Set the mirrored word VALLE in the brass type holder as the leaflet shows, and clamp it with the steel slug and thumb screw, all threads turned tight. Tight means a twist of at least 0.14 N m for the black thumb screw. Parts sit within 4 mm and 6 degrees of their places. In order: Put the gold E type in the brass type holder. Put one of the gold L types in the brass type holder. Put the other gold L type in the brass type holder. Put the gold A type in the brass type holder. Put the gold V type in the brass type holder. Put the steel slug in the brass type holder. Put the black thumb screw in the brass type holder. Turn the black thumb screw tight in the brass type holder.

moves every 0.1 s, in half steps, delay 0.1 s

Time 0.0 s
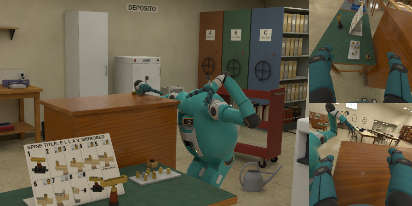C509 R494590912537507407410477463126t500425646i512574647m488574647e480628999 L559586806427550453441490580126t500575645i512426647m488426647e637614799

hold
R502492502e498504494 L502492500
R504474502498500502500e495504482 L504474502500500502500e494482498
R506454504498500504500e496494476 L506454504498500504500e492466499
R506444504e498480474 L506444504e498454502
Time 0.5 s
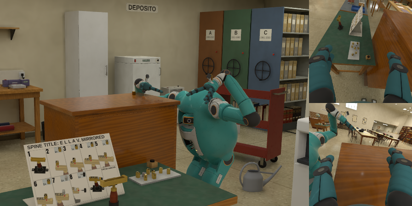C509 R494586913537506407410475463126t500425646i512574647m488574647e480628999 L560582806427549453442489580126t500575645i512426647m488426647e636612799

R504444502500500502500e502474476 L504446502e508448507
R502456500e509476481 L502456502500500500500e513454511
R498466498e515480483 L498466500e519460513
R492482495502500496500e521490483 L492482497502500498500e525468516
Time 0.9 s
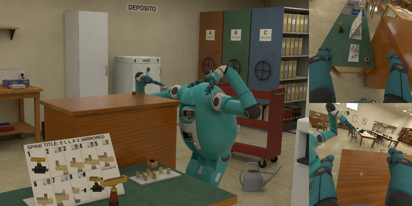C509 R495575913537507407411474463126t500425646i512574647m488574647e480623999 L560570807426548452441489580126t500575645i512426647m488426647e637601800

R488504493504500494500e515506485 L488502493502500494500e513486509
Re507510492 L490510493e502500502
R494508498
L502494502500500502500
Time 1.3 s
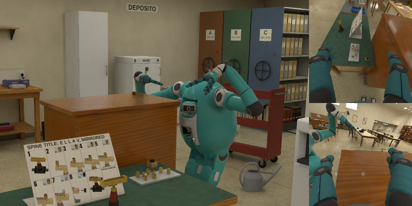C509 R494575912537507407410478462126t500425646i512574647m488574647e483623999 L558571805428551453441490580126t500575645i512426647m488426647e640597802

hold
R502494502t500504500i500496500m500496500
R502484500t500512500i500488500m500488500
R500472500
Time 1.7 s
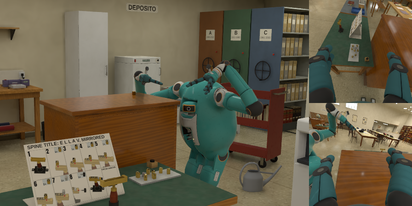C509 R494573912537507407410477462120t500431646i512568647m488568647e482622999 L559570806427550453441490580126t500575645i512426647m488426647e640597802

R502464500t500510499i500490499m500490499
R502466500t500507500i500489500m500489500
R500478500t500506500i500489500m500489500
Rt500506500i500488500m500488500
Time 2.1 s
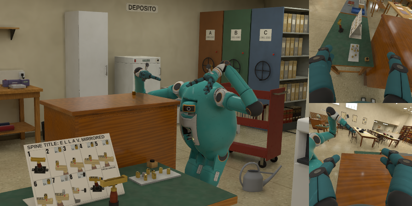C509 R494567912537507407410477462095t500442646i512554647m488554647e480617999 L559570806427550453441490580126t500575645i512426647m488426647e640597802

Rt500506500i500489500m500489500
Rt500507500i500488500m500488500
Rt500508500i500488500m500488500
Rt500509500i500488500m500488500
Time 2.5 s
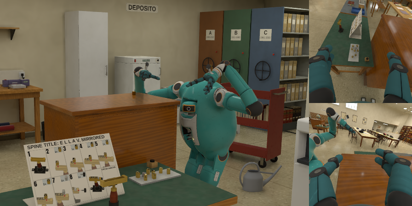C509 R494567912537507407410477462073t500450646i512540647m488540647e480617999 L559570806427550453441490580126t500575645i512426647m488426647e640597802

Rt500509500i500488500m500488500
Rt500509500i500488500m500488500
R500498500498502502500t500510500i500489500m500489500
R496496496498504504500t500512500i500494500m500494500
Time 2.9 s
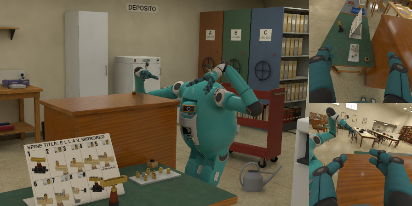C509 R494567912537507407410477463050t500460646i512527647m488527647e480617999 L559570806427550453441490580126t500575645i512426647m488426647e640597802

R491494491495506508500t500512500i500496500m500496500
R485488487493508512500t500512500
R481484483489512515500t500504499i500495499m500495499
R477480480487516519500i500500499m500500499e494484502
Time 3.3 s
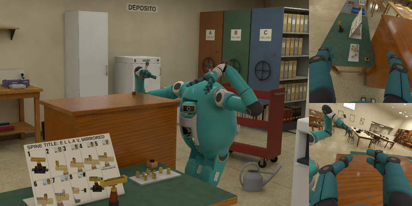C509 R491565910531506405410469468031t500474646i512522647m488522647e479616999 L559570806427550453441490580126t500575645i512426647m488426647e640597802

R473478478484518523500t500502500i500501500m500501500e494480502
R469472478484518529500t500503500e494480498
R471462478480520535500e494476496
R469458478477522539500e494476498
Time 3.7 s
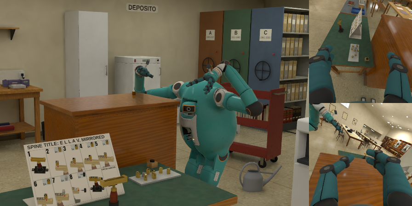C509 R485559905519499402415449484029t500476645i512522647m488522647e478613999 L559570806427550453441490580126t500575645i512426647m488426647e640597802

R471454480475524542500e492476497
R477442484473524548500e494472498
R485438487472524552500e494470498
R493430491470524558500e494466498
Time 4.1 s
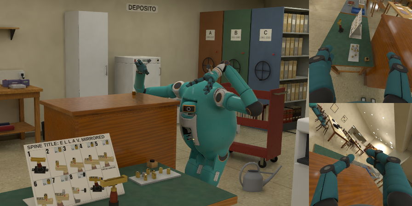C509 R479546901503482402441420513028t500477645i512522647m488522647e476605999 L559570806427550453441490580126t500575645i512426647m488426647e640597802

R502430496467522564500e494468500
R516426501465522570500e496466500
R530430506465520574500e498466500
R547434509466518580500e498464498
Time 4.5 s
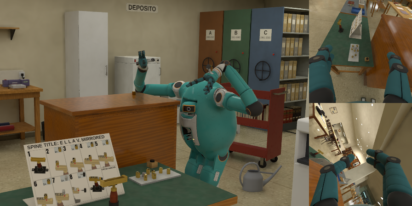C509 R481532900502462408484409537028t500477645i512522647m488522647e475600999 L559570806427550453441490580126t500575645i512426647m488426647e640597802

R561444512466516584500e498464498
R575454513466514586500
R587470514468512590500
R595488513469510594500e504458502
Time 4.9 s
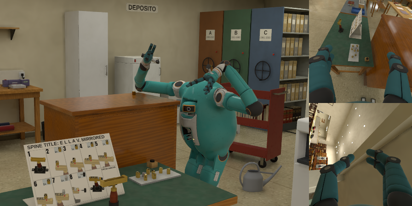C509 R496520903522447418543430557028t500477645i512522647m488522647e475592999 L559570806427550453441490580126t500575645i512426647m488426647e640597802

R599508513471506596500e504462502
R595530511475504599500e506462502
R588550508477504599500e508460507
R578566507479502601500e508462505
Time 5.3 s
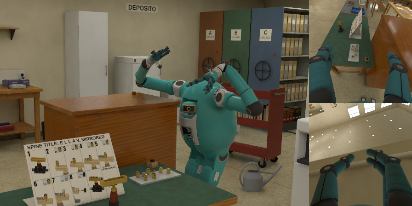C509 R518524906554460426577489563028t500477645i512522647m488522647e476584999 L559570806427550453441490580126t500575645i512426647m488426647e640597802

R562582504481500601500e508464505
R546590503483500599500
R524598502487500597500
R504602502491498598500
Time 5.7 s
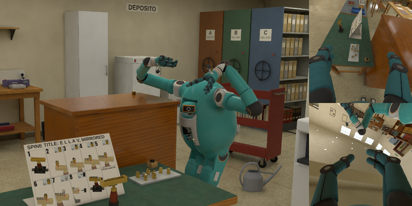C509 R530543907571498430561552560028t500477645i512522647m488522647e478576999 L559570806427550453441490580126t500575645i512426647m488426647e640597802

R484602503495498596500
R464596503500498592500
R447588508504498588500e515468509
R431578511506498585500e515470509
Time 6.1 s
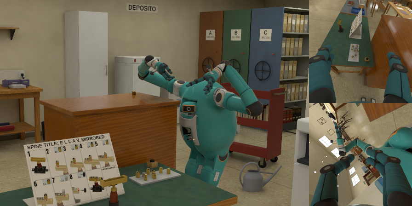C509 R525566908558543431511580559028t500477645i512522647m488522647e480570999 L559570806427550453441490580126t500575645i512426647m488426647e640597802

R421566515508498581500e515472509
R415556518513500577500
R410540524513504573500
R408528528515504567500
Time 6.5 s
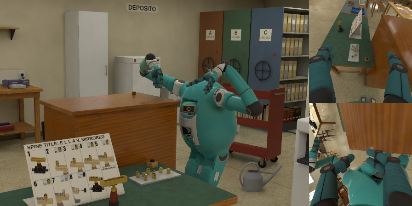C509 R506580912524573436465568564028t500477645i512522647m488522647e483565999 L559570806427550453441490580126t500575645i512426647m488426647e640597802

R410518530516504561500e513482509
R416508530516506555500e513482509
R422498533516508551500e510488507
R428492533517508545500e510486507
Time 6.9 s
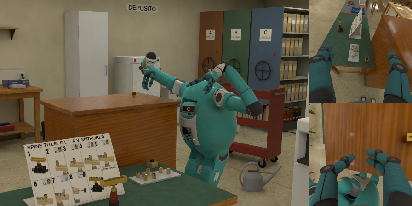C509 R486583919488582445443539572028t500477645i512522647m488522647e486561999 L559570806427550453441490580126t500575645i512426647m488426647e640597802

R436488532515508539500
R444486530514508535500
R452486529512508529500
R460486525510508525500
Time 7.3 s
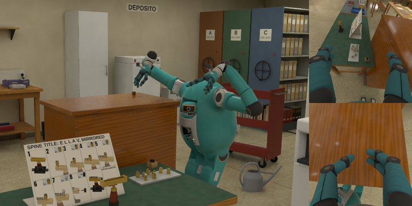C509 R471580927459580456439512579028t500477645i512522647m488522647e488559999 L559570806427550453441490580126t500575645i512426647m488426647e640597802

R469486520509506521500
R477490514507504515500
R485492511503504510500
R491496507502502506500
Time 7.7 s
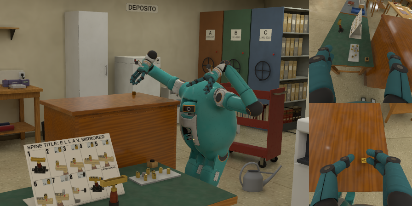C509 R465578930449577462441501581028t500477645i512522647m488522647e488559999 L559570806427550453441490580126t500575645i512426647m488426647e640597802

hold
R500500500
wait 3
B500501500
B500503500
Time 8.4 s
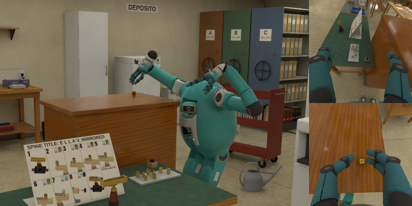C509 R465577931448576462441500581028t500477645i512522647m488522647e489559999 L559570806427550453441490580126t500575645i512426647m488426647e640597802

B499505499
B499507499
B499509499
B498511499
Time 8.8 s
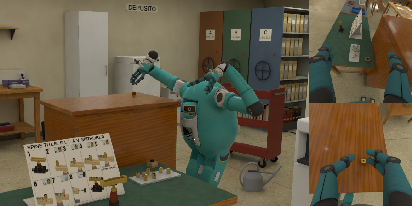C509 R466577929448576462442500581028t500477645i512522647m488522647e490559999 L560570804427550453441490580126t500575645i512426647m488426647e641597800

B498513498
B498515498
B498517498
B497518497
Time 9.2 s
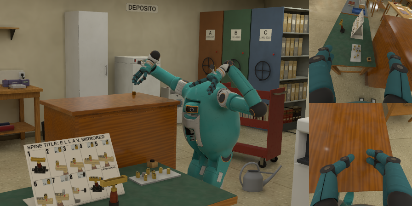C509 R470577925448576463442500581028t500477645i512522647m488522647e494559999 L563570800427550453442490581126t500575645i512426647m488426647e644597796

B497520497
B497522497
B497524497
B497525496
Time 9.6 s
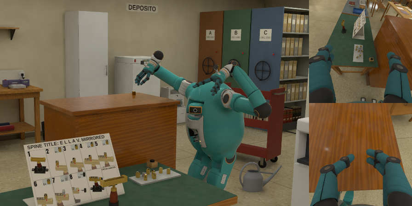C509 R475577919447576463443500582028t500477645i512522647m488522647e500559999 L568570793427550454442490581126t500575645i512426647m488426647e648597788

B497527496
B496528496
B496530496
B496531496
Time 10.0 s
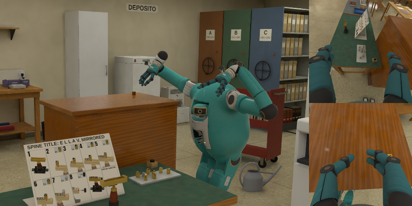C509 R483577911447577464444500583028t500477645i512522647m488522647e508559999 L573570784426550455443490582126t500575645i512426647m488426647e653597778

B495532496
B495533496
B495535495
B495536495
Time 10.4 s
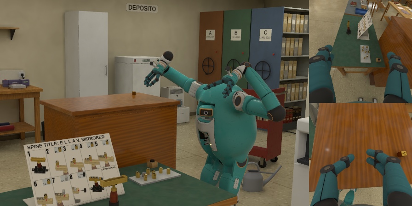C509 R491577901446576464445500583028t500477645i512522647m488522647e518559993 L580570773426550456444490583126t500575645i512426647m488426647e660597767

B495537495
B495537495
B495538495
B495539495
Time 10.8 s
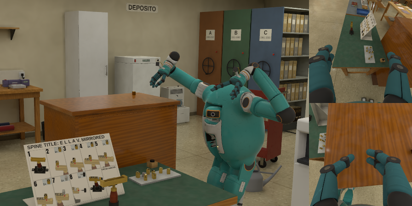C509 R501577890446577465446500584028t500477645i512522647m488522647e529559982 L588570760425550457446490583126t500575645i512426647m488426647e668597753

B495540495
B495540494
B495540494
B494541495
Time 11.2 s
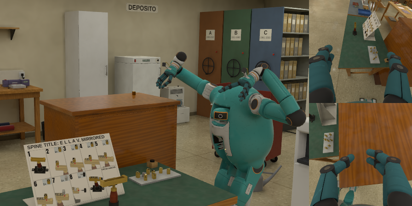C509 R511577877445576466447500585028t500477645i512522647m488522647e540559969 L596570746424550458447490584126t500575645i512426647m488426647e675597738

B494541495
B494541494
B495541494
B495541495
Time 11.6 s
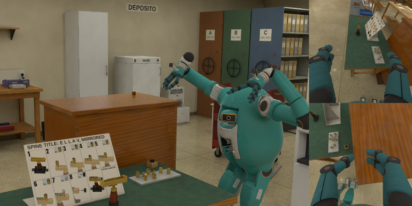C509 R523577863445576467449500586028t500477645i512522647m488522647e555559953 L605570730423550460449490585126t500575645i512426647m488426647e685597719

B495541495
B494540494
B494540494
B495540495
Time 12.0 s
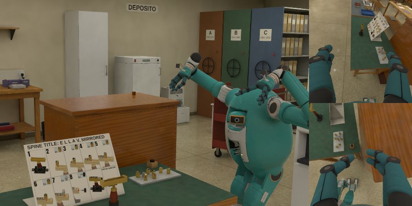C509 R531577852444577468450500587028t500477645i512522647m488522647e563559942 L611570718423550461450490586126t500575645i512426647m488426647e691597707

B495539495
B495538495
B495538495
B495537495
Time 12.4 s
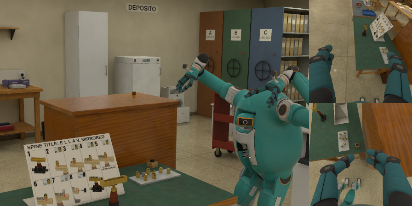C509 R541577838444577469452500588028t500477645i512522647m488522647e576559926 L619570702422550462451490587126t500575645i512426647m488426647e699597688

B495536495
B495535495
B495534495
B496532496
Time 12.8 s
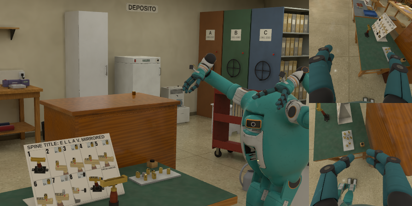C509 R550577826443577470453500588028t500477645i512522647m488522647e586559914 L626570690422550463453490588126t500575645i512426647m488426647e705597674

B496531496
B496530496
B496529496
B496527496
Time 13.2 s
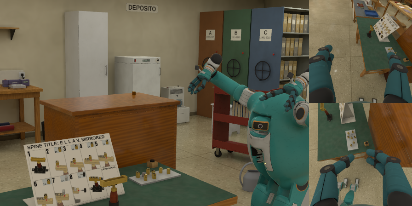C509 R556577818443577470454500589028t500477645i512522647m488522647e592559906 L630570680421550464454490588126t500575645i512426647m488426647e709597665

B496525496
B497524497
B497523497
B497521497
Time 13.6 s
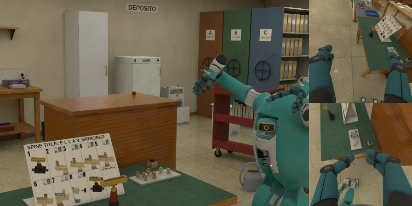C509 R562577808442576471455500589028t500477645i512522647m488522647e600559895 L635570670421550465455490589126t500575645i512426647m488426647e714597653

B498519498
B498517498
B498515498
B498513498
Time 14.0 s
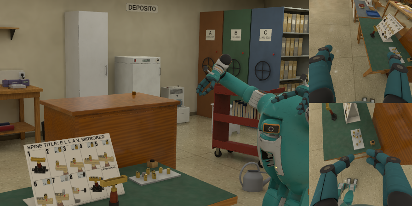C509 R566577802442577472456500590028t500477645i512522647m488522647e605559889 L638570664421550466455490589126t500575645i512426647m488426647e717597646

B498511499
B499509499
B499507499
B499505499
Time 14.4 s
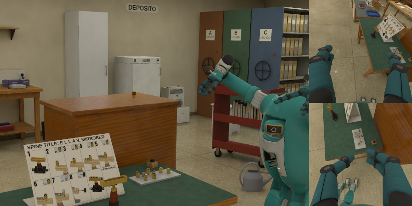C509 R568577799442576472456500590028t500477645i512522647m488522647e607559886 L640570660420550466456490589126t500575645i512426647m488426647e719597642

B499504499
hold
hold
B501502499
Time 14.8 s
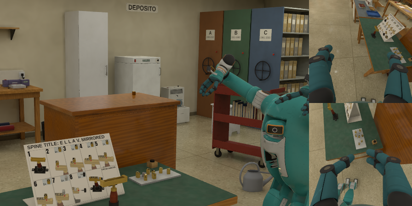C509 R569577799442576472456500590028t500477645i512522647m488522647e608559885 L640570659420550466456490589126t500575645i512426647m488426647e719597642

B501505497
B501508495
B501510494
B502512492
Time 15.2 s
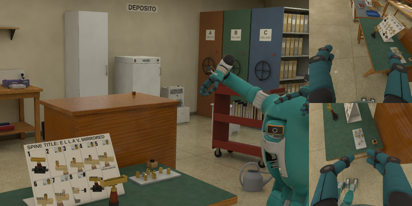C509 R569577798442577472457500590028t500477645i512522647m488522647e609559884 L639570658420550467457490590126t500575645i512426647m488426647e718597639

B502513491
B502515490
B502517489
B503520487
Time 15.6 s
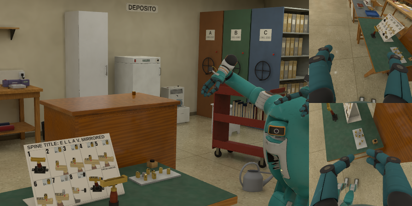C509 R571577795441577474460500592028t500477645i512522647m488522647e614559879 L637570653419550470460490591126t500575645i512426647m488426647e715597631

B503522486
B503523485
B503524484
B504526482
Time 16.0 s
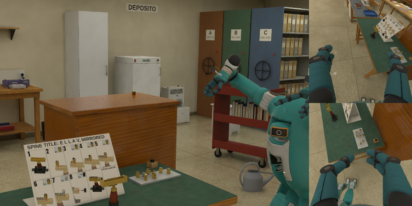C509 R574577790440577477464500593028t500477645i512522647m488522647e619559874 L634570646418550473463490592126t500575645i512426647m488426647e712597623

B504528481
B504530481
B504531480
B505533479
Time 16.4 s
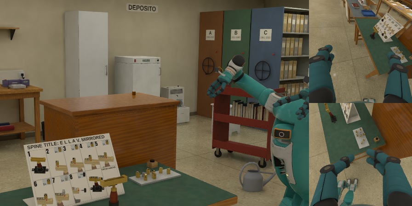C509 R578577784439576480470500595028t500477645i512522647m488522647e630559864 L628570636416550478469490595126t500575645i512426647m488426647e704597607

B505534478
B505535477
B505536476
B506537475
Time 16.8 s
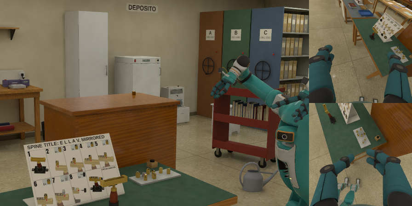C509 R582577777437576485476500597028t500477645i512522647m488522647e639559853 L622570625415550484476490597126t500575645i512426647m488426647e695597591

B506537475
B506538475
B506539474
B506540474
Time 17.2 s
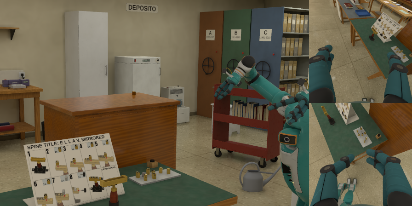C509 R585577768436576490484500599028t500477645i512522647m488522647e648559840 L613570615414550490483490598126t500575645i512426647m488426647e684597574

B506540474
B506540474
B506541473
B506541473
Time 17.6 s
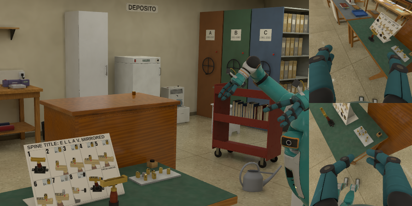C509 R588577759436576495492500600028t500477645i512522647m488522647e656559825 L604570604413550497491490599126t500575645i512426647m488426647e671597558

B506541473
B506540473
B506540473
B506540474
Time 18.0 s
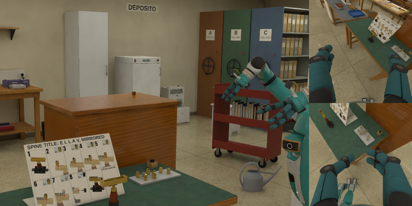C509 R590577750436576500500500600028t500477645i512522647m488522647e664559811 L593570594414550504499490599126t500575645i512426647m488426647e657597543

B506540474
B506539474
B506538475
B505537476
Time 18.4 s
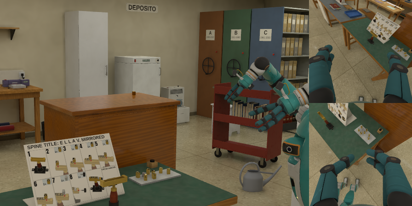C509 R592577742436576504507500600028t500477645i512522647m488522647e668559799 L584570585414550510506490599126t500575645i512426647m488426647e645597532

B505536476
B505535477
B505535477
B505534478
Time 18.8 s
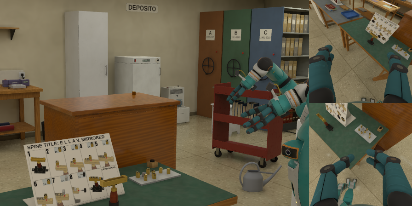C509 R592577733436576509514500599028t500477645i512522647m488522647e673559785 L574570578415550516513490599126t500575645i512426647m488426647e631597520

B505532479
B504530480
B504529481
B504527482
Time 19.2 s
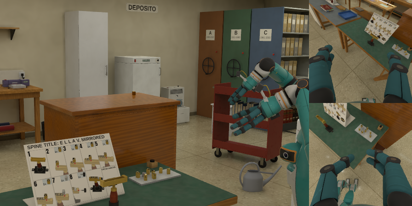C509 R593577725437576513521500598028t500477645i512522647m488522647e677559769 L563570571416550522520490597126t500575645i512426647m488426647e614597509

B504525483
B503524484
B503522486
B503520487
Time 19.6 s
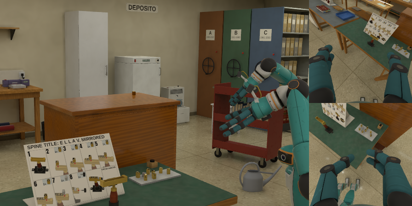C509 R592577719438577516526500597028t500477645i512522647m488522647e679559759 L555570567418550526525490596126t500575645i512426647m488426647e604597502

B503519488
B502517489
B502514490
B501512492
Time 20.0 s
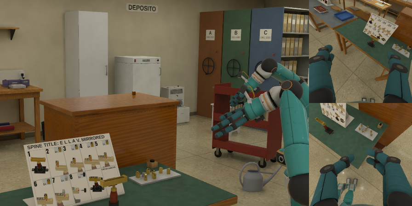C509 R592577716438577518528500596028t500477645i512522647m488522647e679559754 L550570565418550529528490596126t500575645i512426647m488426647e597597499

B501510493
B501508495
B501506496
B501504498
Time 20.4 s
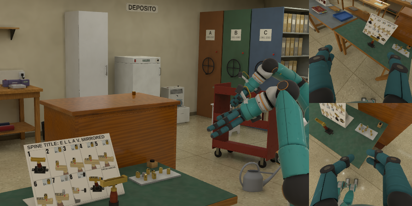C509 R592577713439577520530500595028t500477645i512522647m488522647e680559749 L547570563419550531530490595126t500575645i512426647m488426647e592597496

hold
B502502499
B505505499
B509509499
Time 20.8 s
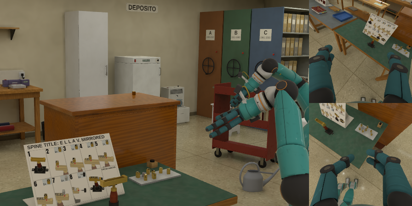C509 R592577713439576520531500595028t500477645i512522647m488522647e680559748 L547570564419550531530490595126t500575645i512426647m488426647e591597496

B513512499
B518516498
B522520498
B525523498
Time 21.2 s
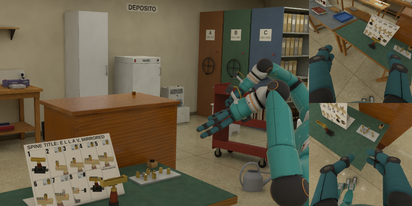C509 R582577710439576520531500595028t500477645i512522647m488522647e670559745 L537570561419550531530490595126t500575645i512426647m488426647e580597492

B528525497
B531528497
B534531497
B537533496
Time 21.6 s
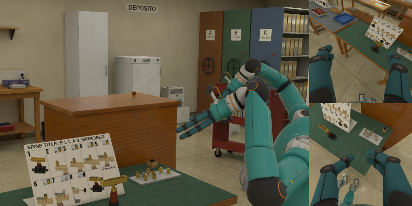C509 R568577706439576520532500595028t500477645i512522647m488522647e659559741 L522570556419550532531490595126t500575645i512426647m488426647e568597489

B539534496
B541536496
B542538496
B543538496
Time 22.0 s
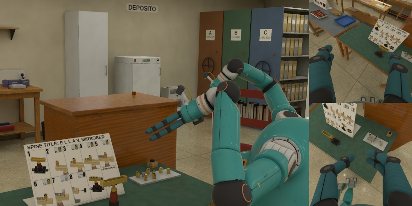C509 R548577700439576521533500594028t500477645i512522647m488522647e639559733 L499570551420550533532490594126t500575645i512426647m488426647e545597483

B543538496
B543539496
B543539496
B542538496
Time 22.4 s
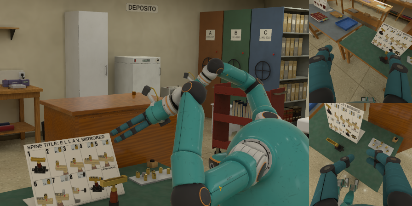C509 R522577692439576522534500594028t500477645i512522647m488522647e611559724 L471570544420550534533490594126t500575645i512426647m488426647e513597475

B541536496
B539535496
B537533496
B535531497
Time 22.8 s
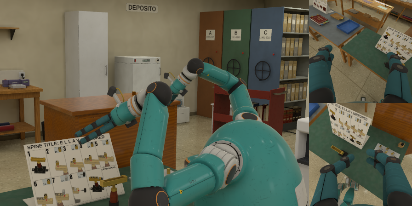C509 R501577686440577523535500594028t500477645i512522647m488522647e591559717 L448570539421550535535490593126t500575645i512426647m488426647e490597469

B532529497
B529526497
B525523497
B522520498
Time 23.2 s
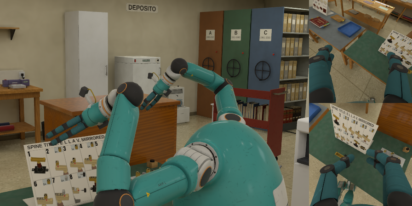C509 R487577682440577523536500593028t500477645i512522647m488522647e579559713 L433570535421550535535490593126t500575645i512426647m488426647e476597466

B518516498
B514512499
B510509499
B506506499
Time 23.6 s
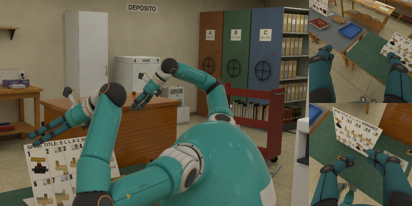C509 R478577680440577524537500593028t500477645i512522647m488522647e569559710 L423570533421550536536490593126t500575645i512426647m488426647e465597463

hold
hold
hold
hold
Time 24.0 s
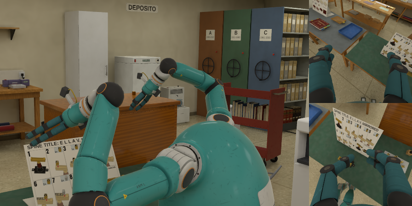C509 R477577680440576524537500593028t500477645i512522647m488522647e567559709 L423570533421550536536490593126t500575645i512426647m488426647e463597463

hold
hold
hold
hold
R511522517500504500500
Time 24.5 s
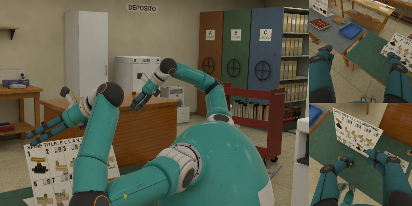C509 R477577680440577524537500593028t500477645i512522647m488522647e567559709 L422570533421550536536490593126t500575645i512426647m488426647e463597463

R524548536500510498500
R536570555498516498500
R543584567498518498500
R547592571498520498500
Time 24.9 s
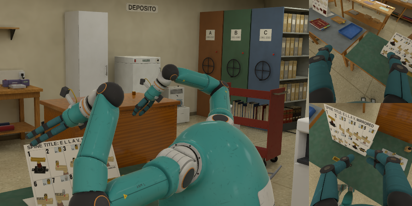C509 R481586687443577527543500590028t500477645i512522647m488522647e576562709 L422570533421550536536490593126t500575645i512426647m488426647e463597463

R547594571498522498500
R547594573498522498500
R547594573498520496500
R549592574498520496500
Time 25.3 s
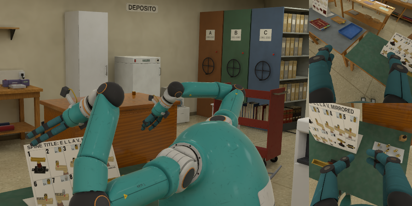C509 R492607703449579534556500583028t500477645i512522647m488522647e593565705 L422570533421550536536490593126t500575645i512426647m488426647e463597463

R549594574498522498500
R547594573498522498500
R547592573498522498500
R547590571498522498500e506508500
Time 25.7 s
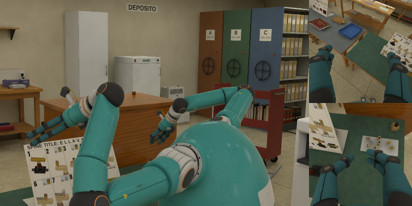C509 R503627718456580540568500573028t500477645i512522647m488522647e602565701 L422570533421550536536490593126t500575645i512426647m488426647e463597463

R545588569498520498500
R538576559498516498500
R533564548498514498500
R522542534500510500500
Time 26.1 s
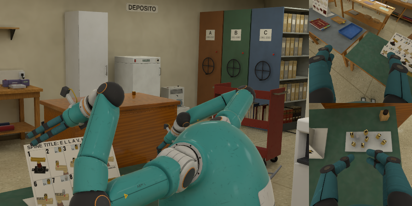C509 R513646733464582545578500563028t500477645i512522647m488522647e602566701 L422570533421550536536490593126t500575645i512426647m488426647e463597463

R514526523500506500500
R507516511
hold
R500502500
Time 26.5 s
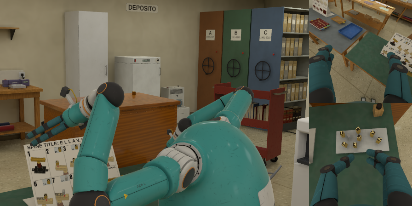C509 R516653738466582546581500559028t500477645i512522647m488522647e600567702 L422570533421550536536490593126t500575645i512426647m488426647e463597463

hold
R500500500
hold
R496500500500498500500t500502500i500498500m500498500
R478504502504488498500t500504499i500497499m500497499
R460506505506474496500t500502500i500498500m500498500
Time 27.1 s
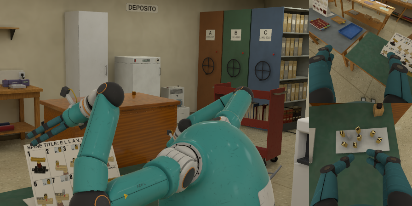C509 R516653738466582546581500559027t500477645i512522647m488522647e600567703 L422570533421550536536490593126t500575645i512426647m488426647e463597463

R451510509512450495500t500505499i500496499m500496499
R451508509516430495500t500499500i500501500m500501500
R459508509518430497500i500501500m500501500
R467506508516440501500t500498501
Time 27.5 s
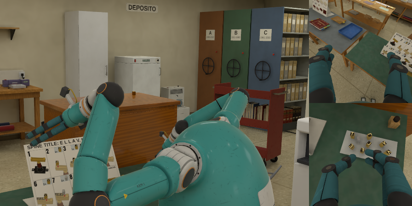C509 R506655740454580538556492583021t500481645i512518646m488518646e596569705 L422570533421550536536490593126t500575645i512426647m488426647e463597463

R472510506512448501500
R474508506512454501500
R478508504510462503500
R484506503508468503500
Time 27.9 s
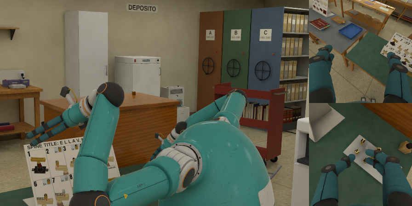C509 R499658741440577523515483597024t500479646i512520646m488520646e593572708 L422570533421550536536490593126t500575645i512426647m488426647e463597463

R486506505508470503500
R486508505508472503500
R484510505508472503500
R486508503508474503500
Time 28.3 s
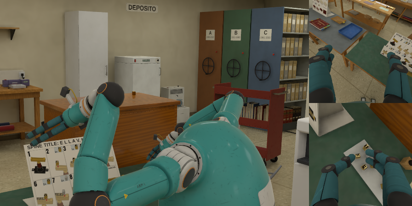C509 R495659741435575513495478597024t500479646i512520646m488520646e590574709 L422570533421550536536490593126t500575645i512426647m488426647e463597463

R490506501506480502500
R496504500502486502500
R496504500502488502500
R496506502504488500500
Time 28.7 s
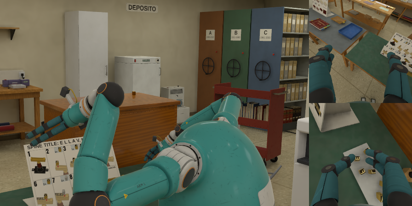C509 R494660741432573506482475595024t500479646i512520646m488520646e589576710 L422570533421550536536490593126t500575645i512426647m488426647e463597463

R494504502502488500500
R492504499502488502500
R492506499502488502500e502524504 Le500500500
R494506500502490502500e510532503 Le500498500
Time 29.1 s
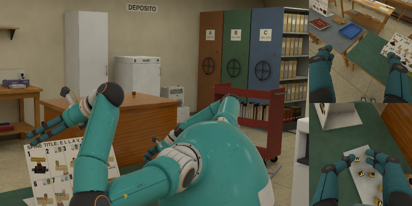C509 R492662741431573502475474593024t500479646i512520646m488520646e588577711 L422570533421550536536490593126t500575645i512426647m488426647e463597463

R496506500502490500500e512538503 Le500498500
R494502500504488502500e512538505
R494502504504488502500e512538503
R494514504502486502500e510556503
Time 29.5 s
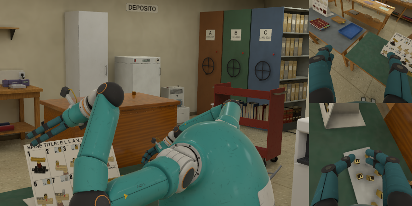C509 R491662741430572497467471590024t500479646i512520646m488520646e590586712 L423570533421550536536490593126t500575645i512426647m488426647e463597462

R494530502502484502500e508580503
R496522504e506562500
R500516502502496502500
R498504500
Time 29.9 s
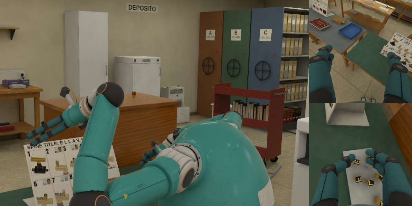C509 R490667742430571492460470586024t500479646i512520646m488520646e591598712 L422570533421550536536490593126t500575645i512426647m488426647e463597463

R500504498
R500502500
hold
hold
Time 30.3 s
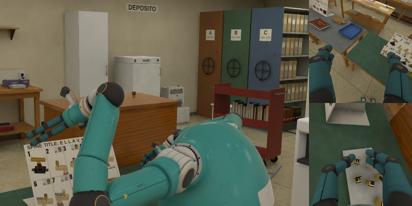C509 R490668742430571492459469586024t500479646i512520646m488520646e592599712 L422570533421550536536490593126t500575645i512426647m488426647e463597463

hold
R502520498498502498500e504526496
R504538496e506544494
R504540498e504540494
R502532500e500530496
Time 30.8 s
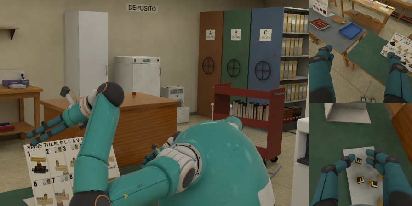C509 R491672741430571492460470587024t500479646i512520646m488520646e592604711 L422570533421550536536490593126t500575645i512426647m488426647e463597462

R500514500
hold
hold
hold
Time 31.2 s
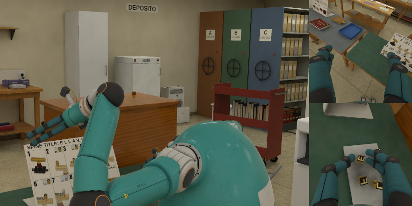C509 R491676741430571492460470587024t500479646i512520646m488520646e592608711 L422570533421550536536490593126t500575645i512426647m488426647e463597462

Rt500504500i500497501m500497501
Rt500505500i500496501m500496501
Rt500505500i500495500m500495500
Rt500503499i500498499m500498499
Rt500509496i500492497m500492497
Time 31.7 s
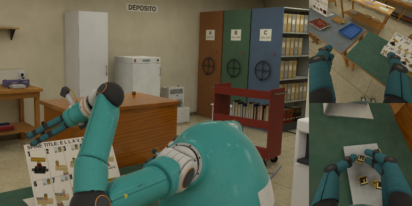C509 R491676741430571492460470587015t500484646i512516647m488516647e592608711 L422570533421550536536490593126t500575645i512426647m488426647e463597462

Rt500515494i500489496m500488496
R500496500t500515493i500488496m500487495
R498472496m500485494
R495446490498496500500t500510496i500497499m500486495
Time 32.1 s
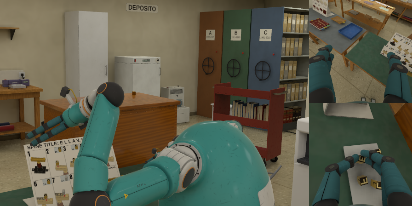C509 R491676741430571492460470587004t500489643i512505643m488517647e593606711 L422570533421550536536490593126t500575645i512426647m488426647e463597463

R488424471496492500500t500507498i500501501m500487496
R480416448492488497500t500506498i500503501m500488496
R469422426492488497500t500504499i500504502m500489497
R462436411492486497500t500503499i500504502m500491497
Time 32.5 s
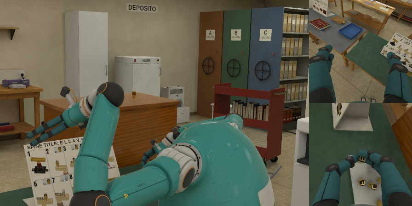C509 R488659733432571485454474585005t500489644i512505643m488517647e592595712 L422570533421550536536490593126t500575645i512426647m488426647e463597462

R461446403492486497500t500502499i500504501m500492497
R459450401490486499500t500501500i500504502m500494498
R457452399490486499500t500501500i500504501
R457454399492486497500m500494498
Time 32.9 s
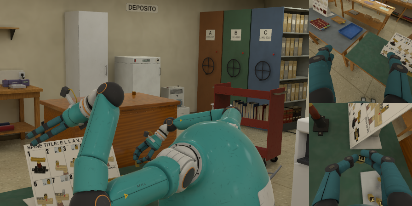C509 R479648712434571474446479582009t500486645i512510645m488516647e588592713 L422570533421550536536490593126t500575645i512426647m488426647e463597462

R457454399492486497500m500495498
R459458397492486497500t500502499
R457460397492486495500
R457462397492486495500t500503499
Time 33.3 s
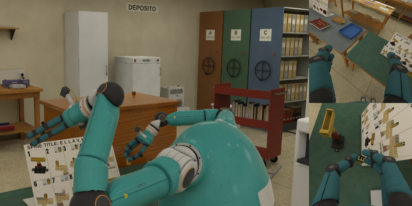C509 R471639693438571465439484577011t500486646i512512645m488515647e581594715 L422570533421550536536490593126t500575645i512426647m488426647e463597462

R455464397492486497500t500505498i500499500
R455470395492486497500i500498500m500494499e416522504
R455480395492486495500t500505498m500494498e408522498
R457490395492486495500m500493498e406526491
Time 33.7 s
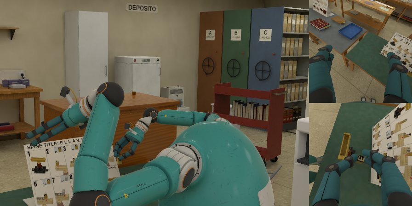C509 R460631667445570455430491570010t500486645i512511645m488515647e559602716 L422570533421550536536490593126t500575645i512426647m488426647e463597463

R460504407492488497500m500494498
R467520426494490498500t500504499
R479526452t500503499i500501500m500495498
R490530475498498500500
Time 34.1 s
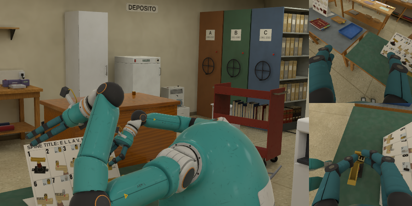C509 R452633648451569447424496565009t500486645i512510645m488515647e545607713 L422570533421550536536490593126t500575645i512426647m488426647e463597462

R497526490t500502499i500502500
R498516498m500496499
R500506500
R500504500t500505498i500499500m500494498
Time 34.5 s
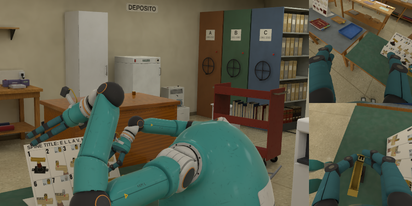C509 R451637646451569446424496564011t500485645i512511645m488515647e544610713 L422570533421550536536490593126t500575645i512426647m488426647e463597462

Rt500506498i500498500m500493498
hold
hold
Rt500504499m500494498
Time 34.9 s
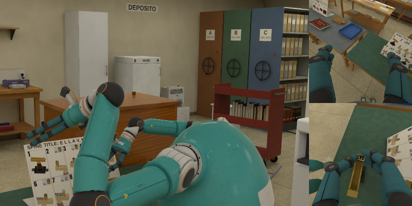C509 R451638646451569446424496564009t500487645i512510645m488515647e544610713 L422570533421550536536490593126t500575645i512426647m488426647e463597462

Rt500502499i500501500
Rm500495498
Rt500501500i500502501m500496499
R496502498500498500500
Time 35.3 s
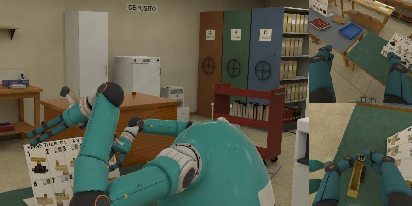C509 R451638646451569446424496564010t500486645i512510645m488515647e544610713 L422570533421550536536490593126t500575645i512426647m488426647e463597462

R494506494500496500500t500503499i500501500m500495498
R496510494t500503499
R498510496t500502499m500497499
R500510500i500501500
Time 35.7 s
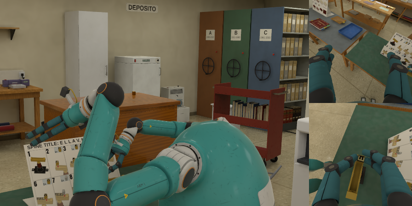C509 R450639645452569446422496563011t500485646i512512646m488515647e543611712 L422570533421550536536490593126t500575645i512426647m488426647e463597463

R500510502
R498508504t500503499i500499500m500496499
R496504504t500504499m500495499
R498502502508500505500m500495498
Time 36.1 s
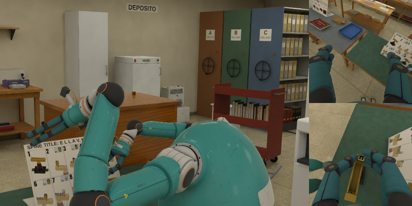C509 R450641645452569446422496563011t500485646i512512646m488515647e543612712 L422570533421550536536490593126t500575645i512426647m488426647e463597462

R502502498515500511500
R506502494521500516500t500503499
R507504492523502516500t500502499i500501500m500496499
R505506490521502516500m500497499
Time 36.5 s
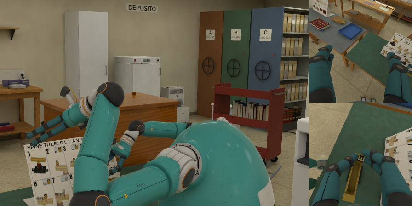C509 R450642645446571454423482562010t500486646i512511646m488515647e544611712 L422570533421550536536490593126t500575645i512426647m488426647e463597462

R505510490517500513500
R501512492511498509500
R498510494t500503499m500496499
R498506496500500500500t500504499i500499500
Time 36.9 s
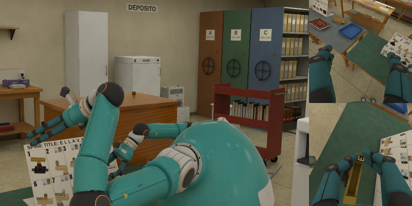C509 R450644643441571461425469559011t500485646i512512646m488515647e543612712 L422570533421550536536490593126t500575645i512426647m488426647e463597462

hold
Rm500495498
Rt500502499
Ri500501500m500497499
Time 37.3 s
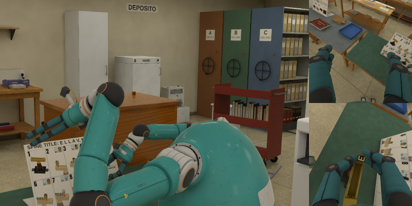C509 R450644643441570461425470559010t500486646i512511646m488515647e543612712 L422570533421550536536490593126t500575645i512426647m488426647e463597462

Rt500501500i500501500m500499500
Rt500499500m500501500
Rt500498500i500502500m500502500
Rt500496500i500504500m500503500
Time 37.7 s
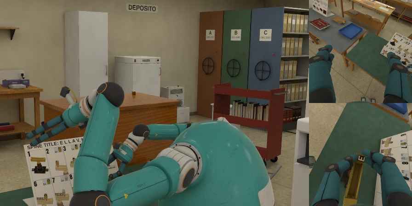C509 R450644643441571461425470559013t500485646i512512646m488517647e543612712 L422570533421550536536490593126t500575645i512426647m488426647e463597462

Rt500495500i500505500m500504500
Rt500493500i500507501m500505500
Rt500495500i500506501
Ri500505501
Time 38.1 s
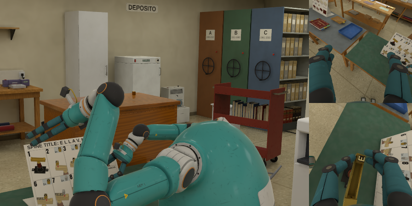C509 R450644643441571461425470559024t500479646i512518646m488521647e543612712 L422570533421550536536490593126t500575645i512426647m488426647e463597462

Rm500500499
R500496500
R502474506500504500500
R507448521502508498500
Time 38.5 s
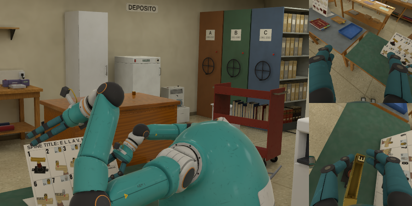C509 R450643643441571461425470559027t500477646i512521647m488522646e543612712 L422570533421550536536490593126t500575645i512426647m488426647e463597462

R520444552502514498500
R532456584502520496500
R539478607500524496500
R540500615500526496500
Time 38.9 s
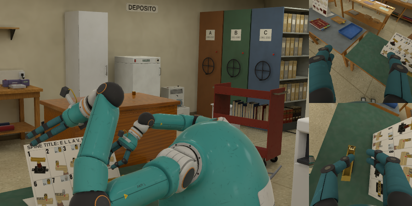C509 R456633660437572471434470569027t500477646i512521647m488522646e556601716 L422570533421550536536490593126t500575645i512426647m488426647e463597462

R540514617502526496500e594454505
R538520615502526496500e584452498
R538524615502526496500
R540526615502526496500
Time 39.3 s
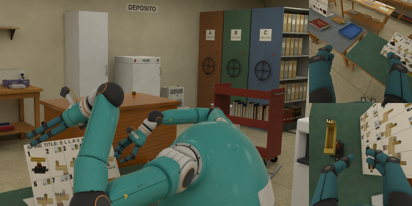C509 R464636682435574483446471579027t500477646i512521647m488522646e571593716 L422570533421550536536490593126t500575645i512426647m488426647e463597463

R540528615500526496500
R538530615500526494500
R538530615502526494500
R538530615502526496500
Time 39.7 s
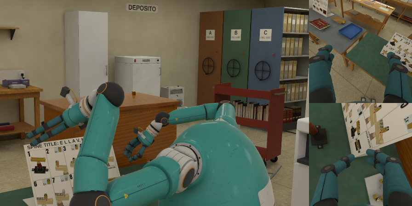C509 R473643708436577496461473588027t500477646i512521647m488522646e583585714 L422570533421550536536490593126t500575645i512426647m488426647e463597463

R538532615500526496500
R538532615500526496500
R538530615500526496500
R538530613500526494500
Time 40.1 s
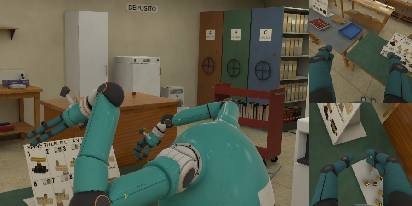C509 R481650733439579508478473594027t500477646i512522647m488522646e587583712 L422570533421550536536490593126t500575645i512426647m488426647e463597463

R538534613500526494500
R536536611500526496500
R531544594500524496500
R525550574500520496500
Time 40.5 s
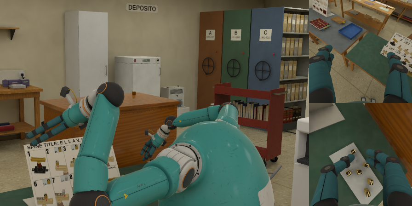C509 R490657757444581519495474597027t500477646i512522647m488522646e586587713 L422570533421550536536490593126t500575645i512426647m488426647e463597463

R515550545500512498500
R508542523500506500500e490520503
R503530508502504500500
R500514502502502500500
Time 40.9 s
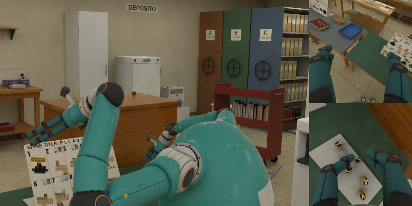C509 R493667766447582522502475597027t500477646i512522647m488522646e584594714 L422570533421550536536490593126t500575645i512426647m488426647e463597463

R498508498
R500504500
hold
hold
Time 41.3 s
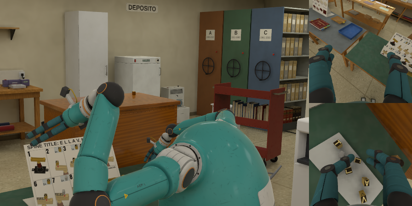C509 R493669765447582523503474597027t500477646i512522647m488522646e583595714 L422570533421550536536490593126t500575645i512426647m488426647e463597463

hold
R502520498500502500500
R504538496500502498500
R504540498500502498500
R502528500
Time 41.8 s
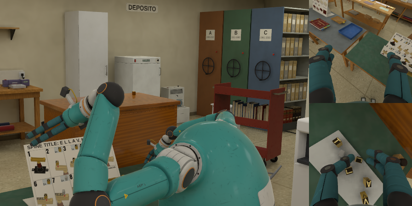C509 R493674765448582524503474597027t500477646i512522647m488522646e583598714 L422570533421550536536490593126t500575645i512426647m488426647e463597463

R500516500
hold
R500500500
hold
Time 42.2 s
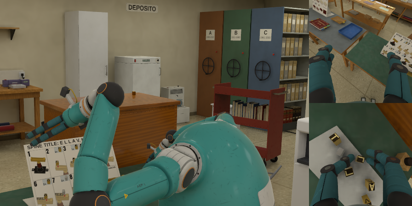C509 R493677765448582524504474596027t500477646i512522647m488522646e582599714 L422570533421550536536490593126t500575645i512426647m488426647e463597463

Rt500505500i500495500m500497501
Rm500496501
Rt500505500i500494500m500495500
Rt500505500i500495500m500494500
Rt500504499i500497499m500496499
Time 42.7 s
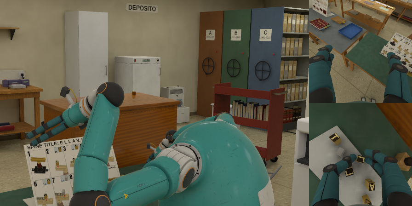C509 R493677765448582524504474596016t500483646i512515647m488517647e582599714 L422570533421550536536490593126t500575645i512426647m488426647e463597463

Rt500511496i500492497m500491497
R500496500t500511495i500491496m500491496
R498472496500506500500t500509497i500494498m500492497
R497444488498516502500t500506498m500491497
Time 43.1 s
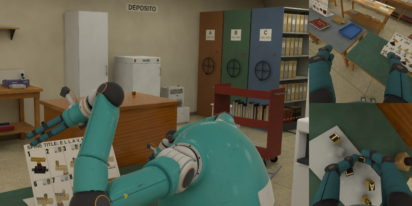C509 R493675765449582525505474596007t500487644i512507644m488516647e583598714 L422570533421550536536490593126t500575645i512426647m488426647e463597463

R492430469496528502500t500506498m500490497
R486430449494536502500
R479438432494542502500t500505499i500501501m500492498
R474448416494548504500t500504499m500493498
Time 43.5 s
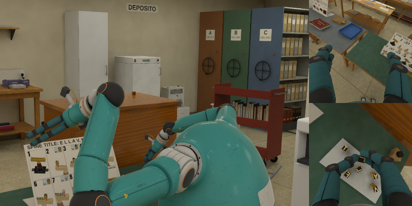C509 R491661757454582533525476594007t500487645i512507644m488516647e584589714 L422570533421550536536490593126t500575645i512426647m488426647e463597463

R469456402494552504500t500503499i500502501m500494498
R465458391494556506500t500502499i500503501m500495498
R464460387494558506500t500501499i500503501m500496498
R462460387494558506500t500500499i500503501m500496499
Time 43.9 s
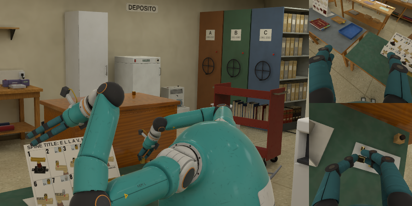C509 R485651736466582546560481577009t500486645i512509645m488516647e580590715 L422570533421550536536490593126t500575645i512426647m488426647e463597463

R462462385496558506500m500496499
R462462385496558506500t500504499i500499500m500495498
R462464387496556506500t500507498i500497499m500493498e351514482
R463468395498552504500t500509497i500496498m500492497e361474474
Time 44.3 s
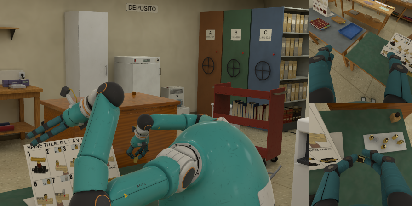C509 R476641709485582556590488541010t500486645i512510645m488515647e548602715 L422570533421550536536490593126t500575645i512426647m488426647e463597463

R467470405498548502500t500507498i500498499m500493498e376438467
R469470404498548504500t500505498m500493498e383408454
R467470395500552504500t500503499i500501501m500494498e384398438
R464468389502556506500t500502499i500502501m500495498e385406420
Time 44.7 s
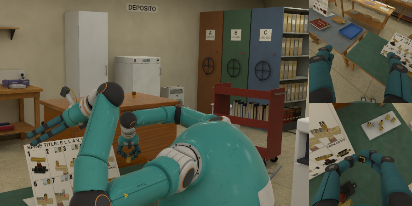C509 R470636691501581558599491511008t500487645i512508644m488516647e528590709 L422570533421550536536490593126t500575645i512426647m488426647e463597462

R462470385502558506500t500501500i500502501e392422406
R460476383502558506500t500501500i500502501m500496499e403436397
R460482383502558506500i500502501e414442386
R464494389504552506500m500497499e430450385
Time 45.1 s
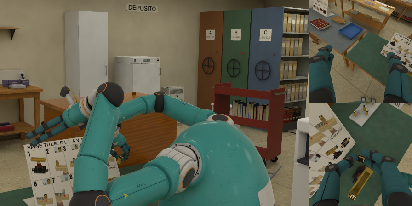C509 R461630663524580555593496464011t500485646i512511646m488515647e500570683 L422570533421550536536490593126t500575645i512426647m488426647e463597462

R469508404504546504500t500501499e445462392
R475522428502534502500i500501500e462478413
R483530457500520502500m500498499e478490442
R493528479500510502500t500502499m500497499e490496469
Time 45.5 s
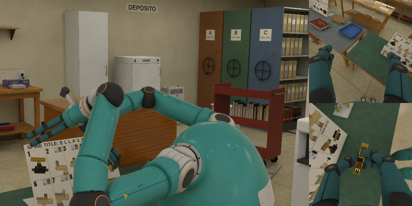C509 R456633648535579549582500442012t500485645i512511646m488515647e492565666 L422570533421550536536490593126t500575645i512426647m488426647e463597463

R498518494t500505499i500499500m500496499e497494486
R500512498t500506498i500497499m500494498e501492492
Rt500506498e502490494
R500500500t500504498
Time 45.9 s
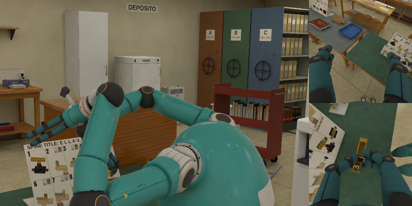C509 R456636646536580549580500440009t500486645i512510645m488515647e491563660 L422570533421550536536490593126t500575645i512426647m488426647e463597463

Rt500503499i500501500m500495498
Rt500502500m500496499
hold
hold
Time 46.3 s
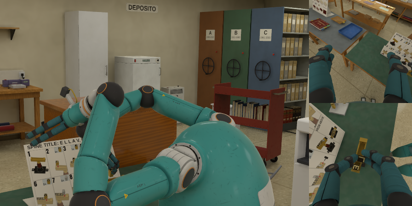C509 R456636646536580548580500440010t500486646i512510645m488515647e491563660 L422570533421550536536490593126t500575645i512426647m488426647e463597463

R494498502500500502500t500502500i500501501
R490500505t500501499m500497499
R490508503i500501501
R494516500t500501499i500501500
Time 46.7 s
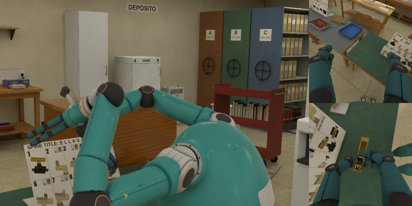C509 R454637647535580548580501440011t500485646i512512646m488515647e490564660 L422570533421550536536490593126t500575645i512426647m488426647e463597462

R498516498
R500512500
R500512500
R500510498t500503499i500499500m500496499
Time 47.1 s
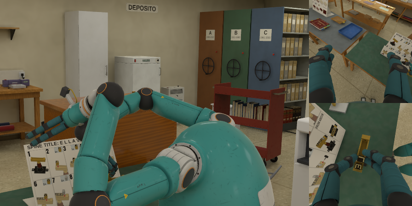C509 R454640647535580548580501440012t500485646i512512646m488515647e490565660 L422570533421550536536490593126t500575645i512426647m488426647e463597463

R502506496
R504502496498500500500
R502502498492500495500
R498500502485500489500t500502499m500497499
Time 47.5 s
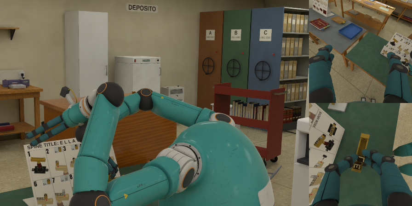C509 R454641646536580548580500440011t500485646i512511646m488515647e489566660 L422570533421550536536490593126t500575645i512426647m488426647e463597463

R494502506479500484500i500501500
R493502508479498484500
R491506507479498484500t500501500m500498499
R491508507481500487500t500502500m500497499e494516496
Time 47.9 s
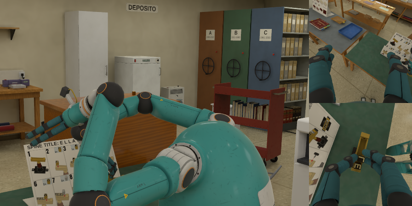C509 R453642647544582536580483442012t500485645i512512646m488515647e489570662 L422570533421550536536490593126t500575645i512426647m488426647e463597463

R492512503t500503499i500499500e495506488
R492510499e495500486
R496508498500500500500e497500492
Rt500501500
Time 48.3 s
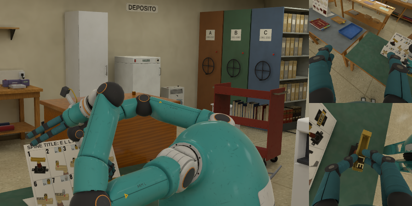C509 R452644648549582530578475443011t500486645i512511646m488515647e488572660 L422570533421550536536490593126t500575645i512426647m488426647e463597462

Ri500501500m500497499
hold
Rm500498499
Ri500499500m500499500
Rt500499500i500501500m500501500
Rt500498500i500502500m500502500
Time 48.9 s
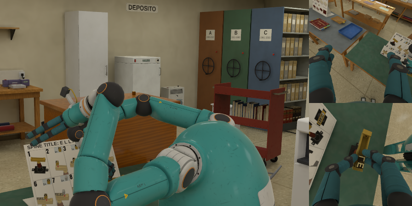C509 R452644648549582530578475443012t500485646i512512646m488516647e488572660 L422570533421550536536490593126t500575645i512426647m488426647e463597463

Rt500496500i500504500m500503500
Rt500495500i500505500m500504500
Rt500494499i500508500m500505499
Rm500503499
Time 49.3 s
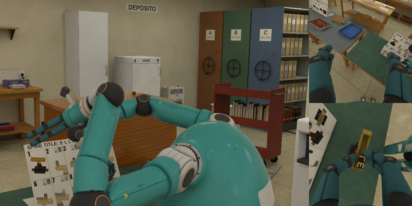C509 R452644648549582530578475443022t500480646i512517646m488521647e488572660 L422570533421550536536490593126t500575645i512426647m488426647e463597463

Rt500497500
hold
R500496502
R503474510500504500500
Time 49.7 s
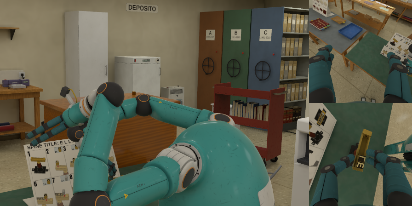C509 R452644648549582530578475443028t500477646i512521646m488522647e488572660 L422570533421550536536490593126t500575645i512426647m488426647e463597463

R510452523498512502500
R526464558496528506500
R539490595495546508500
R548514616495558510500
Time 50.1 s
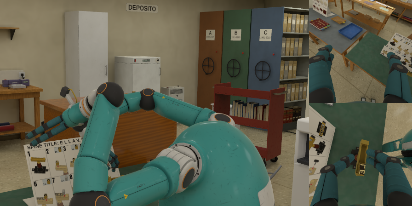C509 R456637656550584521570476432028t500477646i512522646m488522647e492567667 L422570533421550536536490593126t500575645i512426647m488426647e463597462

R550524618495560512500
R550526616497560512500
R550526616499560512500
R550528616499560514500e587504572
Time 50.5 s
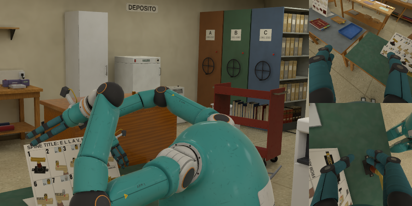C509 R467642681546589497535479409028t500477646i512522646m488522647e508567690 L422570533421550536536490593126t500575645i512426647m488426647e463597463

R552528616501560514500e586504562
R552526616503560512500
R552530616503560510500
R550526616505560512500
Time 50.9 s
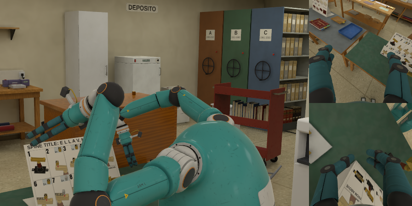C509 R478649705532593480494481402028t500477646i512522646m488522647e527568704 L422570533421550536536490593126t500575645i512426647m488426647e463597462

R552526614507560511500
R552528614509560511500
R552528614509560509500
R552528614511560509500
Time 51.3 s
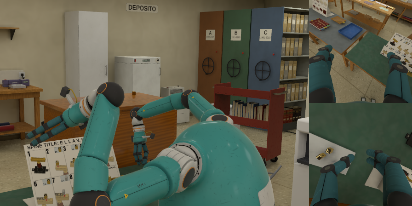C509 R489655730514596475452484413028t500477646i512522646m488522647e542573711 L422570533421550536536490593126t500575645i512426647m488426647e463597462

R550528610512558507500
R543530597510550505500
R535534579508542505500
R521540550506528502500
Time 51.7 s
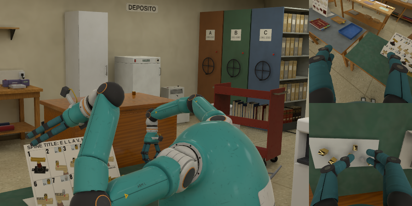C509 R499662754499598480421487441028t500477646i512522646m488522647e549580714 L422570533421550536536490593126t500575645i512426647m488426647e463597462

R510540525504512500500e492518499
R503528508504504500500
R500514502
R500506500
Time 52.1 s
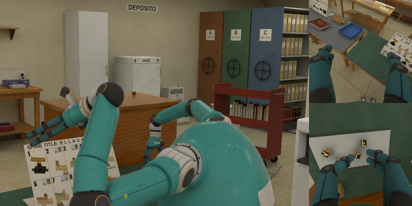C509 R501668757498598482417488445028t500477646i512522646m488522647e548583714 L422570533421550536536490593126t500575645i512426647m488426647e463597463

hold
R500502500
hold
hold
R506520502500500498500
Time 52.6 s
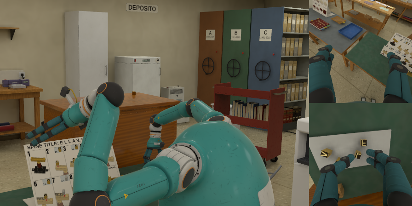C509 R501669757498598482417488445028t500477646i512522646m488522647e548583715 L422570533421550536536490593126t500575645i512426647m488426647e463597463

R510536503500498496500
R506538502
R500526502
R500514500
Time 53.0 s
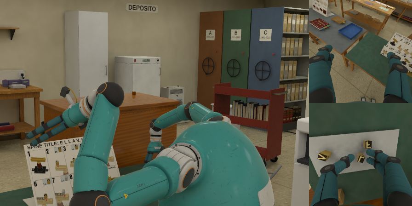C509 R502676758500598482417490444028t500477646i512522646m488522647e546588715 L422570533421550536536490593126t500575645i512426647m488426647e463597463

hold
hold
hold
Rt500505500i500492500m500495500
Ri500491500
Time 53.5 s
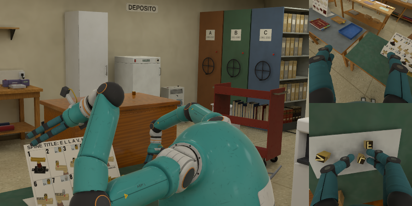C509 R502676757499598482417490444028t500477646i512521646m488522647e546588715 L422570533421550536536490593126t500575645i512426647m488426647e463597463

Rt500505500i500496500m500495500
Rt500505500i500496500m500495500
Rt500505500m500495500
Rt500503499m500498499
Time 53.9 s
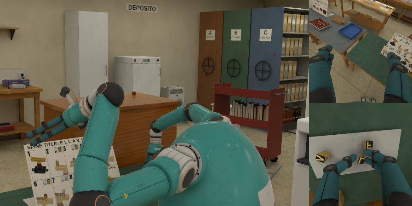C509 R502676757499598482417490444016t500483646i512515646m488517647e546588715 L422570533421550536536490593126t500575645i512426647m488426647e463597463

Rt500509496i500492497m500493497
hold
R500488500t500504499i500497499m500496499
R500464500m500495498
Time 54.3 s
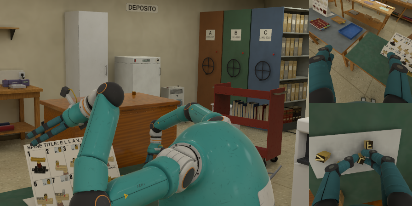C509 R502676757500598482418490444006t500488644i512508644m488514646e546588715 L422570533421550536536490593126t500575645i512426647m488426647e463597463

R497450492500488500500t500503499m500494498
R489452479500466500500i500499500
R480468467500448498500t500505498m500493498
R473486454502440500500t500506498m500492498
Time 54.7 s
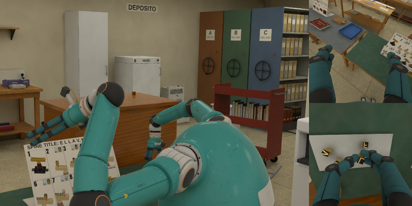C509 R501668756501598482424490435007t500487645i512508645m488515646e547582714 L423570533421550536536490593126t500575645i512426647m488426647e463597463

R468498446500436500500i500498499
R468500444500436500500t500507497m500491497
R473514454500444500500
R484536473500460500500t500505498m500492497
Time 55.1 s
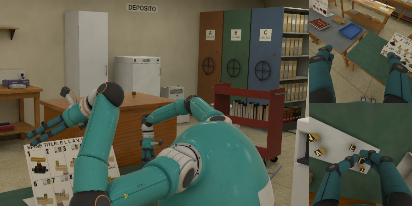C509 R495666745510598485462490408005t500488644i512506644m488515647e546579713 L422570533421550536536490593126t500575645i512426647m488426647e463597463

R493550487500478500500t500504499i500500501m500493498e478518496
R498542498500492500500i500501501m500492497
R500526500t500504499
R500516500t500503499m500494498
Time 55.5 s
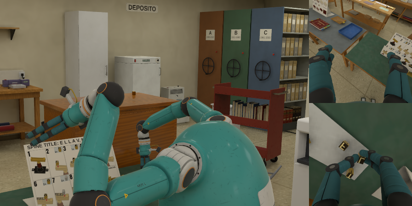C509 R493674741513598487481490402005t500488645i512506645m488515647e542582713 L422570533421550536536490593126t500575645i512426647m488426647e463597462

R498506500t500502500i500502501
Rt500501500i500503501m500496499
hold
Rt500500499i500502501
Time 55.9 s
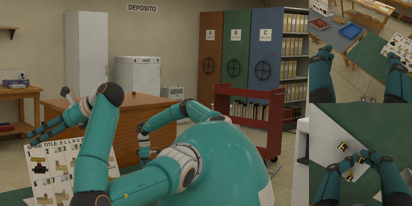C509 R493676741512598487480490402007t500487645i512508645m488515647e541583713 L422570533421550536536490593126t500575645i512426647m488426647e463597462

Ri500502501m500497499
Rt500501500i500501500m500498500
Rt500501500i500499499m500501500
Rt500499500i500500499m500502500
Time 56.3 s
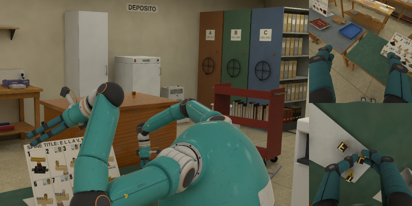C509 R493676741512598487480489403009t500486645i512510646m488515647e541583713 L422570533421550536536490593126t500575645i512426647m488426647e463597462

Rt500497500i500502500m500503500
Rt500496500i500505500m500504500
Rt500492500i500510501m500507500
Ri500510501m500504500
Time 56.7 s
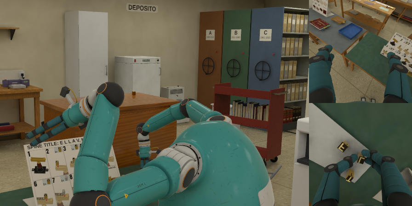C509 R493677741512598487480490403013t500484645i512511645m488518647e541583713 L422570533421550536536490593126t500575645i512426647m488426647e463597462

hold
hold
Ri500502500
R500490500500492498500
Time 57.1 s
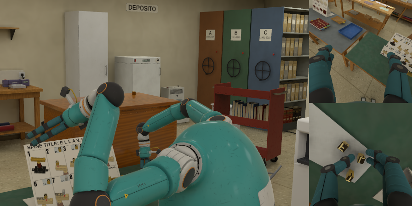C509 R493677741512598487480490403027t500477645i512521646m488522647e541583713 L422570533421550536536490593126t500575645i512426647m488426647e463597462

R498474500498480496500
R496464500497458490500
R496466500495430482500
R494472500496410476500
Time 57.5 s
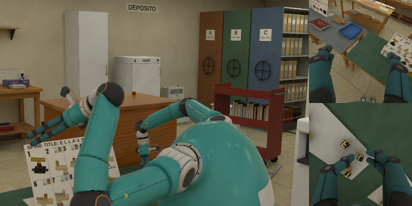C509 R493671741521597489503488401027t500477645i512522646m488522647e537582711 L423570533421550536536490593126t500575645i512426647m488426647e463597462

R494474500500404472500
R494474498504404472500
R496474498508404472500e481464487
R496484498512410477500e491462489
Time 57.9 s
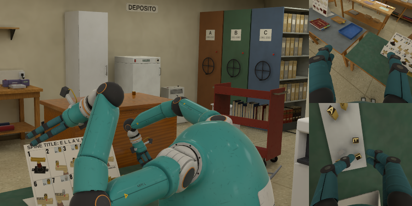C509 R492666742540592507557482420027t500477645i512522646m488522647e530580709 L422570533421550536536490593126t500575645i512426647m488426647e463597462

R498498498513422481500
R498510500513440487500
R500526498509460491500
R498526498504478496500
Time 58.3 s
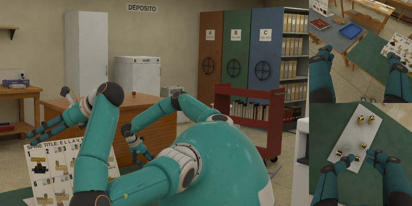C509 R491664742539583539589475462027t500477645i512522646m488522647e530574707 L422570533421550536536490593126t500575645i512426647m488426647e463597462

R500518500
R500510500
R500506500
R500504500500500500500
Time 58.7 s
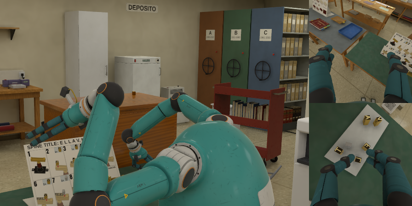C509 R491668742537582544592474471027t500477645i512522646m488522647e529575707 L422570533421550536536490593126t500575645i512426647m488426647e463597462

hold
hold
hold
R500516500
R498534502502502500500
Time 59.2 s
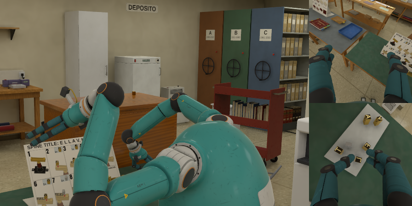C509 R491669742537582544592474471027t500477645i512522646m488522647e529575707 L422570533421550536536490593126t500575645i512426647m488426647e463597462

R498536502
R496524500
hold
R500504500
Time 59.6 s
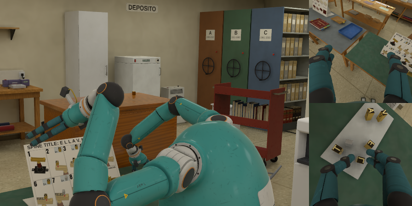C509 R490675743537582544592474470027t500477645i512522646m488522647e526580707 L422570533421550536536490593126t500575645i512426647m488426647e463597462

hold
hold
Rt500504500i500496500m500495499
Rm500494499
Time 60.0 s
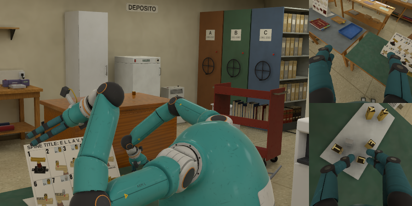C509 R490676743537582544592474470027t500478645i512521646m488522647e526580707 L422570533421550536536490593126t500575645i512426647m488426647e463597462

Rt500504500i500495500
Rt500504500i500495500m500495500
Rt500504500i500495500
Rt500505498i500497499m500497499
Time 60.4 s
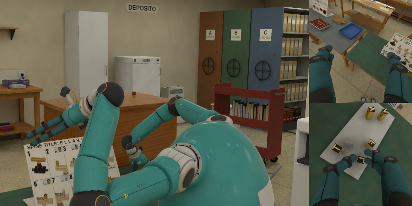C509 R490676743537582544592474470016t500483645i512516646m488516647e526580707 L422570533421550536536490593126t500575645i512426647m488426647e463597462

Rt500510496i500493497m500492497
Rt500507497i500496498m500494497
R500494498t500507498i500496499m500492498
R498470496m500491497
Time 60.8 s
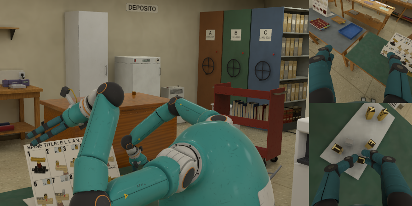C509 R490676743537582544592474470009t500487644i512510644m488515646e526580707 L422570533421550536536490593126t500575645i512426647m488426647e463597462

R497442488502502502500i500498500m500490497
R488418465504506504500t500506498
R480408440504508504500t500507498i500498500e505440486
R472416418504510506500e491444479
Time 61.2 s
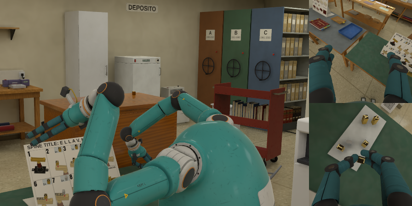C509 R489662737536582545592477467008t500487644i512508644m488515647e529573707 L423570533421550536536490593126t500575645i512426647m488426647e463597462

R467432401504512506500
R463442393506512504500t500505498i500501500m500491497
R462444391506510504500t500503499i500502501m500493498
R462446389506510506500t500501499i500504501m500494498
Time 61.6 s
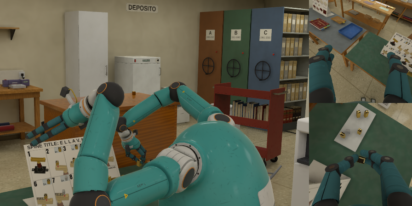C509 R481647716536581546590484459007t500487645i512507644m488515647e526563701 L422570533421550536536490593126t500575645i512426647m488426647e463597462

R464448389506510506500t500501500m500495498e455468453
R464452389506510504500t500501500i500503501m500495499e452468446
R462452389506512504500m500494498
R462460387506512504500t500503499
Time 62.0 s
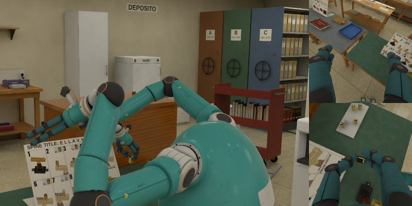C509 R473636692535581547587490452011t500485646i512511646m488515647e517556692 L422570533421550536536490593126t500575645i512426647m488426647e463597462

R460460385506510506500m500496499
R460474383506510506500t500502499
R460484385506510506500i500501500
R463500397506510504500
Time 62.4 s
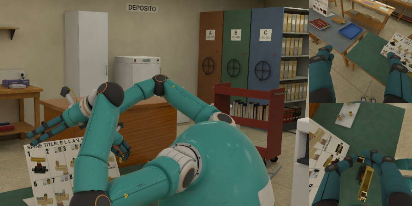C509 R463629664535580548583498445011t500485646i512512646m488515647e502553673 L422570533421550536536490593126t500575645i512426647m488426647e463597462

R468514414504508504500m500497499e455512429
R480528440502504502500m500496498
R488530467502502502500t500503499i500499500
R495526488t500504499m500495498
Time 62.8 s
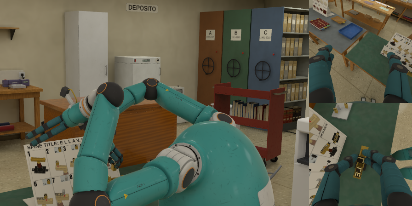C509 R458633651535580549581501441012t500485646i512512646m488514647e495555663 L422570533421550536536490593126t500575645i512426647m488426647e463597462

R498516498
Rt500505498
R502504502t500504499
Rt500503499m500496499
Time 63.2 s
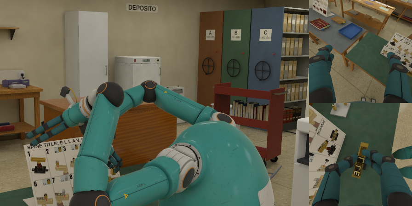C509 R458636650535580549581501441010t500485645i512511646m488515647e493558661 L422570533421550536536490593126t500575645i512426647m488426647e463597463

R500500500
Rt500502499i500501500
Rm500496499
R500500500t500501499
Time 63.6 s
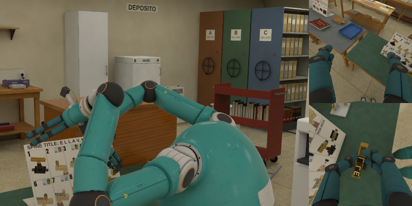C509 R458636650535580549581501441011t500485646i512512646m488515647e493558661 L422570533421550536536490593126t500575645i512426647m488426647e463597463

hold
Rt500503499i500499500m500495498
R500500500498500502500t500505498i500498499m500494498
R500500498496498506500t500506498i500497499
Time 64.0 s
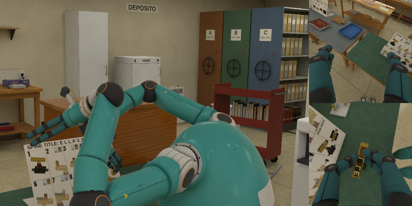C509 R458636650534580549581501441011t500485645i512511646m488514647e493558662 L422570533421550536536490593126t500575645i512426647m488426647e463597462

R498500498493498508500
R498502498495498508500i500499500m500494498
R498508498
R498516498t500504499i500501500m500494498
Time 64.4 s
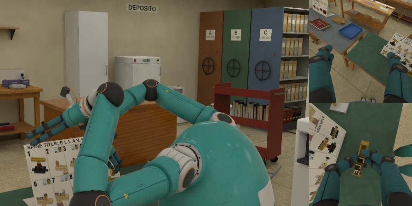C509 R458637650530583547582503442009t500486645i512510645m488515647e495557664 L422570533421550536536490593126t500575645i512426647m488426647e463597463

R498518498t500503499m500495498
R500514500
R500510500t500502499
R500510498
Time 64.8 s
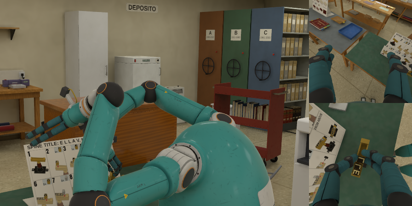C509 R457640650530583547582503442010t500485645i512510645m488515647e494558664 L422570533421550536536490593126t500575645i512426647m488426647e463597463

R502506496t500503499
R504502496498500500500t500505498m500494498
R502500498490500495500i500499500
R498500502485500489500t500505498
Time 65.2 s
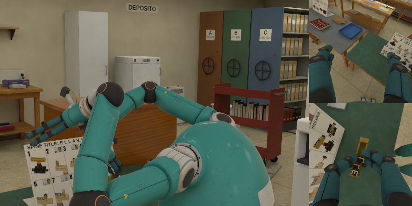C509 R458641649531584544582501442010t500485645i512510645m488514647e494559664 L422570533421550536536490593126t500575645i512426647m488426647e463597462

R496502506479500484500m500493498
R493502508477498484500
R493506508479500484500
R492508505483500487500
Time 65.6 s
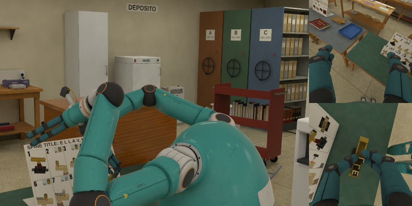C509 R457642650539586533581485444009t500486645i512509645m488514647e494563667 L422570533421550536536490593126t500575645i512426647m488426647e463597463

R492512503489500491500t500504499m500494498
R492512499i500501500
Rt500503499
Rm500495498
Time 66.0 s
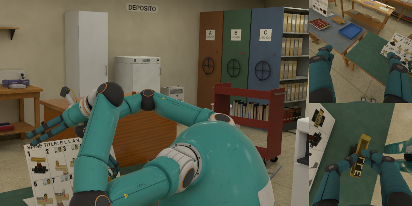C509 R456644650544586527580476445009t500486645i512510645m488515647e492568668 L422570533421550536536490593126t500575645i512426647m488426647e463597463

Rt500502500i500501501
hold
R498500500t500502499m500496498
Rt500501499i500500499m500499499
Rt500499499i500500499m500501500
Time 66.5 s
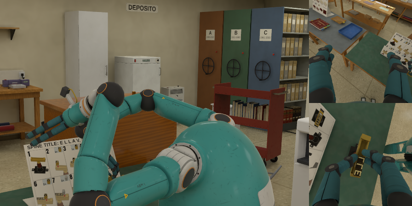C509 R456644650544586527580477444011t500485646i512511646m488515647e492568668 L422570533421550536536490593126t500575645i512426647m488426647e463597463

Rt500498500i500502499m500502500
Rt500497500i500504500m500503500
Rt500496500i500505500m500504500
Rt500494500i500508501m500505500
hold
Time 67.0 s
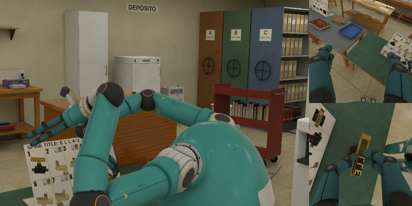C509 R456644650544586527580477444017t500482645i512514645m488519647e492568668 L422570533421550536536490593126t500575645i512426647m488426647e463597462

Ri500505501
Ri500503501
R500496500
R504472506500506502500
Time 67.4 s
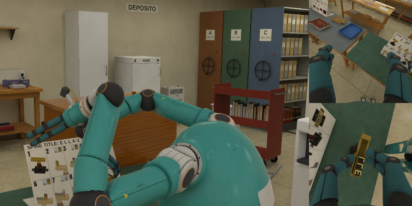C509 R456644650544586527580477444027t500478645i512520646m488522647e492568668 L422570533421550536536490593126t500575645i512426647m488426647e463597462

R509446521498516504500
R522440554495534508500
R538452587495550510500
R548476610495558512500
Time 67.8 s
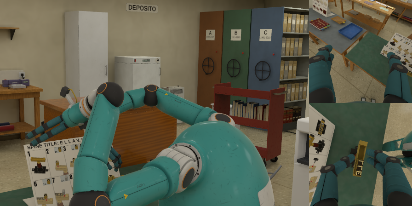C509 R458635655544588520573478435027t500477645i512521646m488522647e498562674 L422570533421550536536490593126t500575645i512426647m488426647e463597463

R552498616495560512500
R554516618497562514500e594498585
R552522616499562514500e597500573
R554524616501560514500
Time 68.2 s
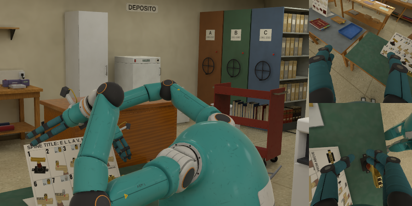C509 R470634682538593496534482408027t500477645i512521646m488522647e522559698 L422570533421550536536490593126t500575645i512426647m488426647e463597463

R554528616501560512500
R552528616503560512500
R552532614505560512500
R552534614507560513500
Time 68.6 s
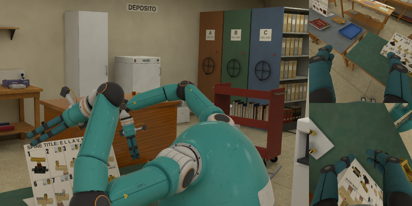C509 R480640704525595484497485401027t500477645i512521646m488522647e537562707 L422570533421550536536490593126t500575645i512426647m488426647e463597463

R552532614509560511500
R552532612511560509500e559510512
R552534612511560509500
R552534612511560509500
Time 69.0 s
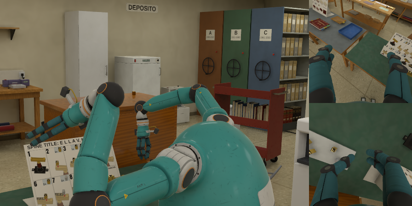C509 R492647728510598483455489411027t500477645i512521646m488522647e552566711 L422570533421550536536490593126t500575645i512426647m488426647e463597463

R554536612512560507500
R550534610514560505500
R549538608514560503500
R542546591514552503500
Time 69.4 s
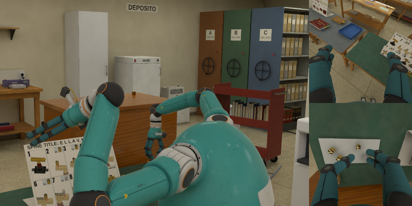C509 R503654752498599490421493439027t500477645i512521646m488522647e559571713 L422570533421550536536490593126t500575645i512426647m488426647e463597463

R533552572512542501500
R519550545508528501500
R509542521504516500500
R502528506
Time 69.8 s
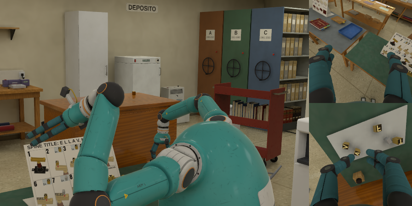C509 R510666769495600499405495468027t500477645i512521646m488522647e556579715 L422570533421550536536490593126t500575645i512426647m488426647e463597463

R500516502502502500500
R500508500
hold
hold
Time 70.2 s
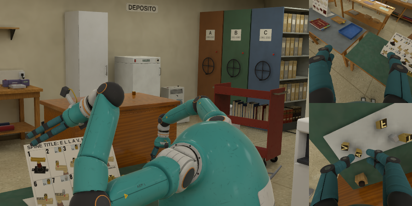C509 R511669769495600500405496470027t500477645i512521646m488522647e556580715 L422570533421550536536490593126t500575645i512426647m488426647e463597463

hold
hold
R504518500500502498500
R508536503502502496500
R506538502
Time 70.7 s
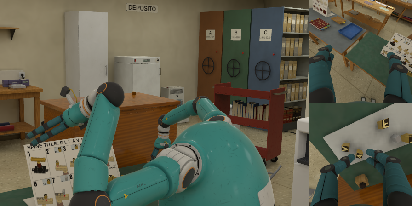C509 R511672769496600501405497470027t500477645i512521646m488522647e556581715 L422570533421550536536490593126t500575645i512426647m488426647e463597462

R504526500
R500514500
hold
R500500500
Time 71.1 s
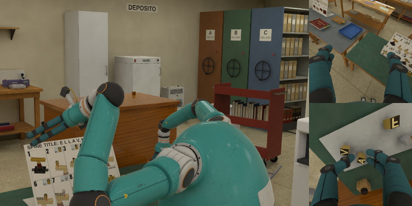C509 R512677769497600501405498470027t500477645i512521646m488522647e554584716 L422570533421550536536490593126t500575645i512426647m488426647e463597463

hold
Rt500504500i500496500m500494499
hold
Rt500504500i500495500m500494499
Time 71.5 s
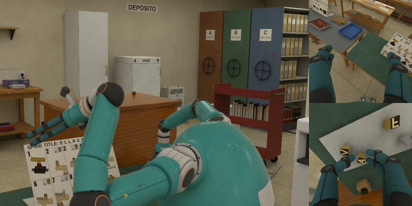C509 R512677769497600501405498470023t500479645i512520646m488520647e554584716 L422570533421550536536490593126t500575645i512426647m488426647e463597463

Rt500504500i500495500m500495500
Rt500504500i500496500
Rt500505499i500497499m500497499
Rt500510496i500493497m500492497
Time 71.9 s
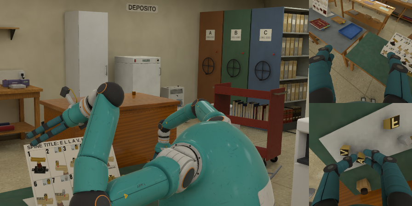C509 R512677769497600501405498470013t500484645i512514646m488515647e554584716 L422570533421550536536490593126t500575645i512426647m488426647e463597463

Rt500507497i500496498m500494497
R500494498t500507498i500496499m500492498
R498470494500492500500t500505498m500491497
R495444488500482498500e510460495
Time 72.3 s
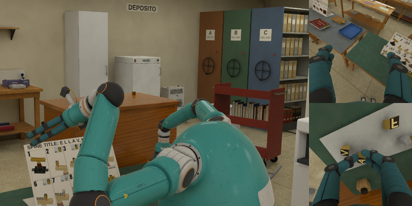C509 R512676769497600501405498469008t500487644i512509644m488516647e555583716 L422570533421550536536490593126t500575645i512426647m488426647e463597463

R484422465500466496500t500505498i500499500
R472414436500452494500
R464428413501442492500
R457444399501440492500
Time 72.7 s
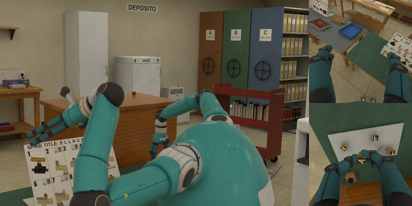C509 R508659760500600501417501444008t500487644i512508644m488515647e559573714 L422570533421550536536490593126t500575645i512426647m488426647e463597462

R454454390502438494500t500507498i500499500m500490497
R454458388502438494500
R454460388503440492500
R454460388504440494500t500504498i500501500m500492497e479468488
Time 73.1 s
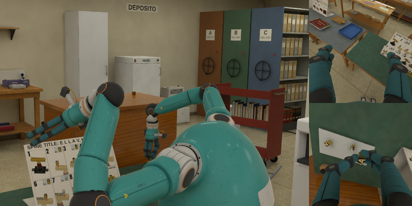C509 R498649736504600504451506413007t500487645i512507644m488516647e563565712 L422570533421550536536490593126t500575645i512426647m488426647e463597462

R454460388504440494500t500502499i500502501m500493498
R454460388504440494500t500501500i500503501m500494498
R454460388506438496500t500501500i500503501m500495498
R456462387506438498500
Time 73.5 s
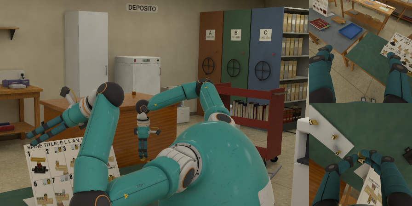C509 R487641713505599510495511401010t500486645i512509645m488515647e557559709 L422570533421550536536490593126t500575645i512426647m488426647e463597462

R454464387506440498500e446468476
R454466388506440498500t500502499e440464470
R454468387506440498500
R454472387506440500500
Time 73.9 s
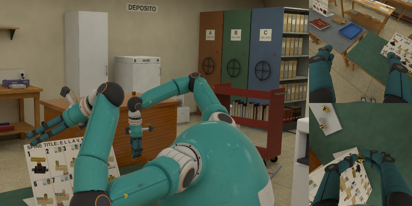C509 R476632685499598517545516412011t500485645i512511645m488515647e542550702 L422570533421550536536490593126t500575645i512426647m488426647e463597462

R454480387506440502500t500503498m500495498
R454488388506442502500t500504498i500499500m500494498e433478457
R459502399506448502500t500505498e433486455
R466514415504458502500t500507498i500497499m500492497e443494462
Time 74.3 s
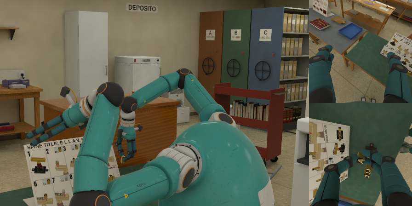C509 R466630662490598520577520439010t500485645i512510645m488515647e527547693 L422570533421550536536490593126t500575645i512426647m488426647e463597463

R478524444502472502500t500508498i500497499m500491497e458504475
R488534471500484500500t500507498
R493524487t500505498i500499500m500492498
R498514496t500503499i500501501m500493498
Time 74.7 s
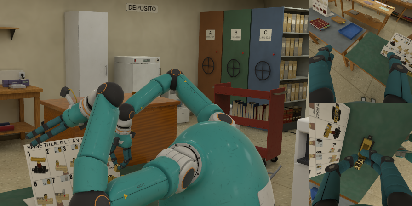C509 R462635653487597519585521451008t500487645i512508645m488515647e521548690 L422570533421550536536490593126t500575645i512426647m488426647e463597463

R500506500500500502500t500501499i500503501m500494498
Ri500503501m500495498
R500502502t500501500i500503501
Rt500501500m500496499
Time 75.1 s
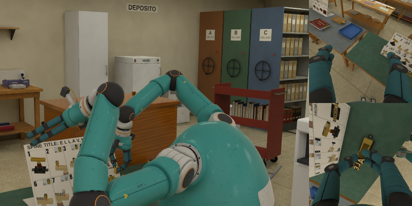C509 R462636653486597519585522451011t500485645i512511646m488515647e520549690 L422570533421550536536490593126t500575645i512426647m488426647e463597463

Rt500503499i500501500m500495498
hold
Rm500496499
Ri500499500
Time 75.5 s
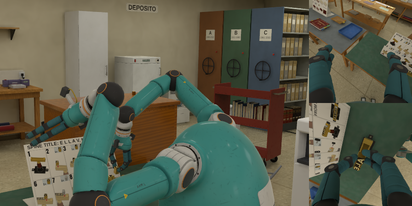C509 R462636653486597519585522451011t500485645i512511646m488515647e520549690 L422570533421550536536490593126t500575645i512426647m488426647e463597463

Rt500504499m500495499
R498502496502498496500m500494498
R499504492505494492500t500503499m500495498
R496512494505496492500t500502499
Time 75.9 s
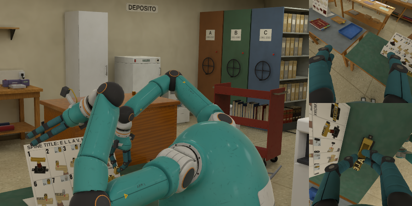C509 R462637653487597520586521453010t500486645i512511646m488515647e519549689 L422570533421550536536490593126t500575645i512426647m488426647e463597463

R498518498t500501499i500501500m500496498
R500518500500500500500t500501500m500496499
R500514498m500497499
R500510498t500504499i500499500m500495499
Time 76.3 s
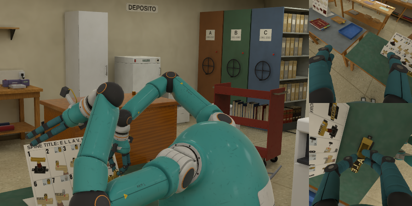C509 R461640652489597521587519454012t500484646i512511646m488514647e516550688 L422570533421550536536490593126t500575645i512426647m488426647e463597463

R500510498i500499500
R502506498t500503499m500496499
R504502496t500502499i500501500
R502500498492500495500
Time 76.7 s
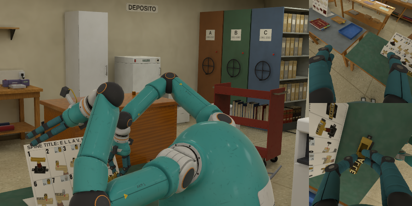C509 R462642652489597521587519454011t500485646i512511646m488515647e515551688 L422570533421550536536490593126t500575645i512426647m488426647e463597463

R498500502485500489500m500497499
R494502506479500484500t500501500
R494502506477500484500
R493506508479500484500t500502499
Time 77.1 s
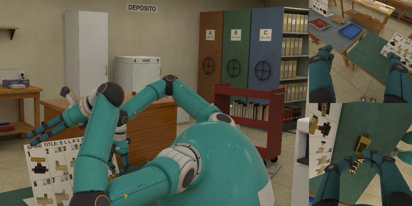C509 R461642652498600509588506452012t500484646i512512646m488514647e516554690 L422570533421550536536490593126t500575645i512426647m488426647e463597463

R491508507481498487500
R492510503t500502499i500501500
R492510499496500498500
Rt500503499i500499500m500496498
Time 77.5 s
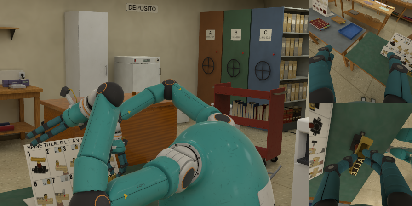C509 R460644653506600499588494453012t500484646i512512646m488515647e516559693 L422570533421550536536490593126t500575645i512426647m488426647e463597463

R498502500t500504499
Rt500505499i500498500m500495499
hold
Rt500503499m500496499
Rt500500499i500501500m500498499
Rt500499500m500500499
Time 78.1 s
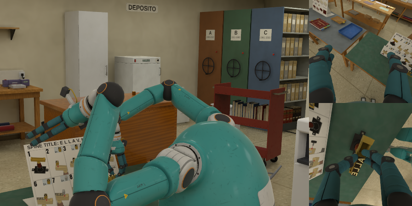C509 R460645653506600498588494453010t500486646i512510646m488515647e515560693 L422570533421550536536490593126t500575645i512426647m488426647e463597463

Rt500497500i500503500m500502500
Rt500496500i500504500m500503500
Rt500495500i500505500m500505500
Rt500494500i500508501m500506500
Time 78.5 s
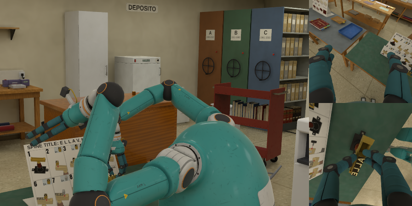C509 R460645653506600498588494453018t500481646i512514646m488518647e515560693 L422570533421550536536490593126t500575645i512426647m488426647e463597463

Rt500496500m500504500
hold
Ri500503500m500500499
R500496500500502500500
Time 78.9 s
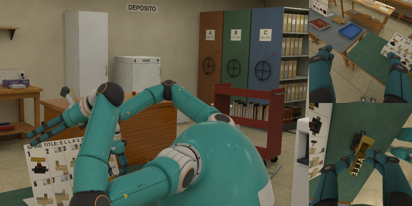C509 R460645653506600498588494453027t500477646i512520647m488522647e515560693 L422570533421550536536490593126t500575645i512426647m488426647e463597463

R504472504500508500500
R509448517500516498500e526468502
R525440546502530498500
R541446577502546496500
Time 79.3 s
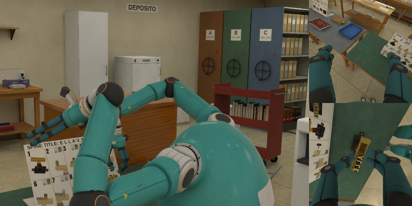C509 R461637655506600498583494445027t500477646i512522647m488521646e518557693 L422570533421550536536490593126t500575645i512426647m488426647e463597463

R553474600500554496500
R558498610500556496500
R560516610500556496500
R558522610500556496500
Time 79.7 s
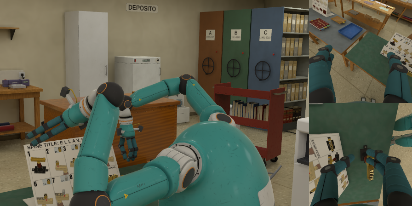C509 R474633680507600496550493414027t500477646i512522647m488521646e539555704 L422570533421550536536490593126t500575645i512426647m488426647e463597463

R558526610500556494500e570518527
R556528610500556494500e567516521
R556530610498556496500e563516516
R556532610498556496500e557520514
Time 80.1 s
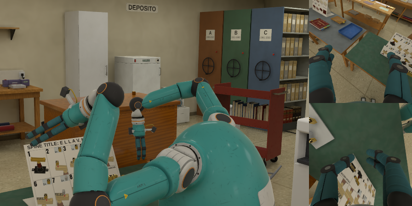C509 R486639701508599493516492402027t500477646i512522647m488521646e551558708 L422570533421550536536490593126t500575645i512426647m488426647e463597463

R557532608498556496500
R557534608498556496500
R559536608498556496500
R558534610498556498500
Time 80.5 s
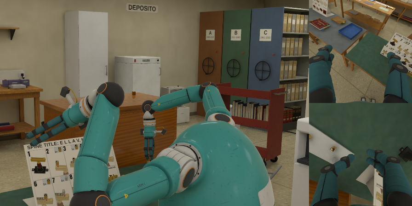C509 R498646724507599488473490404027t500477646i512522647m488521646e562563711 L422570533421550536536490593126t500575645i512426647m488426647e463597462

R556534610498558498500
R556534610498558498500
R557536608498556498500
R555538604498554498500e475530508
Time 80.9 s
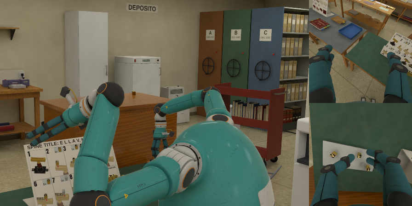C509 R513654750502599483431489428027t500477646i512522647m488521646e565571713 L422570533421550536536490593126t500575645i512426647m488426647e463597462

R548544590498548498500
R537550573500540500500
R523550546500526500500
R510544523500514500500
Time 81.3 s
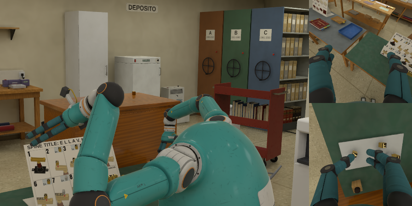C509 R521663765498598482414489450028t500477646i512522647m488521646e559578715 L422570533421550536536490593126t500575645i512426647m488426647e463597463

R503528508
R500514502
R498508500
hold
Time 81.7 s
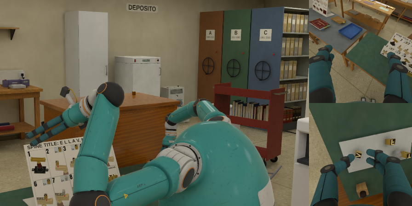C509 R521669766497598482412489453028t500477646i512522647m488521646e556583716 L422570533421550536536490593126t500575645i512426647m488426647e463597463

hold
hold
hold
R508518499502498498500
R512534499502496496500
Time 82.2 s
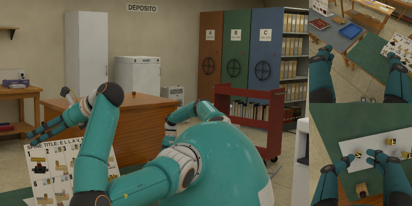C509 R522670766497598483413489453028t500477646i512522647m488521646e556584716 L422570533421550536536490593126t500575645i512426647m488426647e463597463

R510536501
R502528502
R500516500
hold
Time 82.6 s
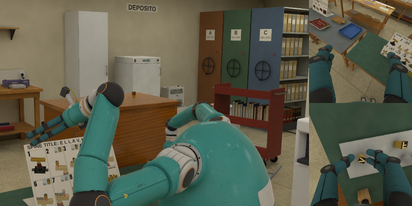C509 R523676767499598483413491451028t500477646i512522647m488521646e555588716 L422570533421550536536490593126t500575645i512426647m488426647e463597463

hold
Rt500504500i500496500m500497500
Rt500505500i500495500m500496500
Rt500505500i500495500m500496500
Rt500505500i500495500m500496500
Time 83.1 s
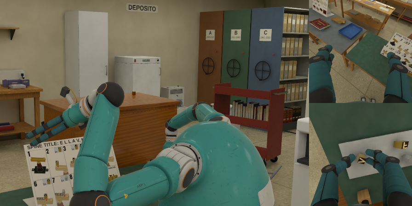C509 R523676766499599483413491451021t500481646i512518647m488519646e555588716 L422570533421550536536490593126t500575645i512426647m488426647e463597463

Rt500504500i500496500m500496500
Rt500501500i500499500m500498500
Rt500504498i500497499m500498499
Rt500508497i500495498m500495498
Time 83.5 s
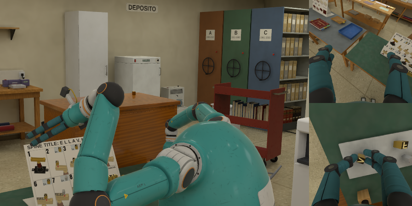C509 R523676766499599483413491451014t500484646i512515647m488516647e555587716 L422570533421550536536490593126t500575645i512426647m488426647e463597462

R500496498t500504498i500498499m500497499
R498472496500494500500i500499499m500496499
R493442487500484498500
R480422465502468496500t500504499i500498500m500494498
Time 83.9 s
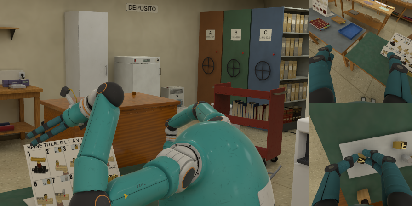C509 R523674766499599483414491450010t500487644i512512645m488517646e556586716 L422570533421550536536490593126t500575645i512426647m488426647e463597463

R468416440502456494500t500507498i500496499m500492497
R458426415502448494500t500509497i500495499m500491497
R451442400503444492500m500490497
R445454394503444492500t500508497i500497499m500489496
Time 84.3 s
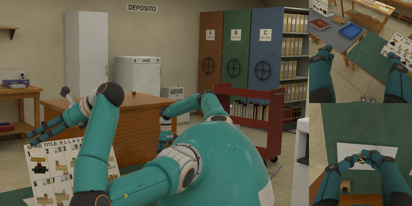C509 R515656752509599486436495423007t500488644i512508644m488516646e563570713 L422570533421550536536490593126t500575645i512426647m488426647e463597462

R443458394502446494500m500490496
R445460392504446494500t500505498i500500501m500491497
R446460390504444494500t500503499i500502501m500492498
R445460392504444494500t500502499i500503501m500493498
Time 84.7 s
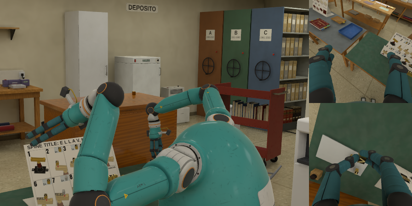C509 R503647729517598496473501404006t500489644i512506644m488517647e561564711 L422570533421550536536490593126t500575645i512426647m488426647e463597462

R445460392504446496500t500501500i500503501m500494498
R447460392506446496500t500501500i500503501m500495498
R447462392506446496500t500501500e441466478
R446464390506446498500i500502501m500496499e432464471
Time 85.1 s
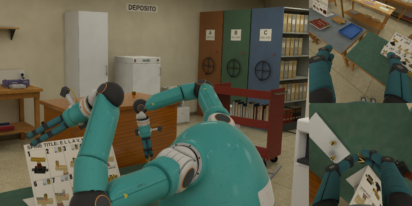C509 R491638706520598508514505401009t500487645i512510645m488516647e550558708 L422570533421550536536490593126t500575645i512426647m488426647e463597462

R446466390506446500500
R448470390506446500500t500501499m500497499
R446472390506446500500i500501500
R446480390506446500500t500501500i500502500e421472448
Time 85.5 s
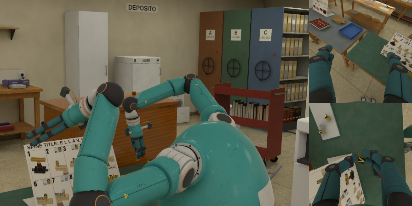C509 R479631683514597520552510415011t500486645i512511646m488516647e534552700 L422570533421550536536490593126t500575645i512426647m488426647e463597462

R447488392506446500500t500502500i500501500
R453502402504452502500t500505498i500498499m500495498
R460514419504462502500t500505498
R474526446502476502500m500495499
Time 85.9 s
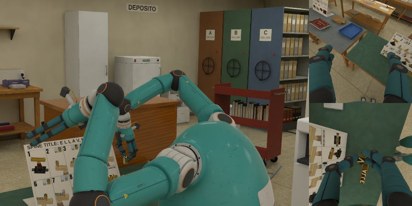C509 R468630661505596528579513441010t500486645i512511646m488516646e518549689 L422570533421550536536490593126t500575645i512426647m488426647e463597463

R484532471500486502500t500503499
R495526490
R498514498
R500506500i500501500m500496498
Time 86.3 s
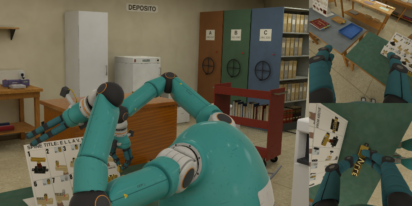C509 R465635655501596529584514448009t500487645i512510645m488516647e514551687 L422570533421550536536490593126t500575645i512426647m488426647e463597463

R500504500t500502500
Ri500501501m500496499
Rt500502499
hold
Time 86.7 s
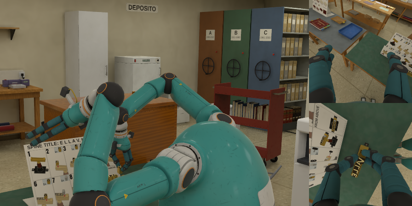C509 R465636655501596529584514448010t500486646i512511646m488516647e514552687 L422570533421550536536490593126t500575645i512426647m488426647e463597463

Ri500501500m500497499
Rt500501500
hold
R500500500500498502500
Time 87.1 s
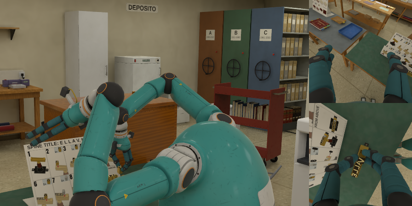C509 R465636655501596529584514448011t500486646i512512646m488516647e514552687 L422570533421550536536490593126t500575645i512426647m488426647e463597463

R500500500498496506500
R500502502495492510500m500498499
R500510500i500501500
R498516500t500501499
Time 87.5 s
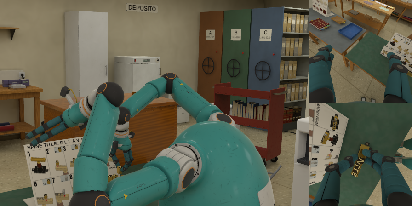C509 R465636655497596527585517451011t500486646i512512646m488516647e516552689 L422570533421550536536490593126t500575645i512426647m488426647e463597463

R498518498
R498514498t500502499
R500512500t500504499i500498500m500496499
R500510500t500506498i500496499m500494498
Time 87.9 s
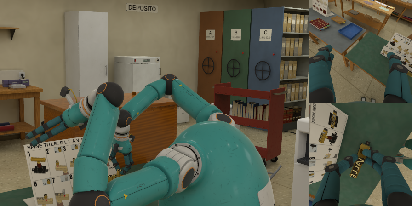C509 R464640655496596526586517451012t500485646i512513646m488516647e515553689 L422570533421550536536490593126t500575645i512426647m488426647e463597463

R502506496t500506498
R504502494498500500500t500504498
R502500498492500495500t500503499i500501500m500495499
R498500502485500489500t500501500m500496499
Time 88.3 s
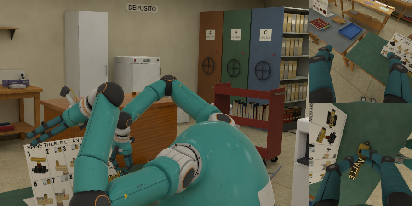C509 R465641654496597525586516451009t500487645i512509645m488516647e515555690 L422570533421550536536490593126t500575645i512426647m488426647e463597463

R496500506479500484500i500502501
R493502508477500484500t500501500m500497499
R491506507479500486500e503518512
R491510507481498487500t500501499i500501500
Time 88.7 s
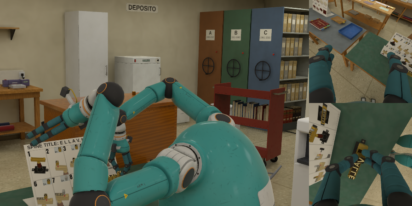C509 R464642655506599513586502450011t500486646i512511646m488516647e516558693 L422570533421550536536490593126t500575645i512426647m488426647e463597463

R492510503
R492512499496500498500m500498499
hold
Rt500503499i500499500m500496499
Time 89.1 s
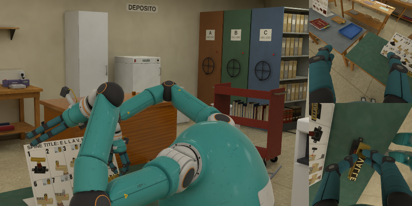C509 R463644655512599504587492451011t500486645i512512646m488516647e515561693 L422570533421550536536490593126t500575645i512426647m488426647e463597462

Rt500504498i500498499m500494498
Rt500505498
Rt500503499m500496499
R500500500t500501500i500500501m500499499
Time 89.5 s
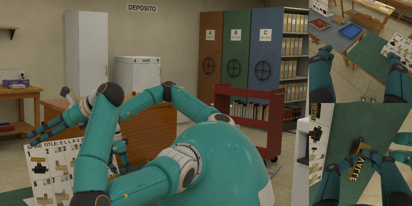C509 R463644655512599504587492451010t500487645i512511645m488516647e515561693 L422570533421550536536490593126t500575645i512426647m488426647e463597462

Rt500499500i500502501m500501500
Rt500497500i500504501m500502500
Rt500496500i500505500m500503500
Rt500495500i500505500m500504500
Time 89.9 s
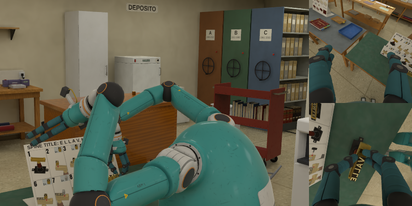C509 R463644655511599504587492451014t500485645i512513646m488518647e515561693 L422570533421550536536490593126t500575645i512426647m488426647e463597462

Rt500495500i500505500m500503500
Ri500504500m500500499
R500496502
R502472506500498498500i500502500m500499500
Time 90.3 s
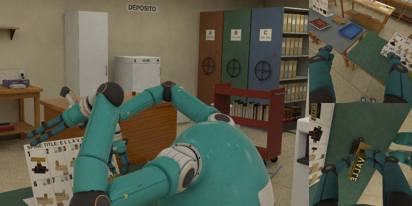C509 R463644656512599504587492451023t500479645i512518646m488520646e515561693 L422570533421550536536490593126t500575645i512426647m488426647e463597462

R505446518502496498500
R514440553504494496500
R522450590504492494500
R526478614504490494500
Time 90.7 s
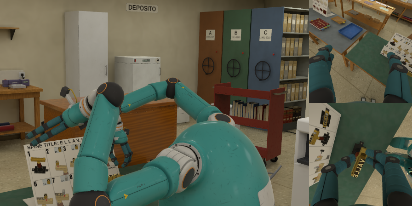C509 R465634664514599506588491453024t500479645i512520646m488520647e519558695 L422570533421550536536490593126t500575645i512426647m488426647e463597462

R530504622506490494500e550508534
R530524622507490492500e544514529
R528532620507490492500e538520527
R530536620506490494500e534522524
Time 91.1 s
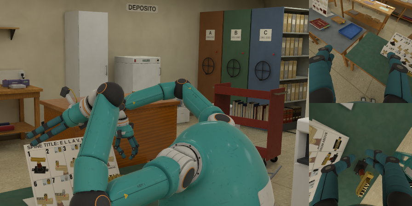C509 R471635690518598511591488460024t500479645i512520646m488520647e530559702 L422570533421550536536490593126t500575645i512426647m488426647e463597463

R530542620508490495500
R528542618508490495500
R528546616508490495500
R528548616508490495500
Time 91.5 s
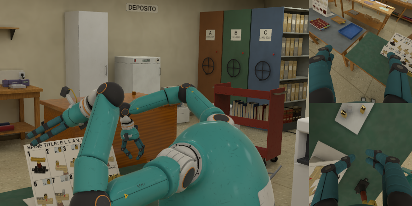C509 R478644716522596517593485466024t500479645i512520646m488520647e537565707 L422570533421550536536490593126t500575645i512426647m488426647e463597462

R528548616508490495500
R528548616508488497500e501528510
R526550612508490497500
R521556596506490496500
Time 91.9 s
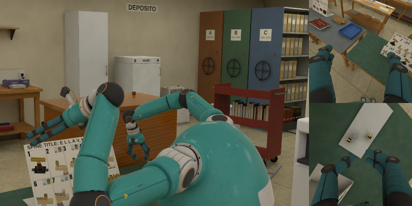C509 R485656744524594524595482473024t500479645i512520646m488520647e538574710 L422570533421550536536490593126t500575645i512426647m488426647e463597463

R517560573506492496500
R509556545506494498500
R502546522
R499530508
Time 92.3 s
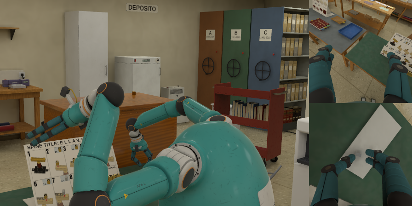C509 R488667755525593528595481477024t500479645i512520646m488520647e536580711 L422570533421550536536490593126t500575645i512426647m488426647e463597463

R500516502
hold
R500504498
hold
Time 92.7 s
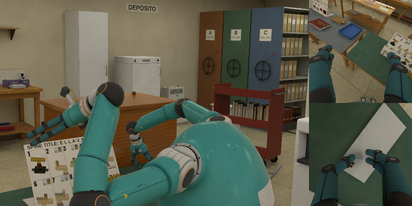C509 R488670756525593528596482477024t500479645i512520646m488520647e535583711 L422570533421550536536490593126t500575645i512426647m488426647e463597463

hold
hold
R502518502500490500500
R504536504500482500500
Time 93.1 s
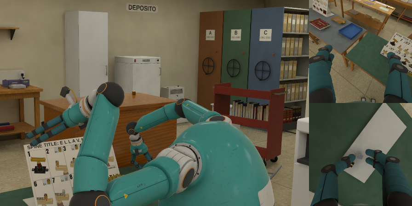C509 R488670755524593529596482478024t500479645i512520646m488520647e535583711 L422570533421550536536490593126t500575645i512426647m488426647e463597463

R504538502
R500526502500496500500
R498514500
Rt500499501
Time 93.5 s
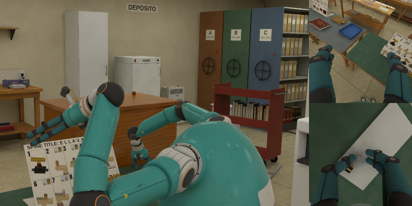C509 R488677756523593530597481485023t500480645i512520646m488520647e535586711 L422570533421550536536490593126t500575645i512426647m488426647e463597463

hold
hold
hold
hold
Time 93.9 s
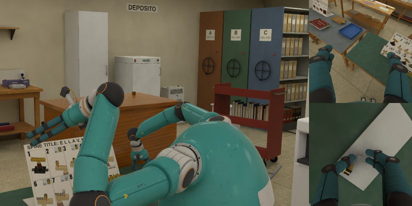C509 R488677756523593530597481485024t500479646i512520646m488520647e535587711 L422570533421550536536490593126t500575645i512426647m488426647e463597463

Rt500506500i500496501m500495500
hold
Rt500506500i500495500m500495500
Rt500503499i500497499m500497499
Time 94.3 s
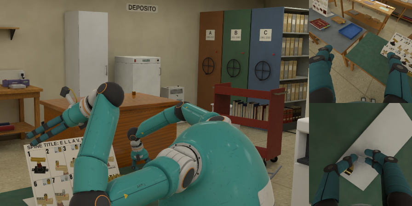C509 R488677756523593530597481485016t500484646i512517647m488516647e535587711 L422570533421550536536490593126t500575645i512426647m488426647e463597463

Rt500508497i500494498m500494498
Rt500506497i500496498m500495498
R500486498t500505498i500497499
R500460494502502500500m500494498
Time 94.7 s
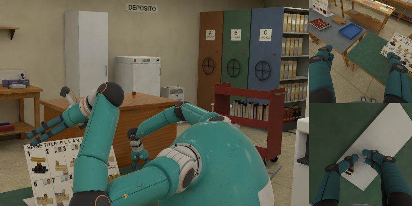C509 R488677756523593530597481485010t500487645i512512645m488516647e535587711 L422570533421550536536490593126t500575645i512426647m488426647e463597463

R497434482502504502500t500503499
R493416459502508504500
R487416435504512506500t500502499i500501500m500494498e522440496
R482426415504514506500t500503499e515444491
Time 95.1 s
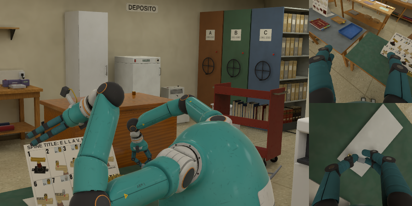C509 R487662750521593531597484481010t500486645i512511645m488516647e539579712 L422570533421550536536490593126t500575645i512426647m488426647e463597463

R481438400504514506500t500504499i500499500e507454490
R479446396504512506500t500505498m500493498
R479452394504512504500t500507497i500497499m500492497
R479450392504514504500
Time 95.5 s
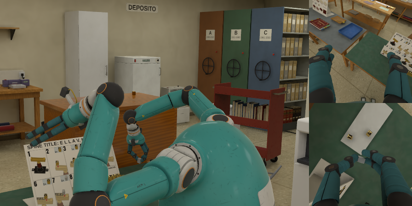C509 R481648726519593533595491470009t500487645i512510645m488515647e541566709 L422570533421550536536490593126t500575645i512426647m488426647e463597463

R477452392504514504500m500491497
R477452392504514504500t500506498e468466476
R477454392504514504500e462466471
R479458392504512504500t500505498m500492497e456468467
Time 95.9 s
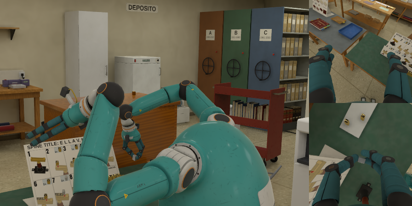C509 R477639706518592534592496461008t500487645i512509644m488515647e536561706 L422570533421550536536490593126t500575645i512426647m488426647e463597463

R478462390506512504500t500504499i500501501m500493498
R478466388506514504500t500501500i500503501m500495498
R476474388506514504500
R476484386504512504500i500503501
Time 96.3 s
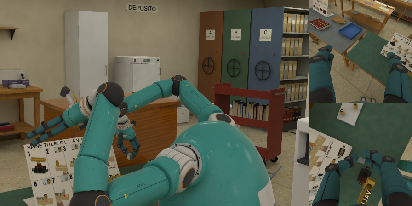C509 R472631682518591537588502453010t500486645i512510645m488515647e525555698 L422570533421550536536490593126t500575645i512426647m488426647e463597462

R479498394504512504500m500496499
R482512411504510504500
R487526435504508502500e453504457
R491532461e468508472
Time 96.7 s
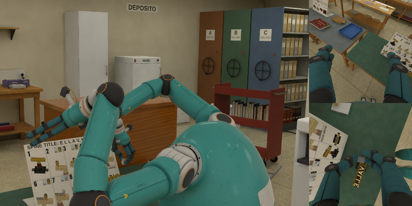C509 R468631661517590539584507446011t500486645i512512646m488515647e512553686 L422570533421550536536490593126t500575645i512426647m488426647e463597462

R495528482
R498520496
R500512500
hold
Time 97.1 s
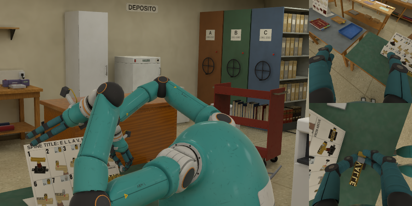C509 R467637657518590539583507445011t500486645i512513646m488515647e507555682 L422570533421550536536490593126t500575645i512426647m488426647e463597462

R500502500
hold
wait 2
R502502502498500504500
R502504502496498506500
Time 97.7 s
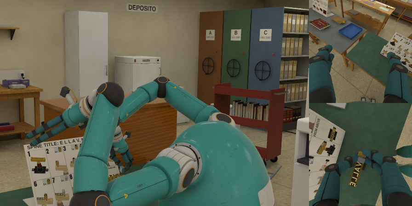C509 R467637657518590539583507445011t500486645i512513646m488515647e507556682 L422570533421550536536490593126t500575645i512426647m488426647e463597462

R502504502495496508500
R500506502495496508500
R498510500
R496514496498498500500
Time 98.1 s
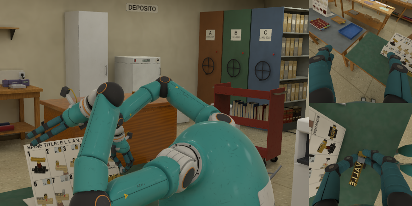C509 R467638657512592537584510447011t500486645i512513646m488515647e509555685 L422570533421550536536490593126t500575645i512426647m488426647e463597462

R496514498
R498512500
R500510500
R502510498
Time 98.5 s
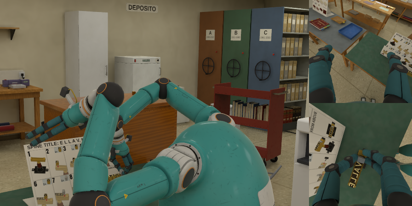C509 R466641657512593536585509448011t500486645i512513646m488515647e508557685 L422570533421550536536490593126t500575645i512426647m488426647e463597462

R502506496
R504502494498500500500
R502500498492500495500
R498500502485500489500
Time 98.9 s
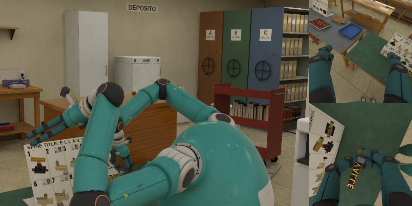C509 R467642656512593536585509448011t500486645i512513646m488515647e508558685 L422570533421550536536490593126t500575645i512426647m488426647e463597462

R496502506479500484500
R493504508477500484500
R493506508479500486500
R493508508483500487500
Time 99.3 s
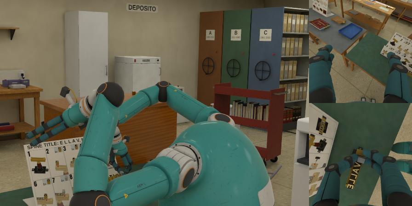C509 R466643657521595522585493447011t500486646i512513646m488515647e509562688 L422570533421550536536490593126t500575645i512426647m488426647e463597462

R494510504491500491500
R496508500496500498500
R498504500
hold
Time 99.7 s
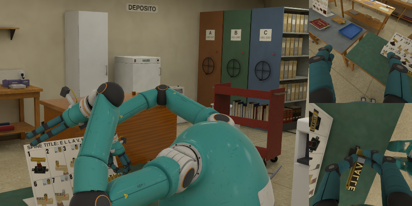C509 R465645657528595514584484448011t500486645i512513646m488515647e508565689 L422570533421550536536490593126t500575645i512426647m488426647e463597462

hold
Rt500502499m500497499
Rt500501500m500499500
Rt500499500i500501500m500501500
Rt500497500i500503500m500502500
Rt500496500i500504500m500503500
Rt500495500i500505500m500505500
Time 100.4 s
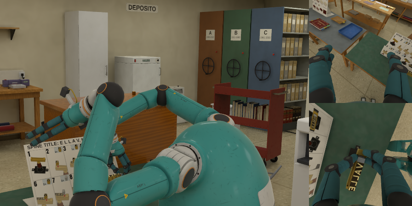C509 R465645657527595514584484448015t500484646i512514646m488517647e508565689 L422570533421550536536490593126t500575645i512426647m488426647e463597462

R500500500t500491500i500509501m500510500
Rt500493500m500507500
Rm500503500
Ri500503500
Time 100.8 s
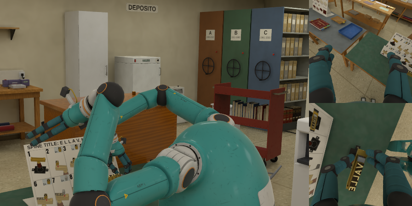C509 R465645658527595515584484448031t500475646i512522647m488525647e508565689 L422570533421550536536490593126t500575645i512426647m488426647e463597462

R500496500
R504472504500498500500
R511446511500496500500
R536440535500488502500
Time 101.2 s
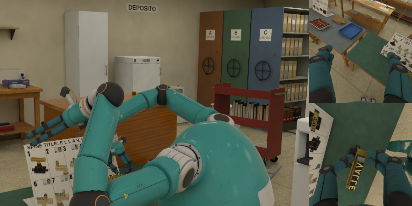C509 R466641658527595515584484449033t500475646i512524646m488525647e511562690 L422570533421550536536490593126t500575645i512426647m488426647e463597462

R560450560498480504500e583464548
R577476580496474506500
R584502588496470506500
R588518590498470504500
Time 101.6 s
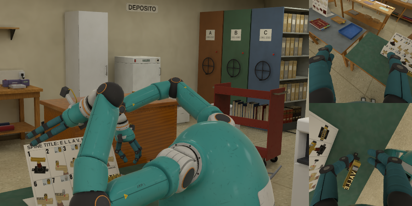C509 R476633669522596516591486460033t500475646i512524646m488525647e525558699 L422570533421550536536490593126t500575645i512426647m488426647e463597463

R586518590498470504500
R586518588496468504500
R586518590496468504500e637518524
R586520590496470504500e634516509
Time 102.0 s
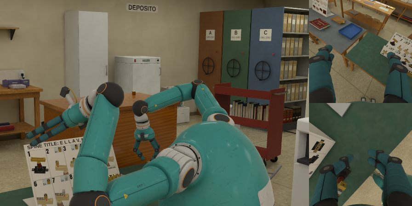C509 R498637691514597517598488486033t500475646i512524646m488525647e560563711 L422570533421550536536490593126t500575645i512426647m488426647e463597462

R586518590496470504500
R586518588496468504500
R586516590496468504500
R586518590496468504500
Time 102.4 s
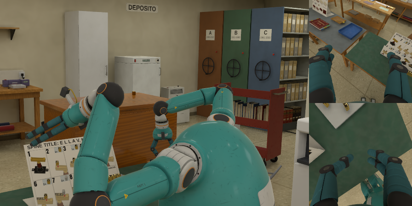C509 R514640708508598516599491506033t500475646i512524646m488525647e582567710 L422570533421550536536490593126t500575645i512426647m488426647e463597462

R584518592496468502500
R584518592494468502500
R586518590494470502500e562516468
R586518590496470502500e548516473
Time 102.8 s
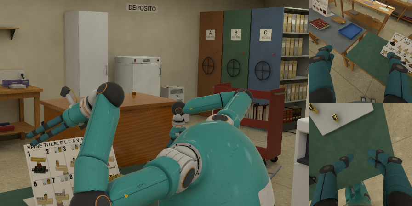C509 R532644728503599512595493530033t500475646i512524646m488525647e602570703 L422570533421550536536490593126t500575645i512426647m488426647e463597462

R584518592496468502500e531510480
R586518592496468500500e517504489
R584516590496468500500e506504496
R584518590496468500500e494502506
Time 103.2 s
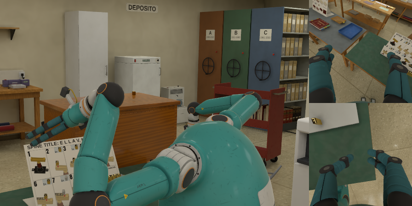C509 R551648747500600508586496550033t500475646i512524646m488525647e609573698 L422570533421550536536490593126t500575645i512426647m488426647e463597463

R584520592496468500500e479500515
R584518592496468500500
R582520590496468498500
R571530577498474498500
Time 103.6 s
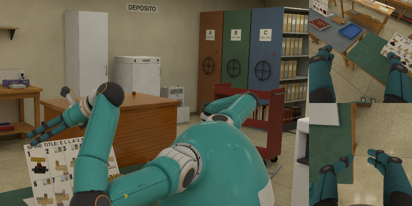C509 R570652766499600502572499569033t500475646i512524646m488525647e605573702 L423570533421550536536490593126t500575645i512426647m488426647e463597462

R554538562500480498500
R533542538502486498500e448518528
R515542519502492498500e473524516
R508534507
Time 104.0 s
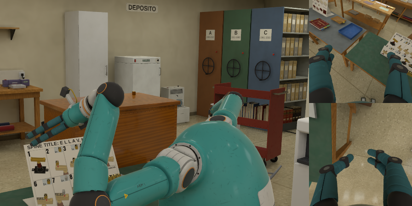C509 R581659779500600500561500579033t500475646i512524646m488525647e590574709 L422570533421550536536490593126t500575645i512426647m488426647e463597462

R500518502
hold
hold
hold
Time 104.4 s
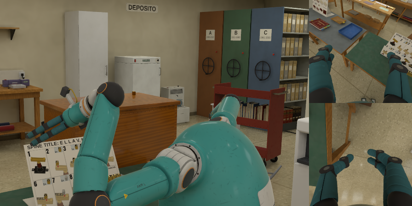C509 R582664780500600500560500580033t500475646i512524646m488525647e588577711 L422570533421550536536490593126t500575645i512426647m488426647e463597463

hold
B499498503
B496494512
R500502500 B493488525
B489481539
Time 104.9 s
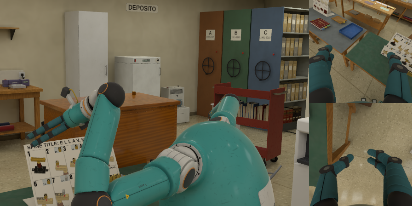C509 R580664781500600500559500581033t500475646i512524646m488525647e587577712 L424570532421550535535490593126t500575645i512426647m488426647e465597462

B486475550
B484471560
B483467567
B481465571
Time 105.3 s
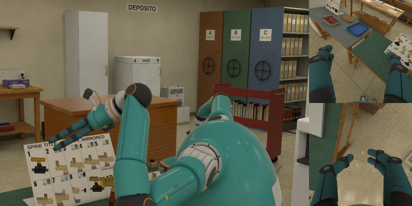C509 R561664791500600500547500588033t500475646i512524646m488525647e577577723 L441570522417550523521490597126t500575645i512426647m488426647e492597459

B481464573
B481464573
B482466569
B483469563
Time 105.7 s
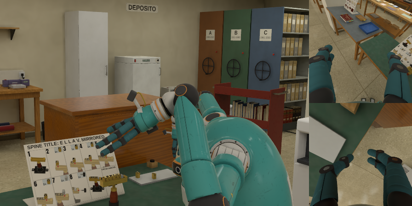C509 R528664800500600500526500596033t500475646i512524646m488525647e559577738 L470570512413550505500490599126t500575645i512426647m488426647e533597461

R500500500 B486473555
B488478545
B491484533
B495491519
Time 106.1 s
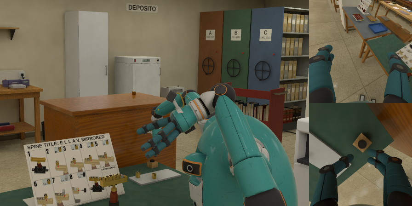C509 R500665803500600500508500600033t500475646i512524646m488525647e540577748 L495570509414550489481490598126t500575645i512426647m488426647e568597471

hold
hold
hold
hold
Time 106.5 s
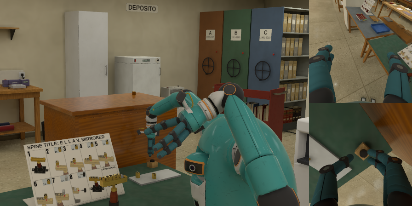C509 R497664803500600500506500600033t500475646i512524646m488525647e539577748 L497570509414550487479490597126t500575645i512426647m488426647e570597472

hold
R509520509t500501500i500499500m500499500
R517538511
R515544509m500499500
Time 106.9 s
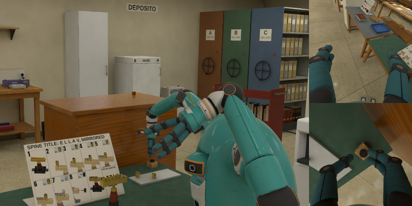C509 R497666803500600500506500600033t500475646i512524646m488524647e539578748 L497570509414550487479490597126t500575645i512426647m488426647e570597472

R506540504
R500530502
R500518500
hold
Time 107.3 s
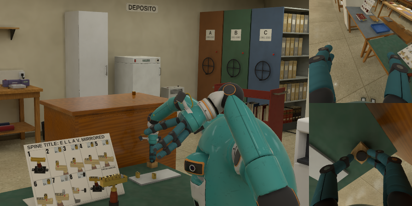C509 R499674805500600500506500600031t500475646i512524646m488524647e535582748 L497570509414550487479490597126t500575645i512426647m488426647e570597472

R500506498
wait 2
R500502498
R500500498
hold
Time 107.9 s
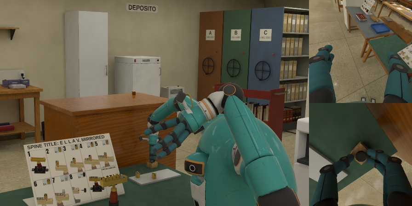C509 R499674805500600500506500600031t500476646i512524646m488523646e535582748 L497570509414550487479490597126t500575645i512426647m488426647e570597472

hold
Rt500504500i500496500m500496500
R500500500t500505500i500490500m500490500
Rt500505500i500494500m500494500
Rt500505500i500495500m500494500
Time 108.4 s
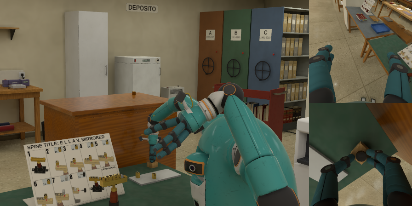C509 R500674805500600500506500600022t500479646i512518647m488519647e536582748 L497570509414550487479490597126t500575645i512426647m488426647e570597472

Rt500501500i500499500m500499500
Rt500507497i500494498m500494498
Rt500513495i500489496m500489496
Rt500517493i500486495m500486495
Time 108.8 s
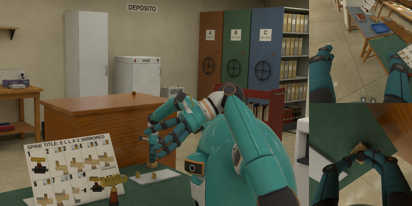C509 R499674805500600500506500600018t500482645i512516646m488517647e536582748 L497570509414550487479490597126t500575645i512426647m488426647e570597472

hold
R500494500m500486495
R500488500i500487495
R500482500t500516493
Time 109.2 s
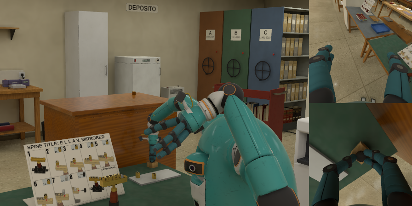C509 R499674805500600500506500600016t500482645i512515646m488516646e536582748 L497570509414550487479490597126t500575645i512426647m488426647e570597472

R500478500
R502472500
R500468500
R500470500
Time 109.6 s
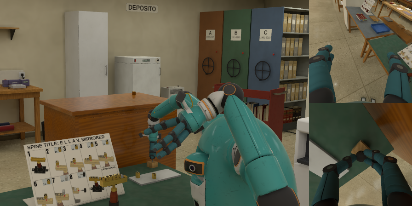C509 R500668805500600500506500600016t500482645i512515646m488516646e538579748 L497570509414550487479490597126t500575645i512426647m488426647e570597472

R500474500
R500482500
R500488500
hold
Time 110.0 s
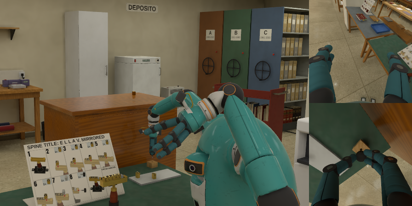C509 R499663805500600500506500600016t500483645i512515646m488516646e541577748 L497570509414550487479490597126t500575645i512426647m488426647e570597472

hold
hold
R499474492498498502500
R496448478498494506500
R488440445497488514500
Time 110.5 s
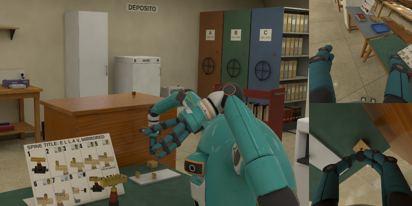C509 R499661804500600500506500600016t500483645i512515646m488516646e542576748 L497570509414550487479490597126t500575645i512426647m488426647e570597472

R478446412495484520500
R473450396492480524500
R472454390490478525500
R470458388488478525500
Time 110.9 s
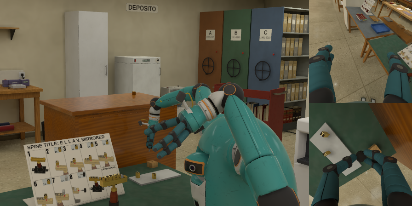C509 R494648785484599495492504600016t500483645i512515646m488516646e565568748 L497570509414550487479490597126t500575645i512426647m488426647e570597472

R470458388486478525500
R470458388484478525500
R470460390482478523500e536508497
R470460390482478523500e526512498
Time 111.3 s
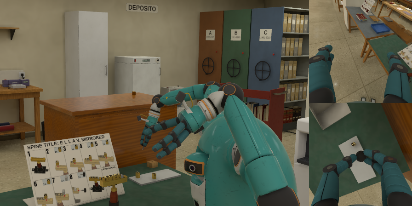C509 R487640763470594484477509597016t500483645i512515646m488516646e573566746 L497570509414550487479490597126t500575645i512426647m488426647e570597472

R470460390482478523500e518512499
R470460390481478521500e508512501
R470458390479478521500e500512504
R468460389479478519500e489512507
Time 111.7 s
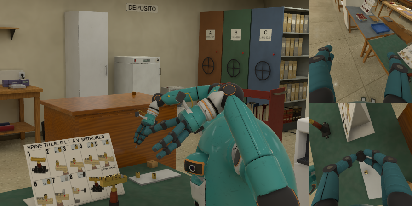C509 R480630736458584464457517589016t500483645i512515646m488516646e577569746 L497570509414550487479490597126t500575645i512426647m488426647e570597472

R467458391479478519500e481512509
R467460391477478516500e473512508
R467462391477478516500
R467460391477478516500
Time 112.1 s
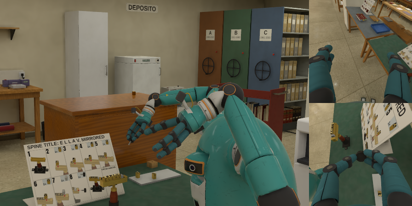C509 R472621711456571445441524577016t500483645i512515646m488516646e572572748 L497570509414550487479490597126t500575645i512426647m488426647e570597472

R467458391475478514500
R467460391475478512500
R467462393475478512500
R471464404479482511500
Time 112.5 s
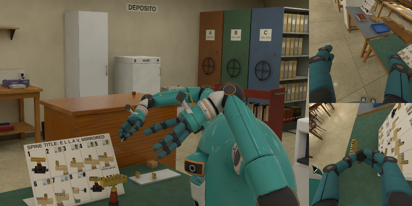C509 R465612687460555426427529562016t500483645i512515646m488516646e559571749 L497570509414550487479490597126t500575645i512426647m488426647e570597472

R476470418483486507500
R482478437488492503500
R487484455492496501500
R494490477
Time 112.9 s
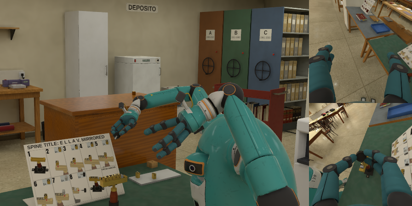C509 R461607672465545418421532552016t500483645i512515646m488516646e550570748 L497570509414550487479490597126t500575645i512426647m488426647e570597472

hold
R500500500
hold
hold
B501503496
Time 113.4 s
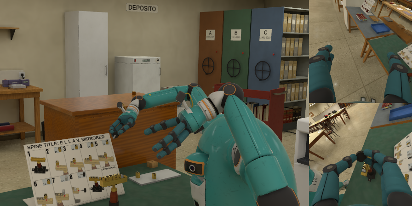C509 R460605669465544417420533551016t500483645i512515646m488516646e548569748 L497570509414550487479490597126t500575645i512426647m488426647e570597472

B502508490
B504513482
B505518476
B507522470
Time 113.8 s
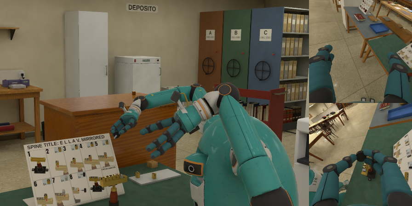C509 R461605669462544418422533554016t500483645i512515646m488516646e551569745 L493570508414550490483490598126t500575645i512426647m488426647e565597469

B508526464
B509530459
B510532455
B510534452
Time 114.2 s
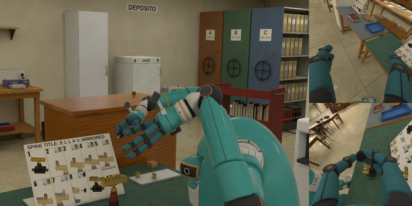C509 R466605669453544423429533562016t500483645i512515646m488516646e563569736 L479570506413550500494490599126t500575645i512426647m488426647e548597459

B511536450
B511537450
B511536450
B511535451
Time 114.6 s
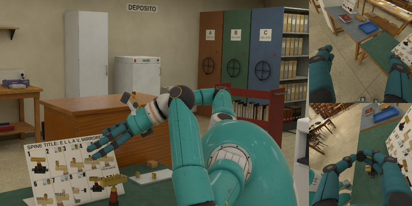C509 R473605668441544432440533573016t500483645i512515646m488516646e581569716 L458570505415550514511490599126t500575645i512426647m488426647e515597447

B511533453
B510531457
B508528461
B507525466
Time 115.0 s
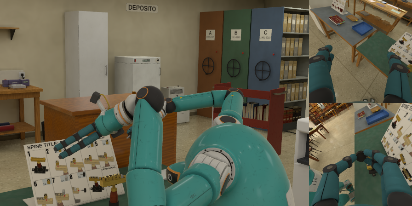C509 R477605668433544440449533580016t500483645i512515646m488516646e590569704 L443570507417550524522490597126t500575645i512426647m488426647e496597443

B506520472
B505515478
B503511485
B501506492
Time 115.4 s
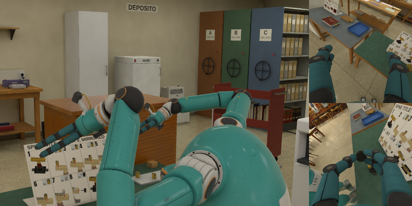C509 R480605667428544445456533584016t500483645i512515646m488516646e596569691 L433570509419550531530490595126t500575645i512426647m488426647e478597441

hold
hold
hold
hold
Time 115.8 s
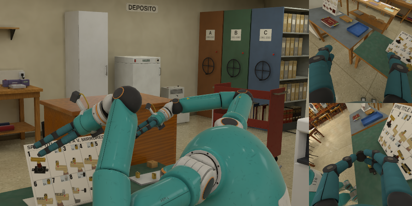C509 R481605667428544446456533584016t500483645i512515646m488516646e597569691 L434570510419550532531490595126t500575645i512426647m488426647e477597441

hold
hold
hold
hold
hold
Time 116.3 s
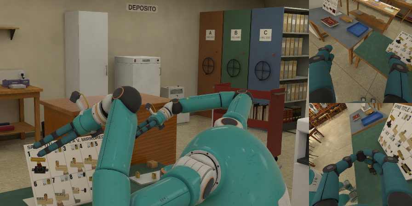C509 R481605667428544446456533584016t500483645i512515646m488516646e597569691 L433570509419550532531490595126t500575645i512426647m488426647e477597441

R500504500
R500522502
R502546504
R501572508
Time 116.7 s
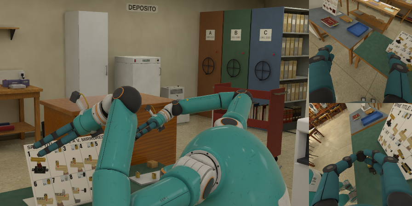C509 R481609667428544446456533584016t500483645i512515646m488516646e597569691 L433570509419550532531490595126t500575645i512426647m488426647e477597441

R501590510500502500500
R501590510
R503584508502502500500
R503566508
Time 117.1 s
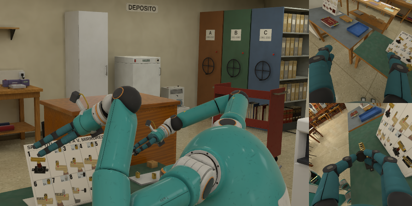C509 R482627668428543446457533584016t500483645i512515646m488516646e593570693 L433570509419550532531490595126t500575645i512426647m488426647e477597441

R500538504
R500518502e496508506
R500512500e504516504 Le496504502
R502514500502500498500e500510504
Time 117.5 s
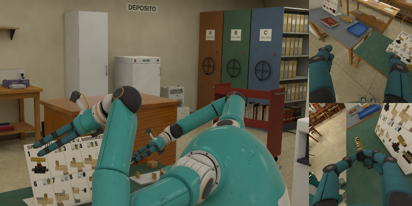C509 R482635669428544446457533584016t500483645i512515646m488516646e589573694 L433571509420550532531490595126t500575645i512426647m488426647e477598441

R500508500e504508502
R502514500500500500500e504520504
R500514500e504520504
R500514502e502518504
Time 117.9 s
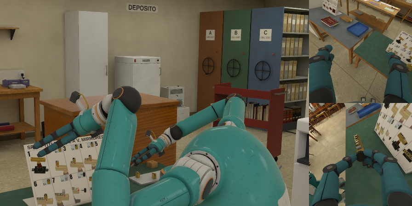C509 R482636669428544447457532585016t500483645i512515646m488516646e590574695 L433570509419550532531490595126t500575645i512426647m488426647e477597441

R500522500e500518504
R500510502
R502520500
R500524500
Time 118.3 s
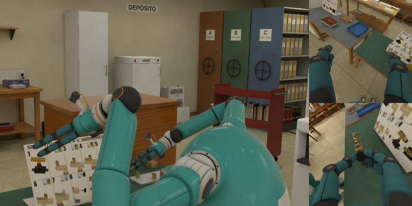C509 R482641670428544447457532584016t500483645i512515646m488516646e590578696 L433570509419550532531490595126t500575645i512426647m488426647e477597441

R500528500
R500520500
R500510500
R500506500e504512500
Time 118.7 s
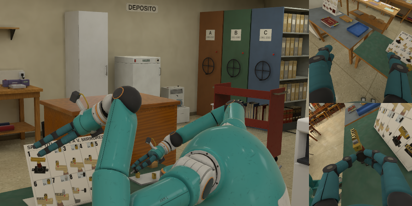C509 R482645670428544447457532584016t500483645i512515646m488516646e590582696 L433570509419550532531490595126t500575645i512426647m488426647e477597441

Rt500515494i500486494e502510500
hold
hold
hold
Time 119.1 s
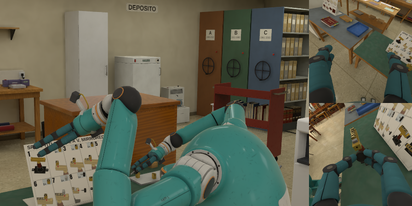C509 R482646670428544447457532584016t500482645i512515646m488516646e590584697 L433570509420550532531490595126t500575645i512426647m488426647e478597441

hold
hold
R496502494
R491504485
R489506483e496522506
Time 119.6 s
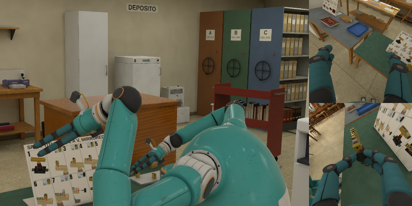C509 R481646668428544447457532584016t500482645i512515646m488516646e589584697 L433570509419550532531490595126t500575645i512426647m488426647e478597441

R489506483500498500500
R491506483
R489500483
R491504487e498518502
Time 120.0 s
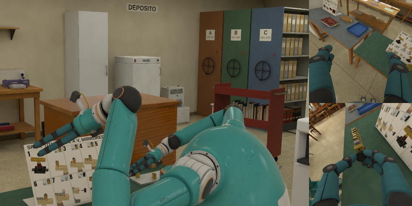C509 R479647664428544446457532584016t500482645i512515646m488516646e588588698 L433570509419550532531490595126t500575645i512426647m488426647e477597441

R489502491
R490498493
R492502493
Re498506502
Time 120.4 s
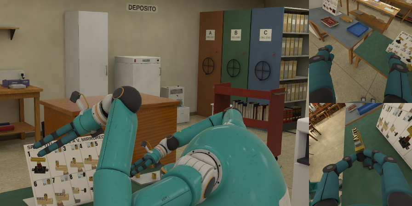C509 R477647663428544446457532584016t500482645i512515646m488516646e588590698 L433570509419550532531490595126t500575645i512426647m488426647e478597441

R498496498498500502500
R500498498494498506500e506524500
R500494500491498513500
R500506500487500519500e523572494
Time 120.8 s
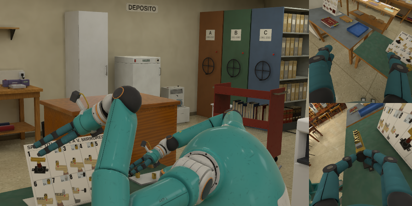C509 R477647663427539444455533583016t500482645i512515646m488516646e589595698 L433570509419550532531490595126t500575645i512426647m488426647e477597441

R500510500482500525500
R502512500480500529500e526614478
R500516500478500529500e522626467
R498514500478500529500e515632455
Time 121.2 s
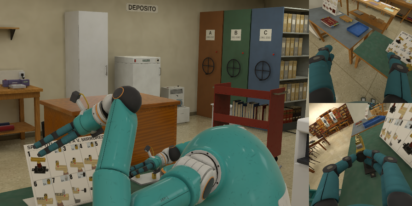C509 R477649663421516440448535578016t500482645i512515646m488516646e594618694 L433570509419550532531490595126t500575645i512426647m488426647e477597441

R496514498480500529500e508624448
R498510498487500517500e501580462
Re499530484
hold
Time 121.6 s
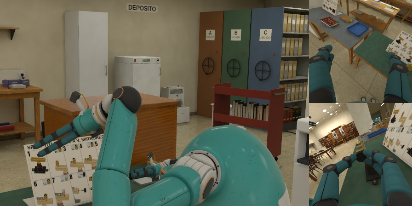C509 R477650662420500440444536574016t500482645i512515646m488516646e595635686 L433570509419550532531490595126t500575645i512426647m488426647e477597441

hold
R496500498t500517493m500486495
R492500495t500518493i500486495
R492500493t500518492e496516494
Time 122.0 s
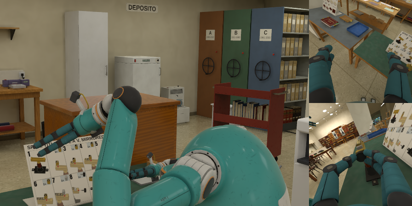C509 R476651662420500440444536574016t500482645i512515646m488516646e595635686 L433570509419550532531490595126t500575645i512426647m488426647e477597441

R494500494494500498500m500485494e497520490
R496498498464500473500e499518490
R498496500429500449500
R498496500414500436500
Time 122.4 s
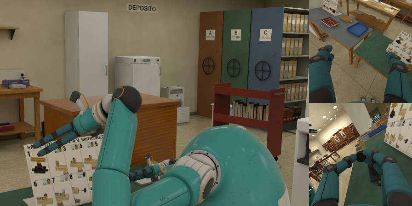C509 R475651661420500440450556566016t500482645i512514646m488516646e594638684 L433570509419550532531490595126t500575645i512426647m488426647e477597441

R498496500412498434500
R498496502410498434500
R498496502410500434500
R496496502412500436500
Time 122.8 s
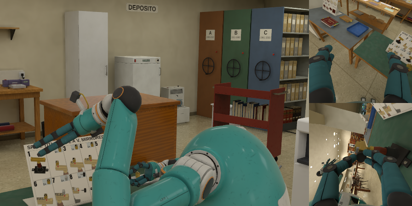C509 R475651662420500440491599512015t500483645i512514646m488517647e593631689 L433570509419550532531490595126t500575645i512426647m488426647e477597441

R496496502412498436500
R496498502410498436500
R496498502410500434500
R498498502412500434500t500516493i500485494m500482493e481456519
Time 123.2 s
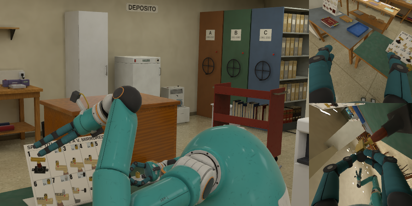C509 R475651662420500440542571444016t500484645i512515646m488517647e590621694 L433570509419550532531490595126t500575645i512426647m488426647e477597441

R496498502412500436500
R496498502410500436500
R496498502410500436500
R496498502410500436500
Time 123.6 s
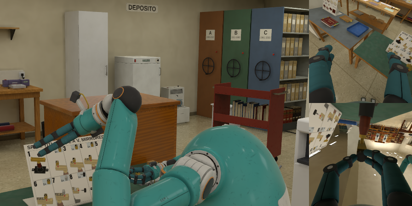C509 R475651662420500440560507420016t500484645i512515646m488517647e587615696 L433570509419550532531490595126t500575645i512426647m488426647e477597441

R496496502410500436500
R496496502412498436500
R496496504412498434500
R496498504410500434500
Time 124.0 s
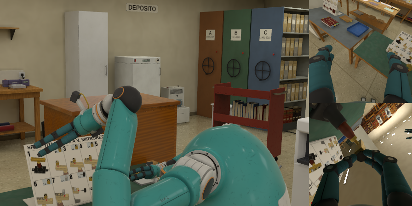C509 R475652661420500439545432442016t500483645i512515646m488517646e584610698 L433570509419550532531490595126t500575645i512426647m488426647e477597441

R496498504410502434500e484476505
R496498504412500436500
R496498504412500436500
R496500504410500434500i500488495m500485494
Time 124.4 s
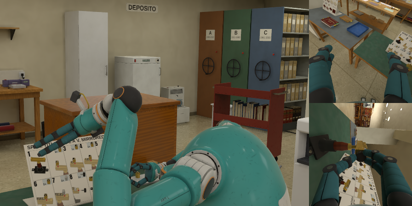C509 R475651661420500440500400500016t500482645i512514645m488516646e581605699 L433570509419550532531490595126t500575645i512426647m488426647e477597441

R496500504410500434500
R496500504412500434500
R496500504412500434500
R496500504410500434500
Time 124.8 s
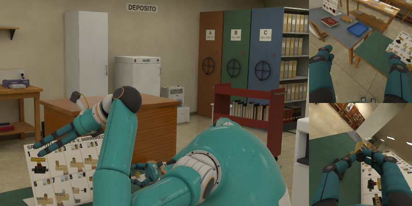C509 R475651661420500440452440564016t500482645i512513645m488515646e578601699 L433570509419550532531490595126t500575645i512426647m488426647e477597441

R496500504410500434500e484484503
R496500502410500436500
R496500502412500436500
R498498502412498434500
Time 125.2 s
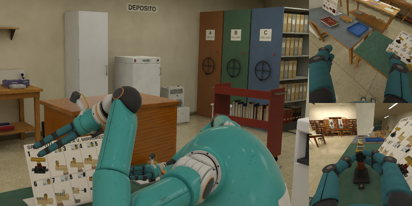C509 R475651661420499440440508580016t500482645i512513645m488515646e576599700 L433570509419550532531490595126t500575645i512426647m488426647e477597441

R498498502418498438500e484482501
R496498502449500462500
R498498502481500487500
Rt500519492i500490496
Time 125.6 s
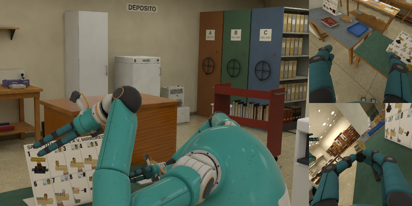C509 R475651661420500440453563562016t500482645i512513645m488515646e573596700 L433570509419550532531490595126t500575645i512426647m488426647e477597441

hold
Rt500515495i500492498m500489496
Rt500505498i500497499m500496499
R498498502504500504500t500499500i500501500m500501500
R498500500508500507500t500498500i500502500m500502500
R498500500513500509500t500497500i500503500m500503500
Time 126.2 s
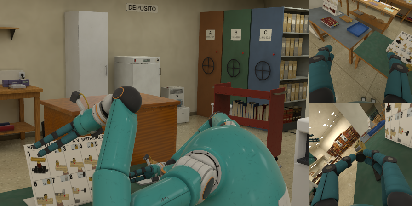C509 R475650661420500440453562563019t500480645i512514646m488517647e573596700 L433570509419550532531490595126t500575645i512426647m488426647e477597441

R500502498538500527500t500496500i500504500m500503500
R500502498565500547500m500503500
R502504498580500560500i500504500m500503500
R502502500586500564500i500504501
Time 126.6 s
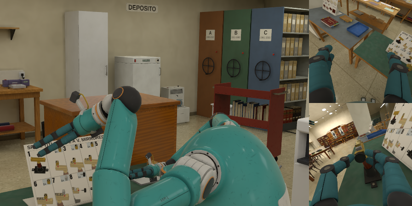C509 R475651661420500440440515579027t500476645i512518646m488521647e575598700 L433570509419550532531490595126t500575645i512426647m488426647e477597441

R500502500590502564500i500504501m500502500
R498502500590502566500
R500502500590500566500e502508500
R500502502590500564500i500501500
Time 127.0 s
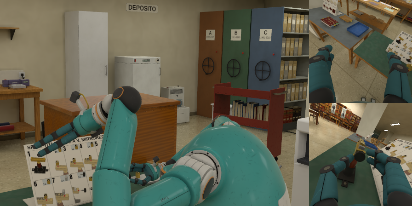C509 R475651661420500440450446567030t500476645i512522646m488523647e577600700 L433570509419550532531490595126t500575645i512426647m488426647e477597441

R500500502590500564500i500501500
R500498500590500566500
R500500500590500566500
R498500502588500566500
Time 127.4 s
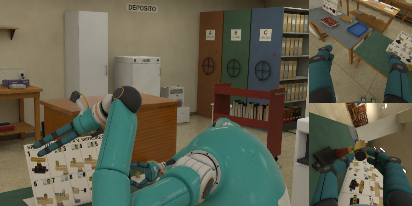C509 R475651661420500440496400505030t500476645i512523646m488523647e579603699 L433570509419550532531490595126t500575645i512426647m488426647e477597441

R498500502588500566500
R498500502590502566500
R500498502590502566500
R500498500588500564500
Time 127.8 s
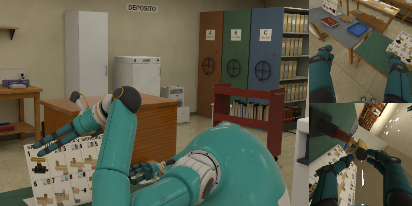C509 R474651662420500440537421451030t500476645i512523646m488523647e581606699 L433570509419550532531490595126t500575645i512426647m488426647e477597441

R500498500588500564500
R500498500590502566500e512518495
R500498500590502566500
R500498500588500566500
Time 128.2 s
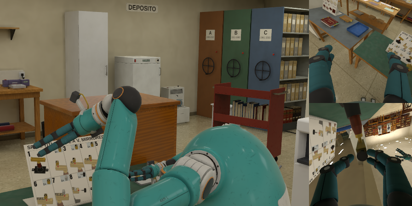C509 R474651662420500440560491420030t500476645i512523646m488523647e584611698 L433570509419550532531490595126t500575645i512426647m488426647e477597441

R500498500588500566500
R500498498588500566500
R502498498590502566500
R502498498588502566500
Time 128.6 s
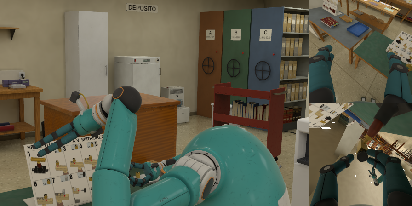C509 R474650662420500440545567441030t500476645i512523646m488523647e588617696 L433570509419550532531490595126t500575645i512426647m488426647e477597441

R502498498588500566500e513532487
R500500500588500566500
R500500498588502566500
R502500498588502566500
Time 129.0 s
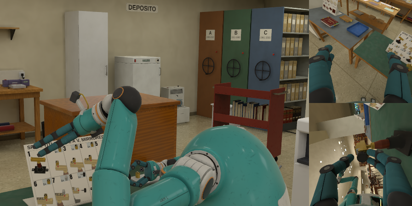C509 R474650662420500440494600507030t500476645i512523646m488523647e592627691 L433570509419550532531490595126t500575645i512426647m488426647e477597441

R502500498588502566500e510538479
R502502498588500566500
R500500498588500566500e507560464
R500502498582502562500e504582448
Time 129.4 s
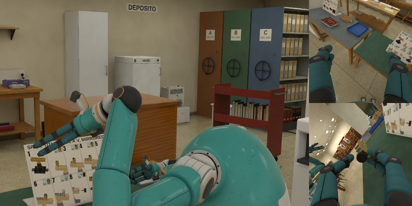C509 R475650661420500439456569558030t500476645i512523646m488523647e593633688 L433570509419550532531490595126t500575645i512426647m488426647e477597441

R502502500551502538500e501558460
R500500500519500513500
R500500500
hold
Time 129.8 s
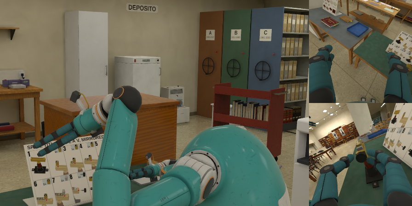C509 R475651661420500440443535575030t500476645i512523646m488523647e594645680 L433570509419550532531490595126t500575645i512426647m488426647e477597441

Rt500504500i500496500m500495500
R500500498498500498500t500510500i500495500
R502502498t500505500m500495500e501510492
R502502500498500498500t500505500i500495500m500494500e501514488
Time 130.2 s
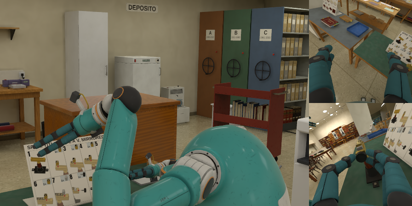C509 R475651661420500440444536574021t500482646i512519646m488519647e594645680 L433570509419550532531490595126t500575645i512426647m488426647e477597441

R500502500496500498500t500499500i500495500m500499500e499512490
R500500500494500496500t500501499i500498500m500498499
R500500500487500491500t500508497i500497498m500494497
R500500498464500473500t500514495i500493497m500490496
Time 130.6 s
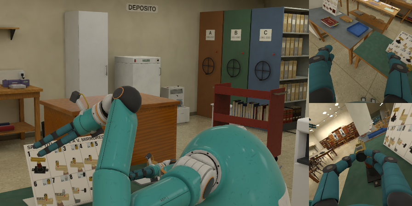C509 R475651661420500440445541573020t500481646i512517647m488518647e594647678 L433570509419550532531490595126t500575645i512426647m488426647e477597441

R500498500439500454500t500514495m500490497
R500498500424498443500t500512495i500493497m500490497
R500498500414498436500
R498498500412500434500i500492497e498452532
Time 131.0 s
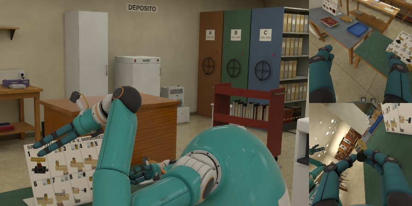C509 R475651661420500440473589536017t500484645i512517646m488518647e594639684 L433570509419550532531490595126t500575645i512426647m488426647e477597441

R498498500412500434500t500512495i500491497m500488496
R500498502410498434500t500513495i500490497m500487496
R500498502410498434500t500515494i500489496m500486495
R498498500412500436500i500488496m500485495
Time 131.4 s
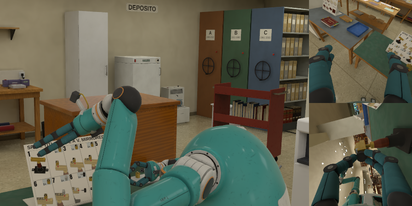C509 R475651661420500440522593471016t500484645i512517646m488518647e593630690 L433570509419550532531490595126t500575645i512426647m488426647e477597441

R498498500412500436500e486458521
R498498500412498434500
R498498502412498434500
R500498502410500434500
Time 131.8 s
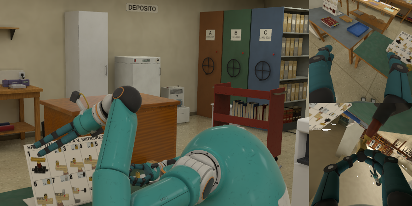C509 R474651662420500440554547430016t500484645i512517646m488518647e590623693 L433570510419550532531490595126t500575645i512426647m488426647e477597441

R498498502410500436500
R498498502412500436500
R498496502412500434500
R498496502410500434500
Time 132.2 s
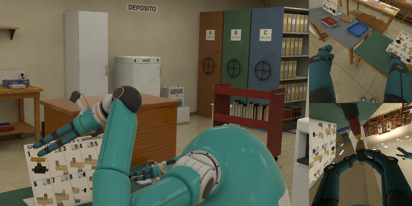C509 R474651662420500440557467425016t500484645i512517646m488518647e587616696 L433570509419550532531490595126t500575645i512426647m488426647e477597441

R498498502410500436500
R498498504412500436500e479470509
R498498504412500436500
R496498504410500434500
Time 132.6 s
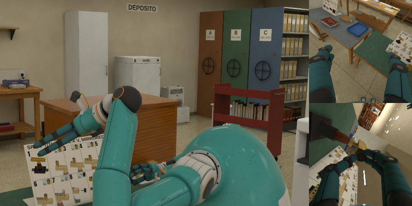C509 R475652661420500440524408468016t500484645i512516646m488517647e584610698 L433570509419550532531490595126t500575645i512426647m488426647e477597441

R496498504410500434500
R496498504412500436500
R496500504412500436500t500517493m500488495
R498500504410500434500
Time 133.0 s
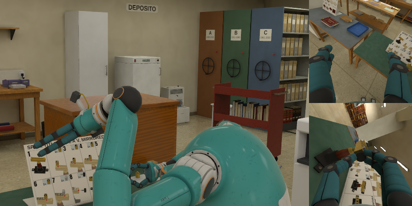C509 R475651661420500440471413539016t500483645i512515646m488516646e580605699 L433570509419550532531490595126t500575645i512426647m488426647e477597441

R498500504410500434500
R498500504412500434500
R498500504412500434500
R498500504410500434500
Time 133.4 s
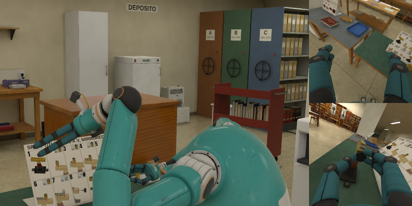C509 R475651661420500440443468575016t500482645i512515646m488516646e579602699 L433570509419550532531490595126t500575645i512426647m488426647e477597441

R498500502410500436500e484484503
R498500502412500436500
R498500502418500438500
R498500502449500460500
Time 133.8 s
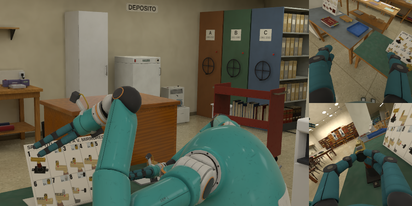C509 R475651661420500440447547571016t500483645i512515646m488516646e576599700 L433570509419550532531490595126t500575645i512426647m488426647e477597441

R498500502481500487500
hold
hold
Rt500509497i500495498m500494498
R498502502506500502500t500501500i500499500m500499500
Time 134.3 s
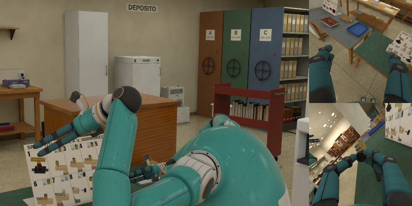C509 R475651661420499440453563562016t500483645i512515646m488516646e575598700 L433570509419550532531490595126t500575645i512426647m488426647e477597441

R498502502508500505500t500498500i500501500m500501500
R498502502513500509500t500497500i500503500m500503500
R500502500538500527500t500497500i500504500m500504500e498500500
R500504500565500547500t500496500i500506500m500505500
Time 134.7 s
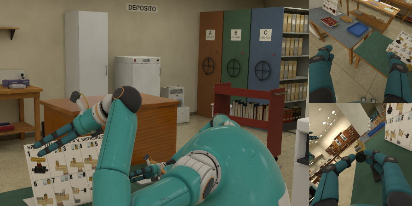C509 R475651661420500440450555567022t500479646i512517646m488519647e575598700 L433570509419550532531490595126t500575645i512426647m488426647e477597441

R500504500582500560500t500496499
R500504500588500564500t500498500
R500502500590500566500
R500502500588502566500i500501501
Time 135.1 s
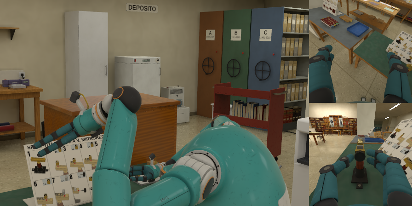C509 R475651661420500440440484579030t500475646i512522646m488523647e576600700 L433570509419550532531490595126t500575645i512426647m488426647e477597441

R500502500588502564500
R498500502590500564500
R498498502590500566500
R500500502590500566500e508512499
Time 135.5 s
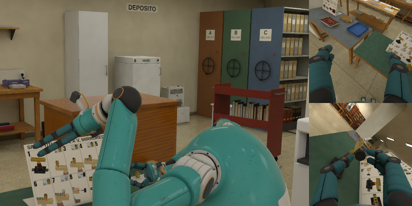C509 R474651661420500440467417544031t500475646i512523647m488523647e579603699 L433570509419550532531490595126t500575645i512426647m488426647e477597441

R500500502590502566500
R498498502590502566500
R500496500590500566500
R500498500588500564500
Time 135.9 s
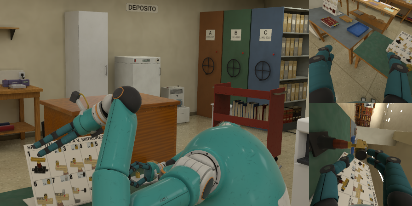C509 R474651662420500440521406473031t500475646i512523647m488523647e582608698 L433570509419550532531490595126t500575645i512426647m488426647e477597441

R500498502588500564500
R500498502588500566500
R500498500590502566500e513522493
R500498498590502566500
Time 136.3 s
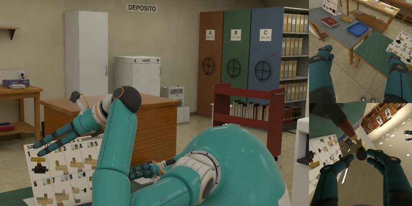C509 R474651662420500440553452430031t500475646i512523647m488523647e584611697 L433570509419550532531490595126t500575645i512426647m488426647e477597441

R500496498588500566500
R500500498588500564500
R500498498588502566500
R502498498588502566500
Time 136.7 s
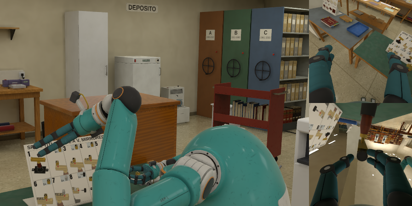C509 R474650662420500440557532424031t500475646i512523647m488523647e588617695 L433570509419550532531490595126t500575645i512426647m488426647e477597441

R502498498588500566500
R502498498590500566500e513532485
R502500498590502566500
R502500498588502566500
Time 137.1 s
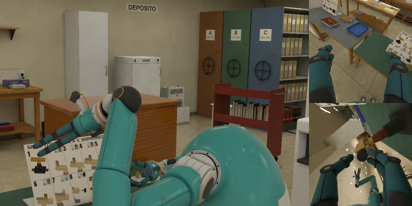C509 R475650661420500440525591467031t500475646i512523647m488523647e591625692 L433570509419550532531490595126t500575645i512426647m488426647e477597441

R502502498588500566500
R500502498588500566500e508540478
R500502498588502566500
R500502498588502566500
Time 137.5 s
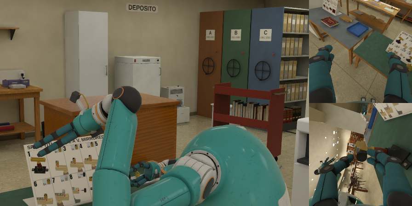C509 R475651661420500440471587539031t500475646i512523647m488523647e594636686 L433570509419550532531490595126t500575645i512426647m488426647e477597441

R502500500588500566500
R500502500582500562500e497552462
R500502500551500538500
R500500500517500513500
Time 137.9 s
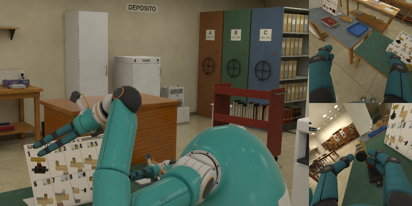C509 R475651661420500440444539573031t500475646i512523647m488523647e594645680 L433570509419550532531490595126t500575645i512426647m488426647e477597441

hold
R500500500500500500500
Rt500505500i500495500m500495500
R500500498498500498500t500506500i500494500
Rt500506500i500494500m500495500
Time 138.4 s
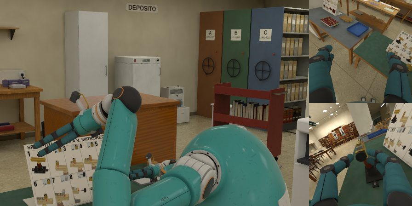C509 R475651661420500440444535575029t500476646i512522647m488522647e594646679 L433570509419550532531490595126t500575645i512426647m488426647e478597441

R500500500496500498500t500506500i500494500m500494500
R500500500496500498500t500502500i500498500m500494500
R500500500494500496500t500507497i500494498m500495498
R500500500489500491500t500514494i500490496m500491496
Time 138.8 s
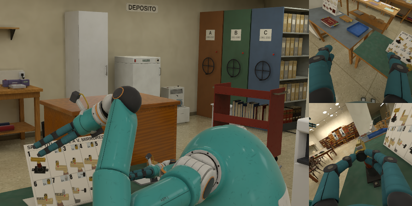C509 R475651661420500440444538574019t500481647i512517648m488517647e594646679 L433570509419550532531490595126t500575645i512426647m488426647e477597441

R500500500464500473500t500517493i500487495m500489495
R500498500439500454500t500516493i500487495
R500498500424498443500t500517493m500489496
R500498502414498436500i500487494m500488495
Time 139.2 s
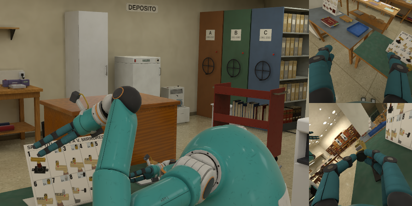C509 R475651661420500440459572555016t500483645i512516647m488517646e594640683 L433570509419550532531490595126t500575645i512426647m488426647e477597441

R500498502412500434500
R498498502412500434500
R500498502410498434500
R500498502410498434500
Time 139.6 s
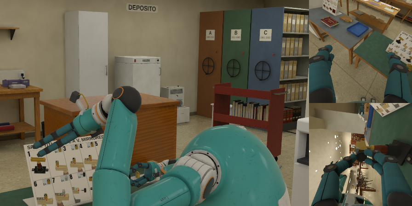C509 R474651661420500440497600504016t500483645i512517646m488517646e593634687 L433570509419550532531490595126t500575645i512426647m488426647e477597441

R498498502412500434500e488454525
R498498502412500434500
R500500502412500436500
R498500502412500436500
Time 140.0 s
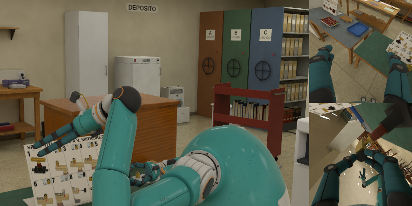C509 R474651661420500440542571444016t500484645i512517646m488517646e591625692 L433570509419550532531490595126t500575645i512426647m488426647e477597441

R498500502412498434500
R500500502412498434500
R498500502410500434500
R498500502410500436500
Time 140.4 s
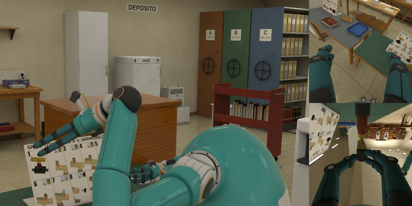C509 R474651661420500440560497420016t500484645i512517646m488517646e588617695 L433570509419550532531490595126t500575645i512426647m488426647e477597441

R500500502412500436500e479466511
R498500502412498434500
R498498502410498434500
R498500504410500436500
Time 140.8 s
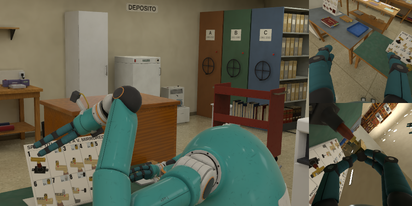C509 R474652661420500440539425447016t500484645i512517646m488517646e584611697 L433570509419550532531490595126t500575645i512426647m488426647e477597441

R498500504412500436500
R498498504412500434500
R498498504410500434500
R498500504410500436500
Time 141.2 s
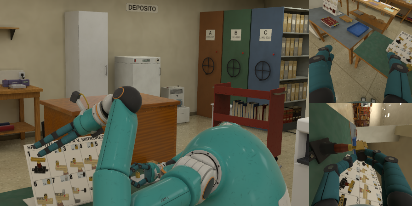C509 R475652661420500440493401508016t500484645i512517646m488516646e581606699 L433570509419550532531490595126t500575645i512426647m488426647e477597441

R498500504412500436500
R498500504412500434500
R498500504410500434500
R498500504410500434500
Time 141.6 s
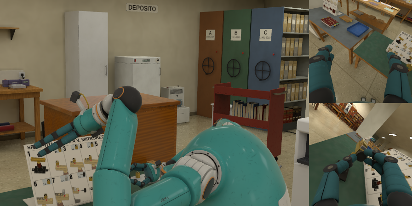C509 R475651660420500440452440564016t500483645i512516646m488516646e579603699 L433570509419550532531490595126t500575645i512426647m488426647e477597441

R498500504410500434500
R498500504410500434500e484482503
R498500504412500436500
R498500504418500440500
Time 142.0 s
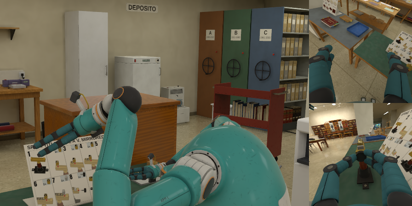C509 R475651660420500440441519578016t500483645i512516646m488516646e576600700 L433570509419550532531490595126t500575645i512426647m488426647e477597441

R498500504449500460500
R500502504481500485500
hold
hold
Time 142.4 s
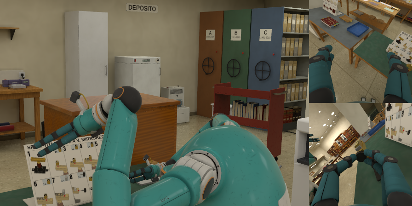C509 R475651660420500440453563562016t500483645i512516646m488516646e575598700 L433570509419550532531490595126t500575645i512426647m488426647e477597441

R498502504504500502500t500509496i500494498m500495498
R498502504506500502500t500501500i500499500m500500501
R500502502508500505500t500499500i500502500m500502500
R500502502513500509500t500498500i500503500m500503500
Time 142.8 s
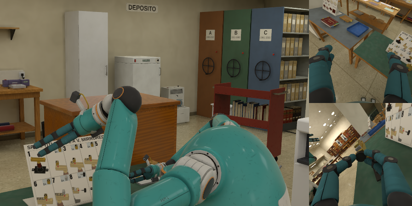C509 R475651661420500440452561563019t500480646i512517646m488517646e575598700 L433570509419550532531490595126t500575645i512426647m488426647e477597441

R498502500538500529500t500497500i500504500m500504500
R498502500565500549500t500496499i500505500m500505500
R500504500580502560500
R500502500586502564500t500498499i500503500
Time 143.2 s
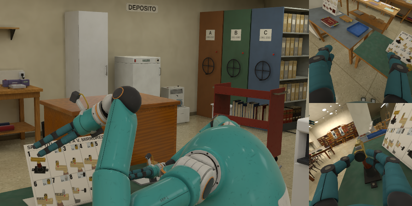C509 R474651661420500440441524577028t500476646i512521646m488521646e575599700 L433570509419550532531490595126t500575645i512426647m488426647e477597441

R500502498590500564500
R500502500590500564500t500500501
R500502500590500566500t500501500m500501500e506510498
R498500502590500566500
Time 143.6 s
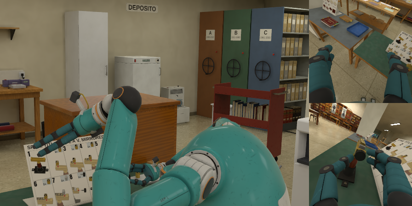C509 R474652661420500440453437562030t500475646i512523646m488523646e578603699 L433570509419550532531490595126t500575645i512426647m488426647e477597441

R498498502590500566500
R500500502588502564500
R500500502588502566500
R498498502590500566500
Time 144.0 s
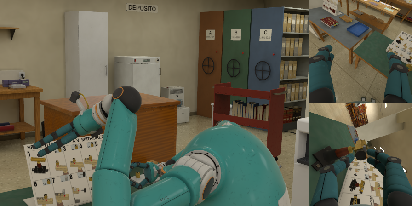C509 R474652661420500440490402514030t500476645i512523646m488523646e580605699 L433570509419550532531490595126t500575645i512426647m488426647e477597441

R498498502590500564500
R500498500588500564500
R500498500588500566500
R500498500590502566500
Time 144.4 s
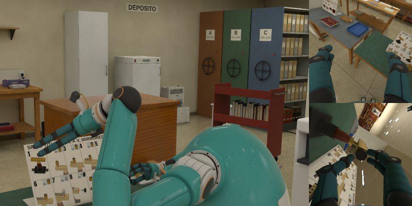C509 R474651662420500439541427445030t500476645i512523646m488523646e584611697 L433570509419550532531490595126t500575645i512426647m488426647e477597441

R500498500590502566500e515522493
R502498498588500566500
R500498500588500566500
R500498498588500566500
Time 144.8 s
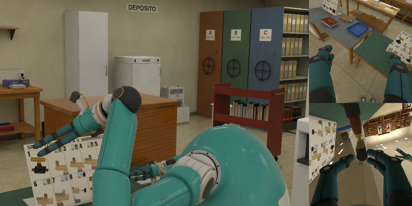C509 R474651662420500440560491421030t500476645i512523646m488523646e586615696 L433570509419550532531490595126t500575645i512426647m488426647e477597441

R502498498588502566500
R502498498588502566500
R502498498588502566500
R502500498588500566500e511532485
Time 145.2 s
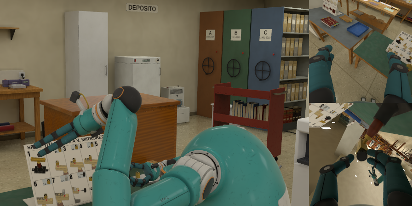C509 R474650661420500440544567441030t500476645i512523646m488523646e590623693 L433570509419550532531490595126t500575645i512426647m488426647e477597441

R502502498588500564500
R500500498590502566500
R500500496588502566500
R502502498588500566500
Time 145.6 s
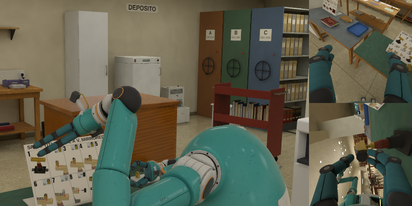C509 R474651661420500440500600499030t500476645i512523646m488523646e593631689 L433570509419550532531490595126t500575645i512426647m488426647e477597441

R502502498588500566500
R502502500588502566500e504542472
R500500500588502566500
R500502498582500562500
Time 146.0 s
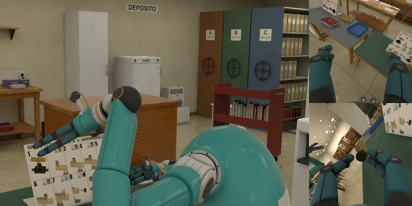C509 R475651661420500440456569558030t500476645i512523646m488523646e594641683 L433570509419550532531490595126t500575645i512426647m488426647e477597441

R500502500551500538500
hold
R500500500502500502500
hold
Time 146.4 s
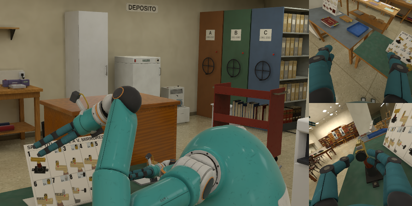C509 R475651661420500440444536575030t500476645i512523646m488523646e593647679 L433570509419550532531490595126t500575645i512426647m488426647e477597441

hold
Rt500503500i500496500m500497500
R498500498498500498500t500507500i500493500m500493500
R498500498496500498500t500504499i500497499m500497499
R500500498496500498500t500502500i500498500m500498500
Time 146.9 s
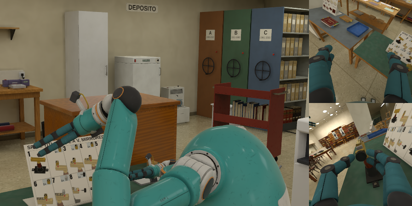C509 R474651661420500440444537574022t500480645i512519646m488519646e593647679 L433570509419550532531490595126t500575645i512426647m488426647e477597441

R500500500494500496500t500499500i500496500m500496500
R500500500487500489500i500496501m500497501
R500498500464500473500i500501500m500496500
R500498500439500454500t500506498i500496498m500497498
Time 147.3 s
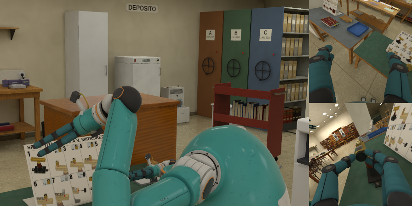C509 R474651661420500440447547571021t500480645i512517647m488517647e594645680 L433570509419550532531490595126t500575645i512426647m488426647e477597441

R500498498422498440500t500513495i500491496m500491496
R498498500414498436500t500517493i500487495m500488495
R500498502410500434500t500513495i500489496m500490496
R500498502410500434500t500514495i500488496m500488496
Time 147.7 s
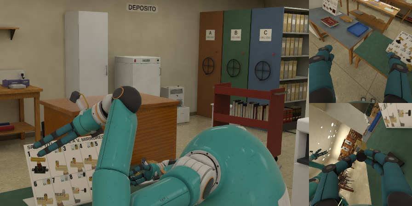C509 R474651661420500440474590535017t500483644i512517646m488517646e593639684 L433570509419550532531490595126t500575645i512426647m488426647e477597441

R498498502410498434500t500516493i500487495m500487495
R498498502411498432500t500515494
R498498502411500432500
R498498502410500434500e486454523
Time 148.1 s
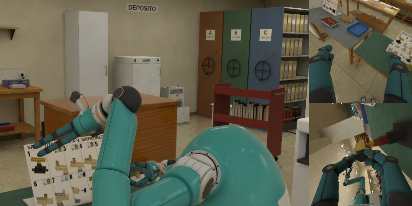C509 R474651661420500440529588463016t500483644i512517646m488517646e592628691 L433570509419550532531490595126t500575645i512426647m488426647e477597441

R498500502410500434500
R498500502410500434500
R498500502410500434500
R498500502410498434500
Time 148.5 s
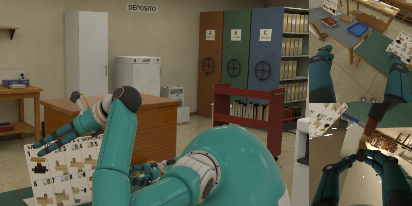C509 R474651661420500440556534425016t500483644i512517646m488517646e589621694 L433570509419550532531490595126t500575645i512426647m488426647e477597441

R498500502408498433500
R498500502408500433500
R498500502410500434500
R498500502410498434500
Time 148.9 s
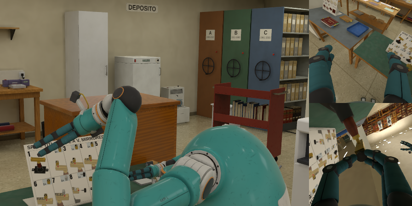C509 R474651661420500440553452430016t500483644i512517646m488516646e586615696 L433570509419550532531490595126t500575645i512426647m488426647e477597441

R498500502410498434500
R498500502416500438500
R498500504447500460500
hold
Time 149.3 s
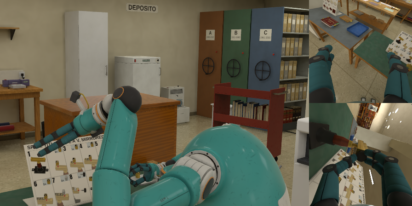C509 R474652661420500440512402484016t500483644i512517646m488516646e582609698 L433570509419550532531490595126t500575645i512426647m488426647e477597441

hold
hold
R498500504466500474500t500519491i500483493m500485494e490486503
R498500502430500447500t500520491i500482493m500484494
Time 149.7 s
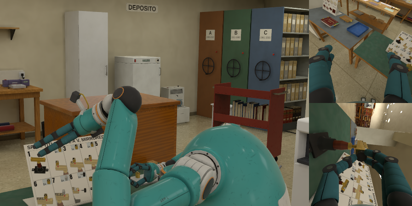C509 R474652661420500440507401491016t500483644i512517646m488516646e581608698 L433570509419550532531490595126t500575645i512426647m488426647e477597441

R498500502416500438500i500481493
R498500502414500438500t500521490i500482493
R498500502414500436500
R498500502414500436500
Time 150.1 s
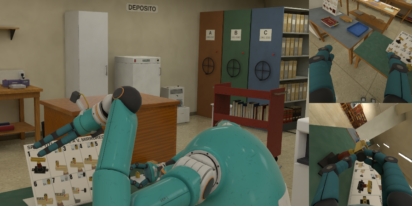C509 R474652660420500440463421549016t500483644i512516646m488515646e579604699 L433570509419550532531490595126t500575645i512426647m488426647e477597441

R498500502412500436500
R498500502412500436500
R498500502414500436500
R498500502414500436500e484482503
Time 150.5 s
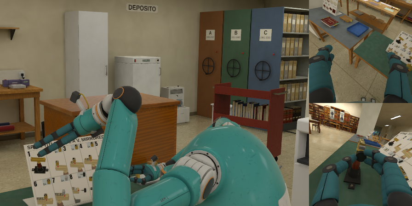C509 R474651660420500440441480578015t500483644i512515646m488515646e577602700 L433570509419550532531490595126t500575645i512426647m488426647e477597441

R500500502412498436500
R500502502418498440500i500486494
R500506502449500460500t500522490i500489495m500481493
R502508498481500485500i500493497m500480492
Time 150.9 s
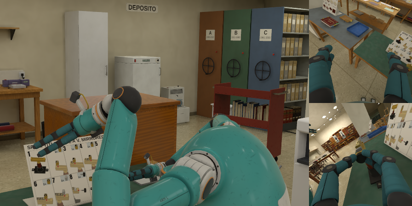C509 R474650661420499440449554567014t500483644i512510644m488518646e575598700 L433570509419550532531490595126t500575645i512426647m488426647e477597441

R504510498
hold
Rt500516493i500496498m500484494
Rt500506498i500498499m500494498
Rt500499500i500501500m500501500
Rt500498500i500502500m500502500
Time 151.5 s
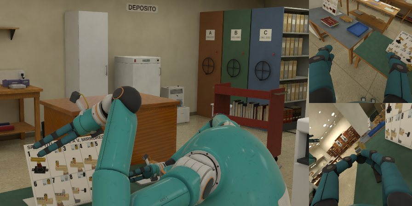C509 R474650661420499440453562562015t500482645i512509645m488519646e575598700 L433570509419550532531490595126t500575645i512426647m488426647e477597441

Rt500498500i500503500m500503500
Rt500498500i500504500m500505500
Rt500491500i500515501m500508500
Rt500490500i500518501m500506500
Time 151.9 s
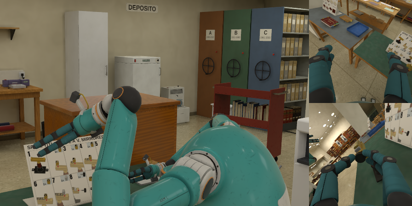C509 R474651661420500440453563562022t500479645i512513645m488522646e575598700 L433570509419550532531490595126t500575645i512426647m488426647e477597441

R500500498t500493500
Rt500499500i500505500
R504500502
R523498516510498501500
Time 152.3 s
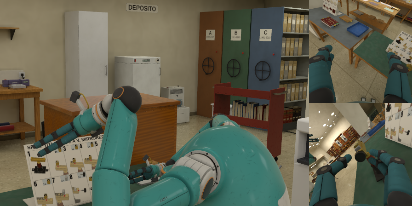C509 R474651661420500440453563562041t500470645i512529646m488527646e575598700 L433570509419550532531490595126t500575645i512426647m488426647e477597441

R546492529522496504500i500499500
R566472533544492507500
R578452526564488508500
R577434511572486509500
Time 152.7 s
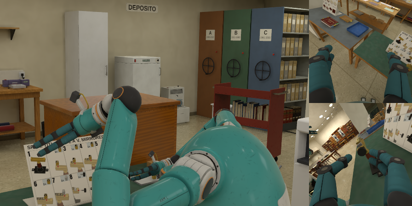C509 R483649666422508438450550571040t500471645i512528646m488527646e582590699 L433570509419550532531490595126t500575645i512426647m488426647e477597441

R570426499570484509500
R558432496562486508500
R546444495550490507500
R532460496534492506500
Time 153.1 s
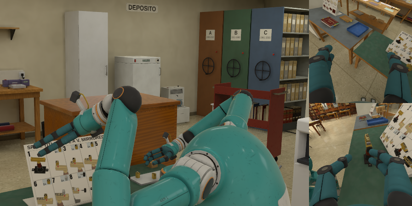C509 R498634667426534441440507580040t500471645i512528646m488527646e599567689 L433570509419550532531490595126t500575645i512426647m488426647e477597441

R522474498522494504500
R510488499
R504496500
hold
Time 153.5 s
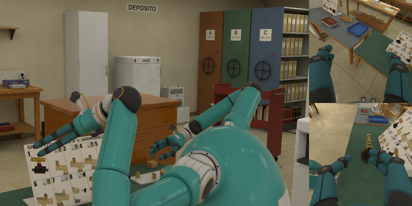C509 R504628667427542446437490577040t500471645i512528646m488527646e605560682 L433570509419550532531490595126t500575645i512426647m488426647e477597441

R500500502500500500500
hold
hold
hold
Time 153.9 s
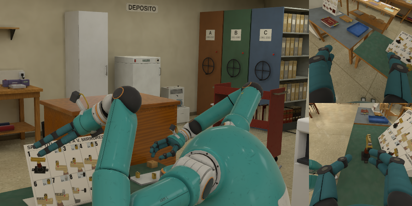C509 R504628667428542445437490577040t500471645i512528646m488527646e605560682 L433570509419550532531490595126t500575645i512426647m488426647e477597441

hold
hold
hold
hold
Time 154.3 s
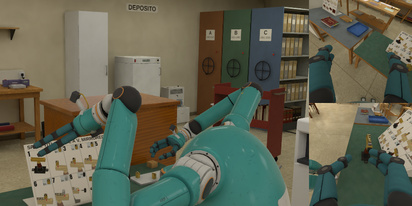C509 R504628667428542445437491577040t500471645i512528646m488527646e605560682 L433570509419550532531490595126t500575645i512426647m488426647e477597441

hold
hold
hold
hold
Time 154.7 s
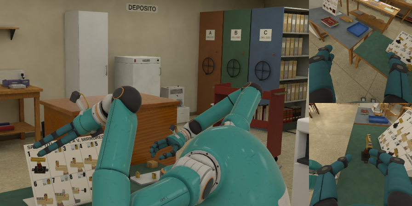C509 R504628667428542445437491577040t500471645i512528646m488527646e605560682 L433570509419550532531490595126t500575645i512426647m488426647e477597441

done
